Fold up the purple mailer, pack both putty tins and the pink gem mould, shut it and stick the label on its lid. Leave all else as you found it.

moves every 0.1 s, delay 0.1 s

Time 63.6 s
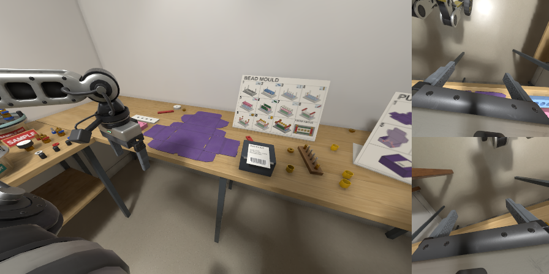C534 R611575267500600500413500549110e625530197 L445573325500600500412500548110e387513282 E530534

hold
R500498500 L500498500
R500492500e500492500 L500492500e500492500
R500483500e500483500 L500483500e500483500
R500477500e500478500 L500477500e500478500
R500474500e500478501 L500475500e500478500
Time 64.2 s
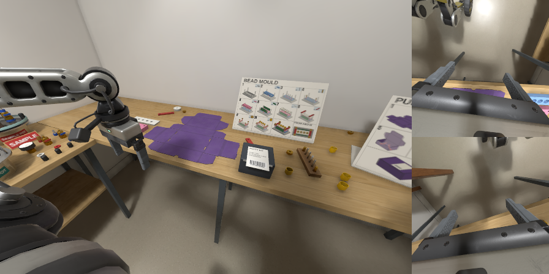C534 R611574267500600500413500549110e625530197 L445573324500600500412500548110e387513282 E530534

R500476500e500478501 L500476500e500478500
R500477500e500477500 L500476500e500478500
R500479500e500478500 L500478500e500478500
R500479500e500478500 L500479500e500479500
R500480500e500479500 L500480500e500479500
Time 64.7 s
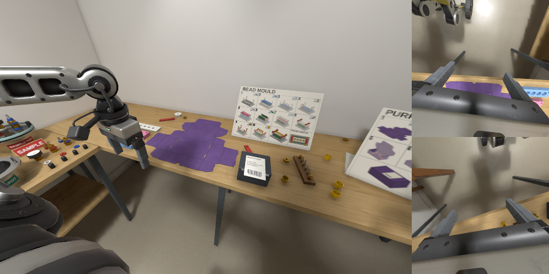C534 R611573267500600500413500549110e625531197 L445572324500600500412500548110e387514282 E530534

R500483500e500480499 L500484500e500479501
R500491500e500487499 L500492500e500484500
Le500494500
L500500500
hold
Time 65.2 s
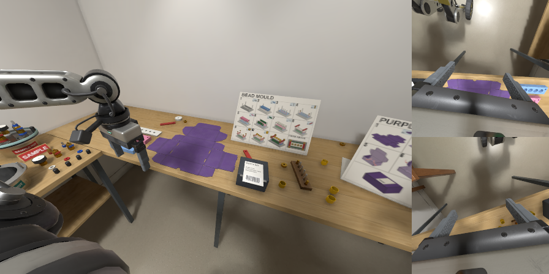C534 R611575267500600500413500549110e625530197 L445574324500600500412500548110e387513282 E530534

hold
hold
L501500500
L505500499499498497500
L511501497498496494500
L518501496497494490500
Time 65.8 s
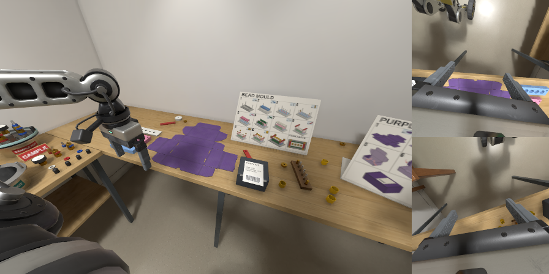C534 R611575267500600500413500549110e625530197 L447574324504600499411504546110e387514282 E530534

L526500495496491487500
L533497494494488483500
L539494493492486480500
L545489493489483477500
L549483493485481475500e498515506
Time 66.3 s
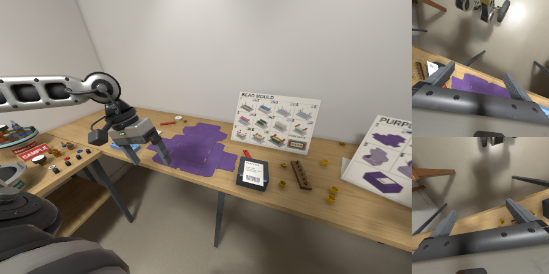C534 R611575267500600500413500549110e625530197 L466571321537592491410538521110e386518284 E530534

L552476493481478473500e499517507
L554468496477476471500e501515508
L553460499473475470500e502515509
L550453503467474470500e504515511
L546447509461474470500e505515513
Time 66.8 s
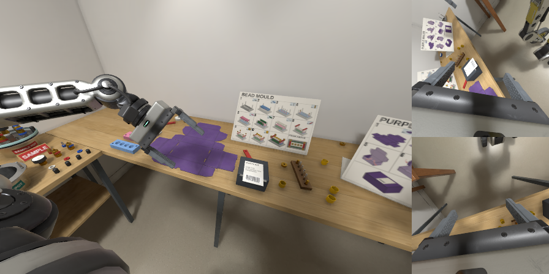C534 R611575267500600500413500549110e625530197 L491556319580559485440573467110e387525288 E529534

L540444516456475471500e505515514
L533443523451476472500e508514516
L526447529446477473500
L521455536442479474500
L517465541439482476500
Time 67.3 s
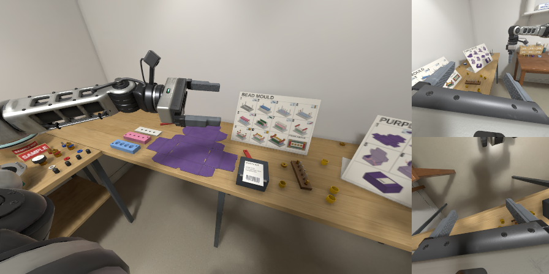C534 R611575267500600500413500549110e625530197 L511525333600497506506513401110e391534298 E530534

L514478544437484479500
L513492544435485481500
L513506540434485484500e516499520
L512521534434485487500e518499520
L508532528431484489500e516497517
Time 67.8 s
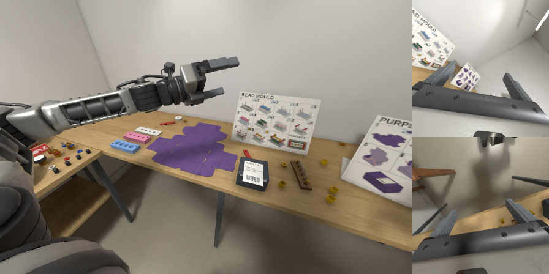C534 R611575267500600500413500549110e625530197 L517523354590495544516411457110e400537309 E529534

L500532520435482490500e512493513
Re499499500 L494533510440480493500e510490509
L491536501443478495500e510489508
L488537492446477498500e509487507
L485537483449476501500e507486506
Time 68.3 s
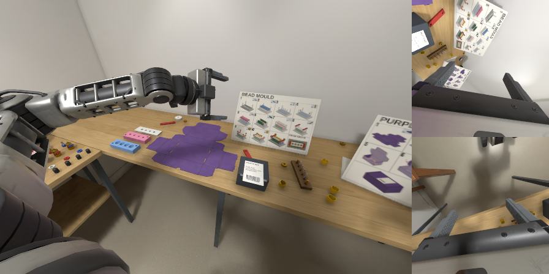C534 R611575267500600500413500549110e625529197 L515539359574537556499417556110e405533313 E530534

L481535476454476504500e508486505
L478531471458476506500e506486503
L476525468463476509500e506485503
L474520466467477511500e507486503
L473515466472478513500e505486502
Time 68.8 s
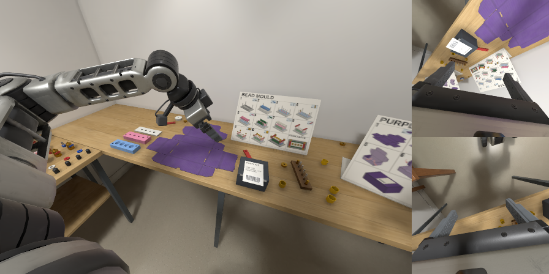C534 R611575267500600500413500549110e625529197 L504556344546581536467478592110e408525315 E530534

L472510467476479514500e505486501
L473505469480481514500e505489501
L474501473483484513500e504490500
L477499476486487513500e502490500
L480498480490489511500e503492500
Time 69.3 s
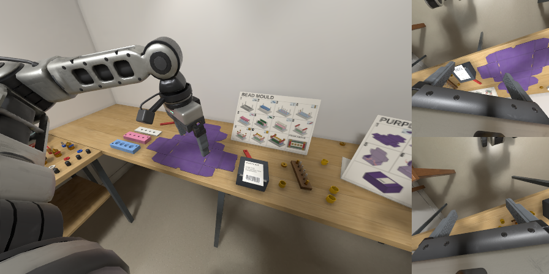C534 R611575267500600500413500549110e625530197 L490559328515598511438501579110e411519316 E529534

L484498484492490510500e502494500
L487497488494493508500e502495500
L491498492496495505500e501498500
L495499496498498503500e500498500
L498500498
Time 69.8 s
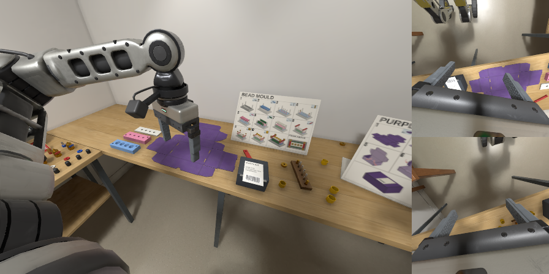C534 R611575267500600500413500549110e625529197 L483558321501600500427500569110e412516316 E530534

L500500500500500500500
hold
hold
E497501
E479506
E449514
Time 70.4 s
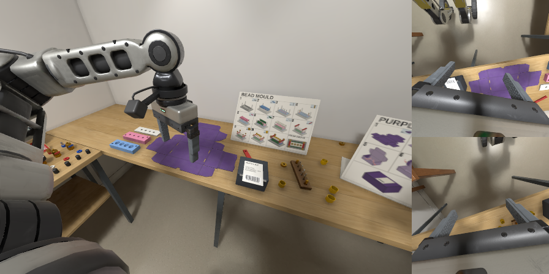C534 R610575269500600500412500547110e626529199 L481558320500600500426500567110e410516314 E528535

E414523
E388530
E378533
E387531
E413524
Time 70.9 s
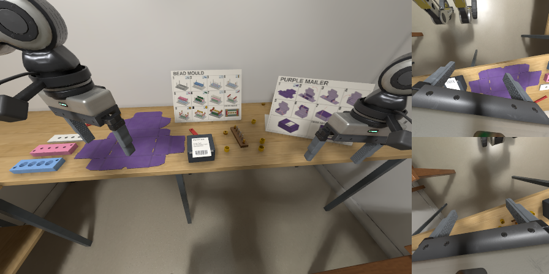C543 R573572320500600500400500495110e623526269 L436555298500600500402500520110e379512256 E497543

E448514
hold
hold
hold
hold
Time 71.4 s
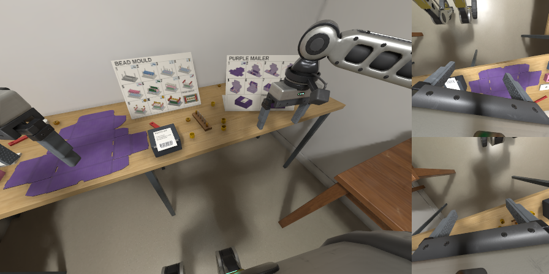C546 R556571333500600500403500477110e614525290 L425554286500600500400500502110e376511234 E487546

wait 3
B500500504
B501500511
B501500518
B501500525
B502500532
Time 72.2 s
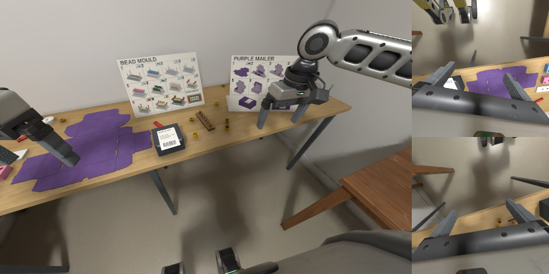C546 R556571333500600500403500477110e614525289 L425554286500600500400500502110e376511235 E487546

R499500500 B502500538
B502500544
B503500549
L500500499 B503500555
B503500560
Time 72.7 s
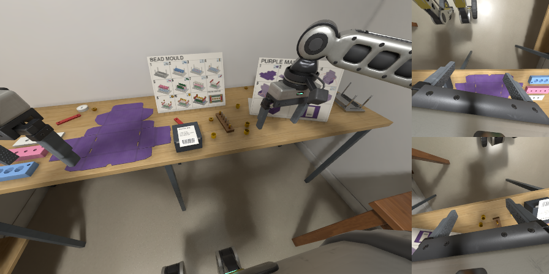C545 R556571333500600500403500477110e615525288 L425554286500600500400500502110e376511237 E487546

B504500565
L499499499 B504501569
R499500501 B504501573
B504500577
B505500580
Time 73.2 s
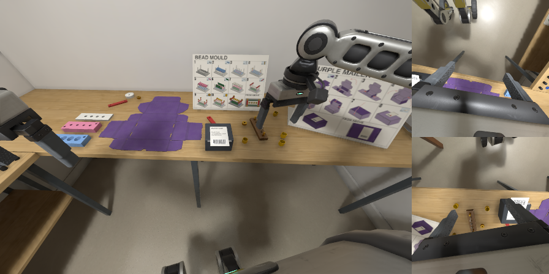C546 R555571333500600500403500477110e613525291 L425554285500600500400500502110e376512234 E487546

B505500581
B505500583
B504500584
B504501585
B505501585
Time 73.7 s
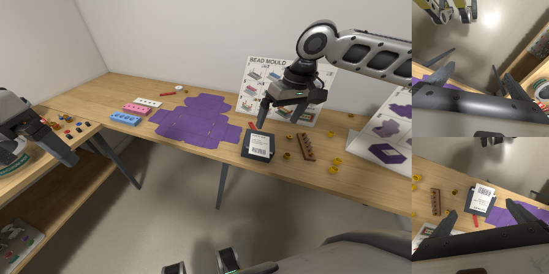C546 R555571333500600500403500477110e616525287 L425554285500600500400500502110e376512237 E487546

B505500585
B505500584
B504500582
B504501580
B504501577
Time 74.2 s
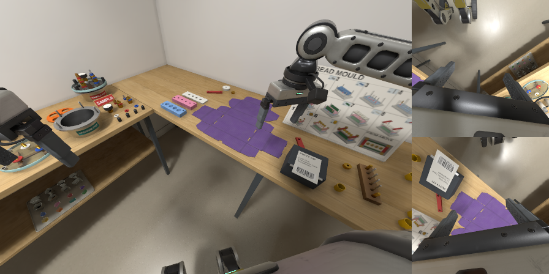C546 R555571333500600500403500477110e615525287 L425554285500600500400500502110e376512237 E487546

B505500574
B504500570
B504500566
B503500561
B503500556
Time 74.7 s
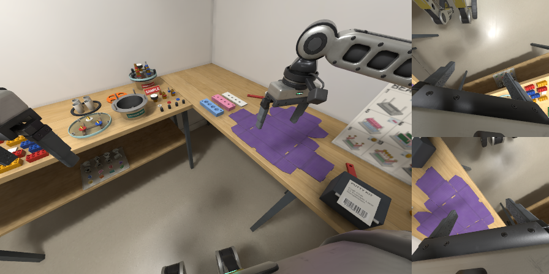C546 R555571333500600500403500477110e613525291 L425554285500600500400500502110e376512234 E487546

R501500500 B503500551
B503500545
B502500539
R501500499 L501500501 B501500532
B501500526
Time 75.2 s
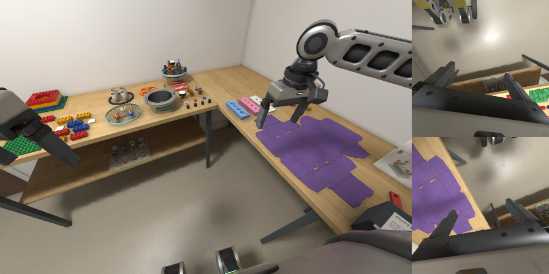C546 R556571333500600500403500477110e614525291 L425554285500600500400500502110e376511234 E487546

B501500519
B501500513
hold
R501500500
hold
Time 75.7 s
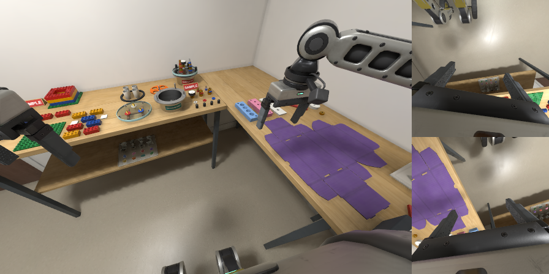C546 R556571333500600500403500477110e614525290 L425554286500600500400500502110e376511234 E487546

hold
hold
B501500500
B507500499
B517500498
B528500497
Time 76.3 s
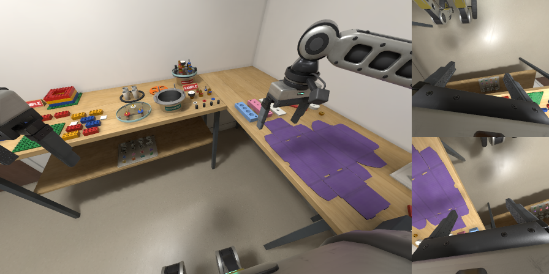C545 R556570333500600500403500477110e614525291 L425554286500600500400500502110e376511235 E487546

B537500496
B545500496
B552500495
B559499494
B564499493
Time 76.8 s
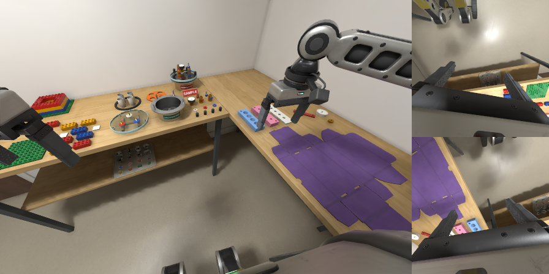C545 R556571333500600500403500477110e614525291 L425554286500600500400500502110e376511234 E487546

B567500493
B568500493
B568500493
B567499493
B564499493
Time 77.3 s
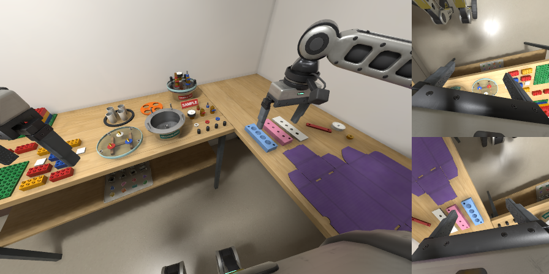C546 R556571333500600500403500477110e614525287 L425554286500600500400500502110e377511230 E487546

B560499494
B555500494
B548500495
B540500496
B531500497
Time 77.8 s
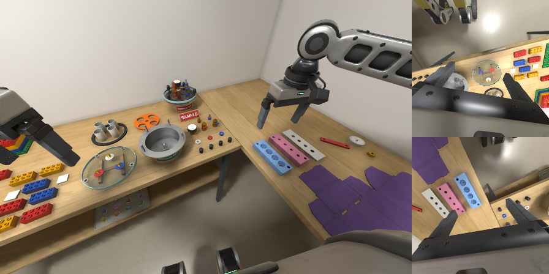C546 R556571333500600500403500477110e614525290 L425554285500600500400500502110e376511234 E487546

B521500497
B511500498
B503500498
B499500494
B499500487
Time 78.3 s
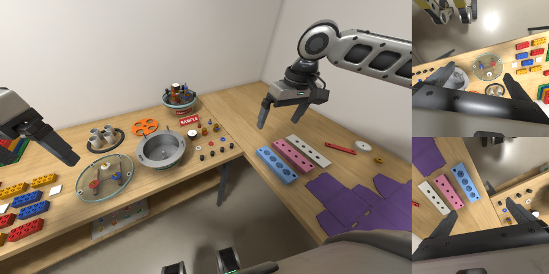C546 R556571333500600500403500477110e614525291 L425554286500600500400500502110e376511234 E487546

B500500480
B501500472
R501500500 B501500465
B500500459
L501500501 B500500453
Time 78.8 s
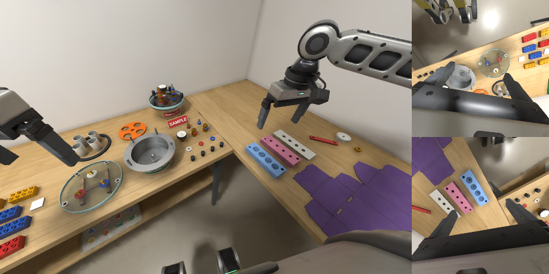C546 R556571333500600500403500477110e613525292 L425554286500600500400500502110e376511232 E487546

B500500447
B500500442
B500500437
R501500499 B500500432
B500500428
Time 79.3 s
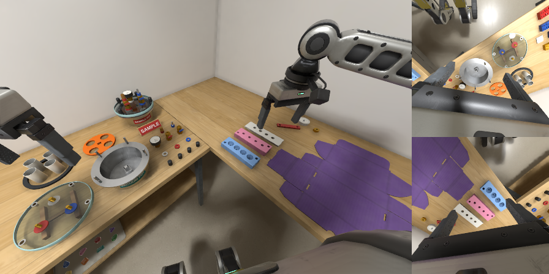C546 R556571333500600500403500477110e614525290 L425554286500600500400500502110e376511234 E487546

B500500424
B500500421
B500500419
B500500417
B500500416
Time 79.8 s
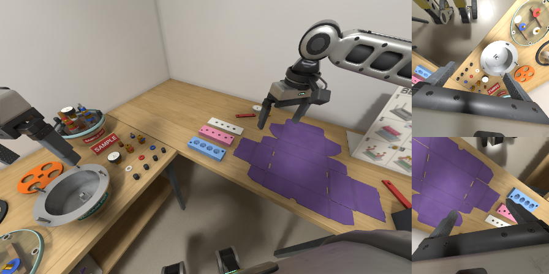C546 R556571332500600500403500477110e612525293 L425554286500600500400500502110e376511230 E487546

B500500415
B500500415
B500500415
B500500417
B500500419
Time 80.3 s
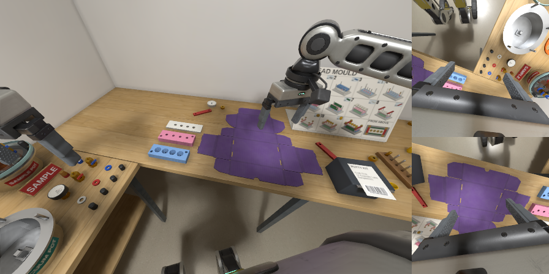C546 R556571332500600500403500477110e614525290 L425554286500600500400500502110e376511234 E487546

B500500421
B500500424
B500500428
B500500432
B500500436
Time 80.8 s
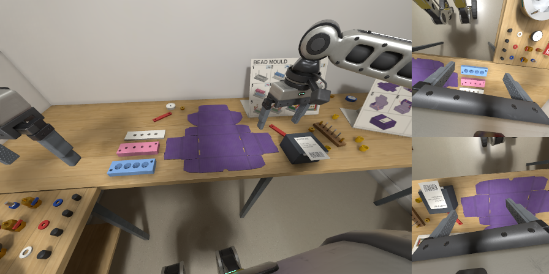C546 R556571332500600500403500477110e614525290 L425554286500600500400500502110e376511234 E487546

B500500441
B500500446
B500500452
R499500500 B500500458
B500500465
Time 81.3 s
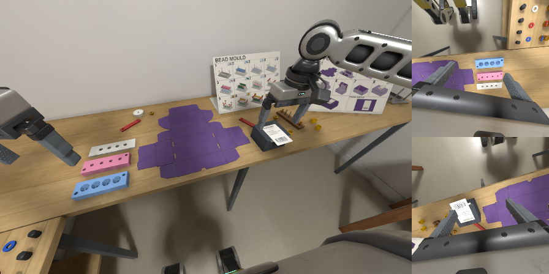C546 R556571332500600500403500477110e613525292 L425554286500600500400500502110e376511232 E487546

B500500472
B500500479
L499500499 B500500485
R499500501 B500500492
hold
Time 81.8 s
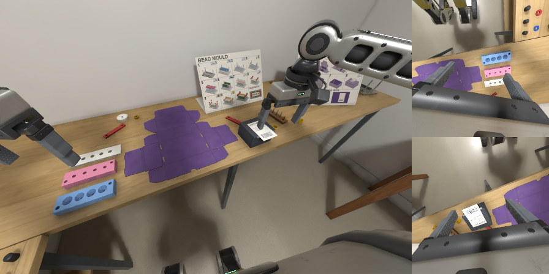C546 R556571333500600500403500477110e614525290 L425554286500600500400500502110e376511234 E487546

hold
hold
hold
R492505496500499500500 L504504505499496499500
R483511491500498499500 L508508511498492498500
R474518486500497499500 L513513518498487497500
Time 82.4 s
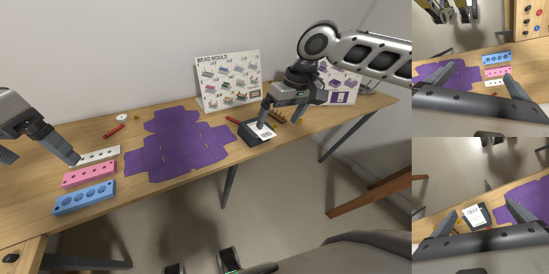C546 R555571332500600500403500477110e613525291 L425554286501600500400501500110e376511235 E487546

R467523482501497499500 L516516523498484497460
R463526479501497499500 L518518525497482496460
R461526478500496499460 L518518525497481496460
R461526479500496499460e472505525 L518518525497481496480
R462525479500496499460 L518518525497482496500
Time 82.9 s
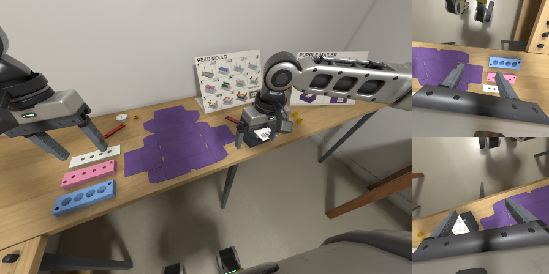C546 R537583322502600501404503471095e605528300 L434563298507600495405506470070e380511248 E487546

R462525479501496499460 L518517526497482495500
R462526478501496499460 L518517526497482495500
R462527479501496499470 L518518525497482496500e514503522
R463528480502496500500 L519518525498482496500
R468533483506497503500 L519517526498482496500
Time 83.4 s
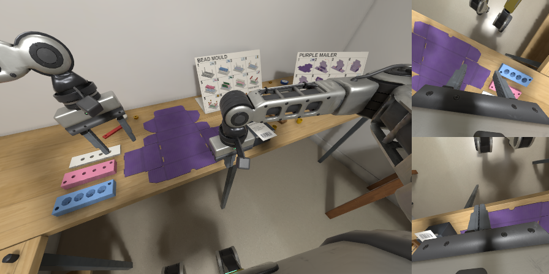C546 R517598311505600503407506464000e585534313 L443573312517598493421509440060e387513261 E487546

R474537486510498506500 L518517526497482496500
R483537491513498508500e487521501 L518517526497482496500
R490535495515498509500 L518517526497481496500
R494532497515499509500 L518518526497481496500
R495529498514500509500 L518518526498482496500
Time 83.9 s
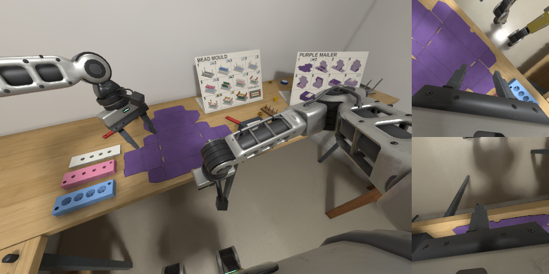C546 R504618304493597524408503460000e573549315 L454583327527596495450510414060e397519274 E487546

R496523499512499508500 L518517526498482496500
R498516500509499506500 L518517526497482496500
R499508500 L518517526497482496500e521510516
L518517526497482496500
L517517527498482496500
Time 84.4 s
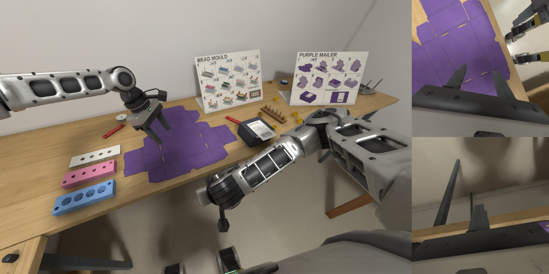C546 R503627303483591539408500460000e574556312 L463591340534594499479507402060e406524281 E487546

L518518527498481496500
L518519527497481496500
L517521526497483496500
L512531524498486497500
L508541521499489498500
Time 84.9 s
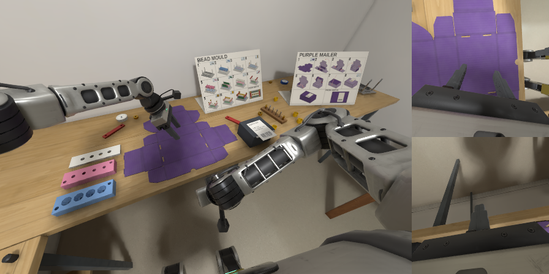C546 R503627303483591538408500460000e574556312 L472602355540591507513501401060e419533288 E487546

L503542514
L500535507
L498525502
L499516499500500500500
L503508493e495499499
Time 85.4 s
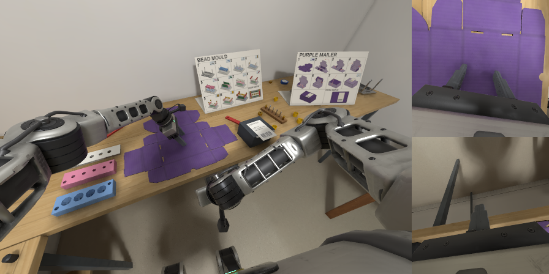C546 R503627303483591538408500460000e574556312 L474620361541591509523500403060e432548290 E487546

L506505486
L509505479
L511505475
L511505474
L511505473
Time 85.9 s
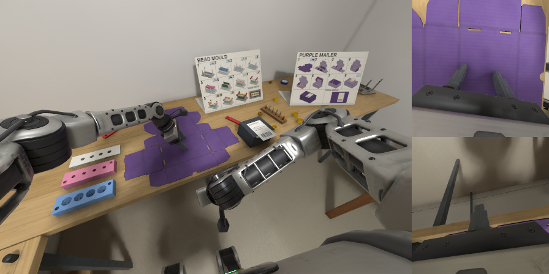C546 R503627303483591539408500460000e574556312 L477621355541591510523500403060e425545289 E487546

L510505475
L508505478
L505505485e496493499
Le499496500
hold
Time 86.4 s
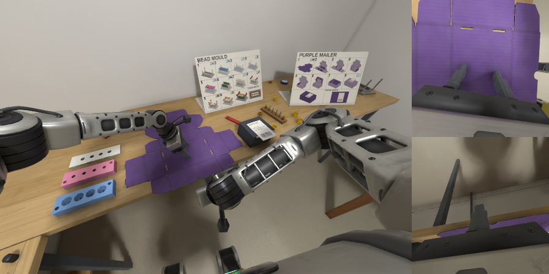C546 R503627303483591539408500460000e574556312 L481621345541590510523500403060e419541288 E487546

hold
R501500503 L500495499500502500500
R501501505 L499486504500504501500
R502501506501499500500 L495485519500509501500
R502501505 L491493528500515500500
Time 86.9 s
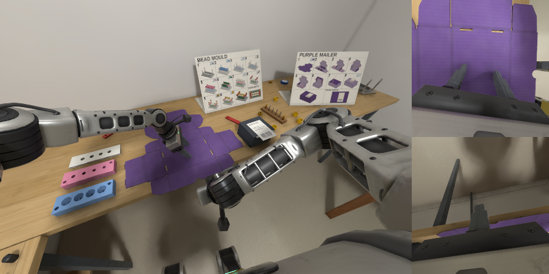C546 R503628304483591538408500460000e575556312 L481619345541591509521500402060e418539288 E487546

L492504523499513499500
R500500501 L495512513500508500500
L498514505
L499513502
L499508501
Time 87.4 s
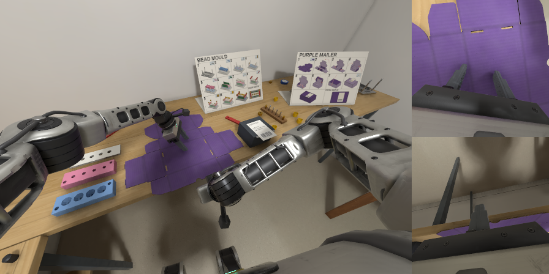C546 R504628305483590539409500459000e575555312 L478621354542591501503500400060e431548290 E487546

hold
hold
hold
R498501504503500502500 L499508500
R496502508507500504500 L499511500
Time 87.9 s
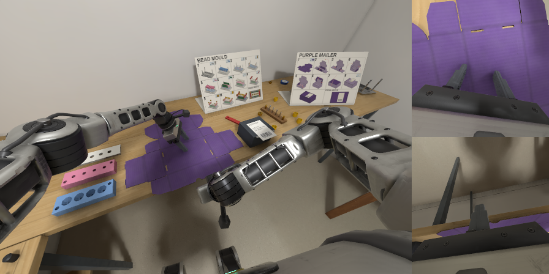C545 R503628306482590541409500459000e575556312 L478621355543590501503500400060e431548290 E487546

R495502512511500505500e498506498
R493501517513500505500e496506499
R489495524511500505500e496501501
R488488528508500504500e497494503
R490476524501500501500e499481507
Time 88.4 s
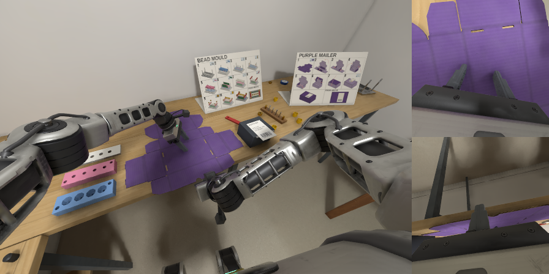C545 R500627314475579556409500460000e574558312 L478621355543590501503500400060e431548291 E487546

R492465520494500497500 L500511499
R492464522489500495500
R490471526487500494500
R486480533488500495500
R483488537492500497500
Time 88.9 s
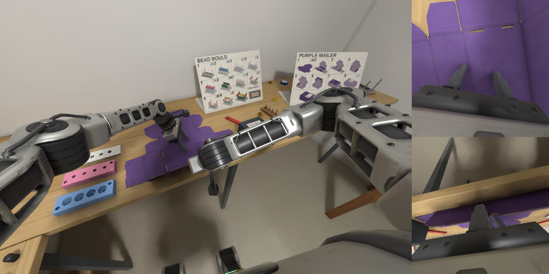C545 R495612325481588543409501459000e573545316 L477622356543590502504500400060e432548291 E487546

R485497534496500499500e486490505
R489504526e489497503
R494505515
R498501506
R503497493
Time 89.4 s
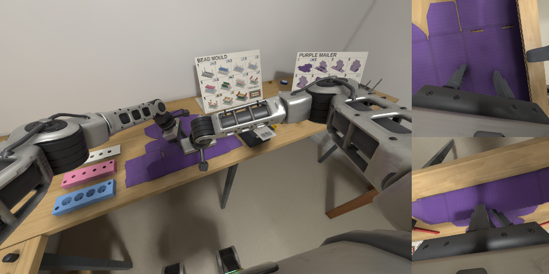C545 R489611338483591538409500459000e568541318 L477621356543590502504500400060e432548291 E487546

R508495483
R516499477498499503500
R523504477495498506500
R525507488491496509500
R524508500488494511500e544496482
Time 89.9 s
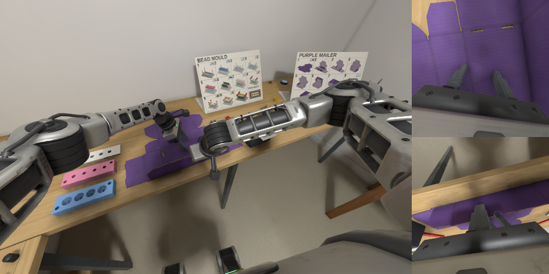C545 R498611328474591532410490457000e582541314 L477621356543590502504500400060e432548291 E487546

R524507506487494512500
R523506507487495513500
R523506506487495513500
R524505507487494512500
R524505508487494512500
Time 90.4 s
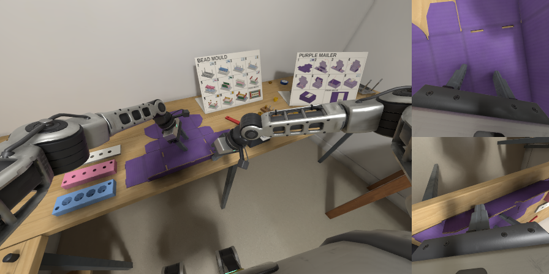C545 R511614331451587506421459454000e600540304 L477622356543590502504500400060e432548291 E487546

R524506511488495511500
R521501520492496508500
R515498531496498504500
R495495533498499501500
R475494528
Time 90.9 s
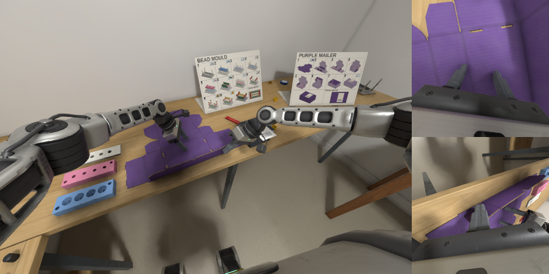C545 R518613342440580493430444456000e601543302 L477622356543590502504500400060e431548291 E487546

R462493515e471498522
R456494501e475496518
R460497490e480499513
R469499485e488500507
R486503489
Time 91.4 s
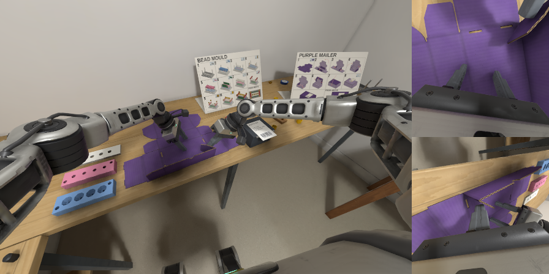C545 R501611343441580493430444456000e590543310 L477622356542591502503500400060e432548291 E487546

R497501496
R508499505500499499500
R516496509501496498500
R520491506503491496500
R519486499504487494500
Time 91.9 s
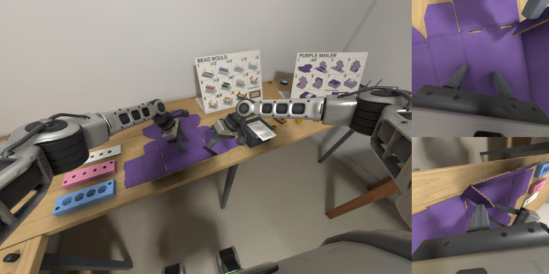C545 R505609344444582491431447450000e592542309 L476622356542591502504500400060e432548291 E487546

R516483494505485493500
R514484491505485493500
R511486490505485493500
R507488490506485493540
R502491491507485494540e497487503
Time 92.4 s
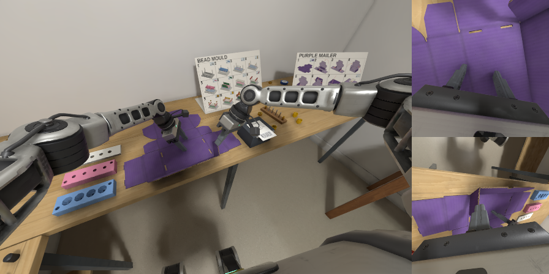C545 R512601339457589486441460429000e594536309 L476622356542591502504500400060e432548291 E487546

R498493490507485494540
R494495490507485495520
R491497490508485495500
R489499490508485495500
R487499490509485495500
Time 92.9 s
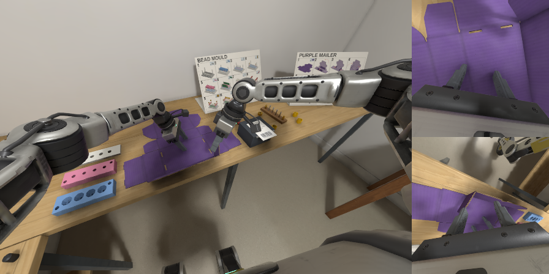C545 R509598333470595490461478411060e591531311 L476621356542591502504500400060e432548291 E487546

R487499490509486496500
R487499490509486496500
R487499491508486495500
R487499491508486495500
R487499491509485496500
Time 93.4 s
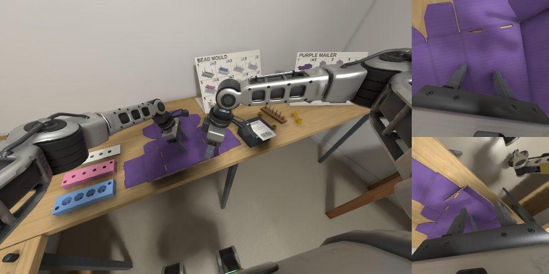C545 R502597327481598500488497401060e582527315 L476621356542591502504500400060e432548291 E487546

R487499491509485496500e482490506
R486498490509485496500
R486498491509486496500
R487499491509486495500
R486498491508486495500
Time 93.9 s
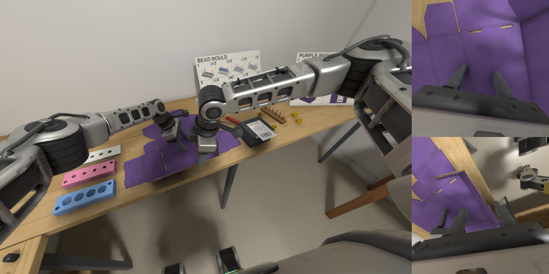C545 R494596321487598513516515402060e571523318 L476622356542591502504500400060e432548291 E487546

R486498491508486496500
R487498491508486496500
R489499493507488497500
R492500496505492498500
R497500498502496499500
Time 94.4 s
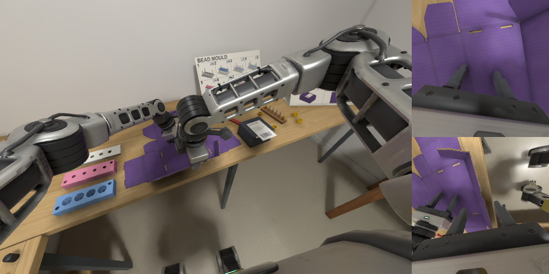C545 R488594317489597524538526411060e561520319 L476622356542591502504500400060e432548291 E487546

hold
R500501501
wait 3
R500501502
hold
hold
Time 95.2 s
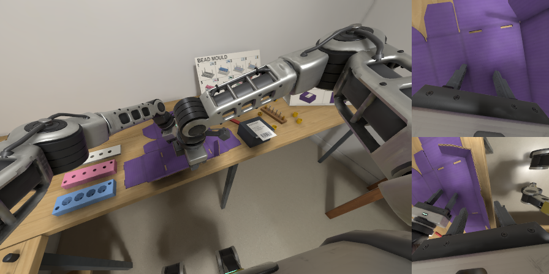C545 R488594317489597524539526412060e561520319 L476622356542591502504500400060e432548291 E487546

hold
R501506502503500501500 L505501498
R501511502506500502500 L503489497
R501516502509499504500 L494473497500500499500
R499519502512498505500 L481463495501498498500e466474496
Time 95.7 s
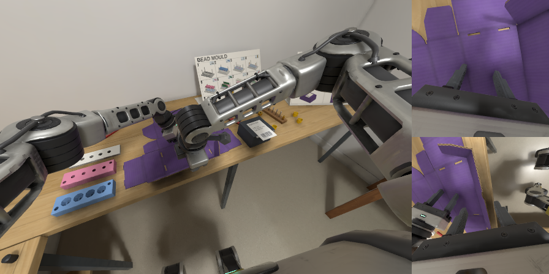C546 R488597317487595529538532413060e561521319 L477618354542591501503500400060e430546290 E487546

R499524503513498506500 L467474493501495495500e457480489
R498527506512498506492 L456490492501493492500
R495528510508499504500 L451498492501492491500
R493526513504500502481e490516500 L451499492501492491460
R494522513 L451499492501492492460
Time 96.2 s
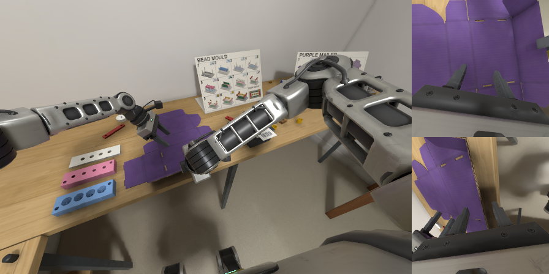C546 R486612321478586546537551422034e558533320 L454609350553584509516501401060e404541279 E487546

R496518510 L451499493501492492460
R498510506 L452499493501492491470
R499503502500500500466 L453499493501492492500
L462499494501494494500
L474499496501496495500e490501488
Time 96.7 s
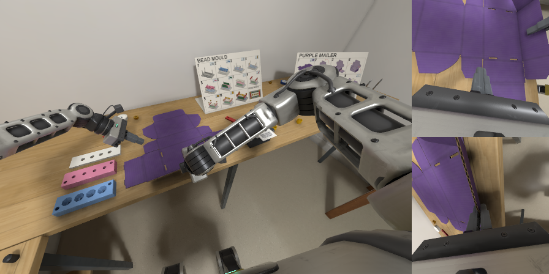C546 R485617324478586546537552423003e557536320 L429608346562576520530500404000e391545267 E487546

L487500498
hold
hold
hold
L500500500
hold
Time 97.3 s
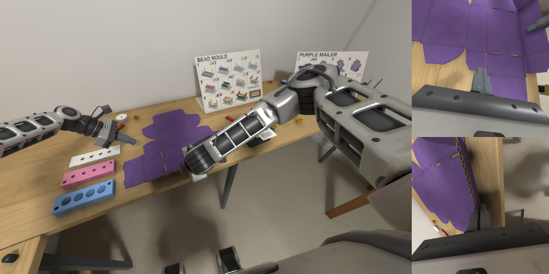C546 R485617324478586546537552423002e557535320 L426608346564574521531500405000e390544266 E487546

hold
R500500499
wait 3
R500489498498500499500
R501477496496500498500
R501463494494500497500
R501454492492501496500e506464499 L500501500
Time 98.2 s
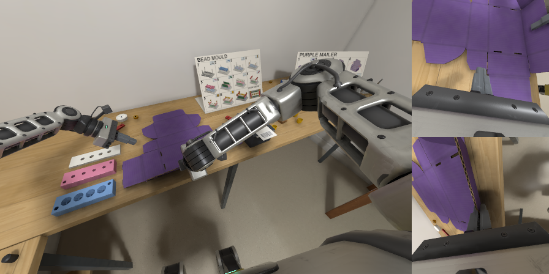C546 R485612323479587544537549421002e558532320 L426608345564574521531500405000e390544266 E487546

R501449491492501496500e505462497 L501506500500499499500
R501450492492501496500e505465495 L501513500501499497500
R501460493493500497500 L502521500502500495500
R501471495495500498500 L502524501502500494500
R500485497 L502522501501500495500
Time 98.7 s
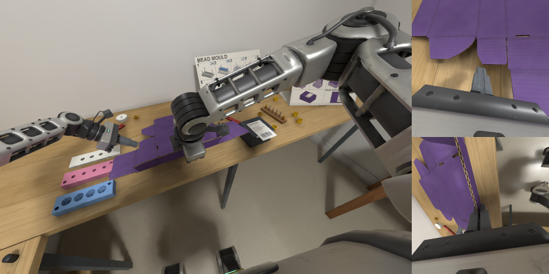C546 R486586318486594530539534414002e561513318 L427614346567570522532500405000e392551266 E487546

R500495499 L502516501501500496500
L501509500
R500500501500500500500 L502503500501500499500
L507500503501500498500
L514499505502500495500
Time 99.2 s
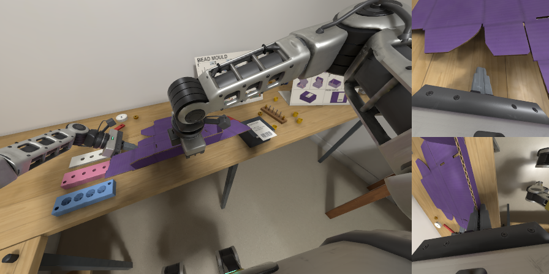C546 R486584318486595529539532414002e561513317 L428620346571566524532500405000e395555267 E487546

L523499507503500492500
L529499509503500489500
L532499510503500488500e520521506
R500502500 L531498510504500489500e520521505
R501509498502500501500 L525499508503500491500e518516504
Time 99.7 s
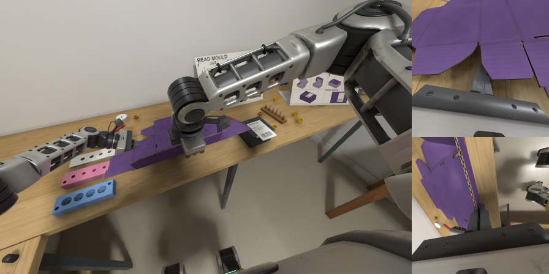C546 R486584318486595529539532414002e561513317 L442619351581551527531500405000e404564270 E487546

R501519497505500502500 L518499507502500493500e516510504
R501530495507500503500 L511500504e510505502
R500536494509499504500 L506500501501500499500
R501539493510498505500
R502538493509499505500
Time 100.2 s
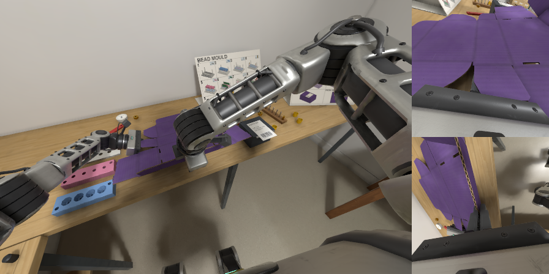C546 R487596316484591539537542417002e558519319 L448619353586544528531500405000e408567272 E487546

R501532493507499504500
R501524494506499503500
R501513496
R501505499501499500540
R500501500500499499540
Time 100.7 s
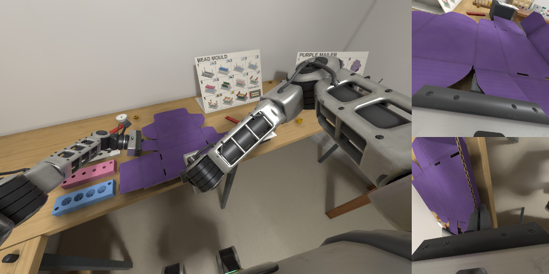C546 R488610313477584550533555423002e555532320 L448619353585544528531500405000e408567271 E487546

R500500500500499499540
R500499500500499500540
R501500500500500500540
R501500500500500500533
R500500500
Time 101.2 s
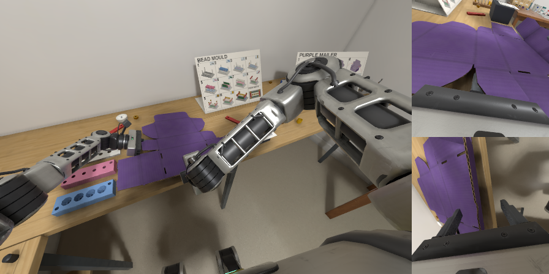C546 R488610313477584549535555424102e555532320 L448619353585544528531500405000e408567271 E487546

hold
R500500501499500499500
R499501503497500498500
R497501506493500497500
R497501509489500495500
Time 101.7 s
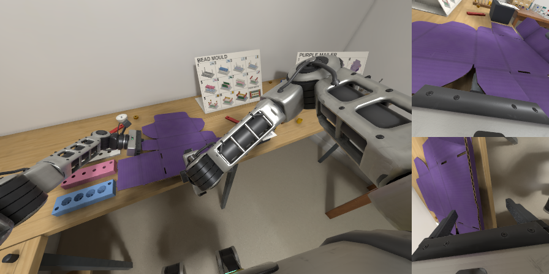C546 R487611314479586547536551422110e556531320 L448619353585544528531500405000e408567271 E487546

R496501511486500493500e499486500
R495501511484500493500
R494502510485500494500
R496513507489500496500
R498524504493500497500
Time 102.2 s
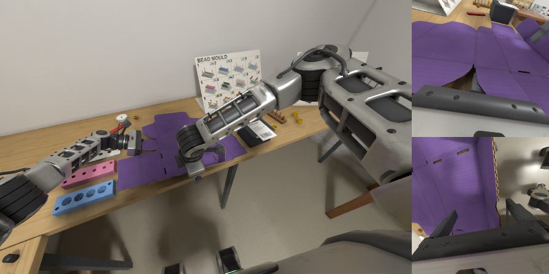C546 R485612319489596525540528413110e555527320 L448619353585544528531500405000e408567271 E487546

R499529502
R500528501
R500525500500500500500
R501522499e494511499
R501517498
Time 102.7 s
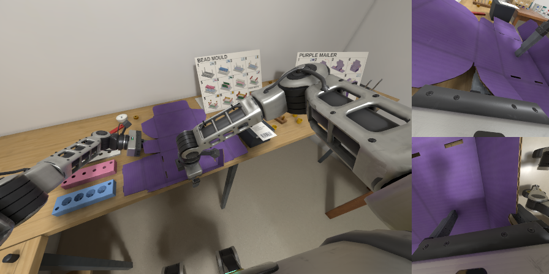C545 R484625321491597521540523411110e551536320 L448620353585544528532500405000e408567271 E487546

R502513497
hold
hold
L501495503500497498500
L504493504501495496500
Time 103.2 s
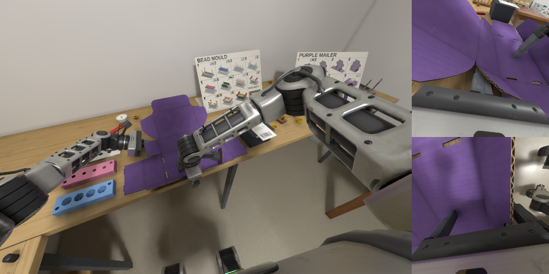C545 R484626322489597523539525412110e551536320 L448620353585544528531501405000e408567272 E487546

L507487499502495491500
L510481493504497488500
L514479483504499489500e484513473
L516481476503500492500
L514489476
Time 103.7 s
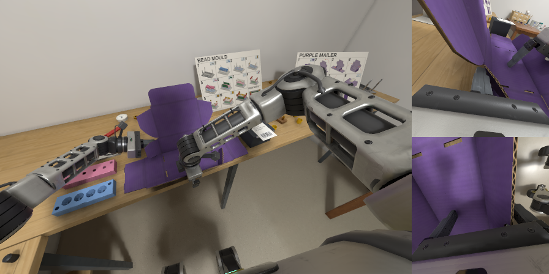C546 R484626322490597523539526412110e551536320 L451613350588531536538500407000e402571263 E487546

L510496480
L506501488
L504502495
L501504506
L496506514499501500500
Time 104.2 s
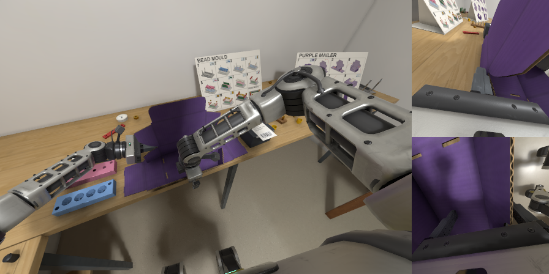C545 R484626321490597523540525412110e551536320 L455610343589528537538501408000e397573256 E487546

L486511519497500504500
L476515516496500508500
L468512501495500511500
L466505486495500512500
L477498479494500514500
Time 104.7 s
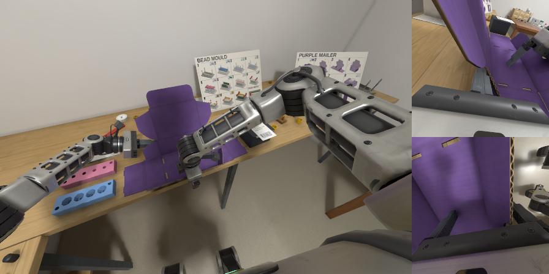C545 R484626321489597522540525412110e551536320 L444613348585540535538500407000e396568260 E487546

L496494479494500515500
L514491482494500515500
L526491486494500513500e487475501
L535493496496501508500
L537496506
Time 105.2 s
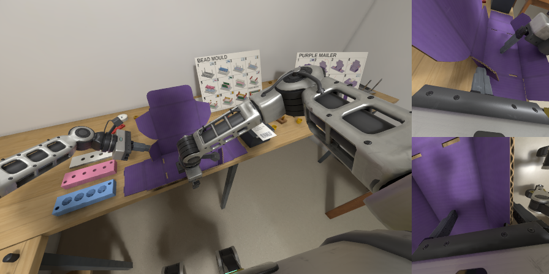C545 R484626321490597522540525412110e551536320 L446610339572562530538500408000e387558256 E487546

L531500512
L522503513
L511504509500500500500
L502502503
L490499495
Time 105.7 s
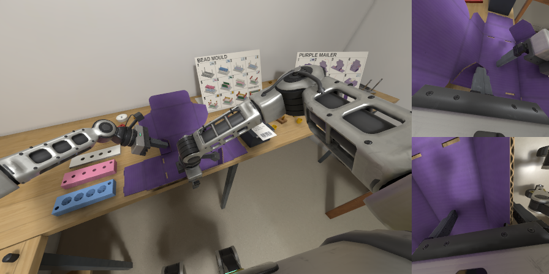C545 R484626321490597522540525412110e551536320 L459609343571564529537500407000e392558263 E487546

L482496489501501501500
L478494487505505504500
L478493487509509507500
L480493490511511509500
L483493493512511509500
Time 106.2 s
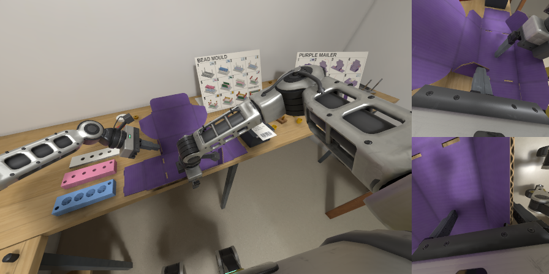C545 R484626321490597522540525412110e551536320 L451607338569566529531509405000e387555257 E487546

L486494494512511509500
L486495493512511509500
L487495492511511509500
L488496491511511509500e492490490
L490498491512512509500
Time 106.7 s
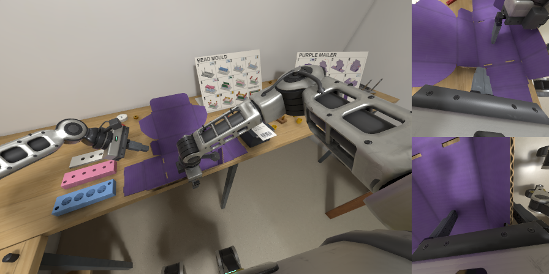C545 R484626321490597522540525412110e551536320 L443603332563572531505536407000e381550249 E487546

L492500490512511509500
L494503488511511509500
L495504486511511509500
L497506485511511509500
L498507484511511509500
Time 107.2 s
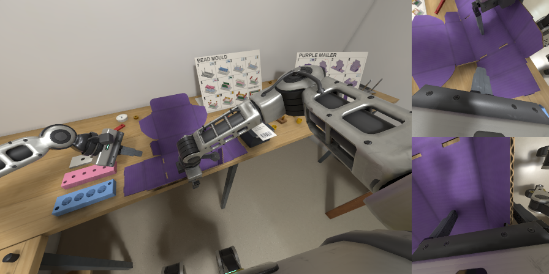C545 R484626321490597522540525412110e551536320 L439603326557575534481552417000e378549244 E487546

L499508483512511508500
L500508483512511508500
L500509483511511509500
L500508484511511509500
L500509483512511509500
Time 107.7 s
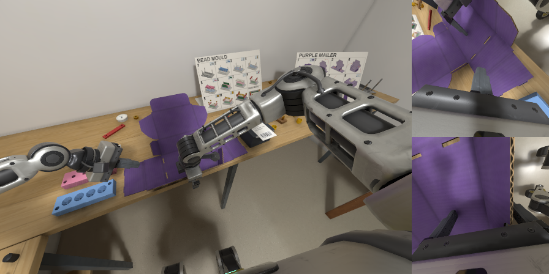C545 R484626321490597522540525412110e551536320 L439607317552576539456563436000e375548235 E487546

L501509483512511509500
L501508483511511509500
L501508482511511509500
L504510479511511509500
L507511476512511509500
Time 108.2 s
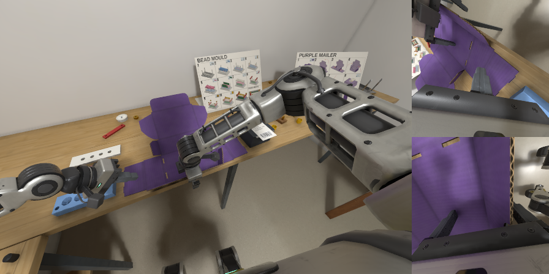C545 R484626321490597522540525412110e551536320 L440611307548575546434565462000e374546227 E487546

L511511471512511509500
L514511469511511509500
L514509474509509507500
L510506482506506505500
L504503492503503502500
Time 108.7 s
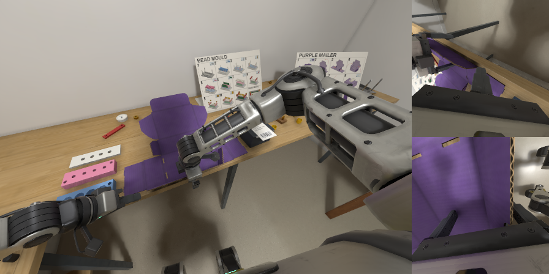C545 R484626321490597522540525412110e551536320 L446616292545573552419558490000e374547218 E487546

L502502499501501501500
L507501505
L515501511
L522500519
L523497526e508519532
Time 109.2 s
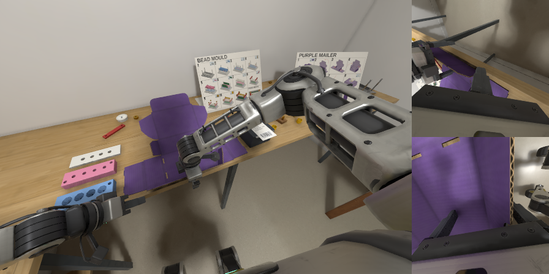C545 R484626321490597522540525412110e551536320 L452617293545572553418556494000e375553223 E487546

L511491531
L498487533
L499487535
L509488535
L521492530
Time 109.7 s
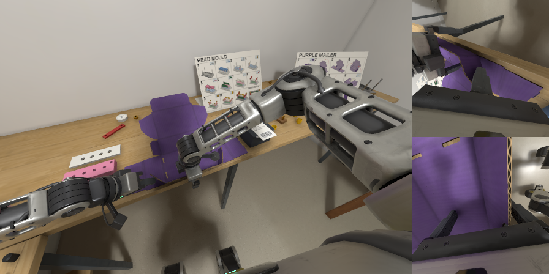C545 R484626321490597522540524412110e551536320 L456612307545572553417556494000e377554234 E487546

L528496522
L527500513
L522502505
L512503501
hold
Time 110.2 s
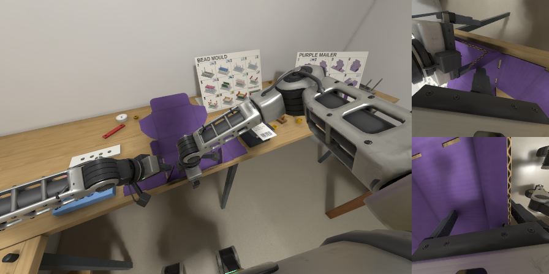C545 R484626321490597522540525412110e551536320 L469610317545572553417556494000e385562248 E487546

L500501501
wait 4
L500502501
hold
hold
hold
R502501498 L490499497
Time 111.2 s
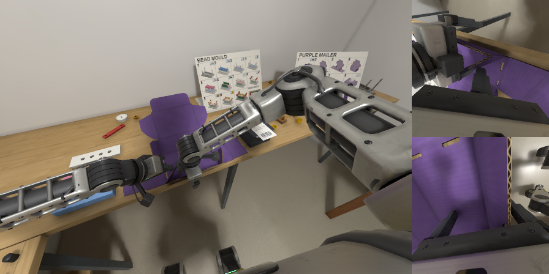C545 R484626321490597522540525412110e551536320 L469610317545572553418556494000e385562248 E487546

R505493498497500499500 L480498492500499500500
R515484496502501501500 L471500484501498503500e484484476
R524478495507502503460 L470504477501496506500
R524482495508502503460 L476506479502494510500
R518489496506502502460 L485507484503492513500
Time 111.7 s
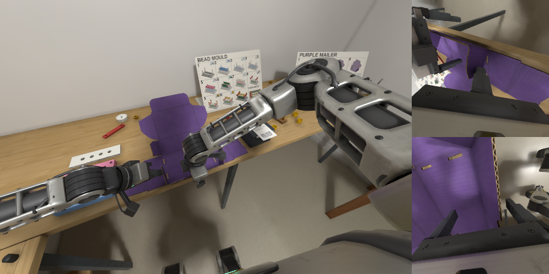C546 R490620320488596526538529412105e557532320 L458611310540573555415553491000e379557238 E487546

R510495498503501502460 L490506487503491515500
R504499499501500501460 L492505488503491515500
R500500500500500500465 L492505488504491515500
L493506488504491515500
L495506489505491515500
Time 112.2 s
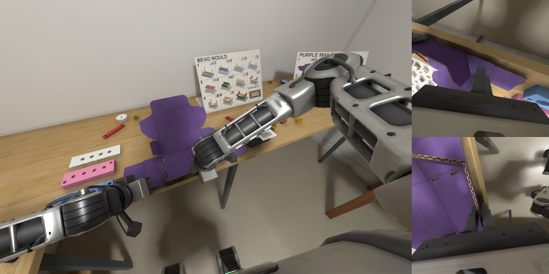C546 R495617319486594532536535413002e563530319 L452614302508576564406528478000e383565237 E487546

L497507491506491515500
L499508494508492514500
R500499500 L501509496509492513500
R501490501502499500500 L503509497510492512500e524524509
R501480502504498501500 L504508497510493511500
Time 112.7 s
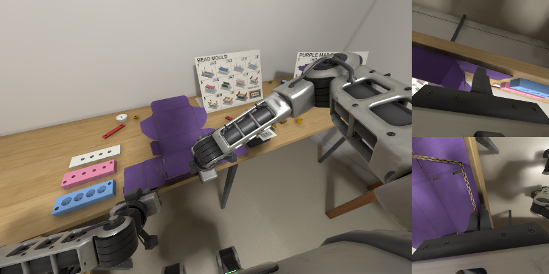C546 R495617319486594532536535413002e563530319 L451617298481567572406509467000e392576240 E487546

R501475502504498502500 L504506498509494509500
R501476502504498501500 L502505499506496507500
R500485501 L498503506503498504500
Re499494500 L495501514
L494500518
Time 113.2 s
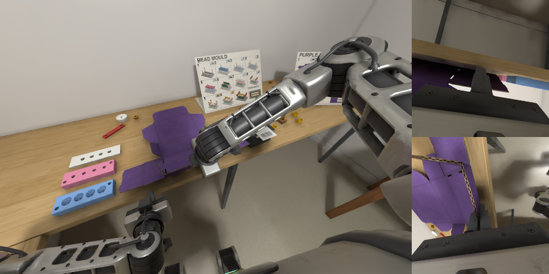C546 R495606319483591537538541417002e566524319 L452620298465553577409500459000e401584243 E487546

R500502500 L493500517
R500507500501500500500 L496500511
R500514500
R500520500502500501500
R500523500 L500499500
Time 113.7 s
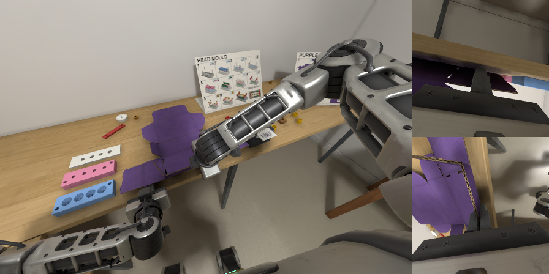C546 R495610319483591538538542417002e565527319 L450621305465553577409500459000e400582245 E487546

R501522500502500500500 L501495503
R501518500 L504488508
R502512499 L510480510499500499500e506498515
L515477511497500498500e510498520
L521479512495500497500
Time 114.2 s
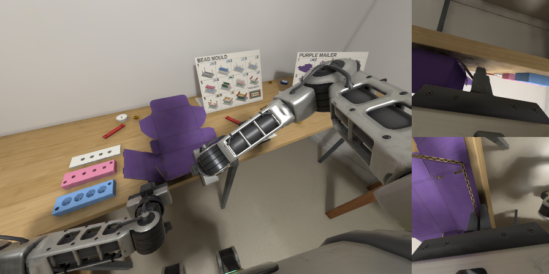C546 R495618320481589541535545418002e564533319 L452616307465554577409500459000e401582248 E487546

L524483512495499497500
L523489511496499498500
L520494510497500499500
L513498506
hold
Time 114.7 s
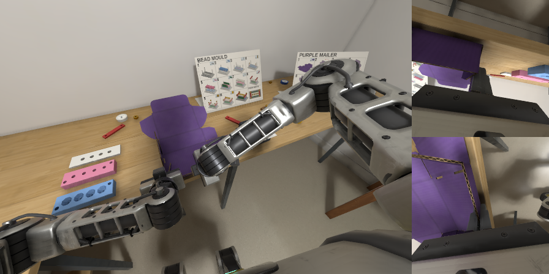C546 R496618320482590540536544418002e564533319 L462609313466561571409499458000e411584257 E487546

hold
hold
Le500497504
Le497488512
L504498501e495479521
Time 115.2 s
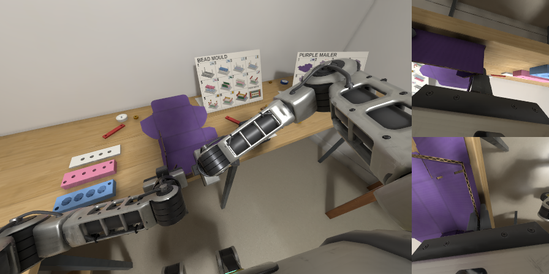C546 R496618320482590541536545418002e564533319 L463609313466562571409498458000e412583258 E487546

Le496473526
Le497471527
Le499469526
Le502468525
Le504467524
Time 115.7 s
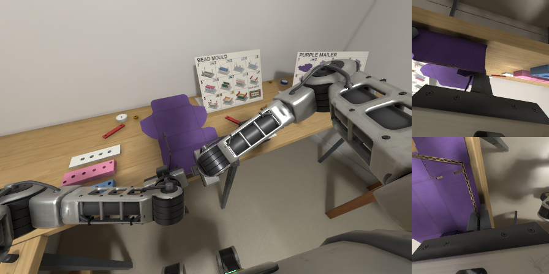C546 R496618320482590541536544418002e564533319 L463609313466562571409499458000e410566273 E487546

Le507467523
Le509467521
Le512465520
Le516465519
Le517464518
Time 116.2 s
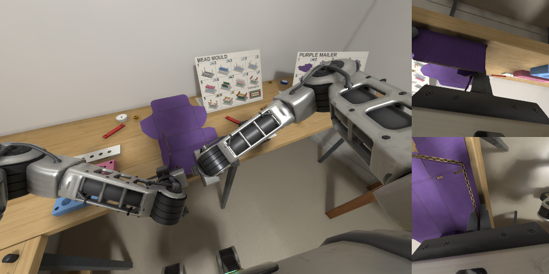C546 R496619320482590540536544418002e564533319 L464609313467562571409499458000e414552283 E487546

L496501498502501499500e509475510
L488502494503501500500e499490501
L482505486500499500500e489498496
R499499500500499500500 L480506479495498500500e486500493
L486505474490497499500e487500493
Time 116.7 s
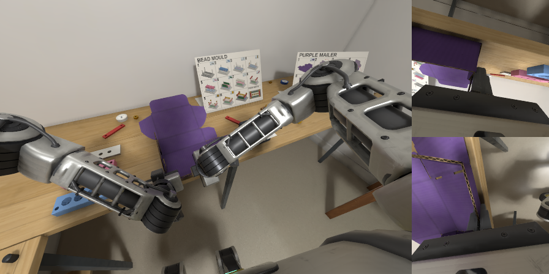C546 R495619319482590540537544418002e564533319 L458610309466561572409499458000e414542285 E487546

L495502472487496498500e491501495
R500500500 L500501476488496498500e496500498
L501501483490497499500e501496501
L500500491494498499500e500494501
L500500496
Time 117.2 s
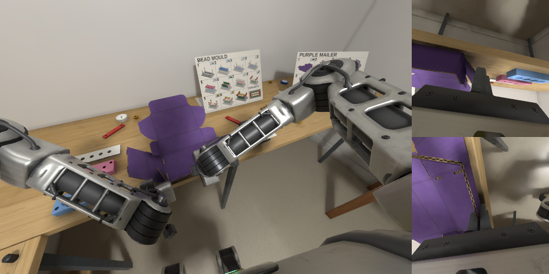C546 R495618319482590540537544418002e564533319 L456611298465574557412493454000e412541284 E487546

R499499500 L500496500497501500500
R498498499 L501491501494504500500
R495498498 L502483502491507500500
R493499497 L501477501488509500540
R490500496 L499478501486511500540
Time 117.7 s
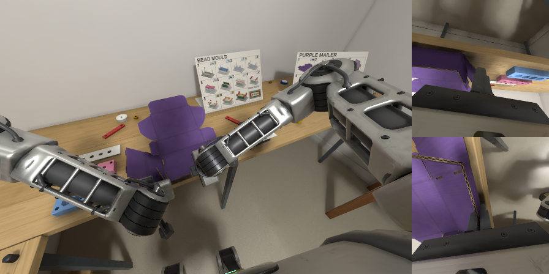C546 R494618319482590540537544418002e563533319 L457607297468580551409490459000e409536284 E487546

R489500495500500500500e487501501 L497483501487514500540
R487500494e485501501 L494490501489515500540
R486500494e485501501 L492495501491516500540
R484500494e482502500 L490498501492517499530
R483500494 L489500500492517499500
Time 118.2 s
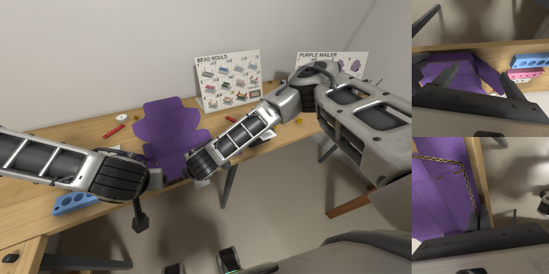C546 R488618316482590540537544418002e556534320 L454599298479590539402483486096e398524276 E487546

R483500493 L488501499492517500500
R484500493 L488502499493517500500
R484500493 L489501500493517500500
R484500493 L489501500492518500500e489492483
R486500493 L490500500492518500500e491491485
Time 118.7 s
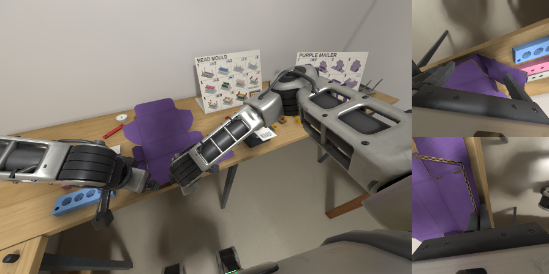C546 R479618312482590540537544418002e546536319 L448600298492595531403485520110e388521265 E487546

R487500494 L491500500493517500500
R488500495 L493500501493517500500
R490500496 L495501502492517500500
R494500498 L497501503492517500500
R496500498 L499501504493518500500
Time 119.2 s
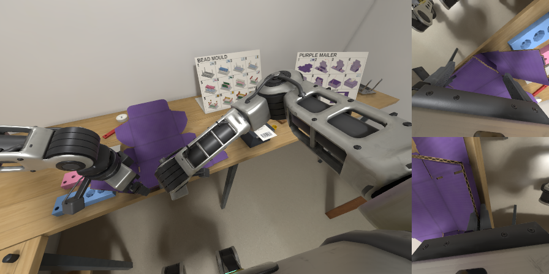C546 R472618309482590540537544418002e539538318 L444600298501599517416492554110e385517259 E487546

R498500499 L502500504493518500500
L504500505492517500500
L504500505492517500500
L504500506493517500500
R500501500500500500500 L503503505493517499500e510499512
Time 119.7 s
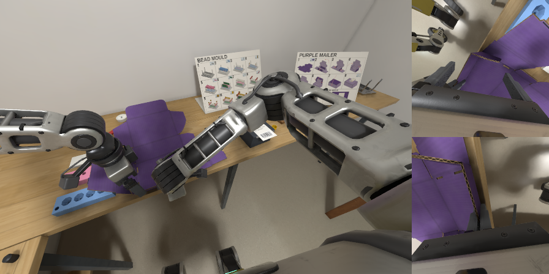C546 R471618309482590540537544418002e539538318 L445600300504600502438501579110e388517263 E487546

R500502500 L503506505493517499500e509502512
R500502500 L502520504494514500500e511510515
R500502500500500500540 L502537503496509500500
R500501500500500500540 L501543501498504500500
R500500500500500500531 L500537500
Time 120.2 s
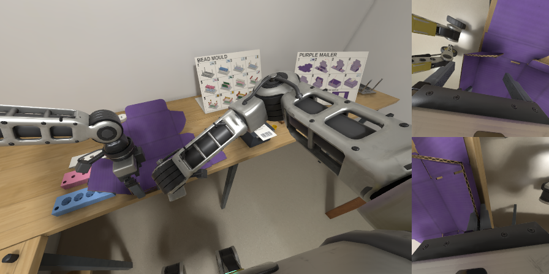C546 R471618309482590540537544418014e539538318 L447608303505599490458511590110e392521270 E487546

R501493497 L500528500
R503483493e500487501 L499520501501500500500
R506470488 L500511500
R508460484
R509464492496503501500
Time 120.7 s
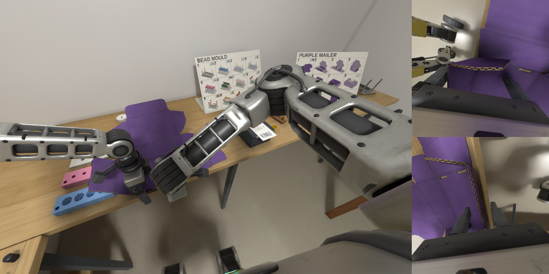C545 R473609305481590540537544418045e540531319 L447621303504600492459509591110e394529273 E487546

R509475505492508502500
R509487516489511503500
R508495521487512504500
R508499523487512504500
R508499524487512504460
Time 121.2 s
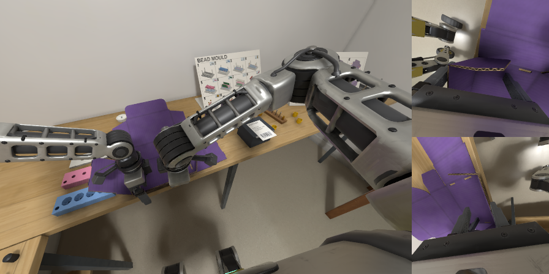C545 R478599310482595527520531407045e554529320 L447621303503600493459508591109e394529273 E487546

R508498523487513504460
R508498523487513504460
R507498523488512505500
R507499524488512504500e517503498
R508498523487512504500e513502498
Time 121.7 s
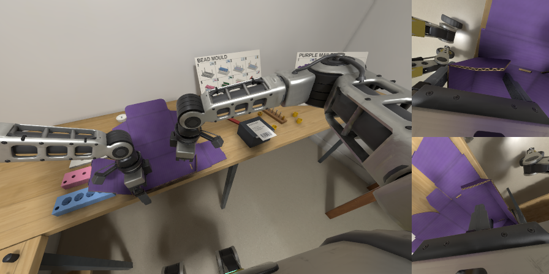C545 R482598322479597509496508400000e565532319 L447621303503600493459508591109e394529273 E487546

R507497523487513504500
R507498523487513504500
R507498523487512504500
R507498524488512505500
R506498524488512505500
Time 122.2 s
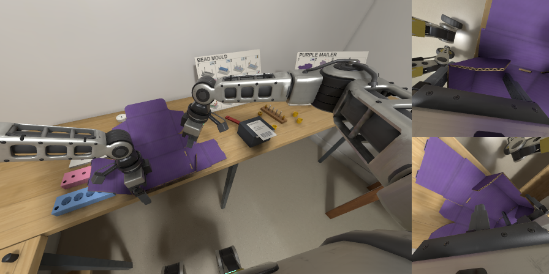C545 R486596333472596492476485404000e569534318 L447621303503600493459508591110e394528273 E487546

R506500525489513506500
R505501526490513507500
R504504526491512509500
R503506527493512511500
R502510527496512513500
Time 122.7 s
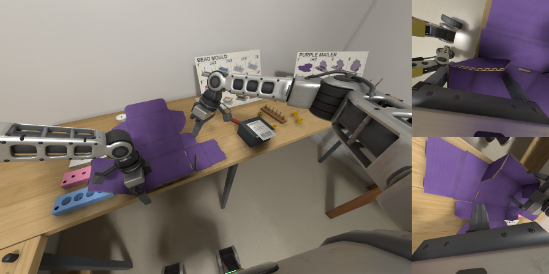C545 R488596346457589482458463417000e572540317 L447621303503600493459508591109e394528273 E487546

R501512527498511514500e506516495
R500513526500510515500
R499513525502510515500
R499514524503510515500
R499514524503510516500
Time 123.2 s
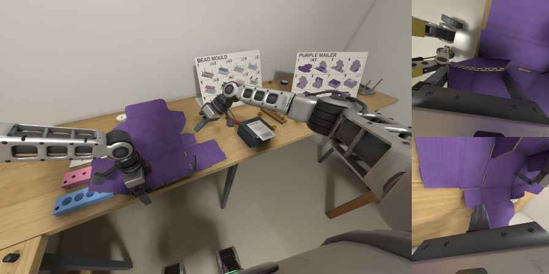C545 R489603360433573490454448428000e575550315 L447621303503600492459508591110e394529273 E487546

R498519523502510515500
R495525521502509514500
R493528514502506509500
R492527505501503504500
R493517500
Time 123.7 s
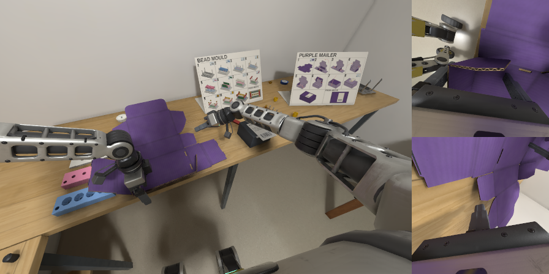C545 R487615371416554505457440432000e569566310 L447621303503600493459508591109e394529273 E487546

R497508500
hold
hold
hold
hold
hold
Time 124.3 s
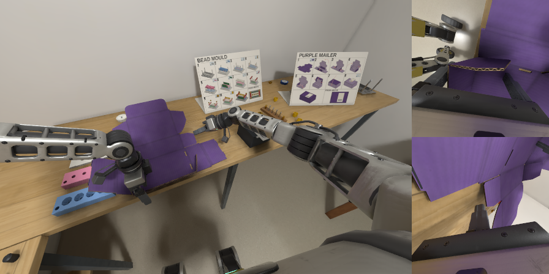C545 R486618371416554505457440432000e567567309 L447621303503600492459508591109e394529273 E487546

hold
R500501501
hold
R499501501
hold
R498501500
R493502498
R488501494
R487498490e504498501
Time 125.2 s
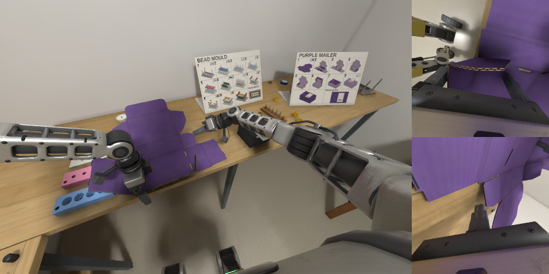C545 R485618371416554505457440432000e567567309 L447621303503600492459508591110e394529273 E487546

R489493485498500499500 L500506499
R492486480497501496500
R493482476498502494500
R489483474499504492500
R482487474500505491500
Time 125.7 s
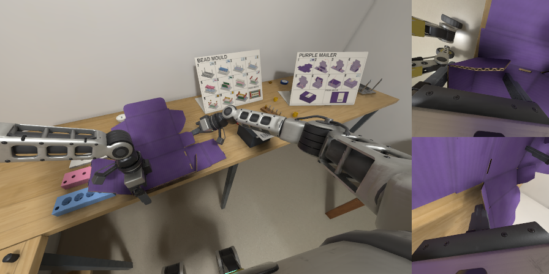C545 R480613362419558506453441435000e574562310 L446621303503600493459508591110e394529273 E487546

R474492477501505493500e492470514
R471497483501504495500
R473501490
R480505495
R490505499
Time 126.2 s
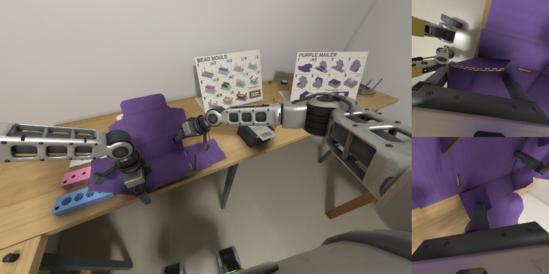C545 R468609351427567512442448437000e570549316 L447621303503600493459508591110e394529273 E487546

R500502501
R512497504
R524493504500500499500 L500503499
R536487501500502495500 L501495499498500499500
R544482495499504492500e535469495 L504489500501500501500
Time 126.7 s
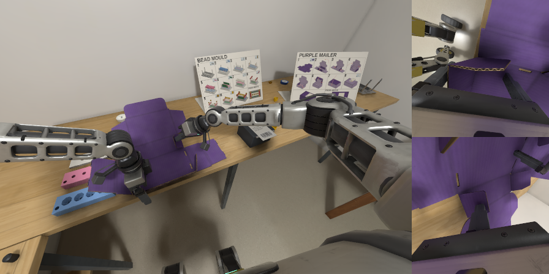C546 R472607351428568513441449438000e576547315 L447621303504600492459509591110e394528272 E487546

R547480488499505490500 L510490501507501503500
R546486480500505490500 L515495501512501506500
R540498470501505491500 L518498501515500507500e515493513
R535508463503505492500 L518499502515499507500e518496515
R530514460505505492500 L518499502515500506500e519499515
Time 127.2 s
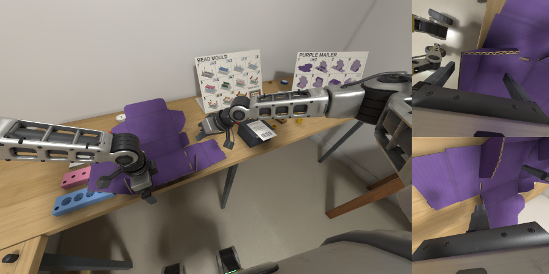C546 R496601341441578519428460443000e594535308 L453618303494599511459488590110e400525277 E487546

R525518464507505493500 L517500502514500506460e520504515
R515521474512506495500 L513500502511500505460e517505512
R507522484515507496500 L509500502508500503460e512504508
R502520489517508497500 L504500500504500501460e506500504
R500517491517508498500 L501500500501500500460
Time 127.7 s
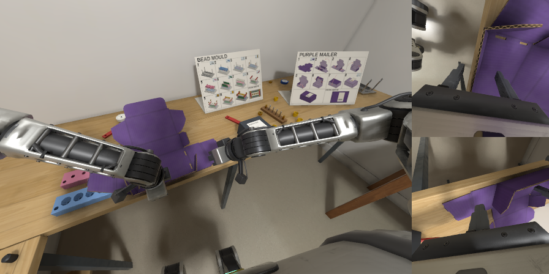C546 R505610327452579538419477446000e599543303 L460617305486594530461467586065e407526283 E487546

R499514493517507499500 L500500500500500500466
R499511495517507500500 L499498500
R498509495517508500500 L499488500502500501500
R498508495516507500500 L498478500504500502500
R499506496513505500500 L499474499504500502500
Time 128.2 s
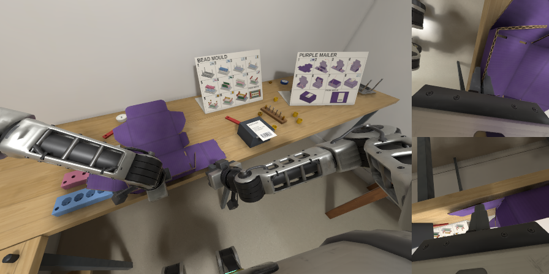C546 R505619322462561569411495455000e592564300 L460614304485593533461464585003e407523282 E487546

R499504500509504500500 L499477499504500502500
R496502508 L499487500
R492501514
R491500517
R492500515 L500503500
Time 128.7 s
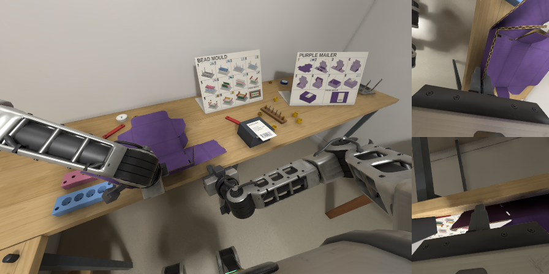C546 R503620325465553577409500459000e588568300 L460606304483591537462460583003e407520281 E487546

R495499509 L500509500
L500515500501500501500
R500500500 L500521500502500501500
R499499500 L500523499502500501500
R496493502e496496505 L500522499501500501500e507514505
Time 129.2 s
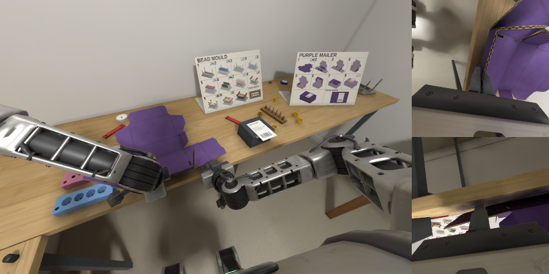C546 R501620329465553577409500459000e586568301 L460612304483591539462458583003e408524283 E487546

R491486502e493495508 L499517499500500502500
R486479499499500500500e488494510 L499510498
R481476496497500499500
R476478492495500498500
R474485490495500497500
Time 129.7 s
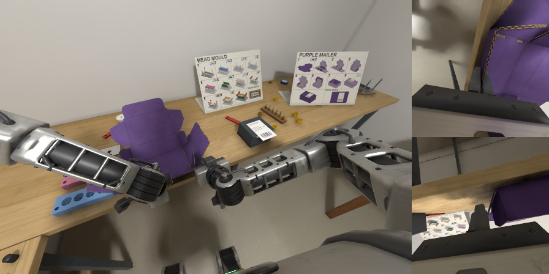C546 R494612328466557575409500458000e579565306 L460618305481589541462455581003e410529285 E487546

R476491490496500498500
R481496492497500499500
R488498494
hold
hold
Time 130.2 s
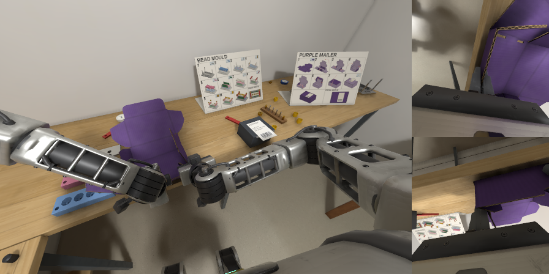C546 R486609324469562572409501459000e571567308 L459618304481589541462455581003e410529284 E487546

R507501502502499502500e511496499
R517503506502499503500e523493497
R526506503497497503500
R528506495492494502500
R525504488488493501500
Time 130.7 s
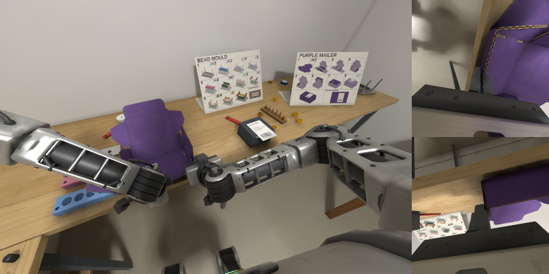C546 R492610325465561571410498457000e579565307 L459618304481589541463455581003e410529285 E487546

R519502485486492501500 L501503500
R514501487487493501500
R510500490490495501500
R505500495
R501499498498499500500 L501503500498501499500
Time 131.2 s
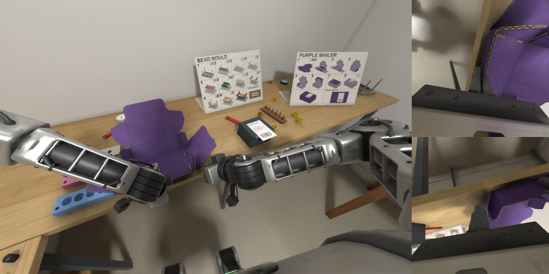C545 R501611319456573552416486448000e595556302 L459618304481589541463455581003e410529285 E487546

R499494499496499500500 L501502501494501498500
R498486499493498501500e503483505 L502501503489501496500
R498477499488497501500 L504500505485501494500
R498471500484496501500 L506499506483501493500
R497472509483497499500 L508499507483502493500
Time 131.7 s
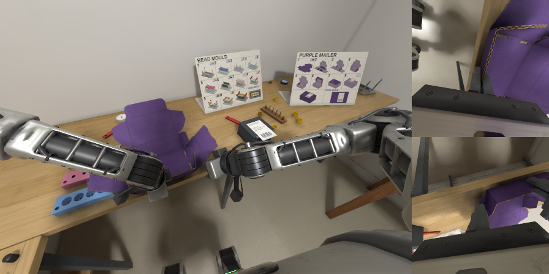C545 R501605318454578542418479447000e597549304 L460618305487595529461468586003e408526283 E487546

R496478521484499496500 L511499508483503493500
R495486535485502493500 L514499508484503493500
R496493544486503491500 L515499508487502494500
R498496547486503490500 L516500507492502497500e512503507
R500498547486502490540 L517500507497503499500
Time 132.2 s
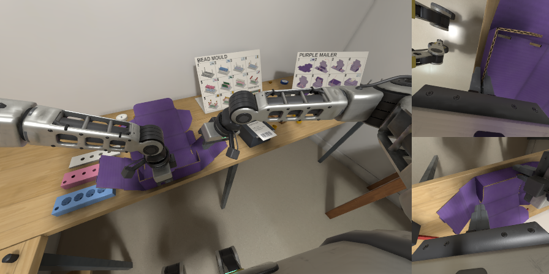C546 R499594332461590518415473455000e591537310 L466617309499600501462499592003e409527284 E487546

R504503545486499492500 L519500506500504500500
R508509542486496494500 L519501506500503500500
R512513538486493495500 L519500507500503500500
R515514534487492496500 L518500507500503500500
R517511528490494498500 L519500507500503500500
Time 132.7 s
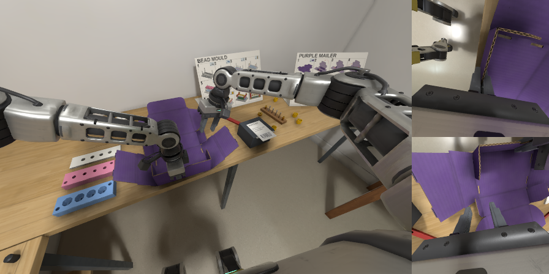C546 R502598355475596491413473458040e573537317 L476618313500600498467502594003e418530288 E487546

R519508522493497498500 L519500507500503500500
R522504515497500499500 L518500507500503500500
R522502508499502499500 L517500507500503500500e517501505
R522501505 L517500506500503500500e515500504
R520500504501502500500e515496498 L516500505500502500500e513503504
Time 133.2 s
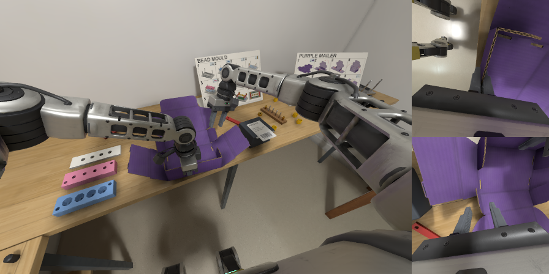C546 R512601365478595478415470457040e566540318 L486618317500600498472501596003e427531291 E487546

R518499504501503500500e513496498 L513500505499502499500e511504504
R515499503e510497498 L512500505499502499500
R513502502500502500500 L511501504500502500500
R511501503 L509501503
R507500502 L506501502500501500500
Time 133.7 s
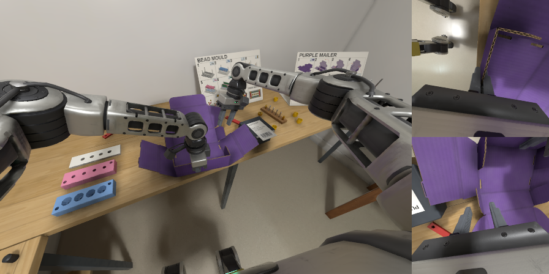C546 R521600367477595480413471460040e572538317 L493617320500600498476502597003e434532293 E487546

R504500501 L503501501
R502500500
L500502500
hold
hold
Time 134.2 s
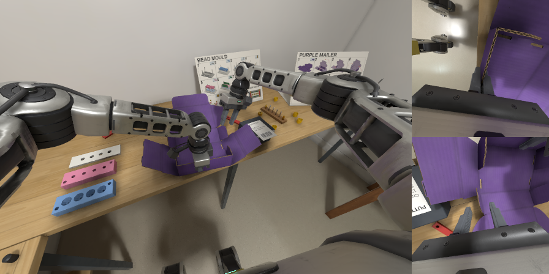C546 R523600367477595480413471460040e573538317 L494618320500600499476501597003e435533293 E487546

L500501500
hold
hold
R500500499
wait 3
R498506499499501499500
R496513498
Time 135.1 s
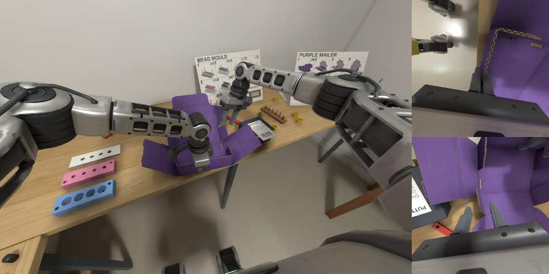C546 R523600367477595480413471460040e573538317 L495618320500600499476501597003e435533293 E487546

R495518497500501499500
R495519497500501499500
R495518497
R495515498500500499500
R498509499500500499500
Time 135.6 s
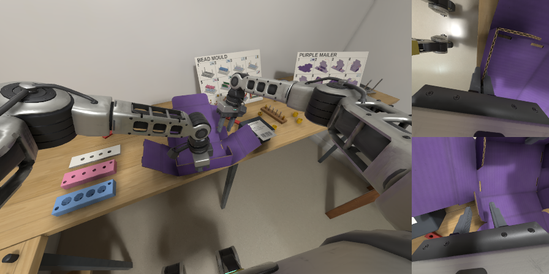C546 R520610365479596480412472462040e570543317 L495618320500600499476501597003e435533293 E487546

hold
hold
R499500500500500500460
hold
hold
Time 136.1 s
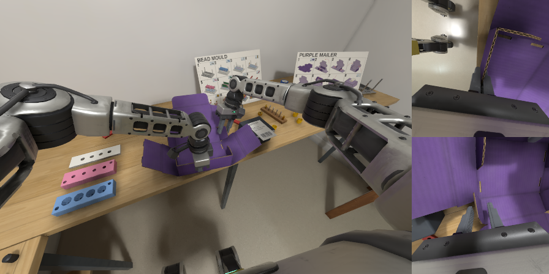C546 R520611365479596480412473462002e570544317 L495618320500600499476501597003e435533293 E487546

hold
R500499500501501500500
R500499498505502498500
R499499497509504497500
R499499495512505496500
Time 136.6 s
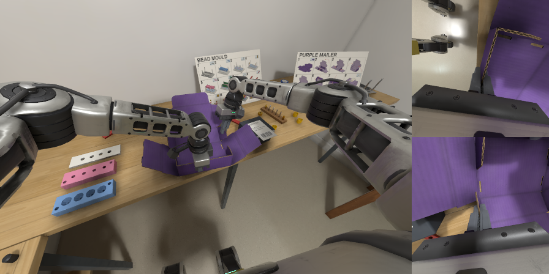C546 R519611364482597488410478463002e574542316 L494618320500600499476501597003e435533293 E487546

R499499494514506496500
R499500493516506497500e521490494
R499501493516506498500e520490493
R499501493516506499500
R500501493516507499500
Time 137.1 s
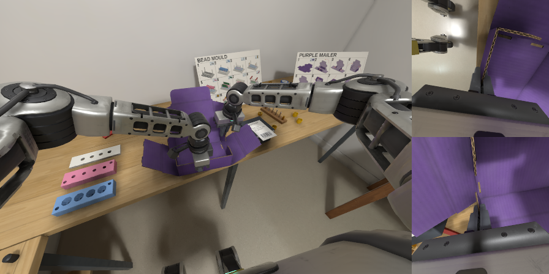C545 R519611361487598516406492468002e583538314 L494618321500600499476501597003e435533293 E487546

R500501493516507499500
R500501493516506500500
R500502494516504502500
R501502494517502503500
R501503494517500504500
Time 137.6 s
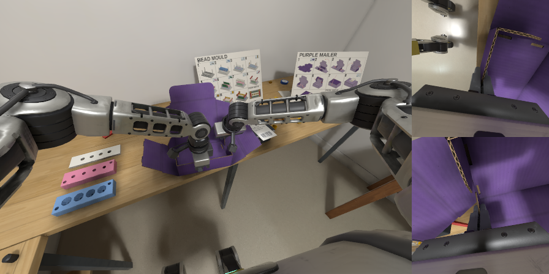C546 R519611356488587549403500477002e591540310 L495618320500600498477501597003e435533293 E487546

R502503494517500504500
R502503495518500504500
R501503495518500504500e505514493
R501504495517500504500
R501504496516500504500
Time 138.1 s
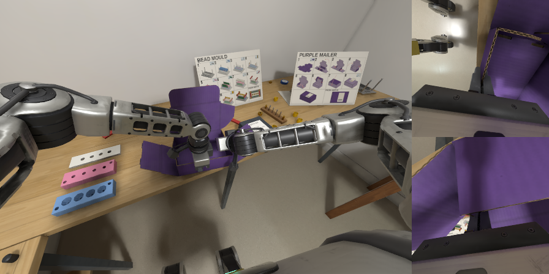C546 R520613353483568571403500477002e594547306 L494618320500600498477502597003e435533293 E487546

R501503497510500502500
R500502499
hold
hold
L500501500499500499532
hold
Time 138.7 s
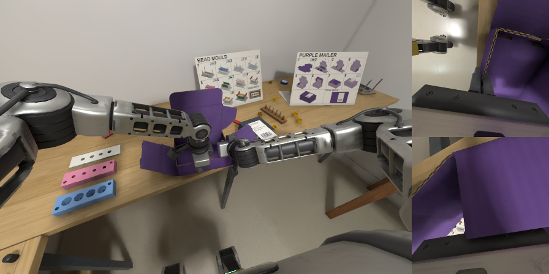C546 R520614353482560578403500477002e595551304 L494618320500600499477501597003e435533293 E487546

hold
hold
L500494501
L500483501
L499469500
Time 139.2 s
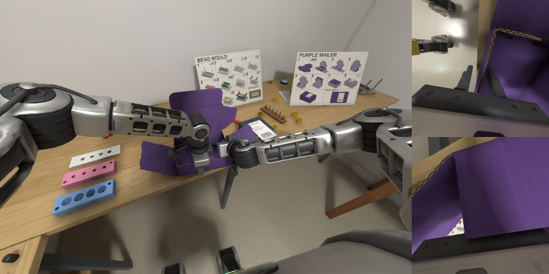C546 R520613353481560578403500477002e595551304 L495617320500600498477502597035e435533293 E487546

L498457500501499499500e489471497
L495460497500495497500
L491476491497490493500
L489491488495487491500
L488498487495485490500
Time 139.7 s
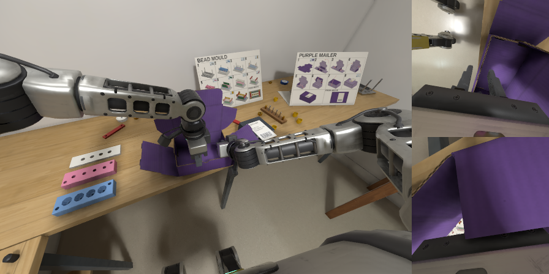C545 R520614353481559578403500477002e595551304 L492600318506600498470504595035e427523291 E487546

L488501487495485490500
L488502487495485489500
L488502487495485489465
L488502488495485490500
L488502488495486490500
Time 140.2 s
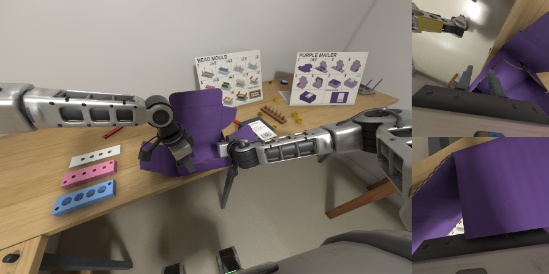C546 R520614353481560578403500477002e595551304 L485600311528596494445521581014e406527282 E487546

L488502488495486490500e473505481
L488502490496485490500
L488503492497485490500
L487506493497485490500
L487507495497484490500
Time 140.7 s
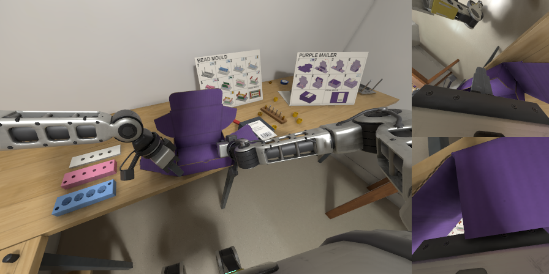C546 R520614353481559578403500477002e595551304 L479601305545589497432537563000e395530273 E487546

L487507496498484491500
L487508497499484491500
L487508497498484491500
L486508498498484491500
L486508498499484491500
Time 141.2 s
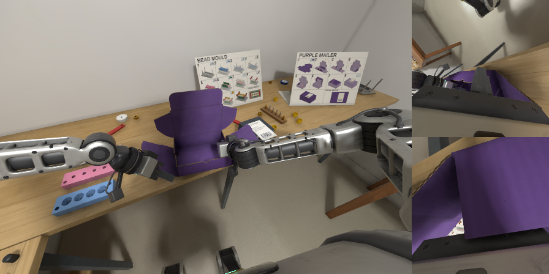C546 R520614353481559578403500477002e595551304 L472605303560579511424553537000e382537257 E487546

L486508498499484491500
L486508498499484491500e489504476
L486508498498484491500
L486508498498484491500
L485508498499484491500
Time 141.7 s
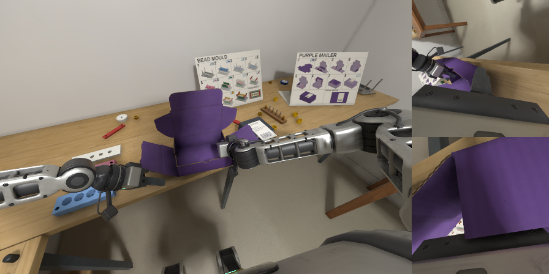C546 R520614353481559578403500477002e595551304 L465609302567569527426565515000e377540246 E487546

L485508498499484491500
L485508499498483491500
L486508502498486492500
L489506507498492494500
L490505512498496496500
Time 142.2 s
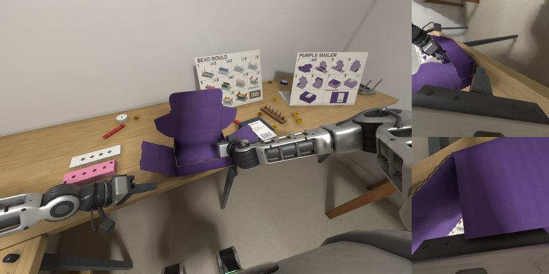C545 R520614353481559578403500477002e595551304 L456614301567559546437577491000e375543235 E487546

L491504513498497496500
L491504518497499496500
L491504533495504495500
L493502546494508495500
L496497551494510494500e518518540
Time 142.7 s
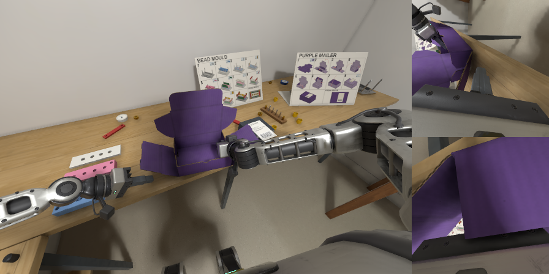C545 R520614353481559578403500477002e595551304 L451616311570557543443581487000e377551235 E487546

L501490546497508492530e519514538
L508482532501504487500
L515479518503500485540
L522479511503499488520
L527482508502499492500e508512504
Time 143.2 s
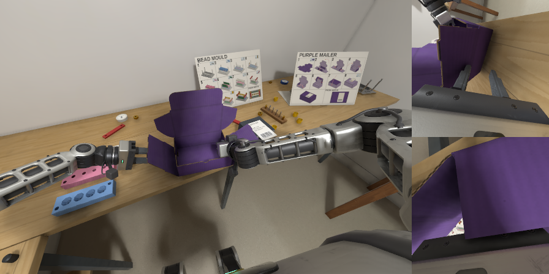C546 R520613353481559578403500477002e595551304 L454609331584542533458590490043e385560249 E487546

L528488507
L526494506499500501500
L523497506498500507500
L519499504498499513500
L514500503499496516500
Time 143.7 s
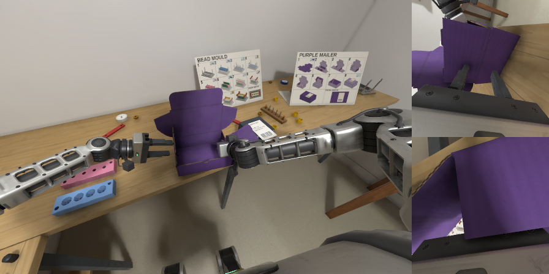C546 R520613353481559578403499477002e595551304 L468603335585540534461592490050e389561255 E487546

L511501502501494517500
R500504500501499499500 L509502502502493517500e504448527
L506503503502493516500
L503502503501494513500
L501502500500497510500e518455521
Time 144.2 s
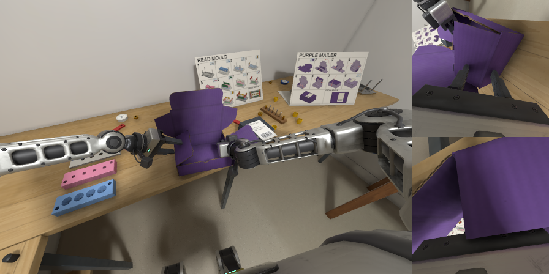C545 R520613353482560578403500477002e596551304 L473603336564563544435575485050e392531271 E487546

L502502498500498508500
L501504500501497510500
L501504502502496514500
L501504503502495517500
L501504504502495518500
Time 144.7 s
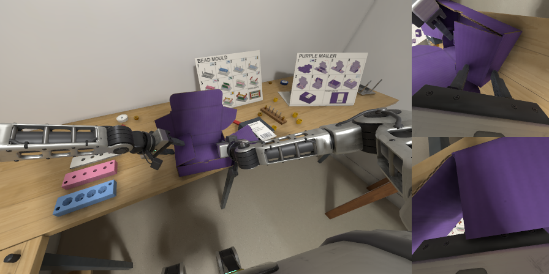C545 R520614353481560578403500477002e595551304 L473605336550573548424563483050e394532272 E487546

L501504504502496519500
L501504503502497519500e523493519
L501505503501497519500e526492519
L501506503500498519500e528492519
L501507502499498519500e532491519
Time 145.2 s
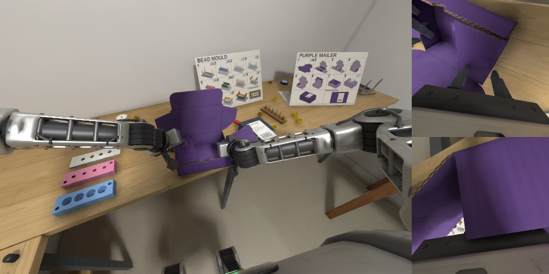C545 R520614353482560578403500478002e595550304 L474605338520582553409536479050e404529281 E487546

L501508502499499520500
L500512501498499519500
L499516500497500514500
L498520499497500510497
L497522498
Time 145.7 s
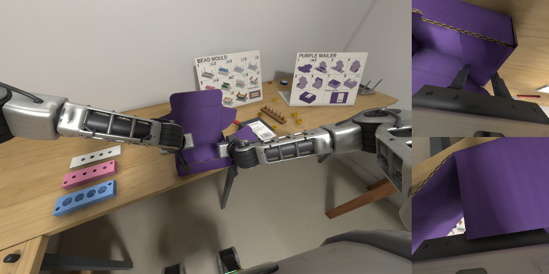C545 R520614353482560578403500477002e595551304 L474611339491585551403504478050e421529289 E487546

L496522498499500502492
L496522498499500500495
L498519499499500500500e504510501
L497510500500500500496
L496503499500500500490
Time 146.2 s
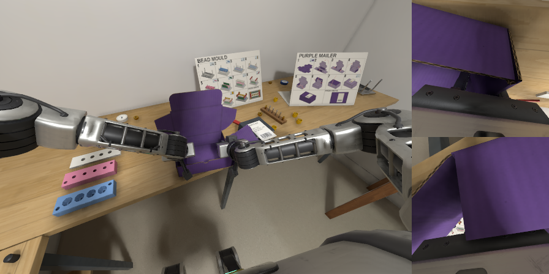C546 R520614353481560578403500477002e595551304 L473620338488586550403500477042e422534290 E487546

L493504499
L494505499500500500490
L493507499
L494508499
L494508498
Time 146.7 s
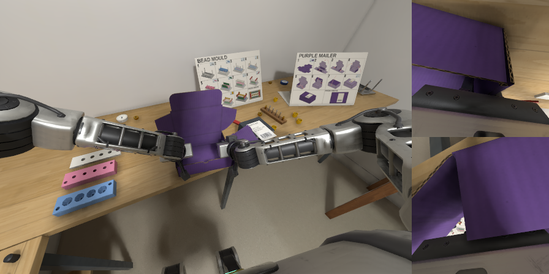C545 R520615353482560578403500477002e595551304 L471620338489586550403501477024e421534289 E487546

hold
hold
L495507499500500502490
L495507499500500501490
L495507499500500501490
L496507499500501502490
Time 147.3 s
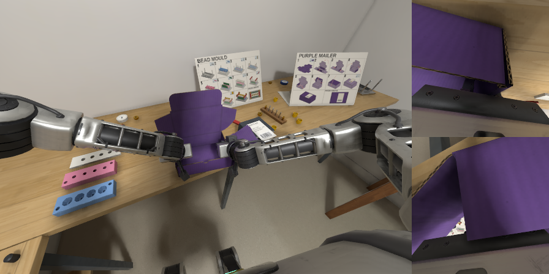C545 R520615353481560578403500477002e595551305 L471621338490586550403502477020e420534289 E487546

L497509499500501502491
L497515499501501503492
L498520499501501502492
L498521499501501502493
L498521499501501502512
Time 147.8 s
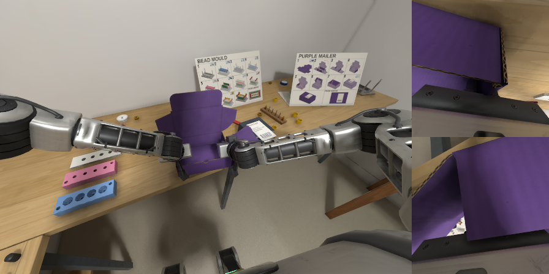C545 R520615353482561578403500478002e595551305 L470621338489586549403501476012e419535290 E487546

hold
hold
hold
L498516500
L498510501
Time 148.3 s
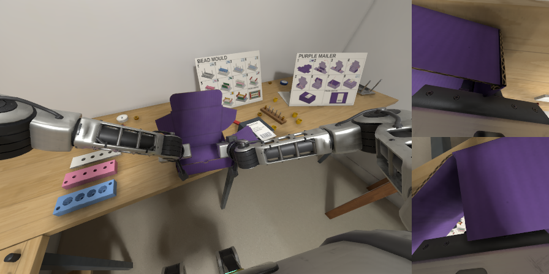C545 R520615353482561578403500478002e595551305 L470622338490587548403501477025e419535289 E487546

L498505501e505501502
L498504501
hold
hold
hold
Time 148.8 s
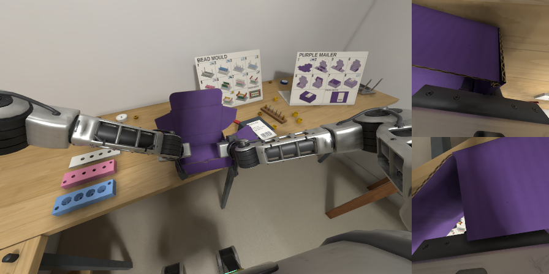C545 R520614352482561578403500478002e595551305 L470620337489587549403501477025e420533289 E487546

L499507500502500501476
hold
L500507500501500501500
hold
L500509500
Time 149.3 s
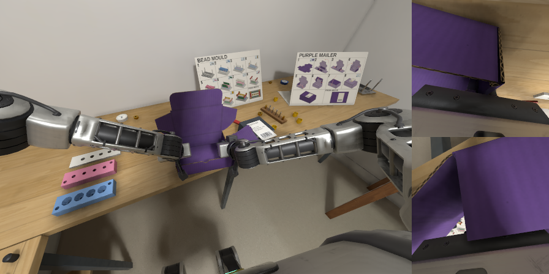C545 R520614352482561578403500478002e595551305 L470620337488586549403500477009e420533289 E487546

L500517500
L500523500
L500525500
L500525500502500500515
hold
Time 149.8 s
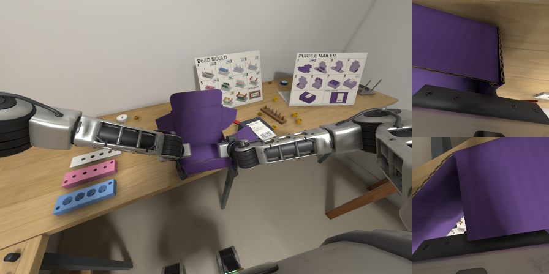C545 R520614353482560578403500478002e595551305 L470620338488586549403500477009e420534290 E487546

R500502502499500500500 L500502502499500500500
hold
R500502502500500500500 L500502503501500500503
L499502500501500500486
L499502500501500500500
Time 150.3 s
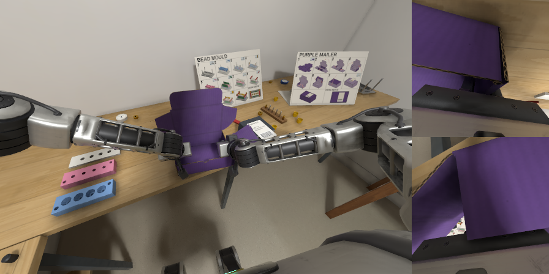C546 R520614352482561577402500478002e595550304 L470620338488587548403499477019e420533289 E487546

L500502500501500500497
L500501500501500500514
L500499500
L500498500
hold
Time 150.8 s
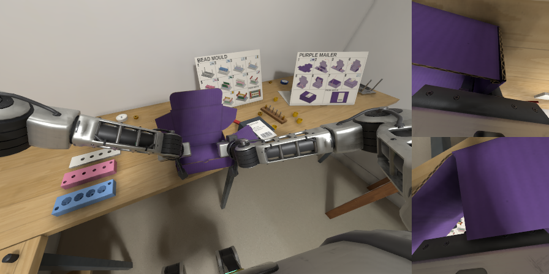C546 R520614352482561577402500478002e595551304 L470620338489587548403500477024e419533289 E487546

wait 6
L500500500
hold
hold
L501500498501500500500
L502500496502499501497
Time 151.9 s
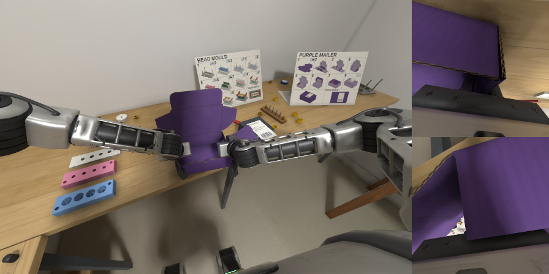C546 R520614352482561577402500478002e595551304 L470619338489587549403500477024e419533289 E487546

hold
L501501499501500500497
hold
L500501500500500500497
hold
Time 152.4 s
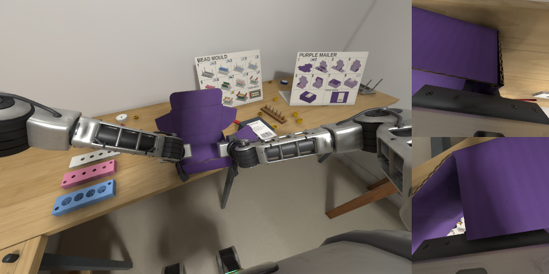C546 R520614352482561577402500478002e595551304 L470619336488585551403500477015e420533289 E487546

L500500500500500500497
hold
L500500501500500500497
hold
L500500501500500500497
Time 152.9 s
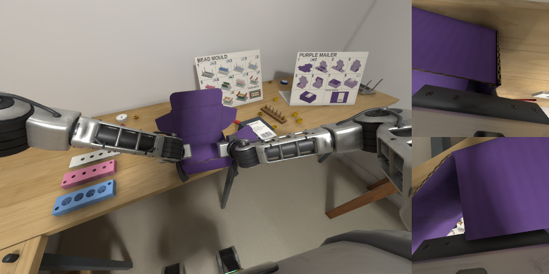C546 R520614352483561577402500478002e595551304 L470619336488585550403500477010e420533289 E487546

hold
L500502500
L500507500
L500514500e504507501
L500521500e508512502
L500527500
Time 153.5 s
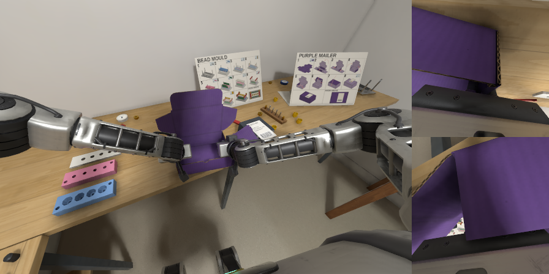C545 R520614353483561578402500478002e595551305 L470620337488585551403500477010e420534290 E487546

L500528500499499500507
hold
R500502502 L500502502500500500500
L500502502500500500500
hold
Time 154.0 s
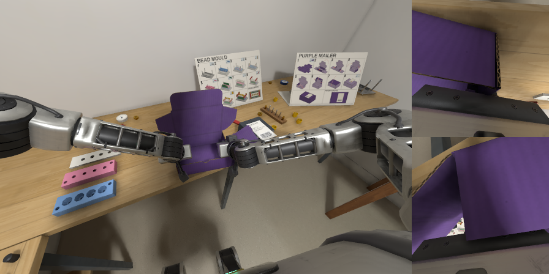C546 R521614353483561577402500478002e596551304 L470621336489587548403500478010e420534289 E487546

hold
hold
R500502501499500500520 L500502501501500500490
hold
R500502501500500500500
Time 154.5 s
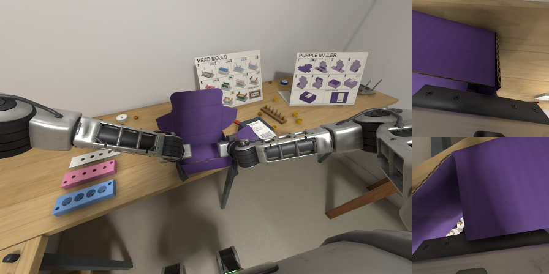C545 R521615353483561577402500478022e595551304 L470621337489587548402500478009e420534289 E487546

hold
R500498498 L500502501501499501500
R502490491 L500502501502499501500
R503480484 L498502501503499501500
R501474478499500500500 L495502500503498500500
R498474472496498501500e509486497 L490503499
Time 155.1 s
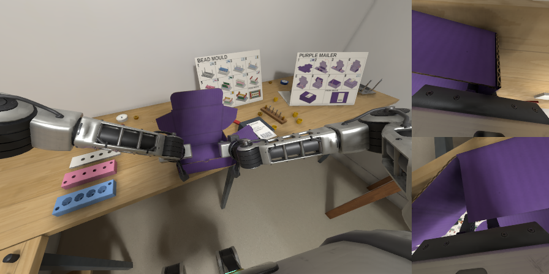C545 R521609348482561577402500478022e598548303 L470621337488586549403500477009e419534289 E487546

R494478467490495502500 L483504498502499501500
R490485465486493503500 L477504496e485496494
R485491467485492504500 L472504494
R481495470485491506500 L468504494
R478498473485491508500 L465504493e471502484
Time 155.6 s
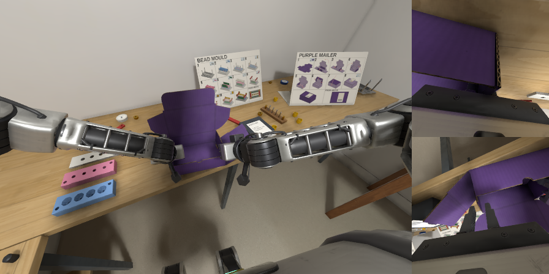C546 R516599330471574560406489469022e602542301 L461620335488586550403501475009e411532285 E487546

R476501475486491509500 L464504493e468507480
R475502477486491510500 L464504493
R476503478486492511478 L465504493
R479503480487493512500 L466504493e473507477
R484505483488494512500 L468504494e476510477
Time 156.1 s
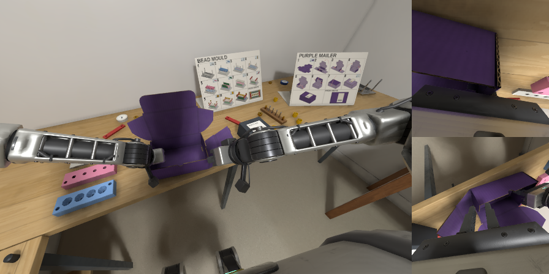C546 R505600318452580536415466461017e602542301 L445621331488586550403501475009e399533277 E487546

R492510488488497513500 L472504494e481504481
R501514493488501514500 L477503496
R511518499490504515500 L484504497
R517520503491506515500 L489504498
R522521505491506515500 L493505498
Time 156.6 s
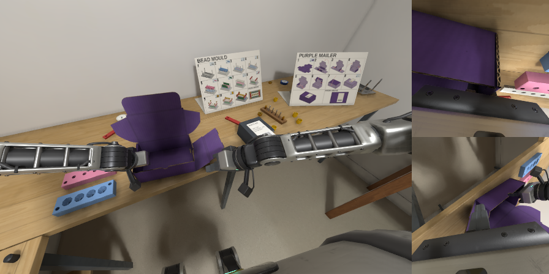C546 R504607313430569518429436471000e611545292 L433621329488586550403500475009e390534268 E487546

R522518505491506513500 L496506499
R518514505493505511500
R512509504496504507500
R506504503498502503500
hold
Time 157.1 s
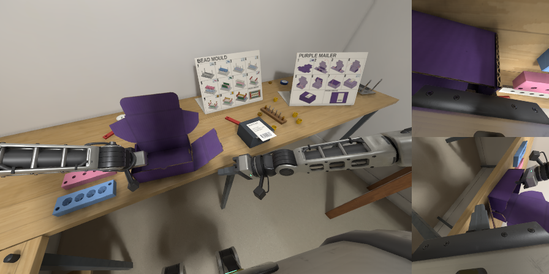C546 R513615315419557518441420486000e613541289 L432621329488586549403500475009e390534268 E487546

hold
hold
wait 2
R498500500
hold
hold
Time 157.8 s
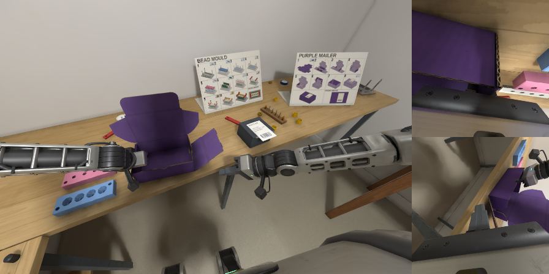C545 R513615315419557517441420486000e613541290 L432621329488586549403500475009e390534268 E487546

hold
R497501507499498501500 L498506500
R495501515498497501500e477476531 L499506500
R496501524497496500500e470470535 L500506500
R496502530496494500500e466474533
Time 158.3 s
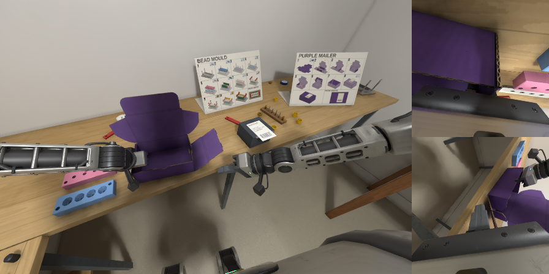C546 R512615319418556514443419486000e605533300 L432621329488586549403500475009e390533268 E487546

R494501537495492501500e465483529
R489501541493491501500e461492527
R484500544493491501530e457500526
R479492538493493505500e468509518
R478483526494496512535e485519507 Le499505499
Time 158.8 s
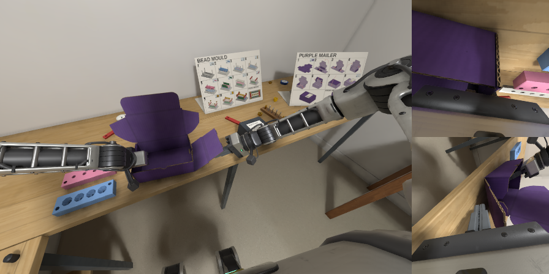C546 R507615338417555497446417485015e588528312 L432621329488586549403500476009e390533268 E487546

R478480513495499514500e500522499
R475477503496501513500e504518497
R473481497498501509500e502514498
R473488494499501505500e497510501
R474494494501500499500e493500503
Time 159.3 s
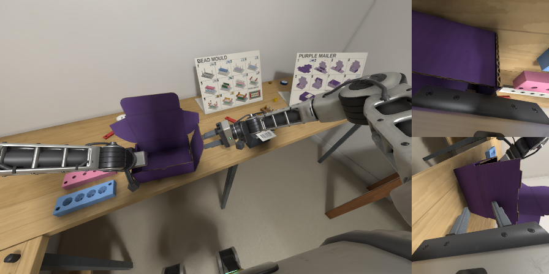C545 R493605343407536489465407491050e584538313 L433621329488586549403500476009e390533268 E487546

R476496494502500493500e488487506
R480498496504502488500
R485500497506504486500
R490501498508506485500
R492502499509507485500
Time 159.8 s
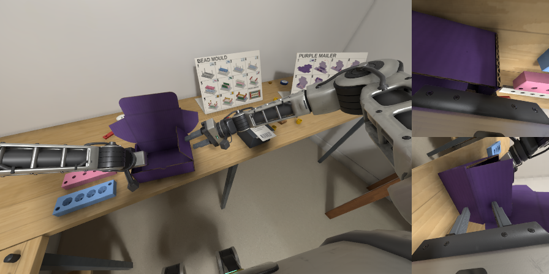C545 R483603341414552497449415486050e578528316 L432621329488586549403501476009e390533268 E487546

R494503499510507485500
R495503500510507485500
R496503500510506485500
R497504501510506484500e469473501
R497505502510505484500e467478500
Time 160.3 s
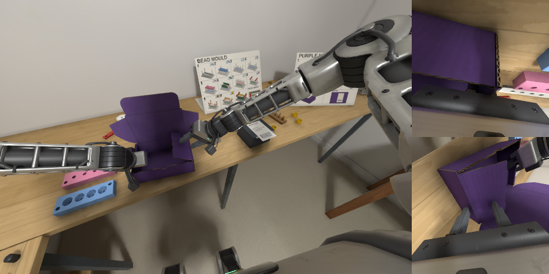C545 R480604341432571518427435480050e566514317 L432621329487586549403500475009e390533268 E487546

R497505502510504484500e467482499
R498505502510504484500e467486498
R498505502510503483500e469491498
R498505502510502483500e471496498
R498505502509502483500e471499498
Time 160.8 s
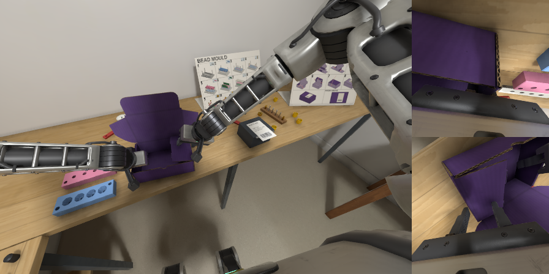C545 R479605341457582537410464476050e550507316 L432621329487586549403500475009e390533268 E487546

R498507502508501483500e472503498
R498509501507501482500e474509499
R499512501505500484500e480516501
R500516500503500488497e488520503
R501519500501500493500e496524505
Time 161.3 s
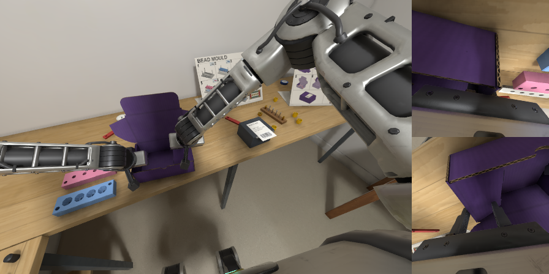C545 R478609342483586549403495474049e538512316 L432621329487587548403500475009e390533268 E487546

R502521500500500497495e503526506
R503522501e508527506
R502522500500500500495e509527505
R503516501e511522504
R502509501499500501494e511516503
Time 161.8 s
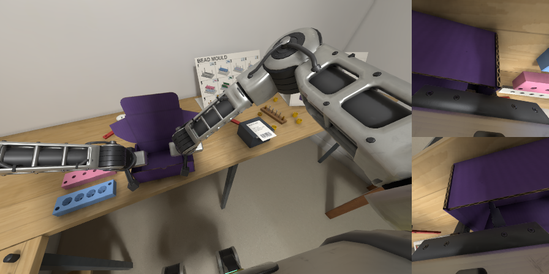C545 R480618342488586550403501475038e540523318 L432621329487587548403500475009e390533268 E487546

R504504502e510507502
R504503502500499501490e510508502
R506504503500500500492e510509501
R506507502500500499500e508509502
R506507502500500499497e504507500
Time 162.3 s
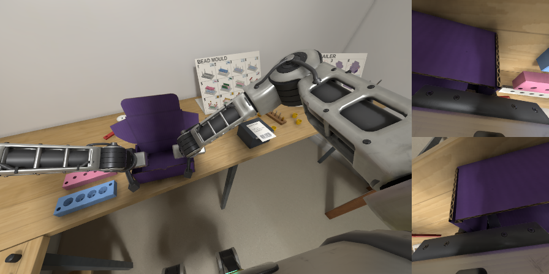C545 R481620342486586549403499474026e546530320 L432621329488587548403500475009e390533269 E487546

R506507502e501505500
Re501503500
R505507502500500498496
R505507502500500498509
R505507502500500498490
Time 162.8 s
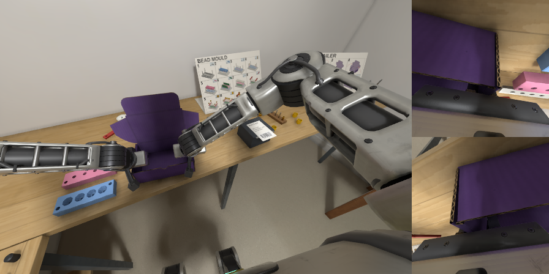C545 R482620343485586549403498474024e547530320 L433621329488587548403500475009e390533269 E487546

R505506502501501498509
R504507502501500498500
hold
hold
hold
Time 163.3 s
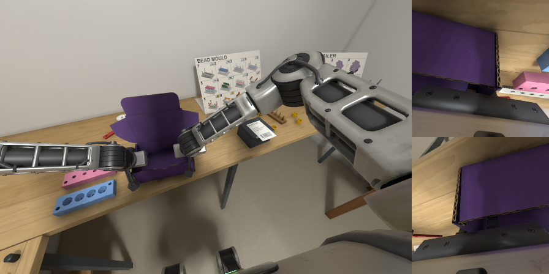C545 R482621343487586549403500475024e547530320 L432621329488587548403500475009e390533269 E487546

R500501501500500500500 L500501501500500500500
hold
hold
hold
hold
R501500500502500501500
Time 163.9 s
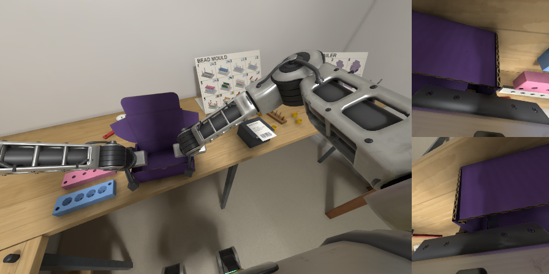C546 R482621342488587548403500475024e547530319 L432621329488587548403500476009e390533268 E487546

R502500499502501501500e505505500
R502500499502501501497e506506501
hold
R502501501501500500497
R502501501501500500497
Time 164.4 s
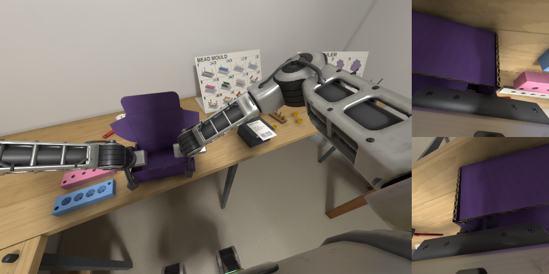C546 R483619342487586550403500476021e548530320 L433620329488587548403500476009e390532268 E487546

R501501501501500500497
R501502501500500500497
R501505501500500500497
R501511501501500500497
R501518501501500499497
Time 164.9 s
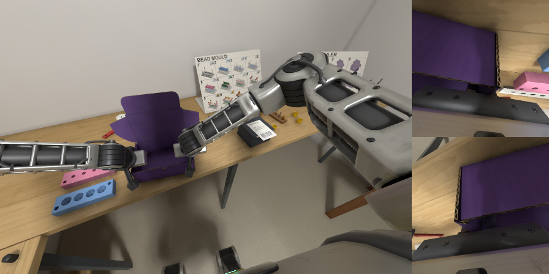C545 R483619342486586550403499475018e548530320 L433620329488587548403500476009e390532268 E487546

R501525501500500499500
R502528501e497523498
hold
R502521501
R502512501e504511500
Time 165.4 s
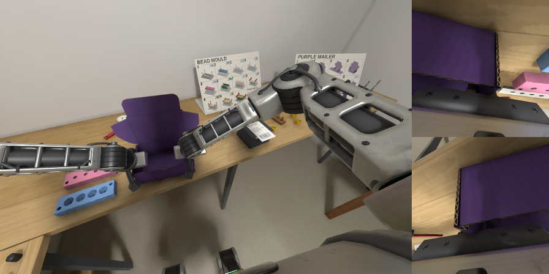C545 R482622343486585550403499475018e549535321 L432623329488587548403500475009e390534270 E487546

R502507501
R502506501
hold
hold
hold
R502502501501500499491
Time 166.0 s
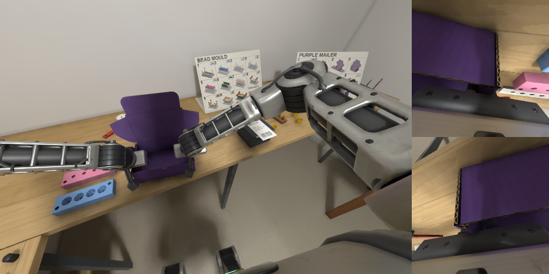C545 R483620342486586550403499475018e551534320 L433620329488587548403500476009e390533268 E487546

R502499501501500499491
R500499501502500499492
R499499501502499500493
R499500500502499500495
R499500500502499500495
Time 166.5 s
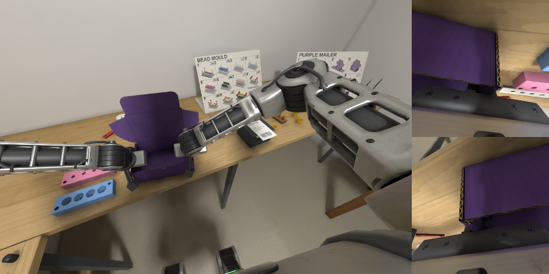C546 R483620342488586549403500476009e551534320 L432620328488587548403500476009e390533268 E487546

hold
hold
R498507500501499501507
R498514500
R499520500
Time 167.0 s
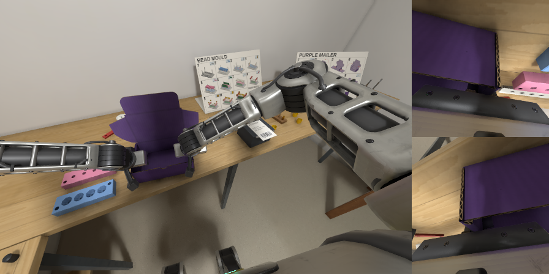C545 R483620342488586549403500476009e550534320 L432621329488587548403500475009e390533268 E487546

R499525500
R499526500
R500524500 L501501502
R500515500e496508499
R500506500e499501500
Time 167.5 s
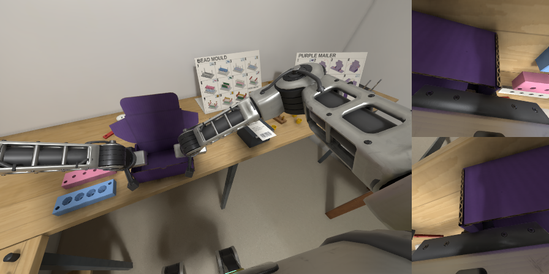C545 R483621343488586549403500476009e550535320 L432621329487587548403500475009e390533269 E487546

R499504500
hold
hold
R499495500502500501521 L501491501500500500521
R499484499 L501480500
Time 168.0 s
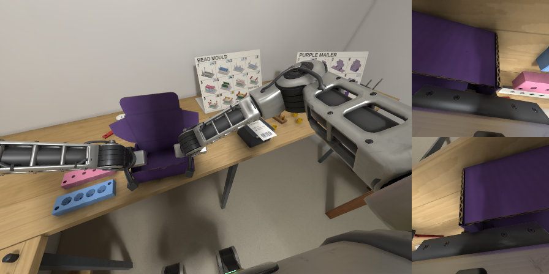C545 R483620342488587549403500476010e550534320 L432620328488587548403500476009e390532268 E487546

R501467498e503494500 L501464498e494477493
R501454496e510469500 L501453494e493472489
R502448494e508459498 L501447494e492469486
R505450492500499500500e512463496 L500448493e492471484
R519463488496498498500 L497449492e491473480
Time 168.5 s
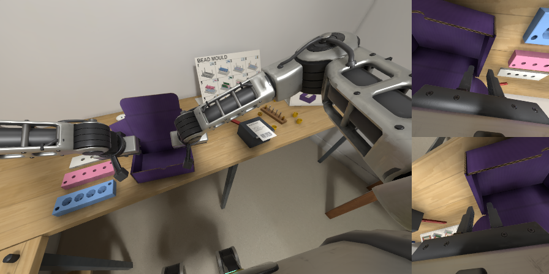C546 R484598339487586550403500475030e556519319 L433596326488587548403500476030e386518261 E487546

R535478484492496497500 L491455487499501500500e487478473
R544488481489495496500 L480472476497503500500
R549492480487494495500 L469490465496505499500
R550494479487494495500 L463501459495505499500
R551494478487494495500 L463502459495505499500
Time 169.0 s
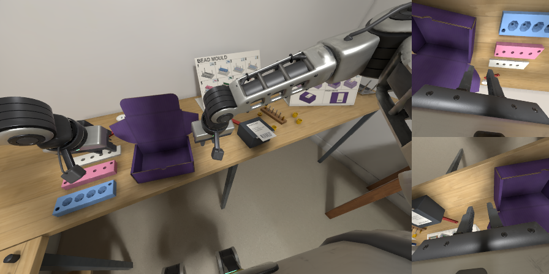C546 R505590330489594534406501467030e575513315 L423583314491589545402500481030e378514245 E487546

R552494478487494494500 L464502459495506500500
R552494478487493494500e545498472 L465502460495506500500
R551494478487493494500 L471502467496504500500
R549493479487494495500 L480501477497503500500
R541495484489496496500 L489500489
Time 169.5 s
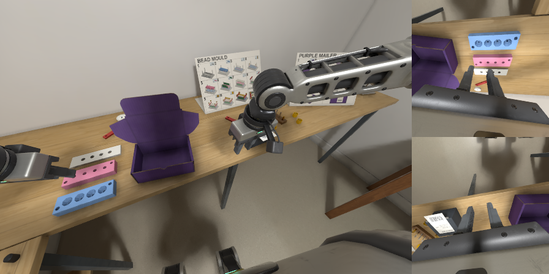C545 R532586319496599510410501456030e600512301 L406583294497592539401500490030e372528212 E487546

R530497488492497497500 L496501496
R516499494
R505500498498499498500
hold
hold
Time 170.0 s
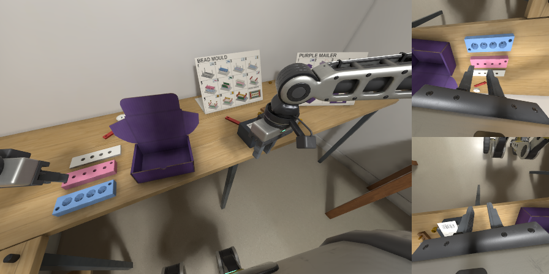C546 R542584314500600500412500452030e610515293 L404583292496592538400500491030e373530207 E487546

hold
hold
R501500501
R502500501
hold
hold
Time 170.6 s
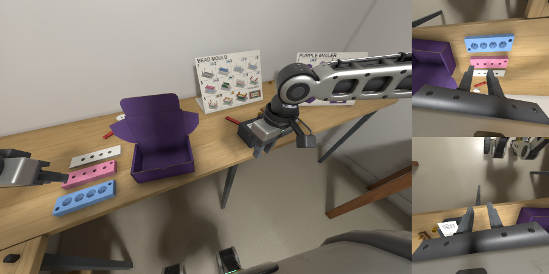C546 R543584314500600500412500452030e610515293 L404583292496592538400500491030e373530207 E487546

hold
B504500501
B514500502
R500501501 B529500505
B543500507
B553500509
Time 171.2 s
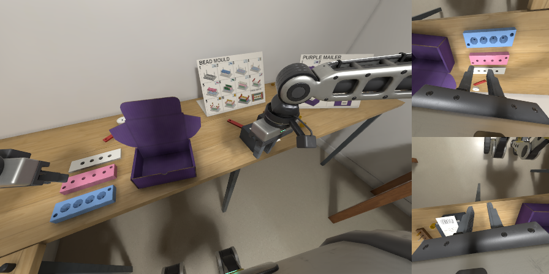C545 R543584315500600501412500452030e611516290 L404583292496592538400500491030e373530205 E487546

B558501510
B558501510
B554501509
B545500508
B532500506
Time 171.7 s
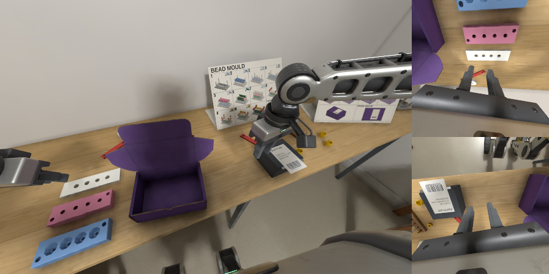C546 R543585314500600500412500452030e611515289 L404583292496593538400500491030e374530204 E487546

L500499499500500500500 B517500503
hold
hold
hold
L500500500
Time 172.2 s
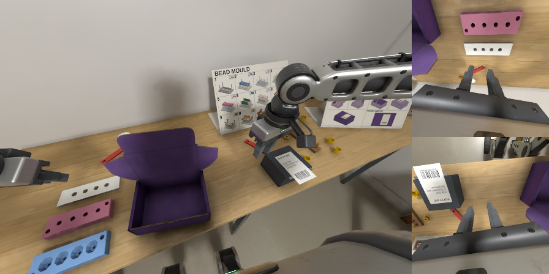C545 R543585314500600500412500452030e610516293 L404583292496593538400500491030e373530207 E487546

hold
hold
hold
L499504511500501500540
L498508524500502500540
L497513538500503500532
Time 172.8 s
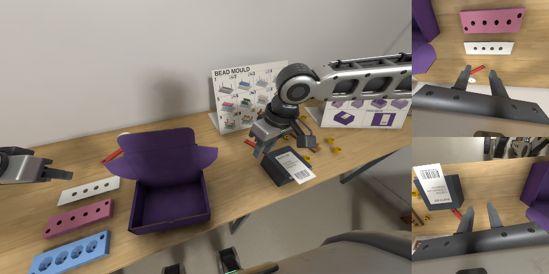C545 R543585314500600500412500452030e610516293 L404584295497593538400500492057e373529209 E487546

L496516547501503500500
L496517552501504500500
L496517553501504500500
L496517553501504500500
L496517553502504500500
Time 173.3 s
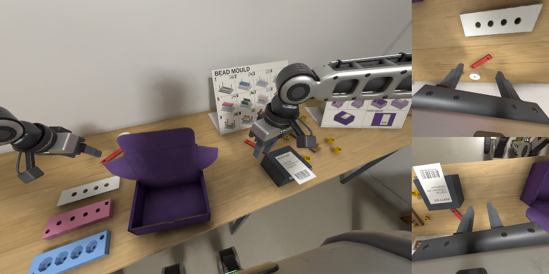C546 R543585314500600500412500452030e610515293 L402593321499592538400500498074e374522233 E487546

L496517553502504500500
L496517553501504500500
L496517553501504500500
L496516551501504500500
L496513542501503500500
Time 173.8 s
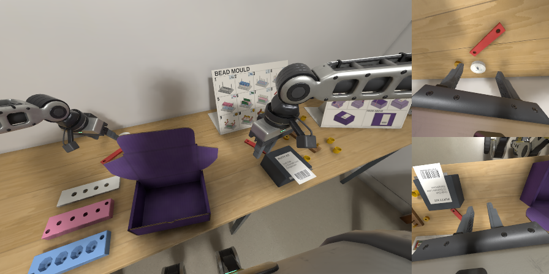C546 R543585314500600500412500452030e610515293 L399603349502592540400500506074e383526258 E487546

L497510530501502500500e520512524
L498505516
hold
hold
hold
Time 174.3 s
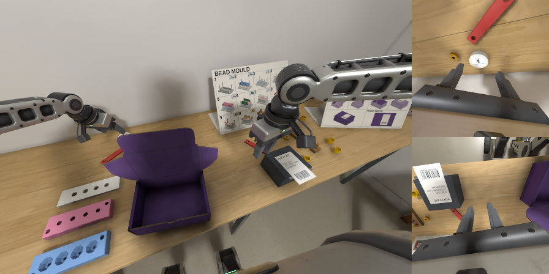C546 R543585314500600500412500452030e610516293 L398606360504591540400500508074e392532270 E487546

hold
hold
hold
L500500499
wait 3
L502508504
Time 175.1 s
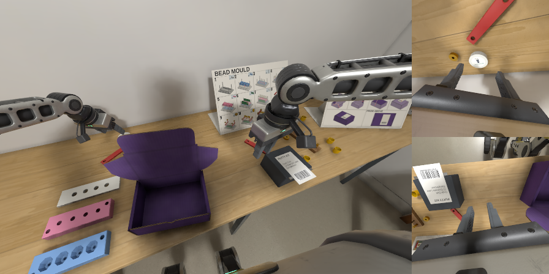C546 R543585314500600500412500452030e610516293 L398606359503591540400500508074e391532269 E487546

L503517508
L504527513
L504531515501501501495
L504529513
L502521510500500500495
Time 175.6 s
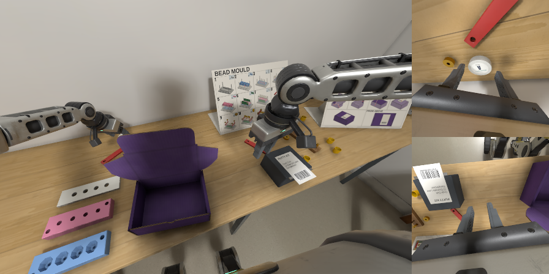C546 R543585314500600500412500452030e610516293 L400619366503591541400500509069e400542276 E487546

L501511505
L500504502500500500495
hold
L500500500500500500495
hold
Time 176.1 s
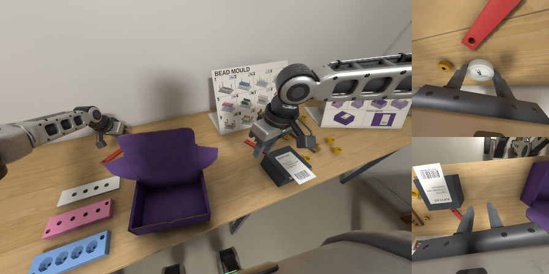C546 R543585314500600500412500452030e610516293 L400622367504591540400500509057e403545278 E487546

hold
L500488500
L499476498500500500495
L497464492500503500500e480471488
L495461482500507500500
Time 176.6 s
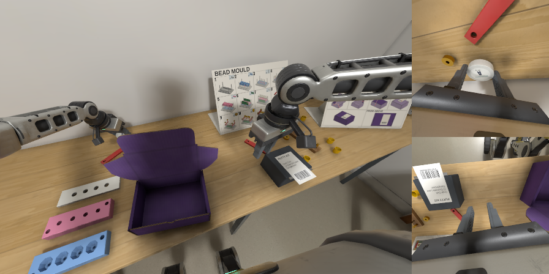C546 R543585314500600500412500452030e610515293 L400616366504591540400500509056e401542277 E487546

L491470468500512500500
L488484455499516501500
L486491449499518501500
L486491449499519500500
L486492449498520500500
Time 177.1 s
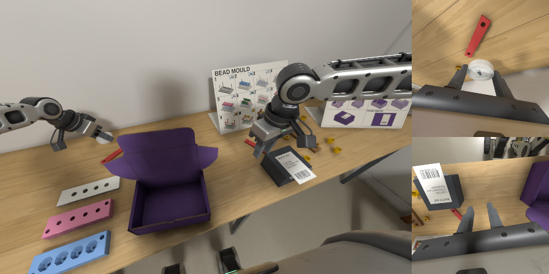C546 R543585314500600500412500452030e610515293 L394603343514592537407499538056e381531254 E487546

Re500499500 L487491449499520501500e481495456
L496488452499519501500e485494458
L508485454499519500500e489496462
L520482457498519501500e493495468
L527478460498519501500
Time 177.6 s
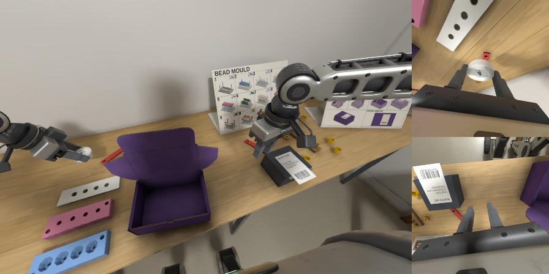C546 R543585314500600500412500452030e610515293 L395596318524593529426498567056e373528232 E487546

L531477461499519501500
L531477461499519500500
L531477460498519500500
L531477460498520500500
L531476461499520501500
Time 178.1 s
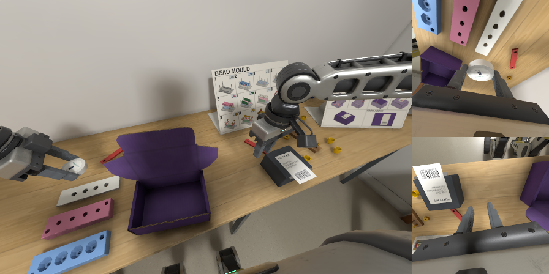C546 R543584314500600500412500452030e610515293 L410584299530593519451498587056e372527221 E487546

L531478461499519501500
L534483464498518500500
L537491469498516500500
L541507484499510500500
L543523499e500494531
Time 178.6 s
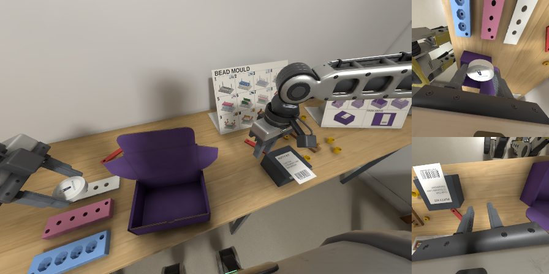C545 R543584314500600500412500452030e610515293 L431577281533594507481499598056e372527217 E487546

L544532506e502493542
L544533507
L544532506
L542530506
L534525505
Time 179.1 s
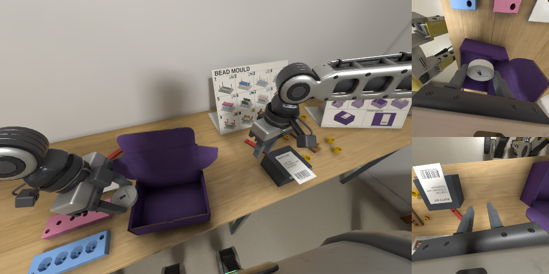C546 R543584314500600500412500452030e610515293 L452593283533594506482500598056e374526238 E487546

L525519504
L513510503
hold
hold
L500500500
L500501500
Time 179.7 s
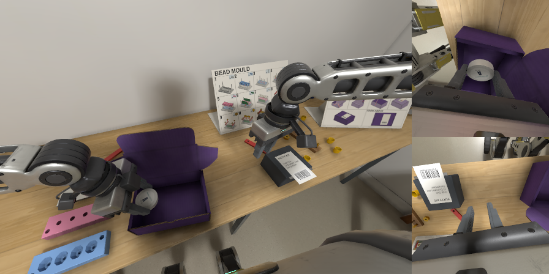C546 R543584314500600500412500452030e610515293 L460600285533594507481500598056e379529251 E487546

L500509500
L500519500
L500529500
L499535500e504515506
L499535500e504514506
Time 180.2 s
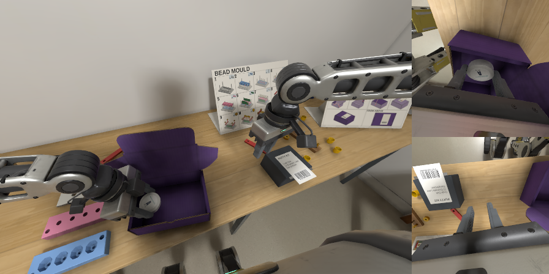C546 R543584314500600500412500452030e610515293 L460609285533594506482500598056e380533253 E487546

L500530500
L500521500
L499513500
L500506500
L500503500500500500512
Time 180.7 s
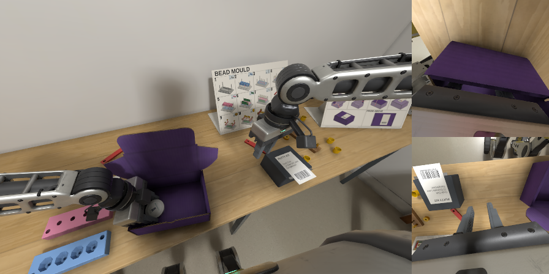C546 R543585314500600500412500452030e610515293 L460622285533594507482500598056e382540255 E487546

hold
hold
hold
L500499500
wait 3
R500498500 L500498500
R500491500e500492500 L500491500e500490501
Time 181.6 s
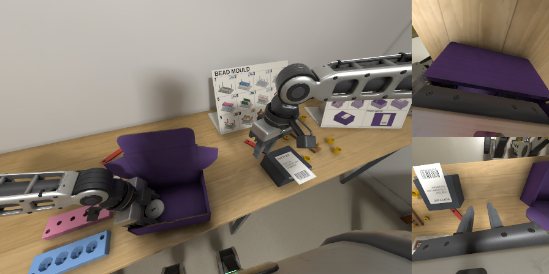C546 R543585314500600500412500452030e610515293 L460622285533594507481500598069e382540255 E487546

R500482500e500484500 L500482500e500481501
R500477500e500479500 L500477500e500477500
R500476500e500478500 L500476500e500478499
R500478500e500478500 L500478501e500478500
R500484500e500479501 L500484500e501481501
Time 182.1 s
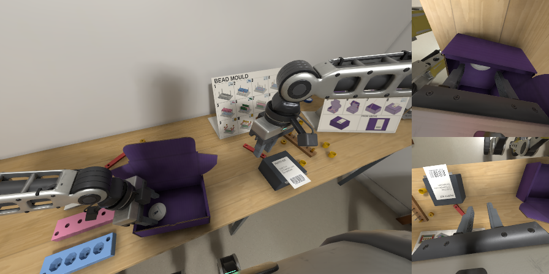C546 R543583314500600500412500452030e610515292 L460621285534594507481500598069e382539255 E487546

R500492500 L500492500
hold
hold
hold
hold
R500500500 L500488500
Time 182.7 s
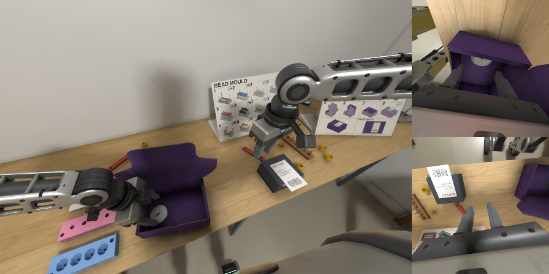C546 R543585314500600500412500452030e610516293 L460622285533594507482500598069e382540255 E487546

L498476499500499500505
L486470496499496501500
L472472492498491502500
L459483487498487502500
L450495484497484503500
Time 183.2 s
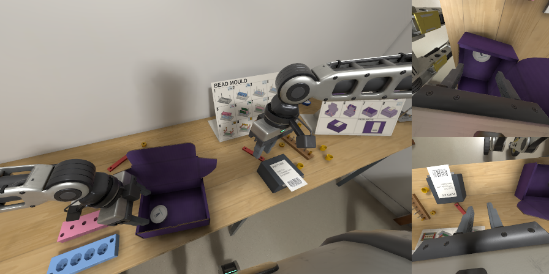C546 R543585314500600500412500452030e610516293 L454611283532595508475501597074e377534247 E487546

L446501482497482503500
L446501483497482503500
L446501482497483503500
L448499484497483504500
L457490489497482504500
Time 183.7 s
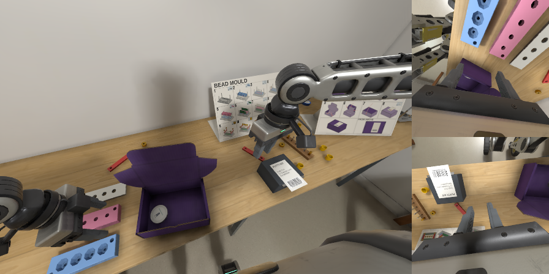C546 R543585314500600500412500452030e610516293 L426609274524596512446503584074e372532213 E487546

L469478497496482504500
L487464507496483503500
L503454515497484503500
L511450519498484503500
L512450519498485503500
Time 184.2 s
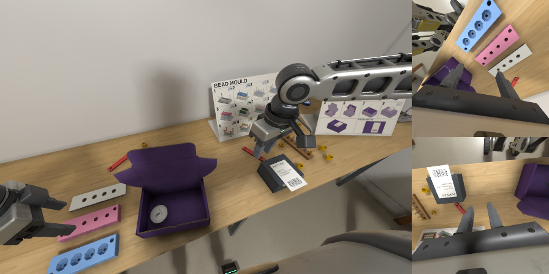C546 R543585314500600500412500452030e610516293 L414592275513598512420503560074e373531206 E487546

Re499500500 L512450519497485503500e496484537
L513449519497485503500
L512449520497485503500
L512452518497486502500
L510460515498489502500
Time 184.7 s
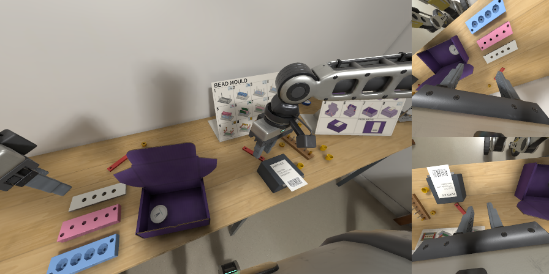C546 R543584314500600500412500452030e610515293 L420568284505599510407501538074e372522222 E487546

L508471510499492502500
L504486505
L501496502500498500500
hold
hold
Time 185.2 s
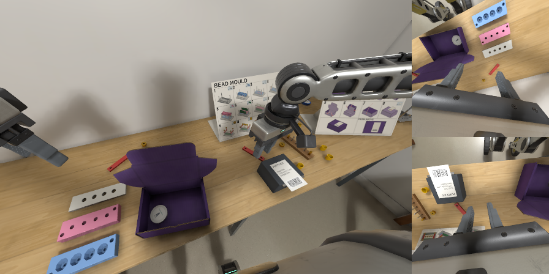C546 R543584314500600500412500452030e610515293 L423555288502600509403500525074e374515232 E487546

hold
hold
B498500496
B494500485
B488500470
R502500499 L501499500 B481501455
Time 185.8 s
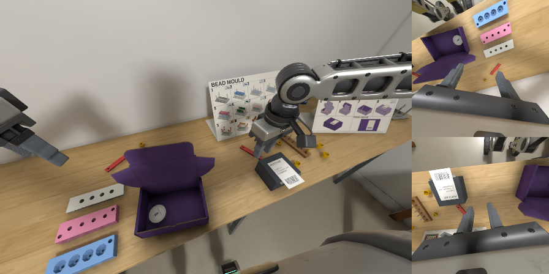C546 R543584314500600500412500452030e609515294 L423555288502600508403500525074e374515231 E487546

B476501443
L501499500500501500500 B474502434
B472502430
R500500500 B472502430
B474501434
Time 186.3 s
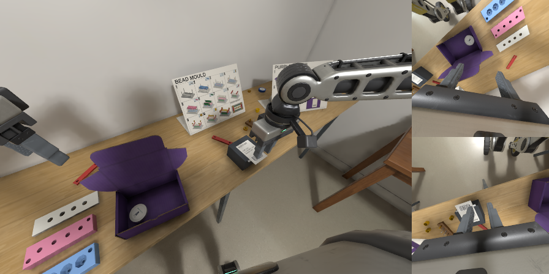C546 R543585314500600500412500452030e611516292 L423555289502600508403500526074e375515232 E487546

B477501442
B481501453
L499501500 B487501467
B494500483
R498500501 L499501500 B499500493
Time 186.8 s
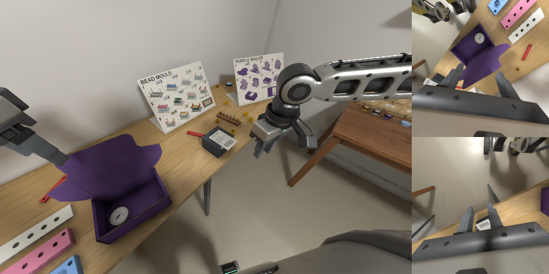C545 R543584314499600500412500452030e611516293 L423555289502600508403500526074e374515233 E487546

B500500491
L499500500 B500500481
B500500469
L501499500 B500500459
L501500501 B500500450
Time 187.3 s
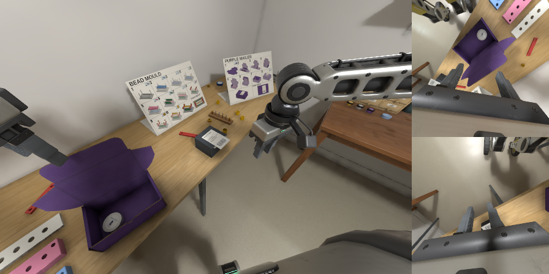C546 R543584314500600500412500452030e610515292 L423555289502600508403500526074e375516232 E487546

R501500500 B500500443
B500500436
B500500430
B500500425
B500500422
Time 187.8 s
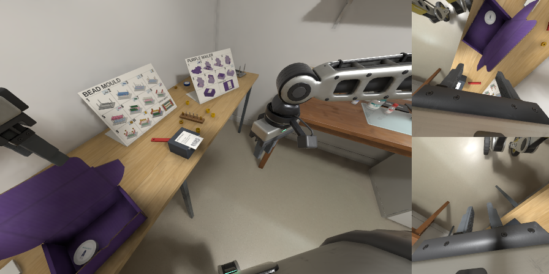C546 R543584314500600500412500452030e611516292 L423555289502600508403500526074e375515232 E487546

B500500420
L501500501 B500500419
B500500419
R501500500 L500500500 B500500421
B500500425
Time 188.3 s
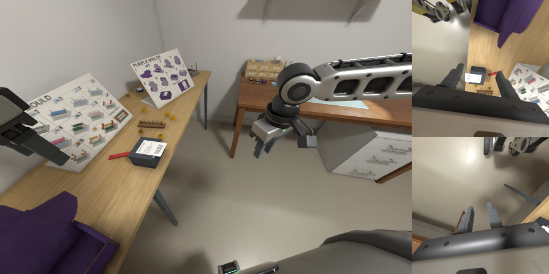C546 R543584314500600500412500452030e608516295 L423555289502600508403500526074e374515229 E487546

R500500499 B500500430
B500500435
B500500442
B500500450
R499500500 B500500459
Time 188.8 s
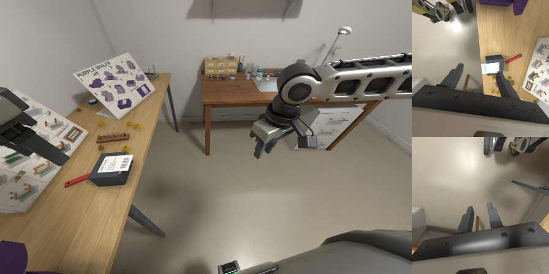C546 R543584314499600500412500452030e611516292 L423555289502600508403500526074e375515232 E487546

L499500499 B500500468
B500500478
B500500489
R499500501
hold
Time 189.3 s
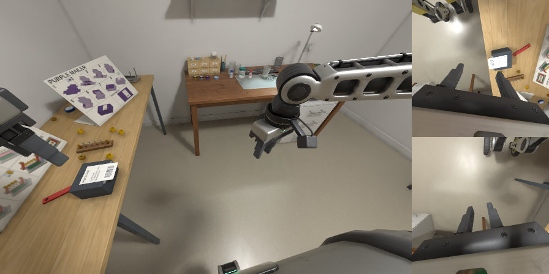C546 R543585314500600500412500452030e610516292 L423555289502600508403500526074e374515232 E487546

hold
hold
L500500500500499500500
hold
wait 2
B503500500
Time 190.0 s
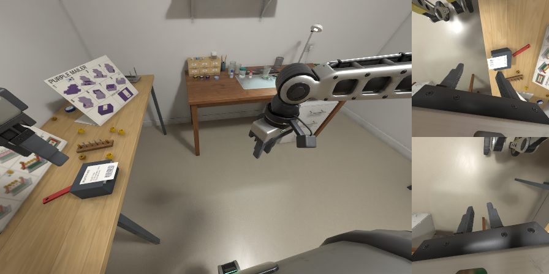C546 R543585314500600500412500452030e610515293 L423555289502600508403500525074e375516232 E487546

B508500500
B514500500
B520500500
B525500500
B531500500
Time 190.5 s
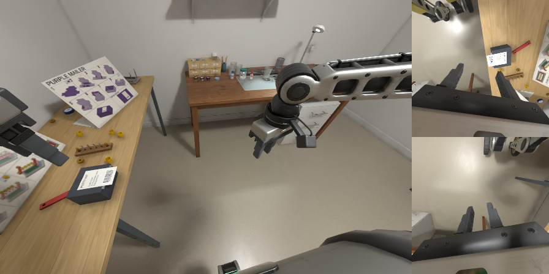C545 R543584315500600500412500452030e610516293 L423555289502600509403500525074e374516232 E487546

B536500500
B541500500
B546500500
B550500500
B554500500
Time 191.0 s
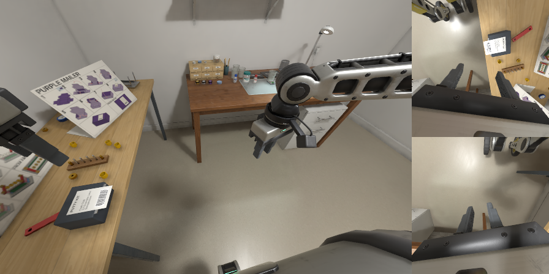C545 R543584315500600500412500452030e611516290 L423555289502600509403500525074e375516230 E487546

B558500500
B562500500
B565500500
B567500500
B569500500
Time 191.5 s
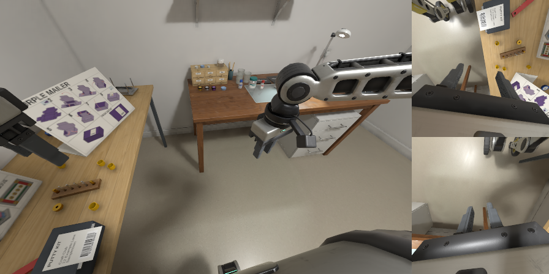C546 R543584314500600500412500452030e611515289 L423555289502600508403500525074e375516229 E487546

B572500500
B573500500
B574500500
B574500500
B575500501
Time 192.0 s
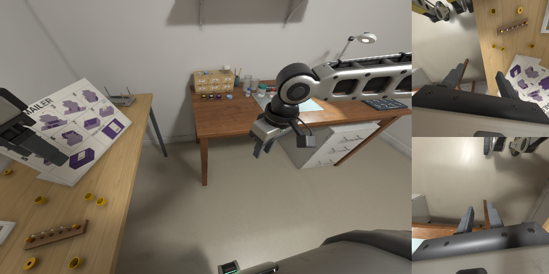C546 R543584315500600500412500452030e610516293 L423555289502600508403500525074e374516232 E487546

B574500501
B573500500
B572500500
B571500500
B568500500
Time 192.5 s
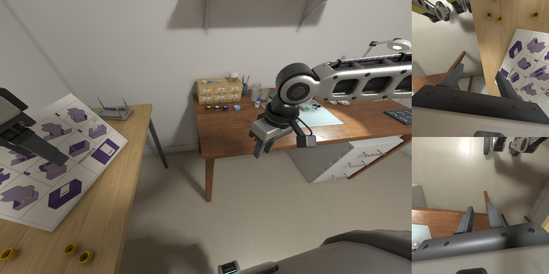C546 R543585314500600500412500452030e610515293 L423555289502600508403500525074e375516232 E487546

B565500500
B562500500
B559500500
B556500500
B552500500
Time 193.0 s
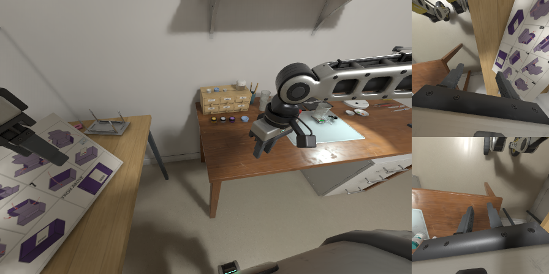C546 R543585314500600500412500452030e611515289 L423555289502600508403500525074e375515229 E487546

B547500500
B542500500
B537500500
B532500500
B527500500
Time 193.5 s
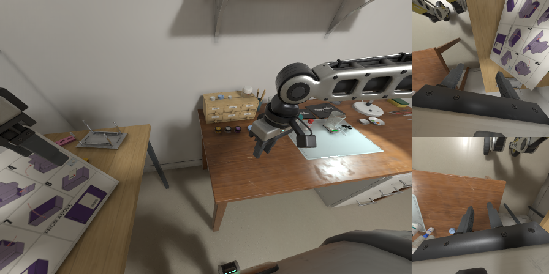C546 R543585314500600500412500452030e611515291 L423555289502600508403500525074e375515230 E487546

B522500500
B516500500
B510500500
hold
hold
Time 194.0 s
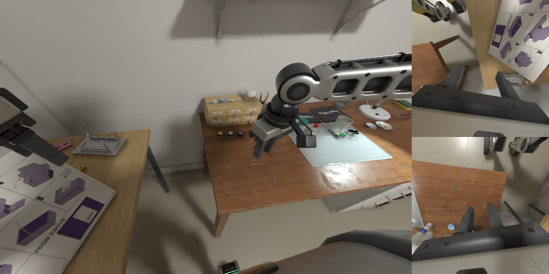C546 R543585314500600500412500452030e610515292 L423555289502600508403500525074e375515232 E487546

hold
hold
hold
L490500496500498500500
L479500491500495500500
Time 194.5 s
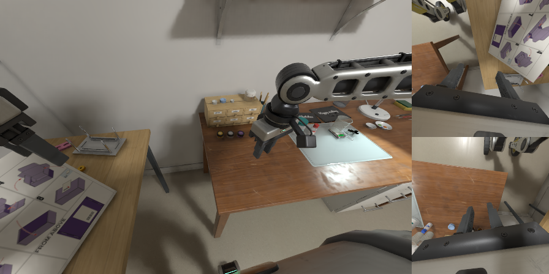C546 R543585314500600500412500452030e610515293 L423555288502600508403500525074e374516232 E487546

L466501486501492500500
L457501482501489500500
L452501480501488501500
L452501479501488501500
L452502479501488501500
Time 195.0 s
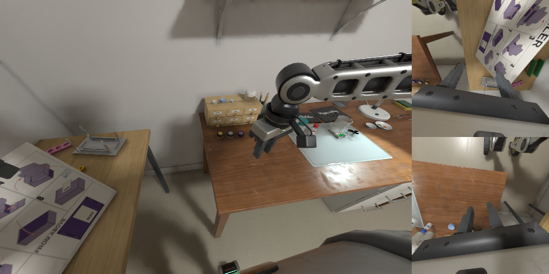C546 R543585314500600500412500452030e610516293 L400555279500599511400500505074e373526211 E487546

L451502480501488501500
L451501480501488501500
L452501480501488500500
L452501479501488500500e507513480
L451501480501488501500e505511486
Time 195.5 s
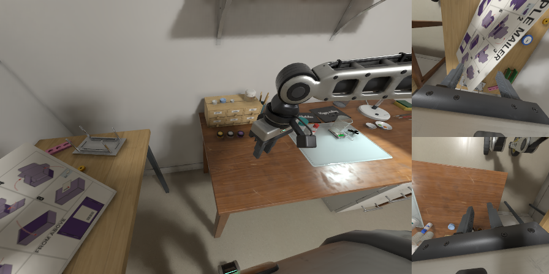C546 R543585314500600500412500452030e610516293 L376556268498599512401500485074e375532198 E487546

L451501480501488501500e505509488
L452501480501488501500e504507491
L452501480501488501500
L451501480501488501500
L451501480501488501500
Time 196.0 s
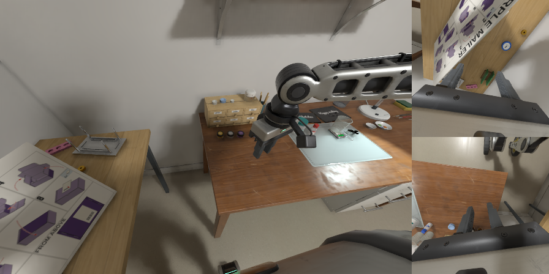C546 R543585314500600500412500452030e610516293 L347557256494599513408500461074e378537191 E487546

L451502480501488501500
L452505481501488501500
L454510482501489501500
L458522484501490501500
L464532487501491501500
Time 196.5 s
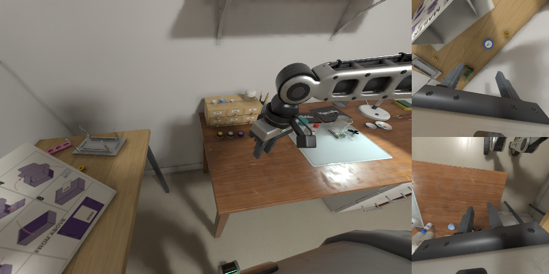C546 R543585314500600500412500452030e610516293 L325560246491599514417501444074e377535192 E487546

L475542491500494501500e501504499
L486548496500497501500e502509497
L493551499e503506494
L498551500e503504494
L500552500
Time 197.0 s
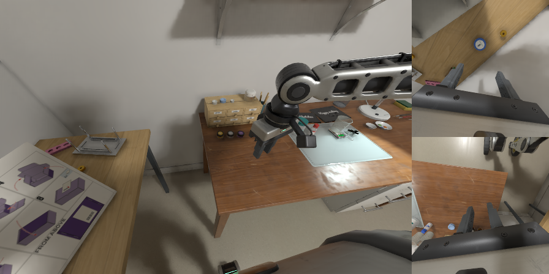C546 R543584314500600500412500452030e610515293 L315587242490599513422500438074e378537191 E487546

L500552501
L500552500
L500549501
L500539500
L500527500
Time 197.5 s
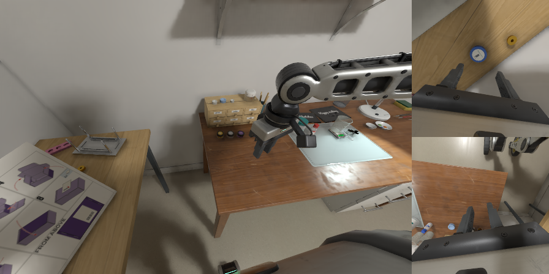C546 R543584314500600500412500452030e610515293 L315612242490599513422500438074e377537194 E487546

L500514500
L500504500
hold
hold
L501509503499499499500
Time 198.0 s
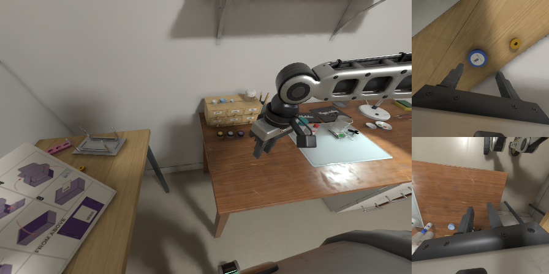C546 R543584314500600500412500452030e610515293 L315617242490599513422500438074e376536196 E487546

L503519506497499498500
L502530507496500498500
Re501500500 L501536506497500498495e493500545
L499533504498500499500e497511537
L501529503
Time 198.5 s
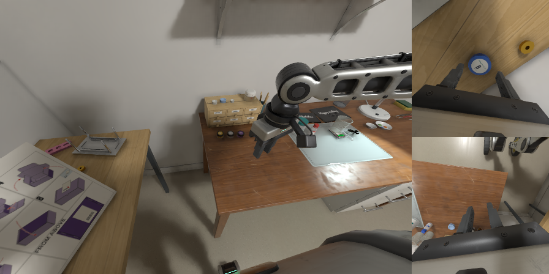C546 R543584314500600500412500452030e610515293 L316631245493599508422499437074e372535214 E487546

L501519501
hold
hold
L500499500500500500495
L500500500
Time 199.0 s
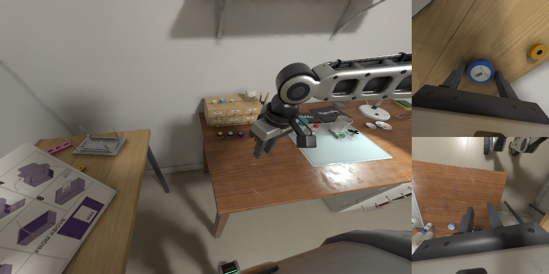C546 R543584315500600500412500452030e610515293 L316636245493599508422500437063e372538218 E487546

L500500500500500500495
hold
L500500500500500500495
hold
hold
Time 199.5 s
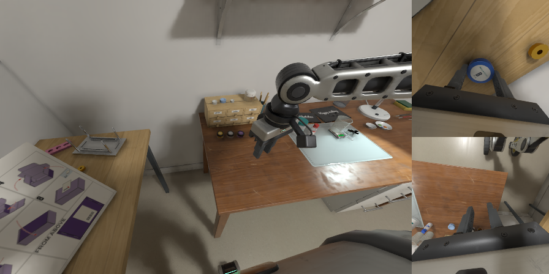C546 R543584314500600500412500452030e610515293 L316636245493599508422500437057e372538217 E487546

L501489499
L501477499500500499495
L500462499
R502499500 L500452501
R510497499500498500500 L500447501
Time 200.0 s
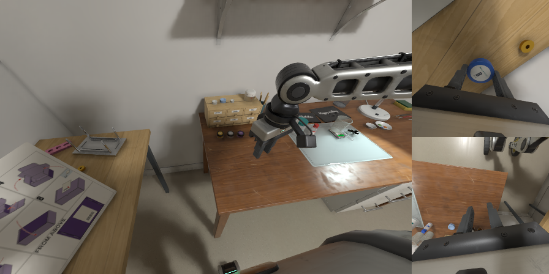C546 R543584314500600500412500452030e611516292 L316621245494599509422500437056e373533206 E487546

R521494498501495500500 L500446499e505496472
R534490497501493501500 L500445499e505496479
R544486496501491501500 L500446499500502500500e503496485
R549485496501490501500 L501446500500507500500
R549485495501489500500 L501447500499512500500
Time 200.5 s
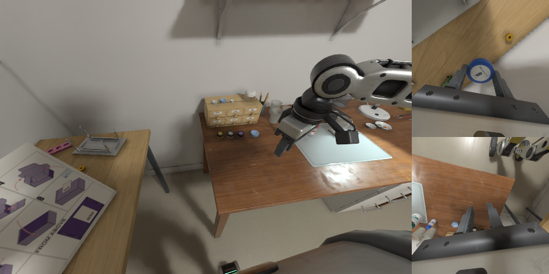C546 R559579313498600502419499442030e621522279 L316595245493599509421500439056e376532196 E487546

R549485493501489500500 L501447501499514500500
R548485491501489500500 L501448501500516500500
R546485487501490500500 L504450500500517500500
R544485484501490501500 L508455497500518500500
R541486480501489501500e499517464 L515464494499519500500
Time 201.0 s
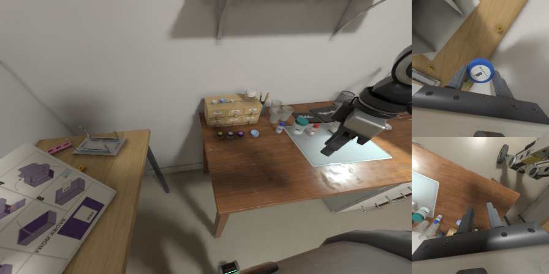C546 R587571307495600503433499426030e628542250 L318565244496599510406500467056e375530197 E487546

R539487477501489500500e499506462 L521473492499519500500
R537487474500490500500e498499462 L525482489500518500500
R534487472500490500500e496495462 L529489487500518499500
R531488471501490501500e494491460 L534495485500518499500
R530490470501490501500e492487458 L536499484500518499500e515503470
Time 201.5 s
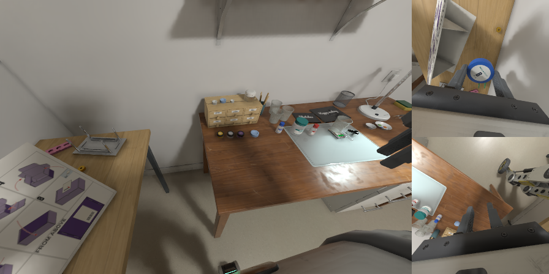C546 R604565295493600504447499415030e627543234 L330556239499599510400499497056e378532190 E487546

R529490469501490501500e490484460 L537501483500518499500e519497469
R528489470500491501500e488478461 L537501483500519499500e519492467
R523491475500492500500e489480470 L537501484500519499500e521490468
R517493481500494500500e490486478 L537501484500518499500e524487471
R510497490500497500500e494493488 L538501484500518499500e527486470
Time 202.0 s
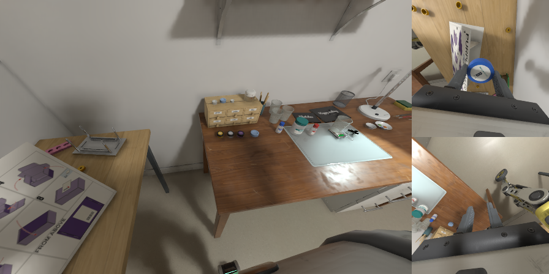C546 R618559280491599504462500408030e622534213 L350556230502599510405499532056e388529174 E487546

R504499497500499500500 L538501483500518500500e528483473
L537501483500518500500e530484474
L535501484500518499500e527489479
L529501487500514499500
L520501491500510499500
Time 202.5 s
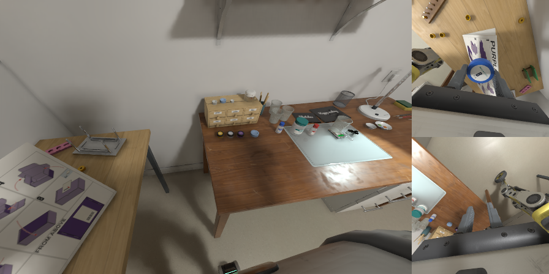C546 R620559278490599504463500407030e620532210 L370556221506600508421499561056e403522159 E487546

L510500496
L504500499500502500500
hold
hold
B499500501
B492500511
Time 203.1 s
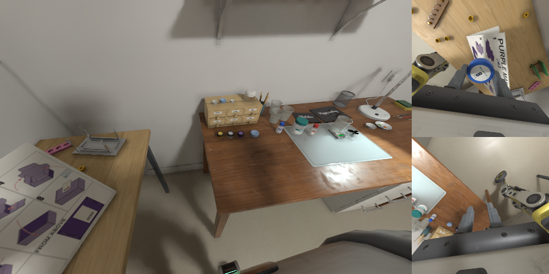C546 R620559278490599504463500407030e620532210 L374556220506600508425499566056e407523157 E487546

B482500529
R500500499 L500499497 B472499544
L500499496 B469498548
B474499539
B486500522
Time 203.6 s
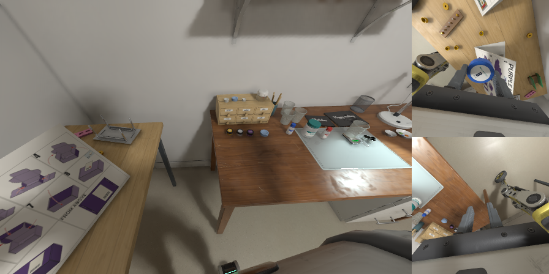C545 R620559279490599504463500407030e621532211 L374556219506599508425499566056e407523157 E487546

L499501503 B498500512
R499500501 L499501504 B507500518
R500500501 L500500502 B512500535
R500500501 B515501551
L500500499 B517501562
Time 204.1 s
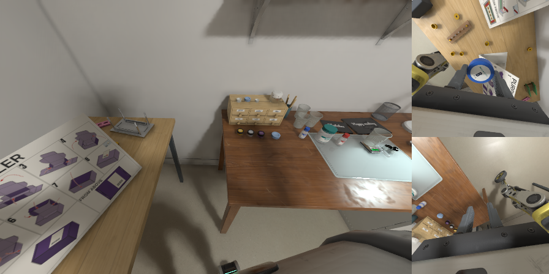C546 R620559279490599504463500407030e620532214 L374556220506600508425499566056e408523156 E487546

R499500501 L500500499 B517501566
B517501565
B515501558
B512501546
B508500530
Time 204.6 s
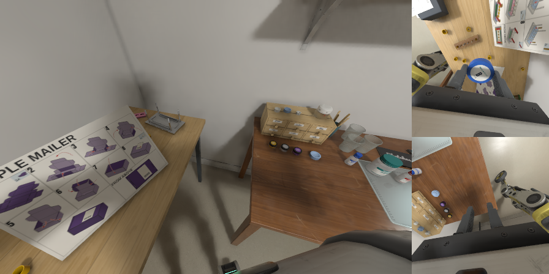C546 R620559279490599504463500407030e620532210 L374556219506599508425499566056e407523156 E487546

R501500498 L500500500
L500500501 B500500502
B500500501
B501500503
B501500505
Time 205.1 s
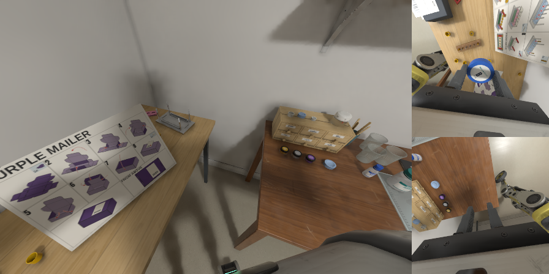C545 R620559279490599504463500407030e620532210 L374557220506599508425499566056e406523157 E487546

B502500507
B502500509
R500500500 B503500510
B503500511
B504500512
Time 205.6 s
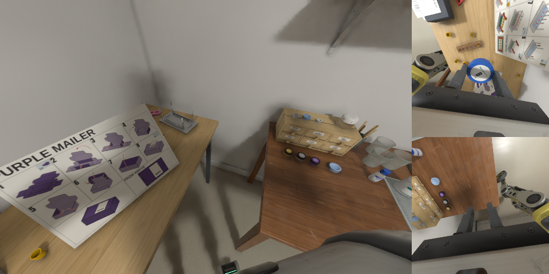C546 R620559278490599504463500407030e620532211 L374557220506599508425499566056e407523157 E487546

B504500513
B504500514
B504500515
B504500516
B504500516
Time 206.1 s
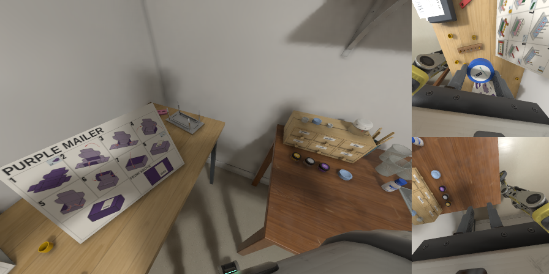C546 R620559278490599504463500407030e620532211 L374557220506599508425499566056e407523156 E487546

B504500517
B505500518
B505500518
B505500517
B505500517
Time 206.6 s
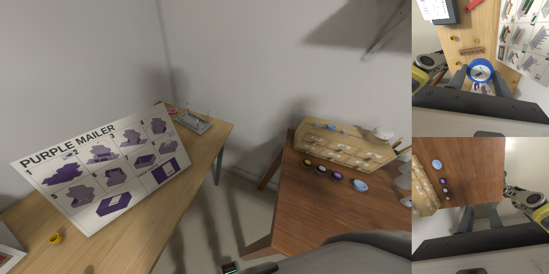C546 R620559278490599504463500407030e620532211 L374557220506599508425499566056e407523156 E487546

B505501518
B504501518
B504500517
B504500516
B504500516
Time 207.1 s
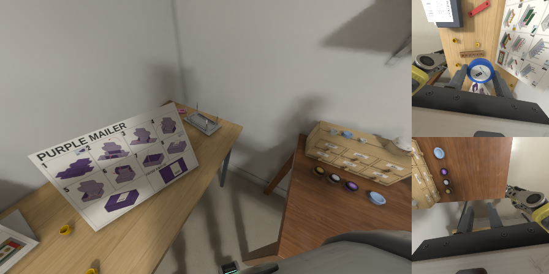C546 R620559278490599504463500407030e620532210 L374557220506599508425499566056e407523157 E487546

B504500515
B504500514
B504500513
B503500512
B503500510
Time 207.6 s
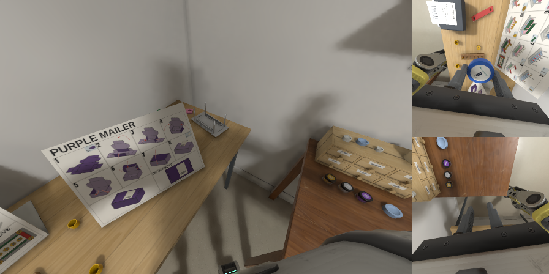C546 R620559278490599504463500407030e620532211 L374557220506599508425499566056e407523156 E487546

B503500509
B502500508
B501500507
B501500505
B501500503
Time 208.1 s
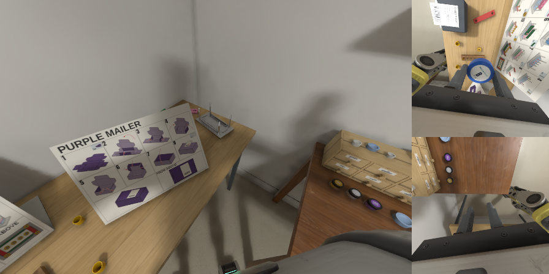C546 R620559278490599504463500407030e620532210 L374557220506600508425499566056e407523157 E487546

hold
hold
hold
hold
hold
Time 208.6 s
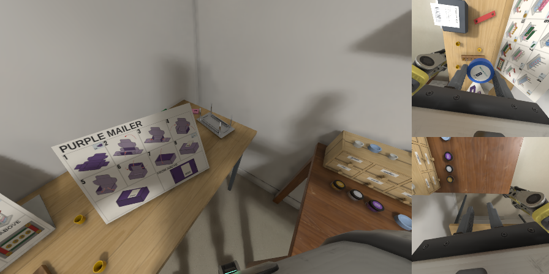C546 R620559278490599504463500407030e620532210 L374557220506599508425499566056e407523157 E487546

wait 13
B500500504
B500500516
B500500534
R499500501 L500500499 B500500550
B500500559
L500500499 B500500560
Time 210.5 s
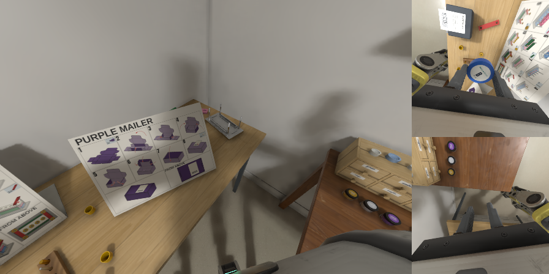C546 R620559279490599504463500407030e620532210 L374557219506600508425499566056e407523157 E487546

B500500554
B500500542
B500500524
R501500500 L500500501 B504500507
R501500499 B514500499
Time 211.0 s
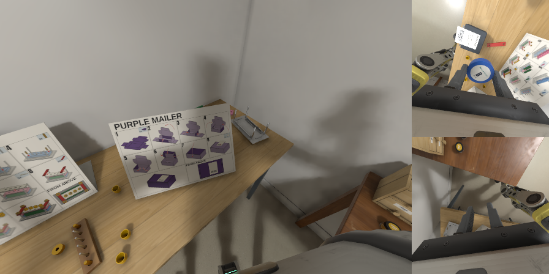C546 R620559279490599504463500407030e620532210 L374557219506599508425499566056e407523157 E487546

L500500502 B523500498
B524500499
B514500500
B504500502
L500500499
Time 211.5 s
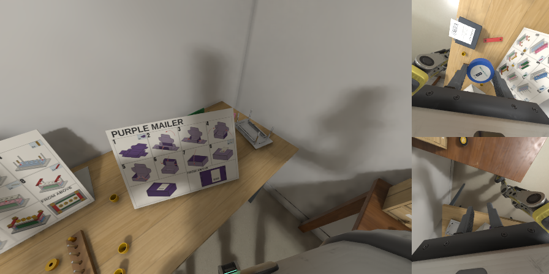C546 R620559278490599503463500407030e620532210 L374557220506600507425500566056e406523156 E487546

B493500500
B490500500
hold
hold
hold
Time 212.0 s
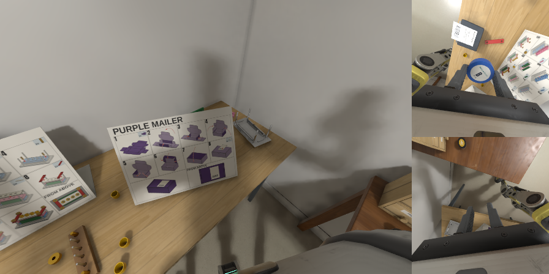C545 R620559279490599504463500407030e620532211 L373557220506599508425499566056e406523158 E487546

L500500501
hold
hold
hold
hold
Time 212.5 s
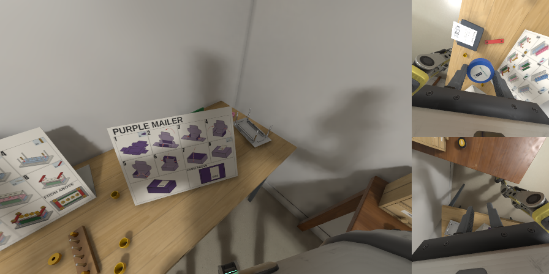C546 R620559278490599504463500407030e620532210 L374557220506599508425499566056e406523157 E487546

R500500500
hold
R500500500
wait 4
B500500504
B500500514
B500500526
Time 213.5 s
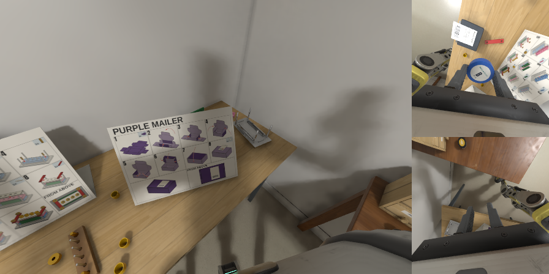C546 R620559278490599504463500407030e620532211 L374557220506600508425499566056e407523156 E487546

R500500501 L500500499 B500500537
B500500546
R499500501 B500500556
B500500564
L500500499 B500500570
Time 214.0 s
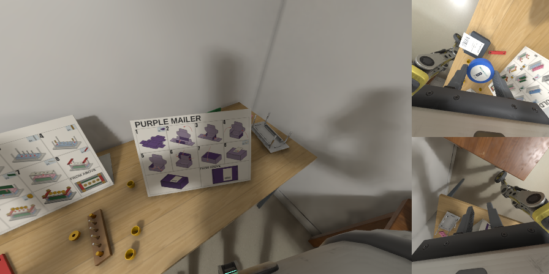C546 R620559279490599504463500407030e620532210 L374557219506599508425499566056e407523157 E487546

B500500574
B500500578
B500500580
B500500579
B500500576
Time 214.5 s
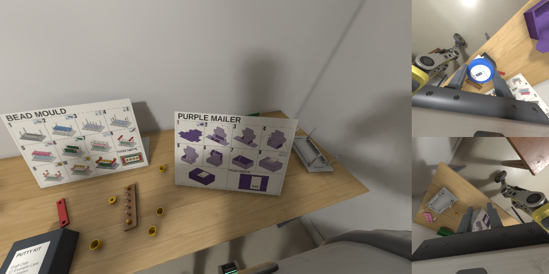C546 R620559279490599504463500407030e621532214 L374557219506599508425499566056e409523154 E487546

B500500572
B500500567
B500500560
B500500552
B500500542
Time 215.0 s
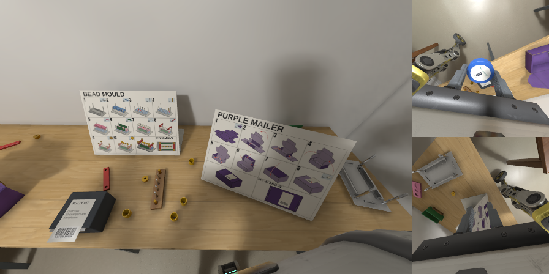C546 R620559279490599503463500407030e621532210 L374557219506599508425499566056e407523156 E487546

L500500501 B500500531
R501500499 B500500520
hold
L500499501
hold
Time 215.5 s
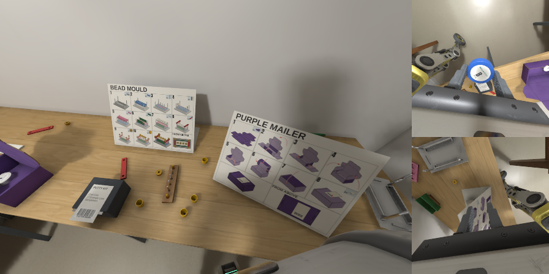C546 R620559279490599504463500407030e620532210 L374557220506599508425499566056e407523157 E487546

hold
hold
R504501503501504500540
R508502506502508500540e500492499
R512502510503512500540e499488499
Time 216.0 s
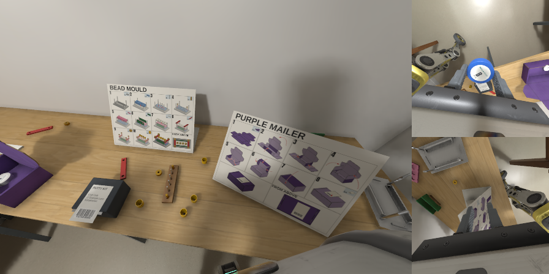C546 R620559279490599504461500408030e620532210 L374557220506599508425499566056e407523157 E487546

R515503513504516500540e500490501
R517503515504518500540
R518503515504518500540
R518503514504517500540
R518503514504518500500
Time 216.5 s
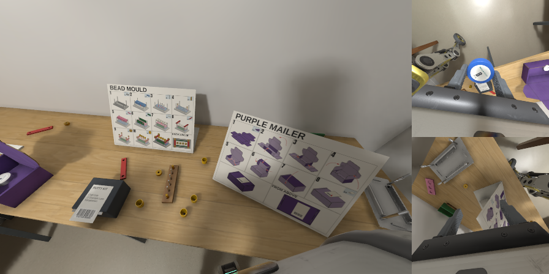C546 R629561287493599514434506425110e621528212 L374557220506599508425499566056e406523157 E487546

R518503515505518500500
R518503515505518500500
R517504514504518500500
R518504514504517499500
R518504515504517499500
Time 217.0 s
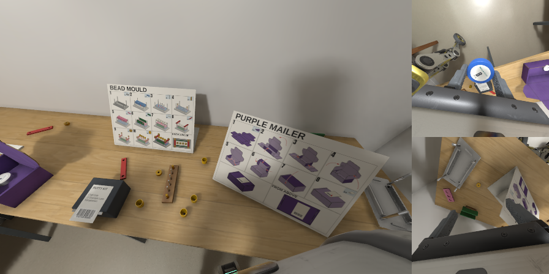C546 R639563294499597523413510452110e622528215 L374557220506599508425499566056e407523157 E487546

R518505515504518500500e504505508
R517506516504518500500e504504509
R517506517505518500500
R517508517505518500500
R517509517504517500500
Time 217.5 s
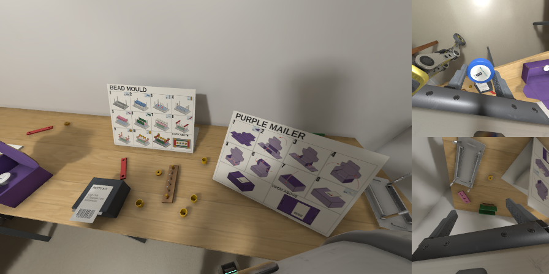C546 R648565303508595530402513484110e625528220 L374557220506599508425499566056e406523157 E487546

R517510518504517500500
R517512519504518500500
R516513520504518500500
R516515522504518499500
R515518523504518499500
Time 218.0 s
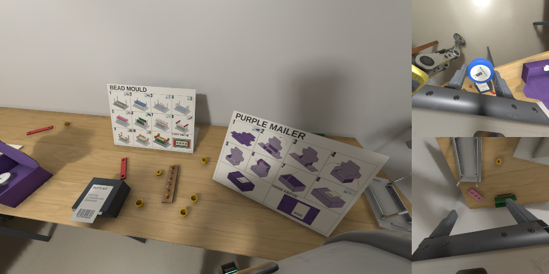C546 R657572314518593532402513518110e627528228 L374557220506599508425499566056e406523157 E487546

R515519523505518500500
R515519523505517500500
R515519524504517500500
R515520524504518500500
R514520524504518500500
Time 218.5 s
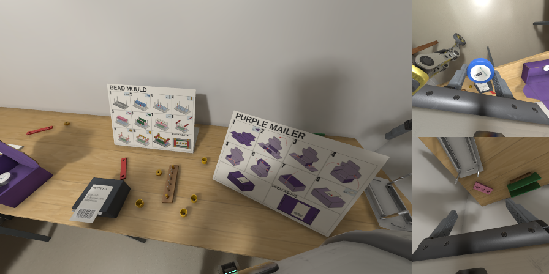C546 R665582327529590532414510549110e629529242 L374557220506599508425499566056e406523157 E487546

R514520523505518500500
R515520524505518500500
R515520523504518499500
R514520523504517499500
R514519523504517500500
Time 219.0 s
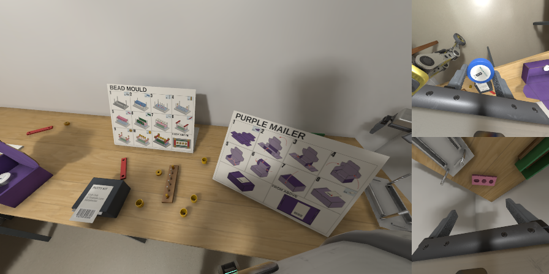C546 R673592338538588528433506574110e628530256 L374557220506599508425499566056e406523157 E487546

R514518522504517500500
R511515518504514500500
R507511513503510500500
R504506506501505500500
hold
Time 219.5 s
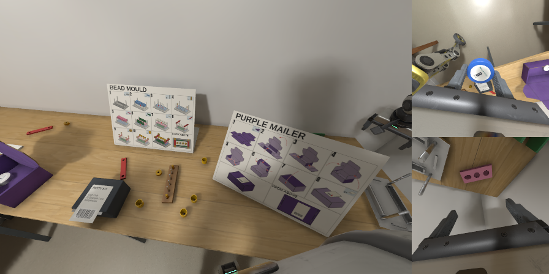C546 R679601348544587522455500589110e623533274 L374557220506599508425499566056e406523157 E487546

hold
hold
hold
hold
R500505501e500503501 L500505500e500505500
R500513500e500511501 L500513500e500513500
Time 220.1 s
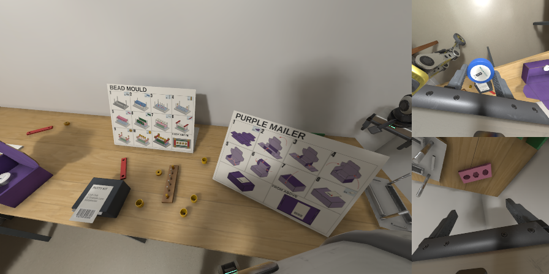C546 R679601349545587522456500590110e623534275 L374557220506599508425499566056e406523157 E487546

R500520500e500519500 L500521500e500520500
R500525500e500523501 L500525500e501522500
R500527500e499524501 L500526500e501523499
R500524501e500523500 L500523500e500522500
R500518500e501521498 L500517500e499521501
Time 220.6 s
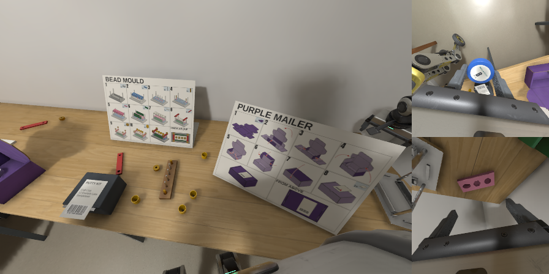C546 R679603349545587522456500590110e622534276 L374558220506599508425499566056e407523157 E487546

R500509500e501514498 L500509500e499515500
hold
hold
hold
hold
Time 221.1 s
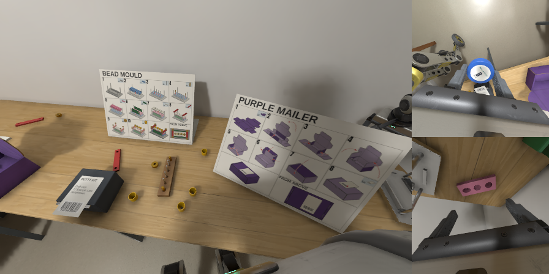C546 R679601349545587522456500590110e623533275 L374557220506599508425499566056e406523157 E487546

R500508500
R500517500
R500523499
R500525499
R500524499
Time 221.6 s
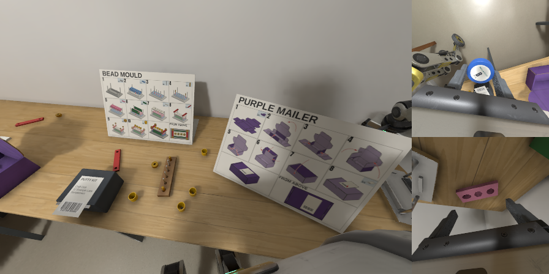C546 R679609349545587522456500590110e622535277 L374557220506599508425499566056e406523157 E487546

R499523500
R499518500
R500513500
R500510500
R500508500
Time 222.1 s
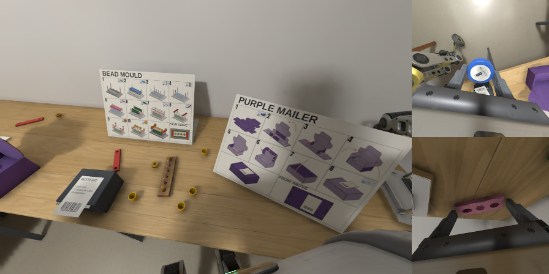C546 R679618349545587522456500590110e619540282 L374557220506599508425499566056e406523157 E487546

R500505500
hold
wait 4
R500500499
hold
hold
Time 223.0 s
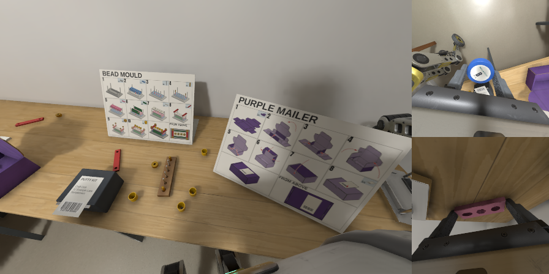C546 R679620348545587522456500590110e618541282 L374557220506599508425499566056e406523157 E487546

hold
R500500501501500500496
hold
R500500500500500500496
hold
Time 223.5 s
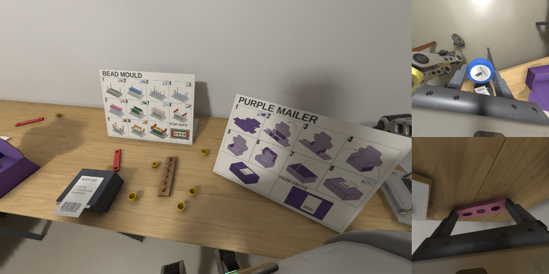C546 R679620349545586523456499590103e619541282 L374557220506599508425499566056e406523157 E487546

R500500500500500500496
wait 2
R500500499500500500496
hold
R500500500
R500500500500500500496
R500495500
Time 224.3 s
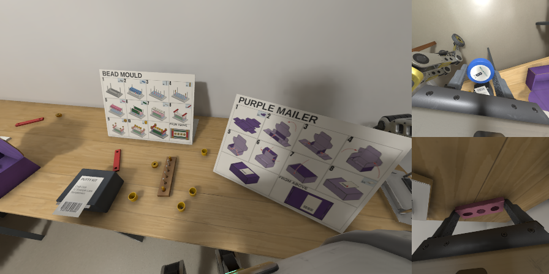C546 R679620348545586523456499590100e619541282 L374557220506599508425499566056e406523157 E487546

R500487500
R500476500
R500466500
R500457500
R500451500
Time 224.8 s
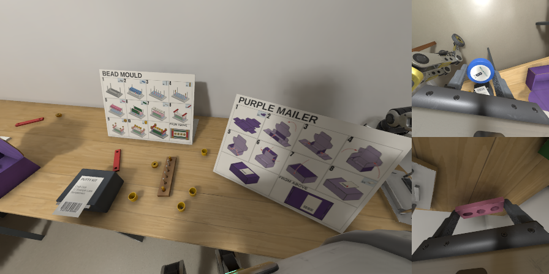C546 R679608348545587523456499590099e623535276 L374557220506600508425499566056e406523157 E487546

R499448499
R496447497499499500500
R491449494499498500500
R485451491500496500500
R479455487500495500500
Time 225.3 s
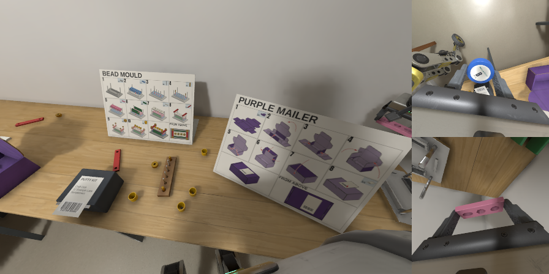C546 R676581346544587523454500589099e626530265 L374557220506600508425499566056e406523157 E487546

R474459483499493501500e506503474 Le499500500
R470461482499492501500
R468463481499492501500
R466465481499492501500
R462467483499491502500
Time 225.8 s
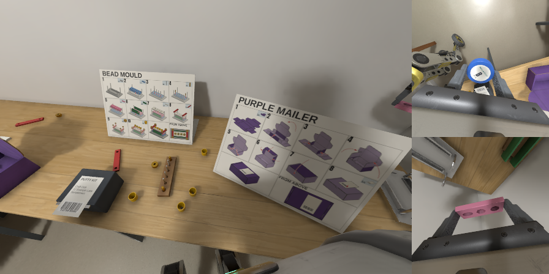C546 R661558337540587528443500582099e629532252 L374557220506600508425499566056e406523157 E487546

R459470485499489502500
R455474488498488501500
R452479490498487501500 L503500506500498500500
R448484493498486502500 L507501516500495500500
R446490496498486502500e499500507 L512501529500492500500
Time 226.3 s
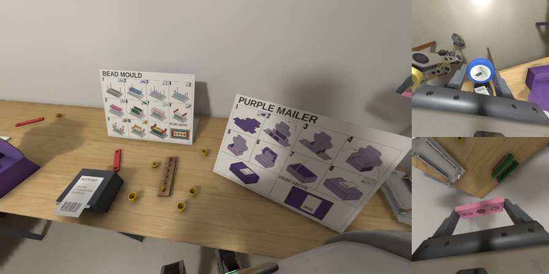C546 R641545330534588533429501570099e629532249 L374557221506599508424499565056e406523157 E487546

R444494499497486502500e499500513 L517501541500488500500
R443498501497485501500 L521502549500485499500
R443499501497485501500 L522503551501484499500
R443500501497485502500 L522503550501484499500
R443500501497485502500 L523502550501485500500
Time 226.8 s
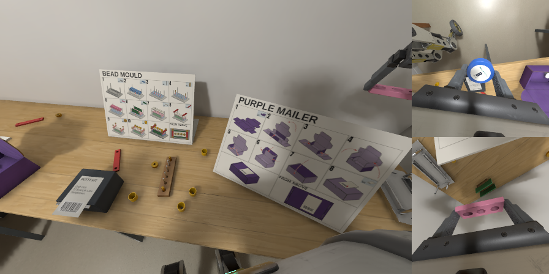C546 R609541328523590538412502547099e628530257 L384558245504599509410500544056e390518172 E487546

R443501501497485502500 L526502550500485500500
R443500500497485502500 L528503548500484499500
R443499500498485502500 L532503544501484499500
R444499500498485501500 L536503540501485500500
R444500500497485501500 L540503537500486500500
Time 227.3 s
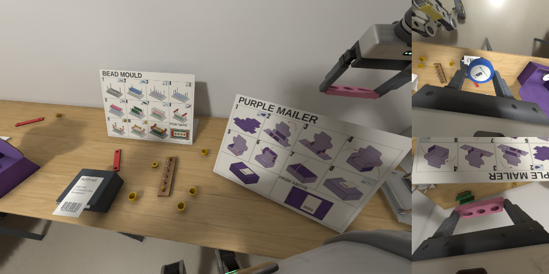C546 R582540328511592538403502524099e625526269 L397559268502599510402500520056e376524196 E487546

R444500500497485501500e483485534 L543503535500486500500e494526574
R445499500498485502500 L545503532500486500500
R447498499498486502500 L546502530501487499500e510508567
R452499499498488501500 L541503527501489499500e511497552
R463499499499490501500 L531502521500491499500e511490538
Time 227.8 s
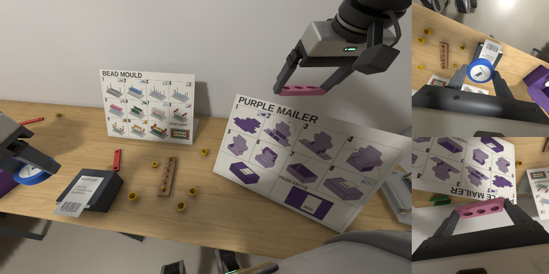C546 R553539327500593536400501497099e615519288 L420561287499599510400500495056e374535235 E487546

R477499499499493501500 L520501512500494499500e508492523
R491500499 L509501505
L502500501
L499500499500500500500
hold
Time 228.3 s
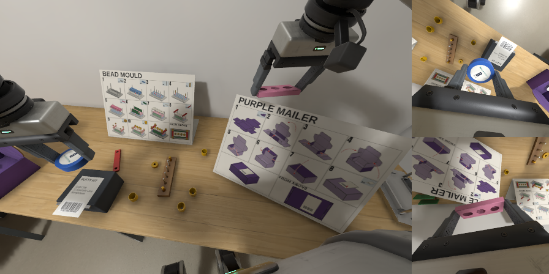C546 R542540327496594534401500487099e609516294 L429562293499599510401500486056e377533246 E487546

L500500500 B500500497
B500500489
B500500478
B500500466
R501500500 B500500456
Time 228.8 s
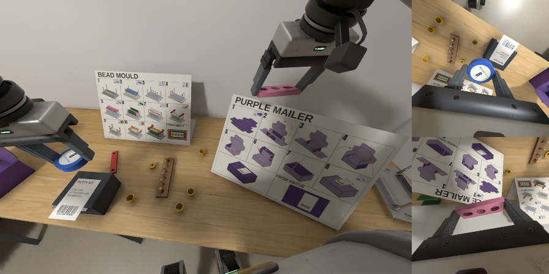C546 R542540327496594534401500487099e610516293 L429562293499599510401500486056e377533248 E487546

L501500501 B500500446
B500500438
R501500500 B500500431
B500500426
B500500423
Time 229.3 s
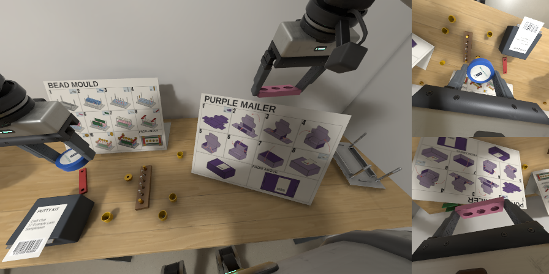C546 R542540327496594534401500487099e611516291 L429562293499599510401500486056e378533250 E487546

B500500422
R500499500500501500500 B500500422
B500500424
B500500428
B500500434
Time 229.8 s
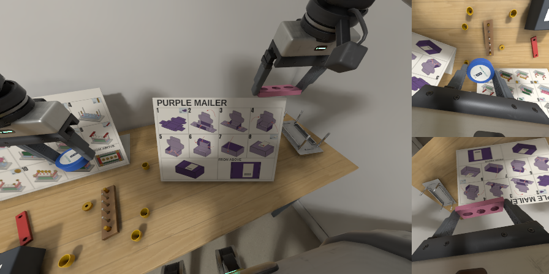C546 R542540327496594534401500488099e611516291 L429562293499599510401500486056e378533249 E487546

B500500441
B500500450
B500500460
R499500500 B500500471
B500500482
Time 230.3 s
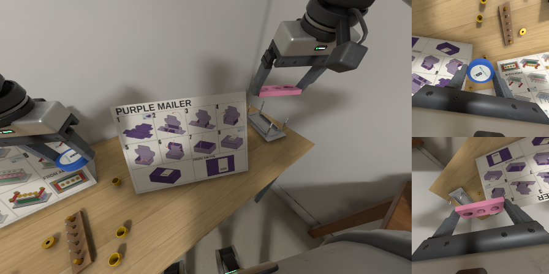C546 R542540327496594534401500488099e610516293 L429562293499599510401500486056e377533247 E487546

L499500499 B500500492
R499500500500499500500 B497500495
B493500491
L500499499 B489500483
B484500475
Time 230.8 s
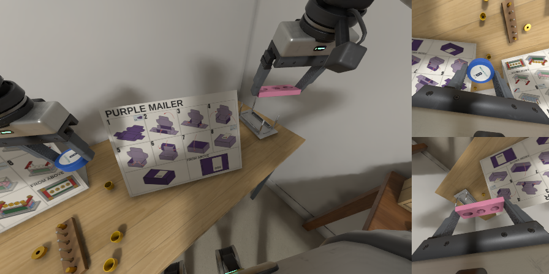C546 R542540327496594534401500487099e610516293 L429562293499599510401500486056e377533246 E487546

B480501468
R501499499 L501499500 B476501462
B472501456
R501500499 B467501450
B464502444
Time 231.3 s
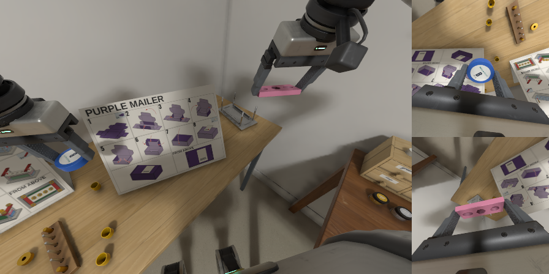C546 R542540327496594534401500487099e611516290 L429562293499599510401500486056e378533246 E487546

B461502439
L500500500 B458503434
B455503430
B453503426
B451503423
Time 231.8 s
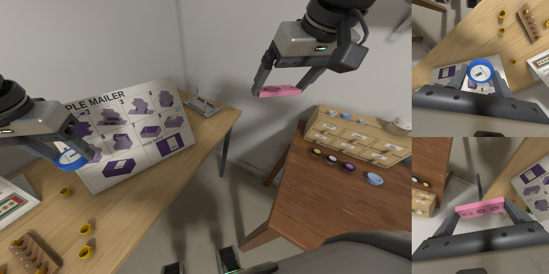C546 R542540327495594534401500487099e609516294 L429562293499599510401500486056e377533246 E487546

R501500500500501500500 B449504420
L500500500 B447504418
R500499499 B446504417
B446504416
B446505415
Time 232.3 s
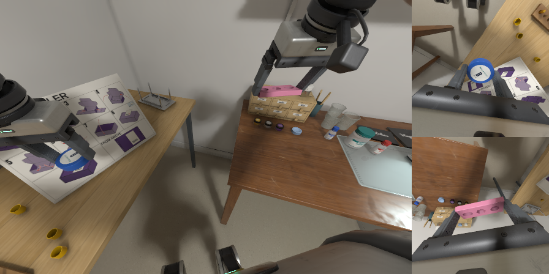C546 R542540327496594534401500488099e609517294 L429562293499599510401500486056e377533246 E487546

B446505415
B446504416
B447504417
B449504419
B451504421
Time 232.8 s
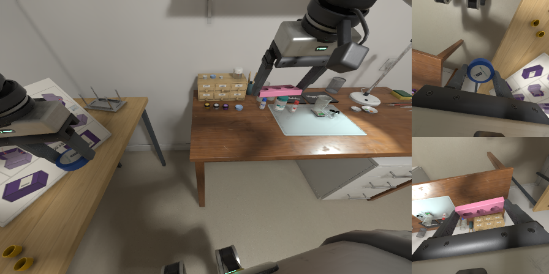C546 R542540327496594534401500488099e609517294 L429562293499599510401500486056e377533246 E487546

B452503425
B454503429
B457503433
B460503437
L499500500 B463502442
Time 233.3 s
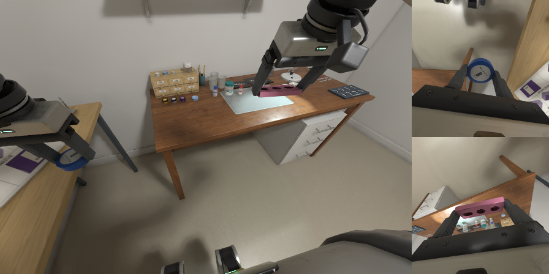C546 R542540327496594534401500488099e611517289 L429562293498599510401500486056e378533247 E487546

R499500501 B466501447
B470501453
B474501459
R499500500 B479501466
B483500473
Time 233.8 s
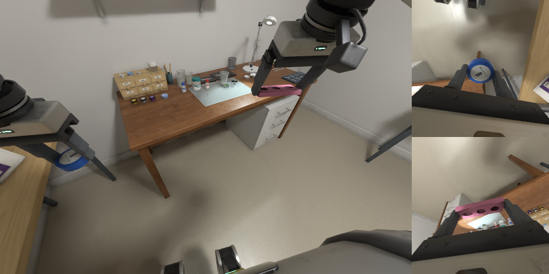C546 R542540327496594534401500488099e609516294 L429562293498599510401500486056e377533246 E487546

L499500500 B487500480
R499500501 B491500486
R499500501500499500500
R499500501 B497500502
B492500511
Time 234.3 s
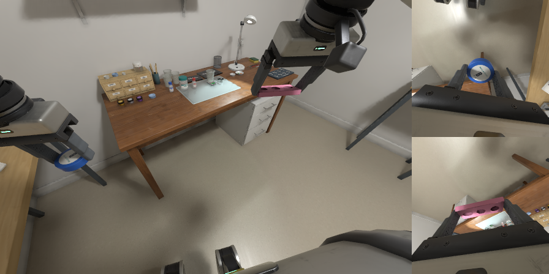C545 R542540327495594534401500487099e609516294 L429562293499599510401500486056e377533246 E487546

L500500499 B485500520
B478499529
R499499499 L499500498 B471499538
B464499547
B459498555
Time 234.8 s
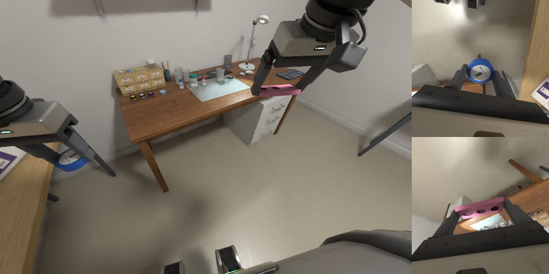C546 R542540327495594534401500487099e609516294 L429562293499599510401500486056e377533245 E487546

L500499499500499500500 B454497562
R500500500 B450497568
B446497573
B443496577
L500499499 B441495579
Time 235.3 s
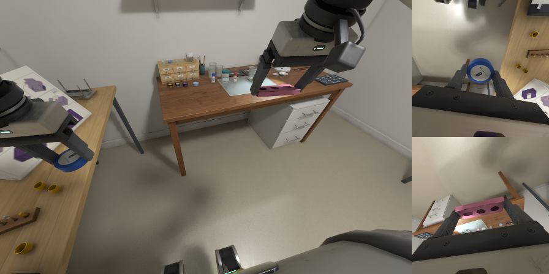C546 R541540327495594534401500487099e609516294 L429562293499599510401500485056e377533245 E487546

B440495581
B440495582
L500500500 B440496581
R500500500 B441496579
B443496576
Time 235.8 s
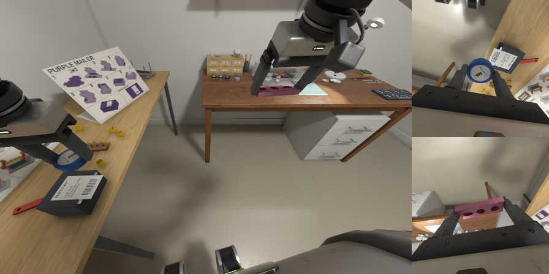C546 R541540327496594534401500487099e609516295 L429562292499599510401500485056e377533245 E487546

B447496573
B451497568
B455497561
B460498554
R501500500 B466499546
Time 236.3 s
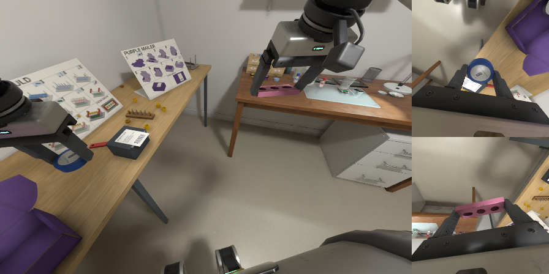C545 R541540327496594534401500487099e608516295 L429562293499599510401500485056e377533241 E487546

L501500501 B472499538
R501500501 B479499529
L501500501 B486500519
B493500510
R500500501 L500500502
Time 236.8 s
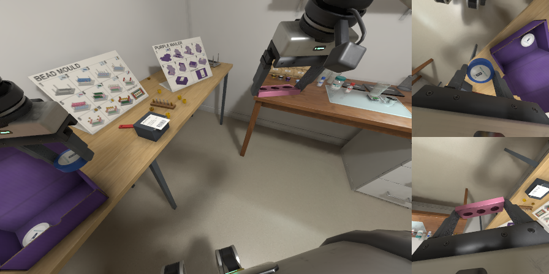C545 R542540327495594534401500487099e609516295 L429562293498599510401500485056e377533246 E487546

hold
R501500500 L500500501500501500500
hold
L500500499
hold
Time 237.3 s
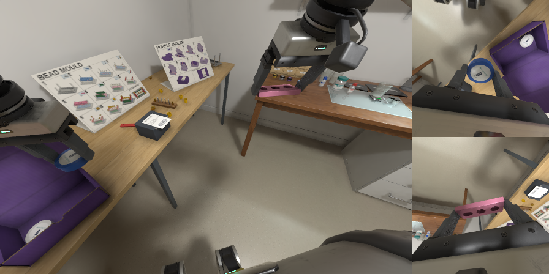C546 R542540327495594534401500487099e609516294 L429562293499599510401500486056e377533246 E487546

hold
hold
B500500503
B500500512
B501500523
B501500535
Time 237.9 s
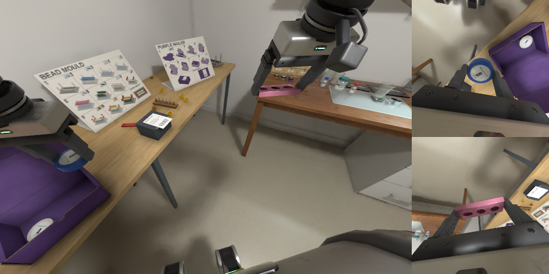C546 R542540327495594534401500487099e608516295 L429562293499599510401500486056e376533244 E487546

R499500500 L499500500 B501500546
R499500500 B501500556
L499500499 B501500563
B502500570
R499499500 B502500575
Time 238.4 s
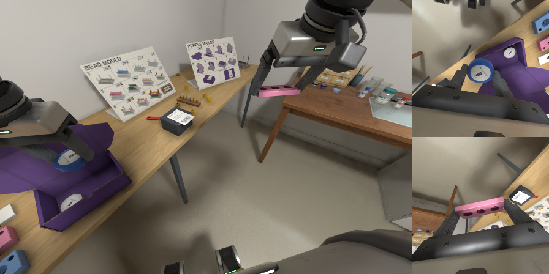C546 R542540327495594534401500487099e607516297 L429562293499599510401500486056e376533242 E487546

B502500577
B502500578
B502500577
B501500575
R500500500 B501501570
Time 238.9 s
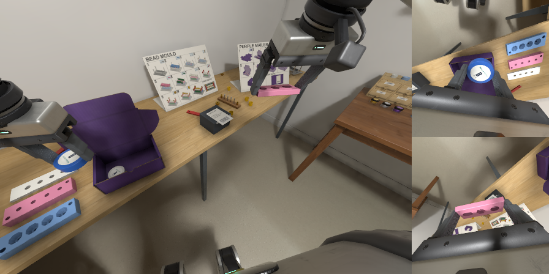C546 R541539327495594534401500487099e609516295 L429562292499599510401500486056e377533245 E487546

B502501564
B502500556
B501499547
R502500499 B500500537
B500500525
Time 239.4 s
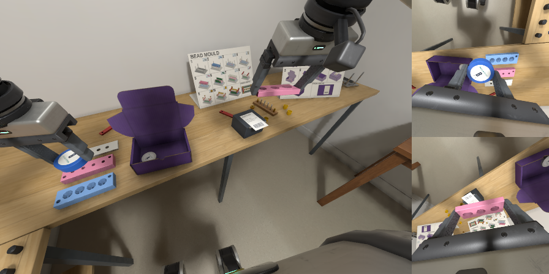C546 R541539327496594534401500487099e608516296 L429562293499599510401500486056e376533244 E487546

B500500513
R501500500 L502500501
hold
hold
hold
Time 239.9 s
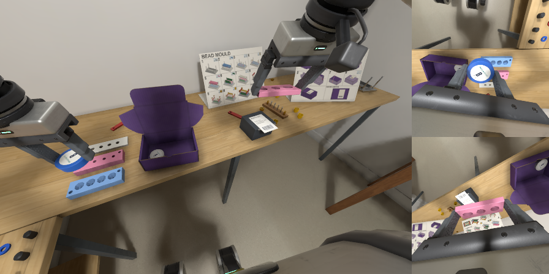C546 R542540327495594534401500487099e609516294 L429562293499599510401500486056e377533246 E487546

L506505506e502499506
L513510513500499500500e505497514
L520516521e511501524
L526520526500499500500e516507531
L530523529500498500500e521509535
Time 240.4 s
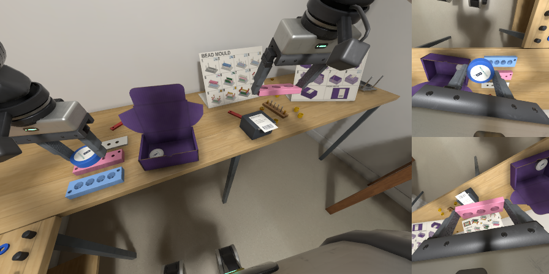C546 R542539327495594534401500487099e609516294 L436567299498600510401500485056e382533256 E487546

L530524530
L530524530501498500500
L530524530
L530524531501498500500
L530524531
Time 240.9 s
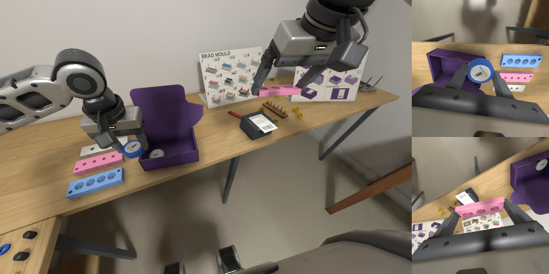C546 R542539327495594534401500487099e609516294 L452580316498599510402500481056e396540273 E487546

L530524530501499500500
L530524530501499499500
L530524530500498499500
L528522529500498500500
L523518523
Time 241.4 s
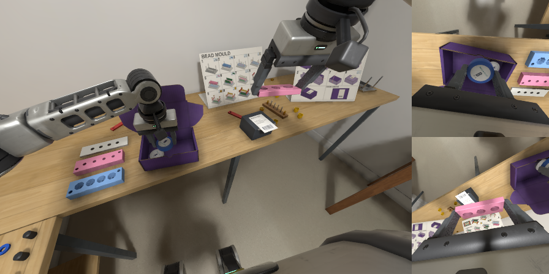C546 R542539327495594534401500487099e609516294 L466592330498600510402500478056e410544283 E487546

L516513516501499500500
L508506509
hold
hold
hold
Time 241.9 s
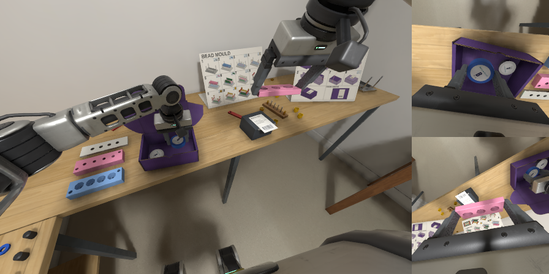C546 R542539327495594534401500487099e609516294 L473597338497599510403500477056e419546287 E487546

hold
L499509500e499501499
L499519500e500507498
L499530499500500499500e500513497
L500536499
L499535500
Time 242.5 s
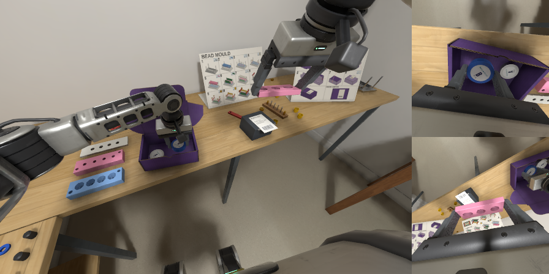C546 R542539327495594534401500487099e609516294 L473607338498599510403500477056e419551285 E487546

L500530500
L500521500
L500513500
L500506500
L500502500500500500512
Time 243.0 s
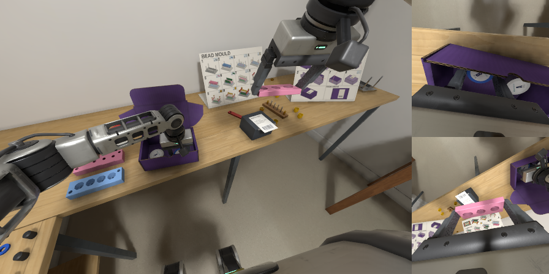C546 R542539327495594534401500487099e609516294 L473619338498599510403500477056e421556284 E487546

hold
hold
hold
R490498503 L500488500
R477496507500499500500 L500475500
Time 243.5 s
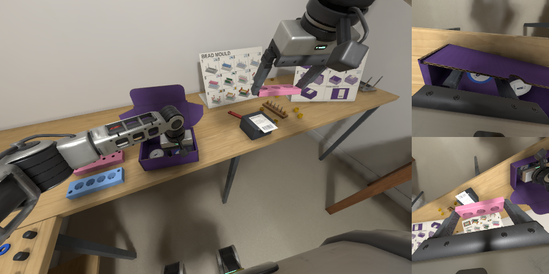C546 R541539327495594534401500487099e609516294 L473619338498599510403500477068e421556284 E487546

R463496512500498500500 L500460500
R455499515500498500500 L498451500e493474505
R453509516500498500500 L493447501501503500500
R455521515500498500500 L486449501502507499500
R459531513500498500500 L476458501503512499500
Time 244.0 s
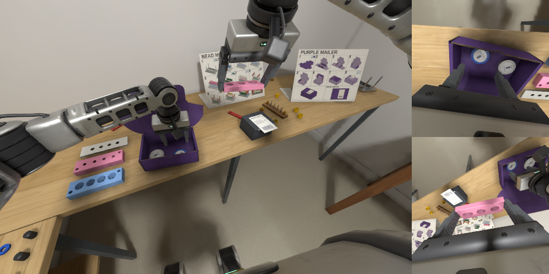C546 R518543334495594533401500484099e589513309 L470593338499599512402502482068e415544286 E487546

R462537512 L467468501505516499500
R464539512500498501500e473513514 L463478502506517499500
R464539512e473512512 L464485502506518498495
R464539512500498500500 L464491502506518499500
R464539512 L464495501506518499495
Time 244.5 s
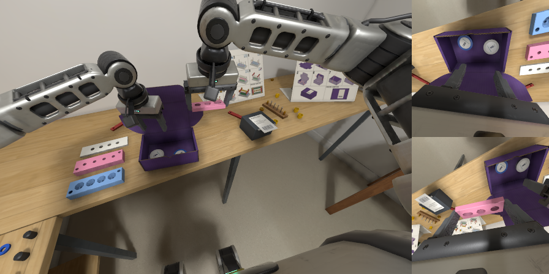C546 R498563341494594533402500481099e572520317 L451581339507597522401504514063e398539275 E487546

R464539512500499500500 L464497501506518498500
R465539511500498501500 L464498501506518498495
R465539511 L464498501506518499500
R465540512500498500500 L464498501506518499495e481498476
R464539512 L464498501506518499500
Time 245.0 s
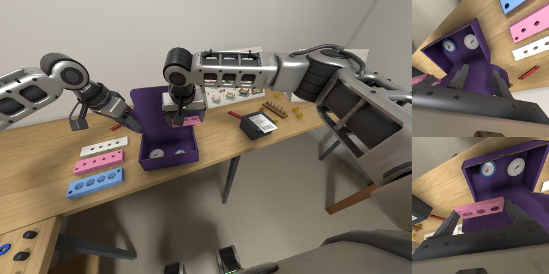C546 R478584347493595532402500478099e554530320 L432580339518594529411503546048e386540262 E487546

R466537512500499501500 L466498501506517499495
R472530510500499501500e470513496 L472498501505514499500
R481522507 L480498500504510499495
R490511504500499500500 L490499500502506500500
L497500500501502500495
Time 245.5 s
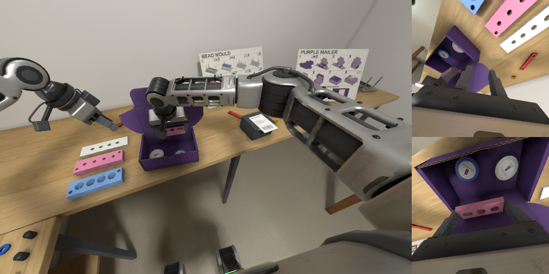C546 R466598351493595531403500477099e540537318 L419579339527591531424500565038e382540255 E487546

L500500500500500500500
L500500500
R500501500
R500509500501500501500
R500518501503500501500
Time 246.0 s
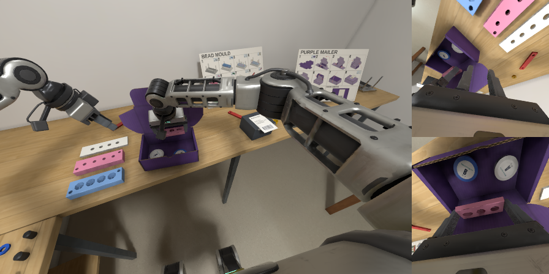C546 R465599351492594532403500476099e540538318 L419579339527591531424500565033e382540255 E487546

R500526502504500501500
R500530502504500501500
R500530502
R499525502
R499519501
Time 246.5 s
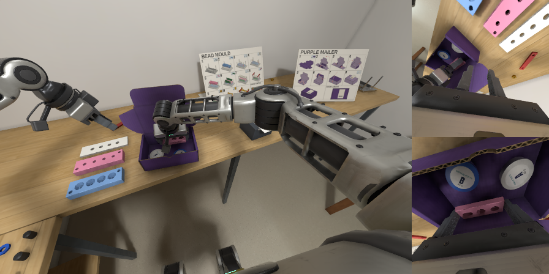C546 R465614352491593536403500476099e539546316 L419579339527591531424500565033e382540255 E487546

R500514500
R501511500
R500508500
R500505500
R500503500500500500511
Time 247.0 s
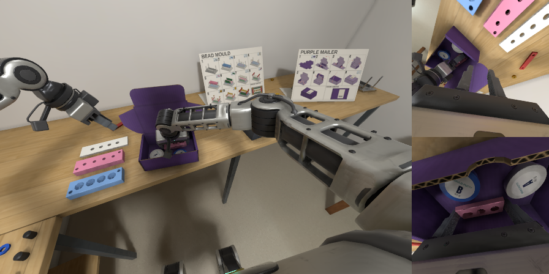C546 R465619352491592537403500476099e538549315 L419579339527591531424500565033e382540255 E487546

hold
hold
hold
R500489499e500490503 L500499502501504499500
R500477499 L499499505501508498500
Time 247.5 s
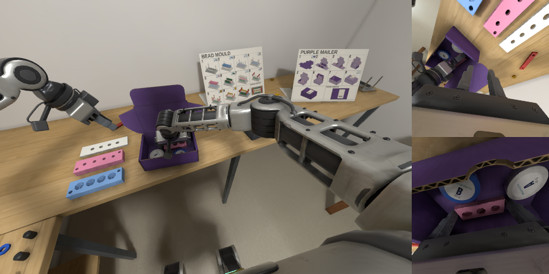C546 R465619352491593536403500476110e538550315 L419579339527591531424500565033e382540255 E487546

R501466499 L497498507502512496500
R502458497 L497498508502514495500
R504452494500498500500 L496497509503516495500
R507452491500495501500 L497497510503517495500
R514458488501489502500e530477505 L496497510503517495500
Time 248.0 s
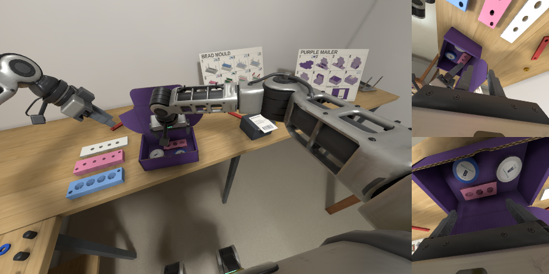C546 R467596350489592536404499473110e544537319 L417577344543587525446503584033e385542260 E487546

R520465486502485502500e536478504 L496497510503517495500
R523469485502483502500 L496497509503516495500
R522472484501482502460 L496498508503516495500
R522470485501482503460 L497496507503513496500
R522472485501482503460 L498498505502509498500
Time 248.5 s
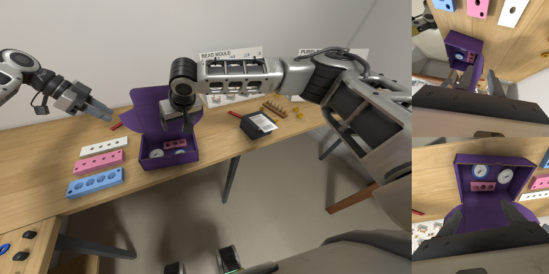C546 R479578342473590534417496445070e565528319 L415576349557581515472502596033e392541270 E487546

R522472486501482503462 L499499503501505499500
R523475490501483503500 L499500501
R525481506502483502500
R527489522502482502500
R528494534501482503500
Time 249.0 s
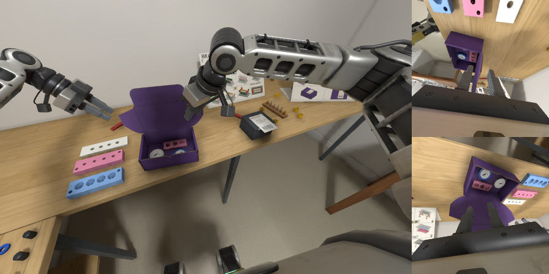C545 R490566340460588527437495423032e581526315 L415575349559580513477501597033e394540272 E487546

R528496539501482503500
R529496540502482503500e513504494 Le500500499
R529496539502482503500
R528497538502482502500
R524498536503482502500
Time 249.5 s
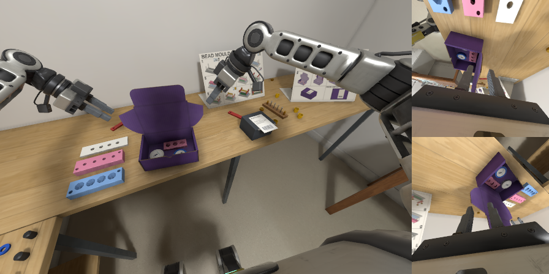C546 R507564363448585511469494405032e590530311 L415576349558580513476501597033e394540272 E487546

R513503525503482503500
R501510514502482503500
R491514506502482503500
R485517501503483502500
R484518499503483502500
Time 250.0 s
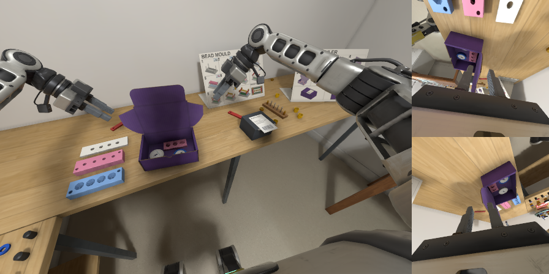C546 R507569370442581496502497400032e581535315 L415576349558580513476501597033e394540271 E487546

R484517499502483503500
R487514500501486502500
R491510500501491501500
R496504500501495501500
R499501500
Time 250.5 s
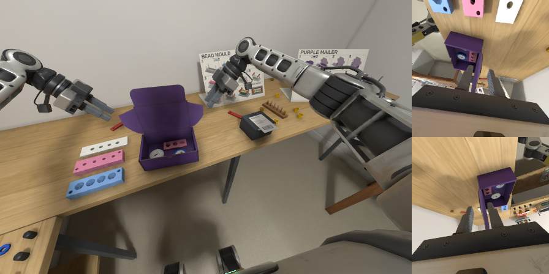C546 R501576370441580485523499403032e572538317 L415576349558580513476501597033e394540272 E487546

hold
hold
hold
R496506499 L505506501
R492512498 L510513503
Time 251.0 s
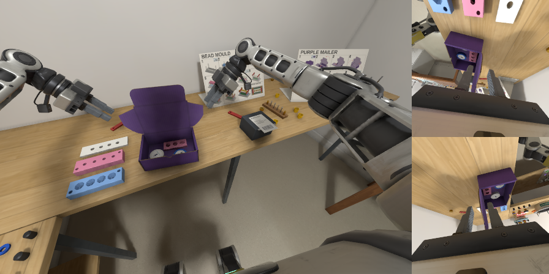C546 R501577370441579485524500403032e572539317 L415576350558580513476501597033e394541272 E487546

R487518497500501499500e494506501 L514519504
R486521497e494504501 L515521504
R487519497e493506501 L514519503501500500500
R489515498 L511515503
R494508499 L506508502
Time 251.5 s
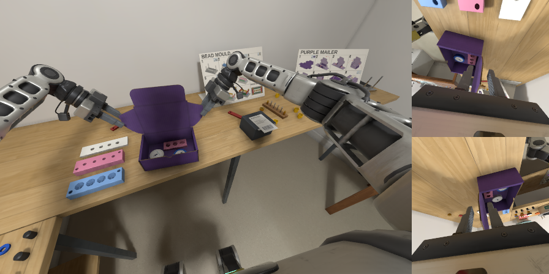C546 R494585368442580486523499403032e569541317 L422586351559580513477501597033e396545272 E487546

hold
R500500500
R500500500500500500468 L500500500500501500467
hold
L500500500500500500500
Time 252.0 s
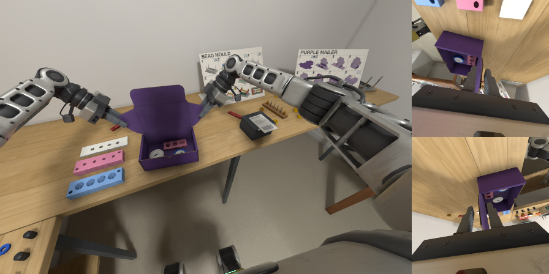C546 R494587368442580486523499403014e568543318 L423587352559580513477501597005e397546273 E487546

hold
R500500499500501500500 L500500500500499500500
R500500498501505500500 L500500498501495500500
R500500496502509500500 L501500496502491500500e483503482
R501500493503513500500 L502500493503487500500
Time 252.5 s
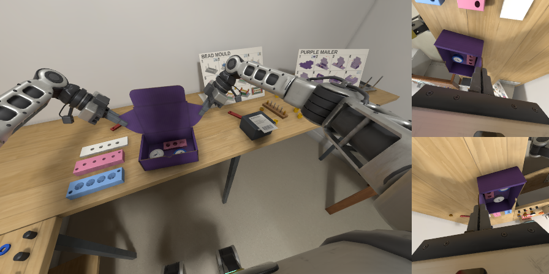C546 R494587368441580491516501401002e572543317 L423587351557580518470499596002e393547269 E487546

R501501491503516501500 L503500492503484500500
R501501490503517501500 L504500491503482500500
R500501490503518501500 L504501491503482500500
R499501491503518501500 L504501492503483500500
R499501491503518501500e515493494 L505501492503483499500
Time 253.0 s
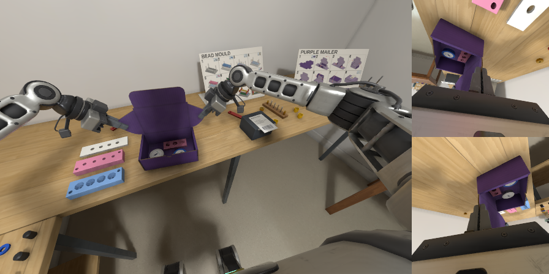C546 R494587363439578515484507402002e585543312 L425587346548578540442493581002e383549254 E487546

R499502491503517502500e512493495 L505501492503482499500
R498502491503517502500 L506502493504482499500
R498502491502518502500 L506502493503483499500
R497502492502518502500 L506502494503483499500
R497503492502517502500 L507503494503483498500
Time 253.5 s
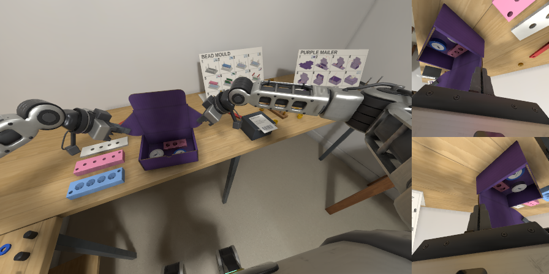C546 R493588358444574536456510411002e590542310 L428588343534574557421490560002e380549246 E487546

R496503492503517503500 L507503494504483498500
R496503493503517503500 L507503495504483498500
R495503493502517503500 L507503496504483498500
R495503494502517504500 L508503496504483497500
R495503494503517504500 L508503496504483497500e506512504
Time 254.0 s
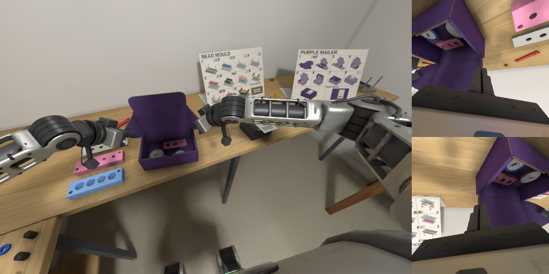C546 R491589354455568558427510432002e587550310 L432590340514567573404490528002e380554243 E487546

R494504494503517504500 L508503497504483497500
R494504495503517505500e480514504 L508504497505484497500
R494504495504517505500 L508504498505484497500
R494504495503516505500 L508504499505484496500
R494504496503516505500 L508504499505484496500
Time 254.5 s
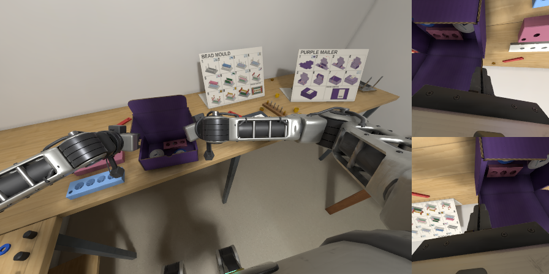C546 R488590351469560573410506457002e579556311 L436591338495560580400494499002e384561246 E487546

R493504496503516506500 L508504499506484496500
R494505496505516506500 L507505499507485496500
R495506495506514506500 L507506498509486497500
R497508495510510506500 L505508497512490498500e512516498
R499510495514505505500 L503510496515495501500
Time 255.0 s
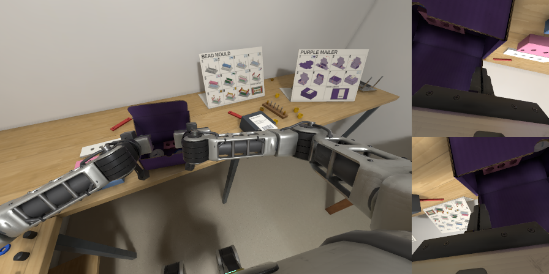C546 R485593348485550585401497484002e566566310 L439593337476549583404503470002e394573250 E487546

R501512495516499502500e502510494 L500511495515501504500
R503511496515496500500e506506495 L499511495514504507500
R503510497513495499500e508504496 L498510496511505507500
R503508498510495498500 L498507496508505506500
R502505499505497498500 L499504498504503504500
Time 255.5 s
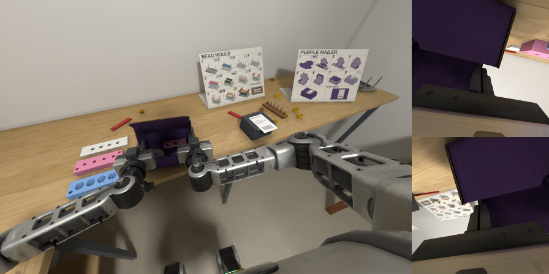C546 R486598346479523595402499478002e568571306 L439598335477522595403501476002e394578241 E487546

L500502499501501501514
R500501500
hold
hold
hold
hold
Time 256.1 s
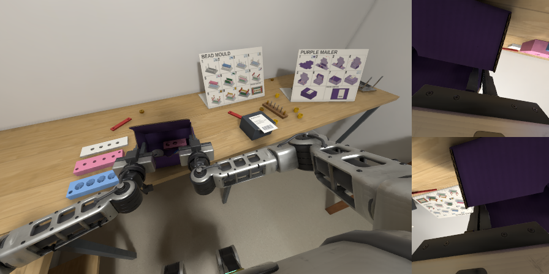C546 R486598346478521595403500477002e568571306 L439599335478521595403500477016e393578241 E487546

L500499500499500500500
L500496498496500499500
L501492494493499498500
L502489489488500497500
L503487485484500497500
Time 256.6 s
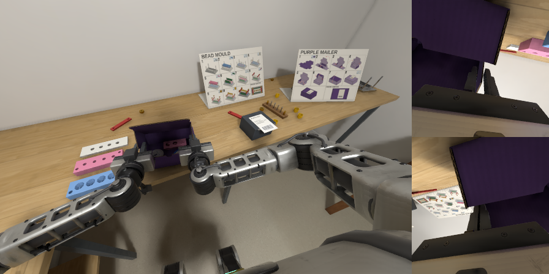C546 R486598346478521595403500477002e568571306 L440596332478532592403501477016e392576241 E487546

L503485484482500496500
L504484484482499496500e496487514
L505482484482498495500e500488519
L506480485483496495500e506492523
L506478486483493495500e512494528
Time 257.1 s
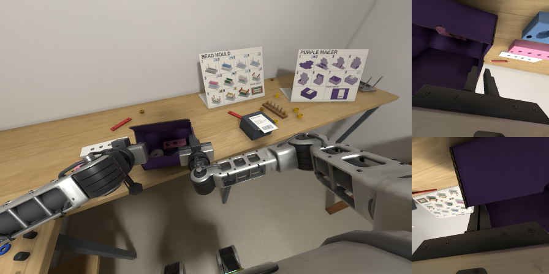C546 R486598346478521595403500477002e568571306 L442588324480559578403501475016e390571247 E487546

L507477487484492495500e517494532
L508477489486493496500e518493532
L509478492488494496500e515486531
L511476495488495496484e503460533
L516467500489497496500e500438536
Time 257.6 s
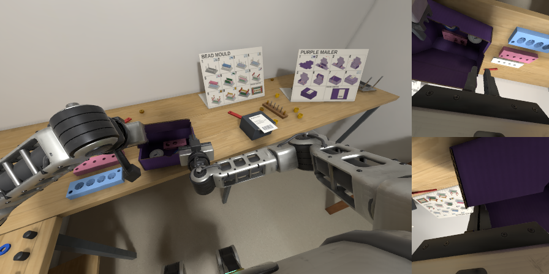C546 R486598346478521595403500477002e568571306 L447574318478580556407501463008e397561266 E487546

L520464507491499497500e504438532
L520482520497506499500e506455519
L516502530503512501500e498474505
L509512528505512501500e494487498
L505512520505509501500
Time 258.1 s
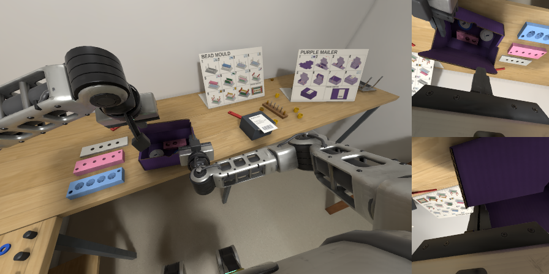C545 R487599347480521596402501479002e568571306 L455566328484582555404500472000e398539275 E487546

R496501497499498501500 L504511512
L505512506
L506518499502502499500
L508528493504502499500
L508540493507502500500
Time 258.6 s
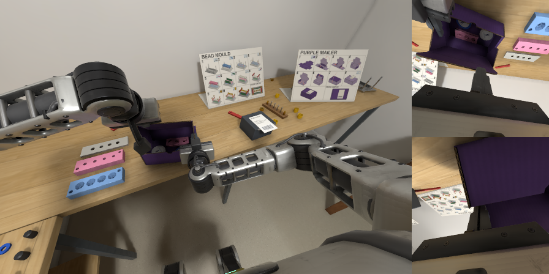C545 R488599348483521596402502482002e567571307 L455570327484578560403499475000e397541274 E487546

L507547499510502501500
L503545513514502502500
L499537523515502502500
L495525527514501502500
L495515524512501502500
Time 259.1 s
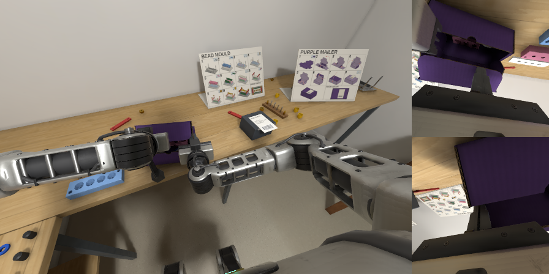C546 R487598347481521596402502480002e567571306 L456589332482565574403499477000e397552270 E487546

L496506515
L499502504
L500498495501500500500
L501495487
L502490480
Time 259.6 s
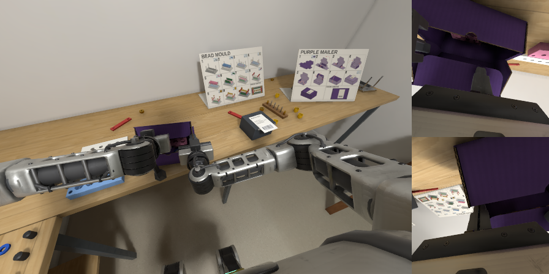C546 R487598347480521596402502479002e567571306 L455590334481557580403500477000e397555269 E487546

L503486479
L502491486
L500497495
hold
hold
hold
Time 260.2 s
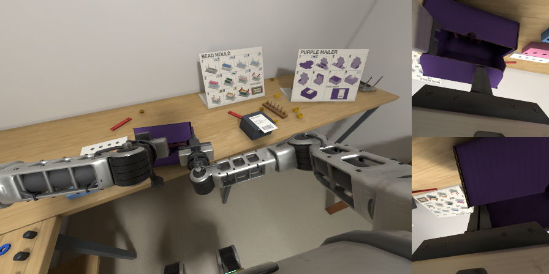C546 R486598346479521595402501478002e567571306 L456587328481557580403500477000e396555268 E487546

hold
L500501500
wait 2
L501496497
L502491494
L502492496
L501496499
hold
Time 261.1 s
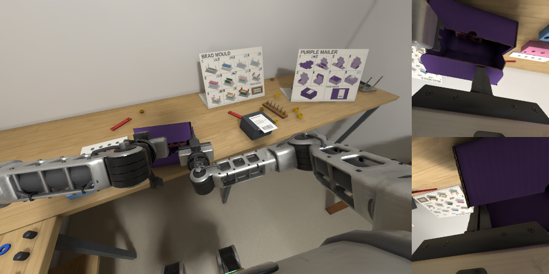C546 R486598346479521595402501478002e567571306 L456584327481558580403500477000e396555269 E487546

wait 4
L500500501
hold
hold
hold
R500501499499499501512
hold
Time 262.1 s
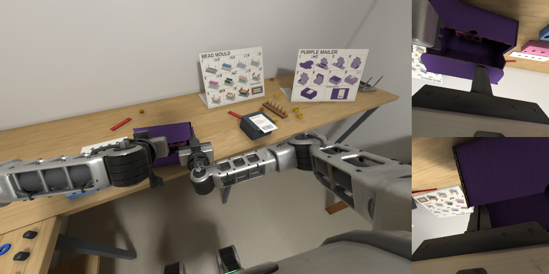C546 R486598346478521595403501478004e568571306 L456584327481558580403500477000e396554269 E487546

hold
R500499501500500500500
R501498495
R503495485500501500500
R506494476499500500500
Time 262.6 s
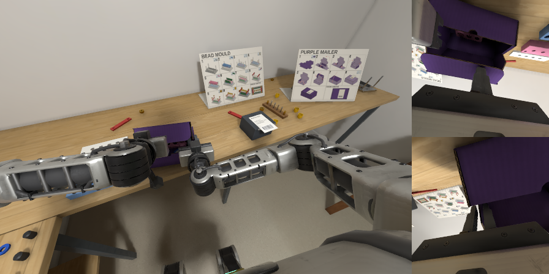C546 R487598343478522595403501478014e568572305 L456584327481557580403500477000e396554269 E487546

R510494473496498499500e511498498
R515496483493494497500
R518500500490490496500
R519503511488488496500
R517502514488487495500
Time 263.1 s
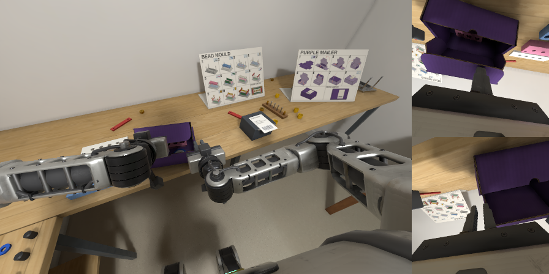C546 R494597337470534589406502467014e577568305 L456584327481557580403500477000e396555269 E487546

R513499514489486494486
R508497515489485493500
R504494516490485493500e520465502
R501492517491485493500e512465504
R500492516492485492500e507466505
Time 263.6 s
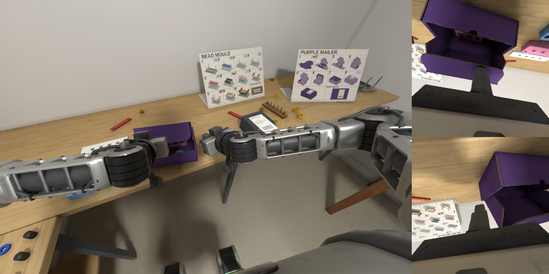C546 R499595346453556568420504441000e595547305 L456584327481557580403500477000e396555269 E487546

R498491516492484492500
R498491516492484492500
R498490516492485492500
R498490515492485492500
R499490515492484492500
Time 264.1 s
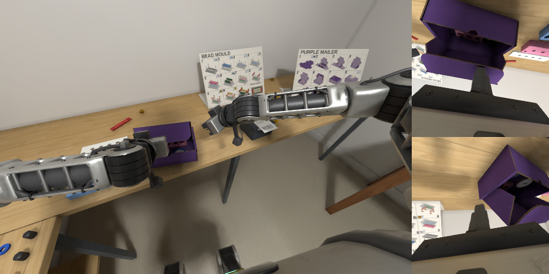C546 R498589355446572544440504420000e593529309 L456584327481557580403500477000e396554269 E487546

R497491515492484492500
R494492514492485491500
R484497511493485490500
R472503508494484490500
R462510505495485489500
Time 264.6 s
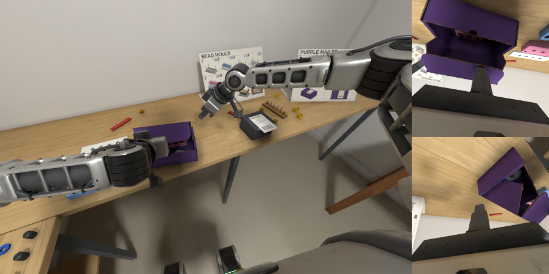C546 R491586362450585519466501406000e579524316 L456584327481557580403500477000e396554269 E487546

R455513504496486488500
R458512503497488489500
R467510502498490492500
R480506501499494495500
R491502501
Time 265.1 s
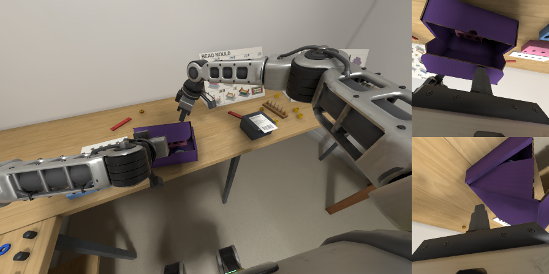C546 R472592363463593505486500401000e551529320 L457584327481557580403500477000e396554269 E487546

R499503497 L500502502
R504509489e510496500 L502506506500501500500
R504510487 L503512507500502500500
R502506491 L502517504
R501505493 L500520502
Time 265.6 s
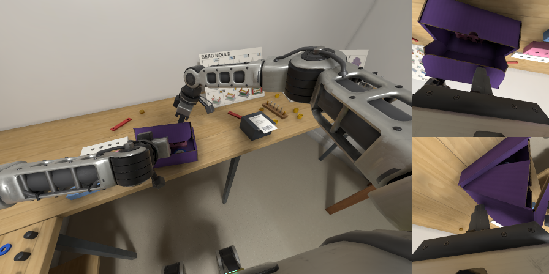C546 R473595359463593506486500401000e553528320 L457589329482557580402500479000e397557268 E487546

R501505494 L499519504e500505498
R501505495 L499517504e500504499
R501505495 L499514503e501504499
R501506494 L500513501
R501506494 L500512499
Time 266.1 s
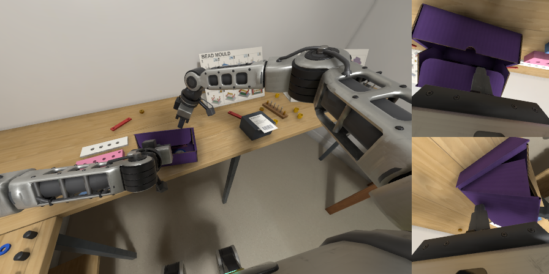C546 R473596357463593506486501401000e555528320 L457597330483557580402500479000e397559267 E487546

R501507494 L500511498
R501507495 L500510497
R501507495 L501508497
R501508494
R501508495 L501499496
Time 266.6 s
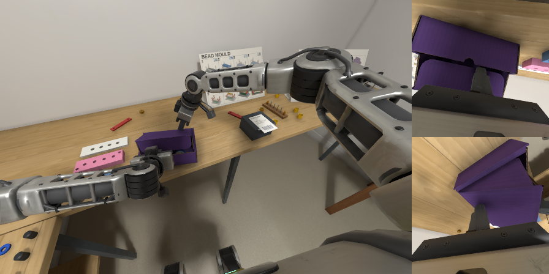C546 R474597356463593506485501401000e555528320 L457602328483557580402500479000e398562266 E487546

L502495490
L502491483498499499500
L500486478494498498500e497494501
L497484480489497497500
L495485487487496497500
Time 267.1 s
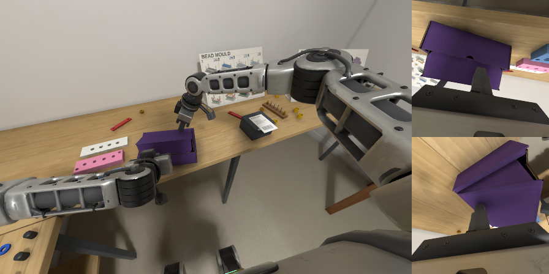C546 R474598355463593506486501401000e556528320 L458597320482562576403501477000e397561266 E487546

R501507497 L493487492485496496500
R501511495 L493487494485495496500
R502515493 L493487494485495496500
R502516494 L493487494486496496500
R502513496 L493489494488497496500
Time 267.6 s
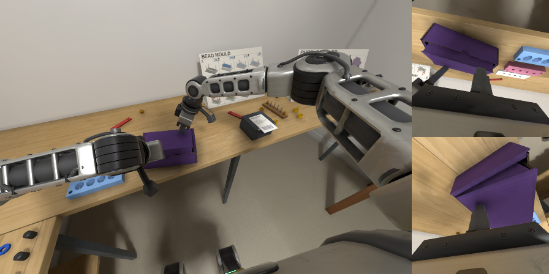C546 R474602354463593506486501401000e556530320 L454589315483583553405501468000e395555267 E487546

R501509497 L495491496490497497500
L498495498494498499500
L500498499497499500500
hold
hold
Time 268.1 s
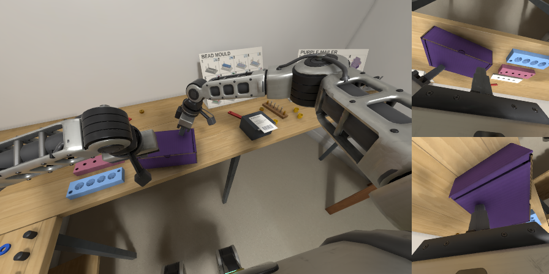C546 R474602354463593506486501401000e556531320 L452586314484588544406500465000e395553268 E487546

hold
R501495498
R503483497500499499540
R514472500505498500540e519479498
R529472500509496500535e533474495
R542483500513494500500 L500500500e498496500
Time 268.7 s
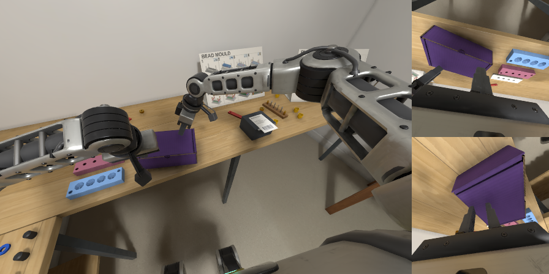C546 R478595353463593509488505401044e564523319 L453586314484588544406500465000e395553268 E487546

R549496499516493499500
R552501499517492499500
R552502499517492499500
R552502498517493500500
R552501498517493500500
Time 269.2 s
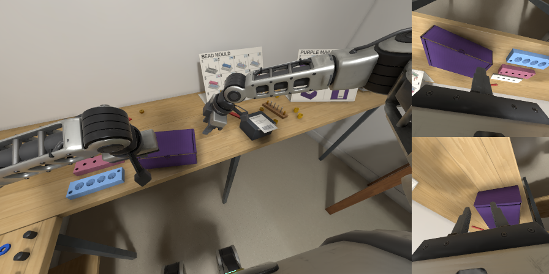C546 R505592353461587532501535406044e592520309 L452586314484588544406500465000e394552268 E487546

R552501498517492499500e548506465
R551501498517492499500
R550501498517493499500
R552501498517493499500e540521449
R552500498517493499500
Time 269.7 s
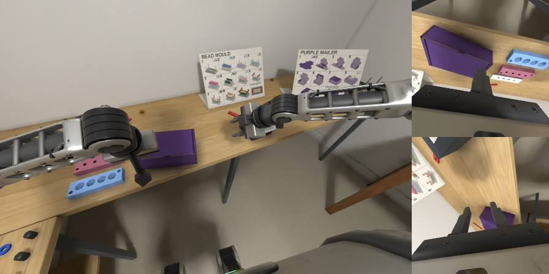C546 R530593351456575550512560421044e613525292 L452586314484588544406500465000e394552268 E487546

R551500498516493499500
R545500498515493499500
R539500499513494500500
R534501498511495500500
R526500499509496499500
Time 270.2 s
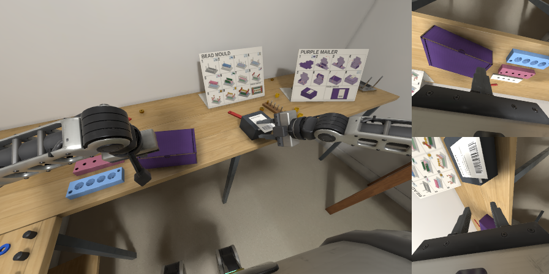C546 R555592350449559563522579443044e626533265 L452586314484588544406500465000e394552268 E487546

R518500499506497499500
R514500500505497500500
R515500500505498499500
R515500499505498499500
R515499499505498500500e501510485
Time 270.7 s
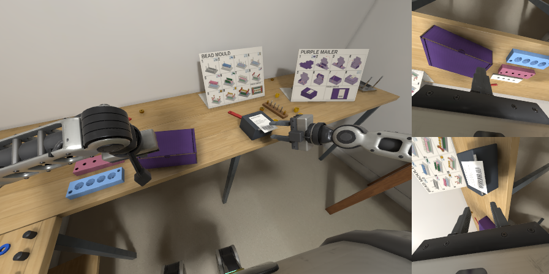C546 R566592350446551567525586455044e628534257 L452586314484588544406500465000e394552268 E487546

R515499499505497500500
R519500499507497499500
R520500498508496500500
R513500498505497500500
hold
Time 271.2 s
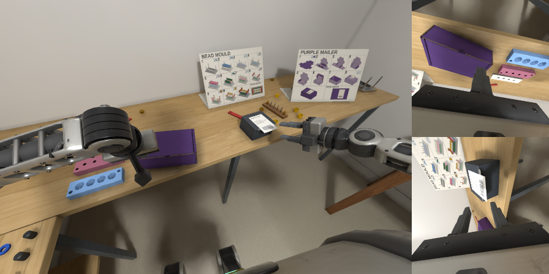C546 R576593349443543570527590467044e627546245 L452586314484588544406500465000e394552268 E487546

hold
hold
R500502502500504500500
R499504504500507500500
R498506505500511500500
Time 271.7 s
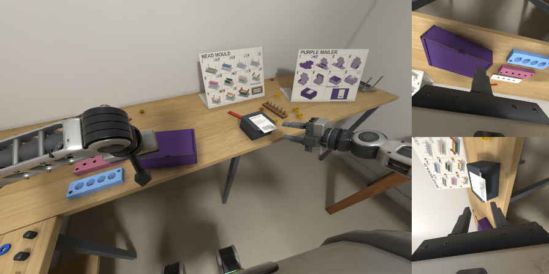C546 R576593350444543571527591467044e627546246 L452586314484588544406500465000e394552268 E487546

R499506507500515500500
R499506507500515500500
R497506506501513501500
R497506505501511500500
R498505504500510500500e499493518
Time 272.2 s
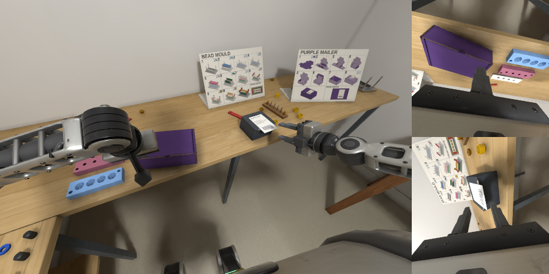C546 R575596353462542582518591462044e628535255 L452586314484588544406500465000e394552268 E487546

R500504503499507500500e499495513
R500502501500503500500
hold
hold
R499501502500498500500
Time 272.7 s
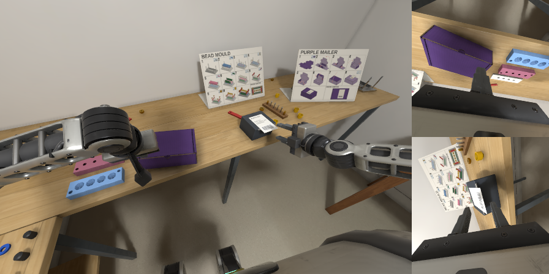C546 R575597354471542586514591460044e628533260 L452586314484588544406500465000e394552268 E487546

R497503505500494500500
R495505509500490500500
R494507512500488500500
R493506515499491500500
R492505517499494500500
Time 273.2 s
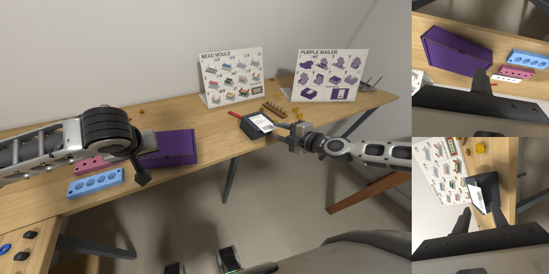C546 R573600358458542581519591463044e626533266 L452586314484588544406500465000e394552268 E487546

R493503516500497500500
R494502512
R497500507e497502505
Re499502500
hold
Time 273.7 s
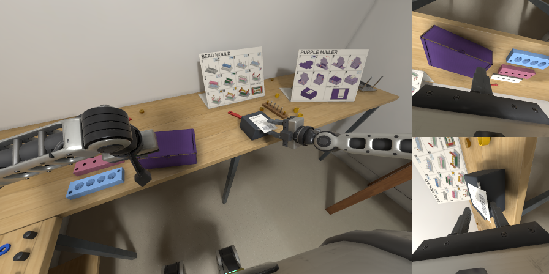C546 R569600365455542579521591463044e624533272 L452586314484588544406500465000e394552268 E487546

hold
hold
R500500500500500500460
R500500500500500500460
R500500500500500500460
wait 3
R500500500500500500460
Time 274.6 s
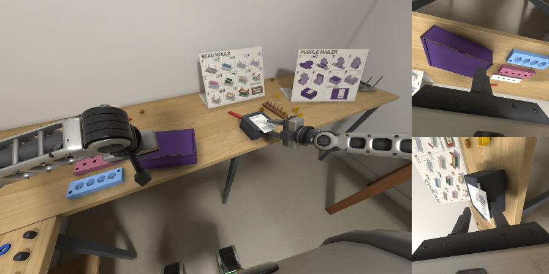C546 R570601365455542579521591463042e624534272 L452586314484588544406500465000e394552268 E487546

R500500500500500500489
hold
hold
hold
hold
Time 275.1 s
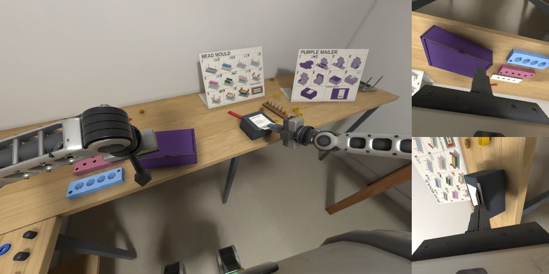C546 R570601365455542579520591463000e624534272 L452586314484588544406500465000e394552268 E487546

hold
R502498495
R505497489
R508497483
R509493481
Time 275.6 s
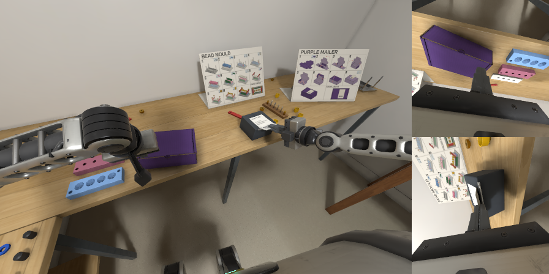C546 R571600362455542579521591463000e625533270 L452586314484588544406500465000e394552268 E487546

R510492477
R511490473
R513486469
R514483468
R513484471
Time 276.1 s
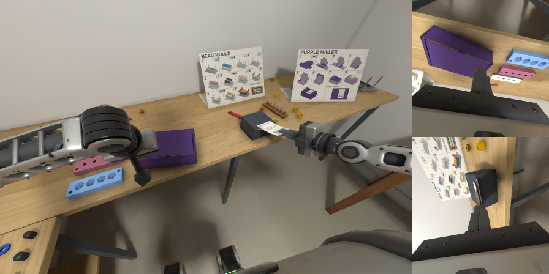C546 R577595349456542579521591463000e629532252 L452586314484588544406500465000e394552268 E487546

R509487477
R504493488
hold
R500500500
hold
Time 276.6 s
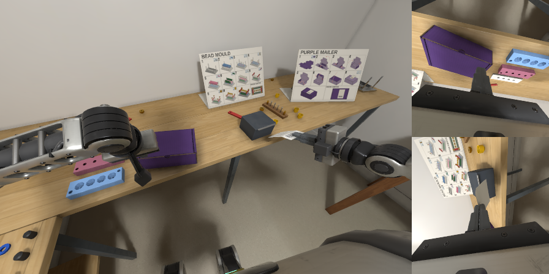C546 R581589340455542579521591463000e629524242 L452586314484588544406500465000e394552268 E487546

hold
R494490501
R489481502
R489482502501501500500
R489490503
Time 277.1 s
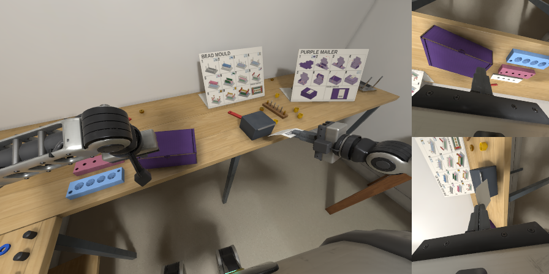C546 R579585340455542579521591463000e629525240 L452586314484588544406500465000e394552268 E487546

R488493503
R488493503501500500500
R488493503
R488493504501501501500
R489493504
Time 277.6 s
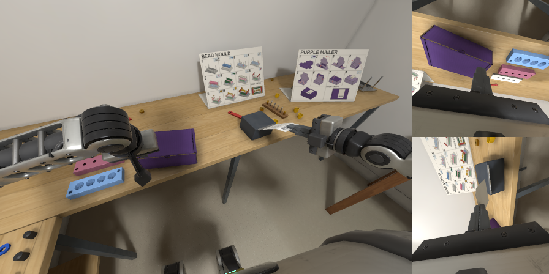C546 R572580341456541580520591465000e627542235 L452586314484588544406500465000e394552268 E487546

R489493504
R485496504501501500500e498514507
R483498506502502500500e497518510
R482498507502502501500e497517512
R482498507502502501500e498512515
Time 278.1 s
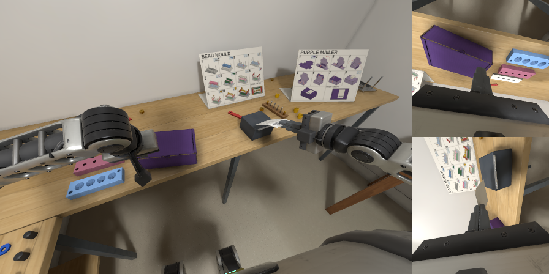C546 R565578344458539582519592466000e626549238 L452586314484588544406500465000e394552268 E487546

R483499507501502500500e503494522
R482499507501502500500e507472533 L500500502500500500526
R479499507502502501500e506462541 L501499507499501499500
R478498508502502502500e501466543 L502499510498502499500
R478497508502502502500 L502500511
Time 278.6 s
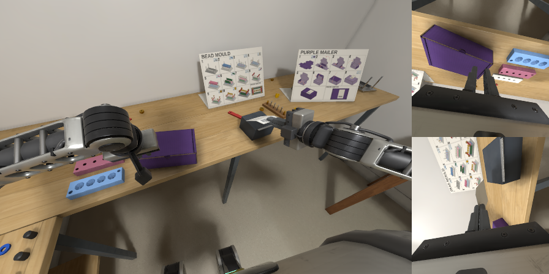C546 R554578348461536585517593468000e628539257 L453586316485589543406500466026e395551269 E487546

R478497508502502501500 L503500511498501500500
R470498510503503501500 L504499521495503499500
R459498512504504502500e470477570 L507498536493505498500
R449499511505504502500e460495570 L508498546491507497500
R445502506504504502500e456513562 L509498549490507497500
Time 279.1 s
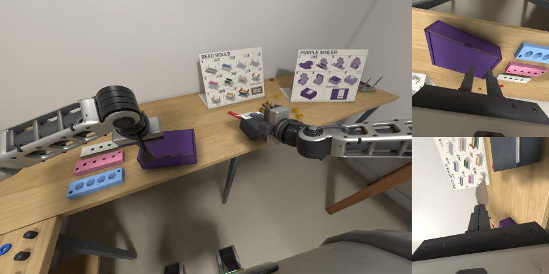C546 R537576353464530589513595473000e615527289 L455586329489593536404499472026e401549275 E487546

R445503501504504502500 L510497550490507498500
R446504496503504502500e448522546 L510497550490508498500
R447505491503504501500e445523539 L508497543492507498500
R448508485503503501500e440524532 L506498533494505498500
R449509482504503501500e438522526 L504499519496503499500
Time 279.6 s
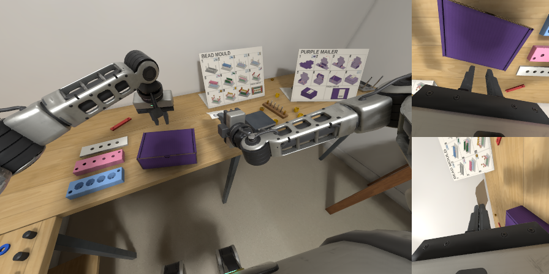C546 R508578351470523593508597478000e586538312 L459584353496598519401499484026e419543287 E487546

R450510480503503501500e438524518 L502500508
R450510479503503501500e439524511
R450510479503502501500e439523504 L499500500
R450510480502502501500
R450509480502502501500
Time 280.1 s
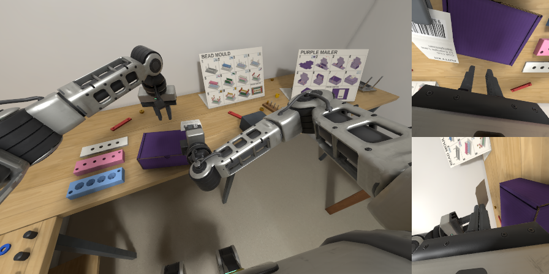C546 R481584340475517595505599484000e553551317 L460584357497599517401500486026e422542289 E487546

R457508482502502501500
R467506486502502501500
R481504491
R492502496
hold
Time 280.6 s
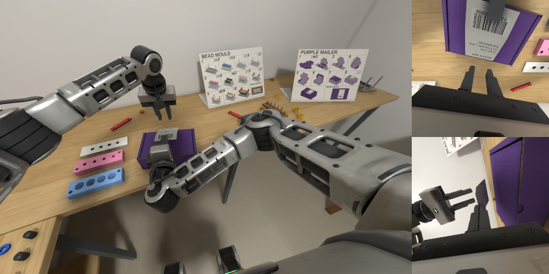C546 R463587333478514597503599487000e536558312 L460584357497599517401500486026e422542289 E487546

hold
hold
hold
hold
R500500501
Re499496501
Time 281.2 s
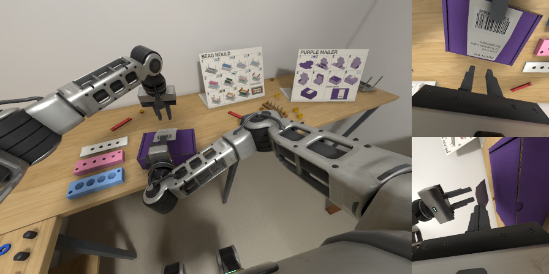C546 R463587333478514597503599486000e536558312 L460584357497599517401500486026e422542289 E487546

hold
hold
R500502500 L500500500
R500508500
R499514500
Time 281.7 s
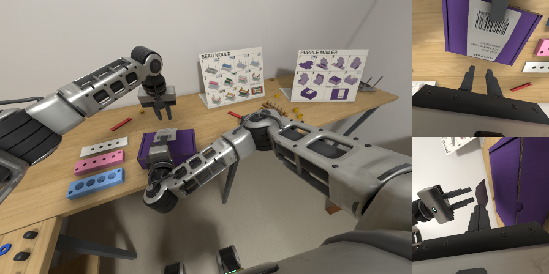C546 R463589333478514597503599486000e536558312 L460584357497599517401500486026e422542289 E487546

R499518500
R500519499 L500501500
R500517498 L500508500
R500514498 L500518499
R500511498 L499530499
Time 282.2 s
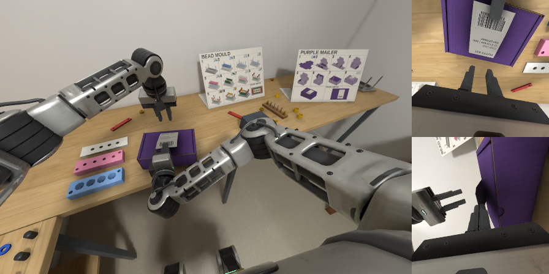C546 R463597333478514597503599487000e535562310 L460587357497599517401500486026e422542289 E487546

R501509498 L499536499
L499532499
R500502500 L500523500
L501516500501500499500
R500500500 L500512500
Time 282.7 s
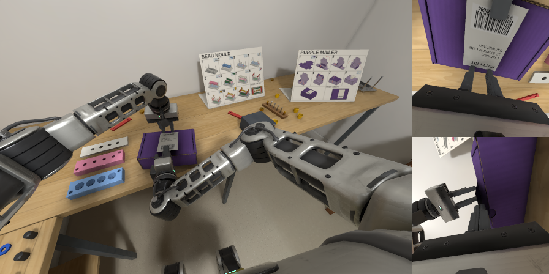C546 R463600332478514597503599487000e535565308 L460602356497599517401500486026e422550287 E487546

R500497500 L500506500500500500500
R500496499500500499512
R500497499 L499505500
hold
hold
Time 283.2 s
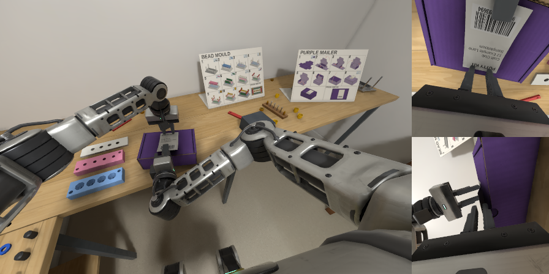C545 R463599333478514597504599487012e535564309 L460603357498598518401500486026e422551287 E487546

R500500499
R501500490e497500500
R502502480e495503497
R502510478e494509493
R502518482
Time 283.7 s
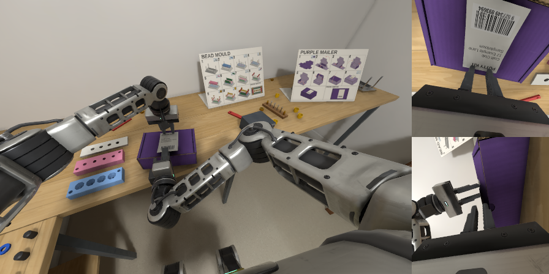C545 R464600326478514596504599487012e533566307 L460603357498598518401500486026e422551287 E487546

R502521492
R500518502
R499512504
hold
hold
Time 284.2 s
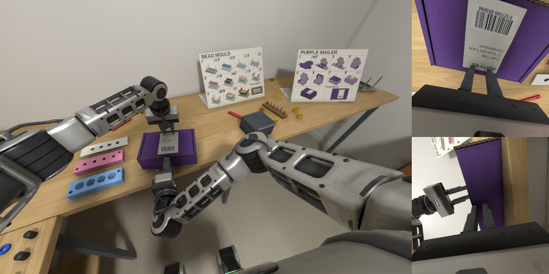C545 R464608324478514597504599487012e532570305 L460603357498598518401500486026e422551287 E487546

R500500501
L499505499
L500505493
L501506487
L502506481
L503506478e487504493
L503506478
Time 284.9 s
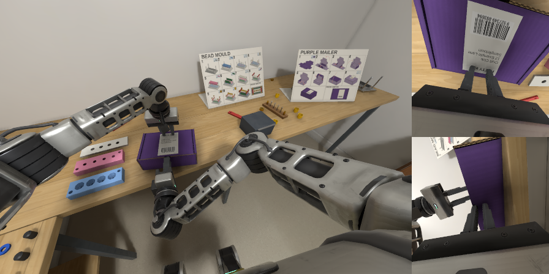C546 R464608324478514597504599487012e532570304 L460603353497598519401500486026e419553285 E487546

L503506478
L503506478
L503506477
L503506478
L503506478
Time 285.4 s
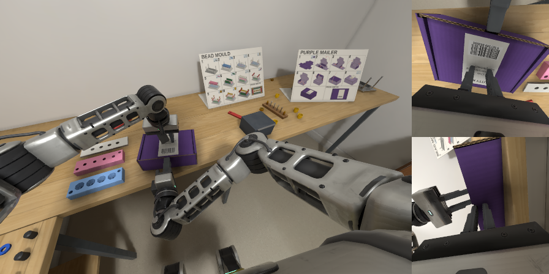C546 R464608324478514597504599487012e532570304 L462604342497598519401500486026e412555280 E487546

L503506477
L503506477
L503506478
L502506480
L502506486
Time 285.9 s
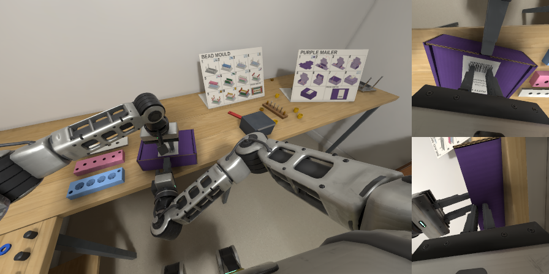C546 R464608324478514597504599487012e532570304 L463604332497598519401500486026e408557277 E487546

hold
hold
hold
R505493500500500500538 L496497499498500500524
R512485498e514497507 L491488500
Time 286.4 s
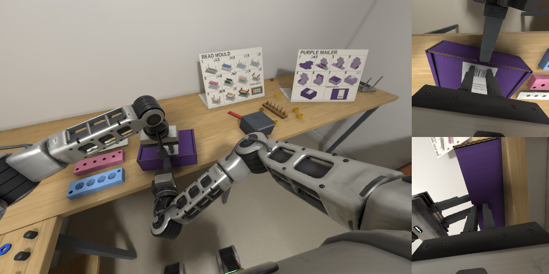C545 R464608324478514597504599487013e532570304 L464604330498598518401500486026e408557277 E487546

R521476498e528501507 L482475500e484485497
R528469501e539505506 L475468495
R532467507e546505504 L469466491
R533467512e549505500 L466467489
R533467514e549505496 L465468488500500500500
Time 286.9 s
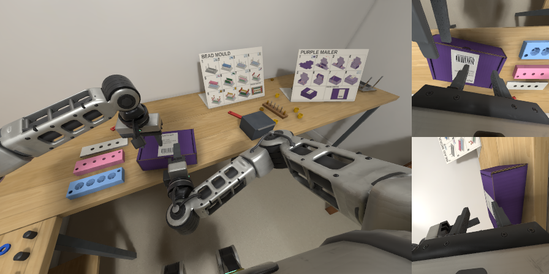C546 R478593325478514596504599486050e548570308 L451590328498598517401500486050e400550274 E487546

R533468514e546499497 L465469488
R533468513 L466470488
R531469513 L467471488
R525476510 L474477491
R518484507 L482484494
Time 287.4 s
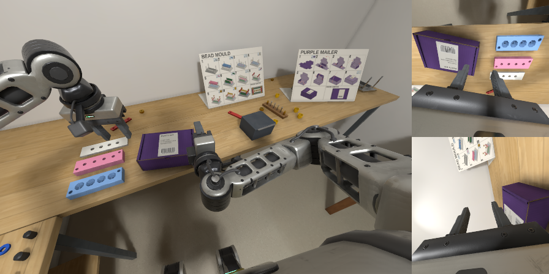C546 R496575333478514596504599486050e575565308 L432572321498598518401500486050e386541262 E487546

R509491504 L491492497
hold
L499500500
hold
hold
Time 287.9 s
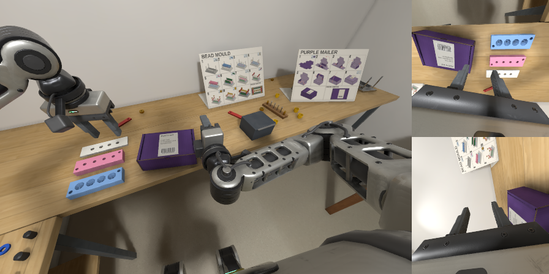C546 R498572334478514597504599487050e577563308 L430570320498598517401500486050e385540260 E487546

hold
hold
hold
hold
hold
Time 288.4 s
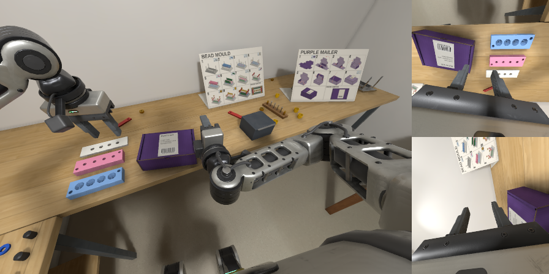C546 R498572334478514597504599487050e577564308 L430570320498598517401500486050e385540260 E487546

done
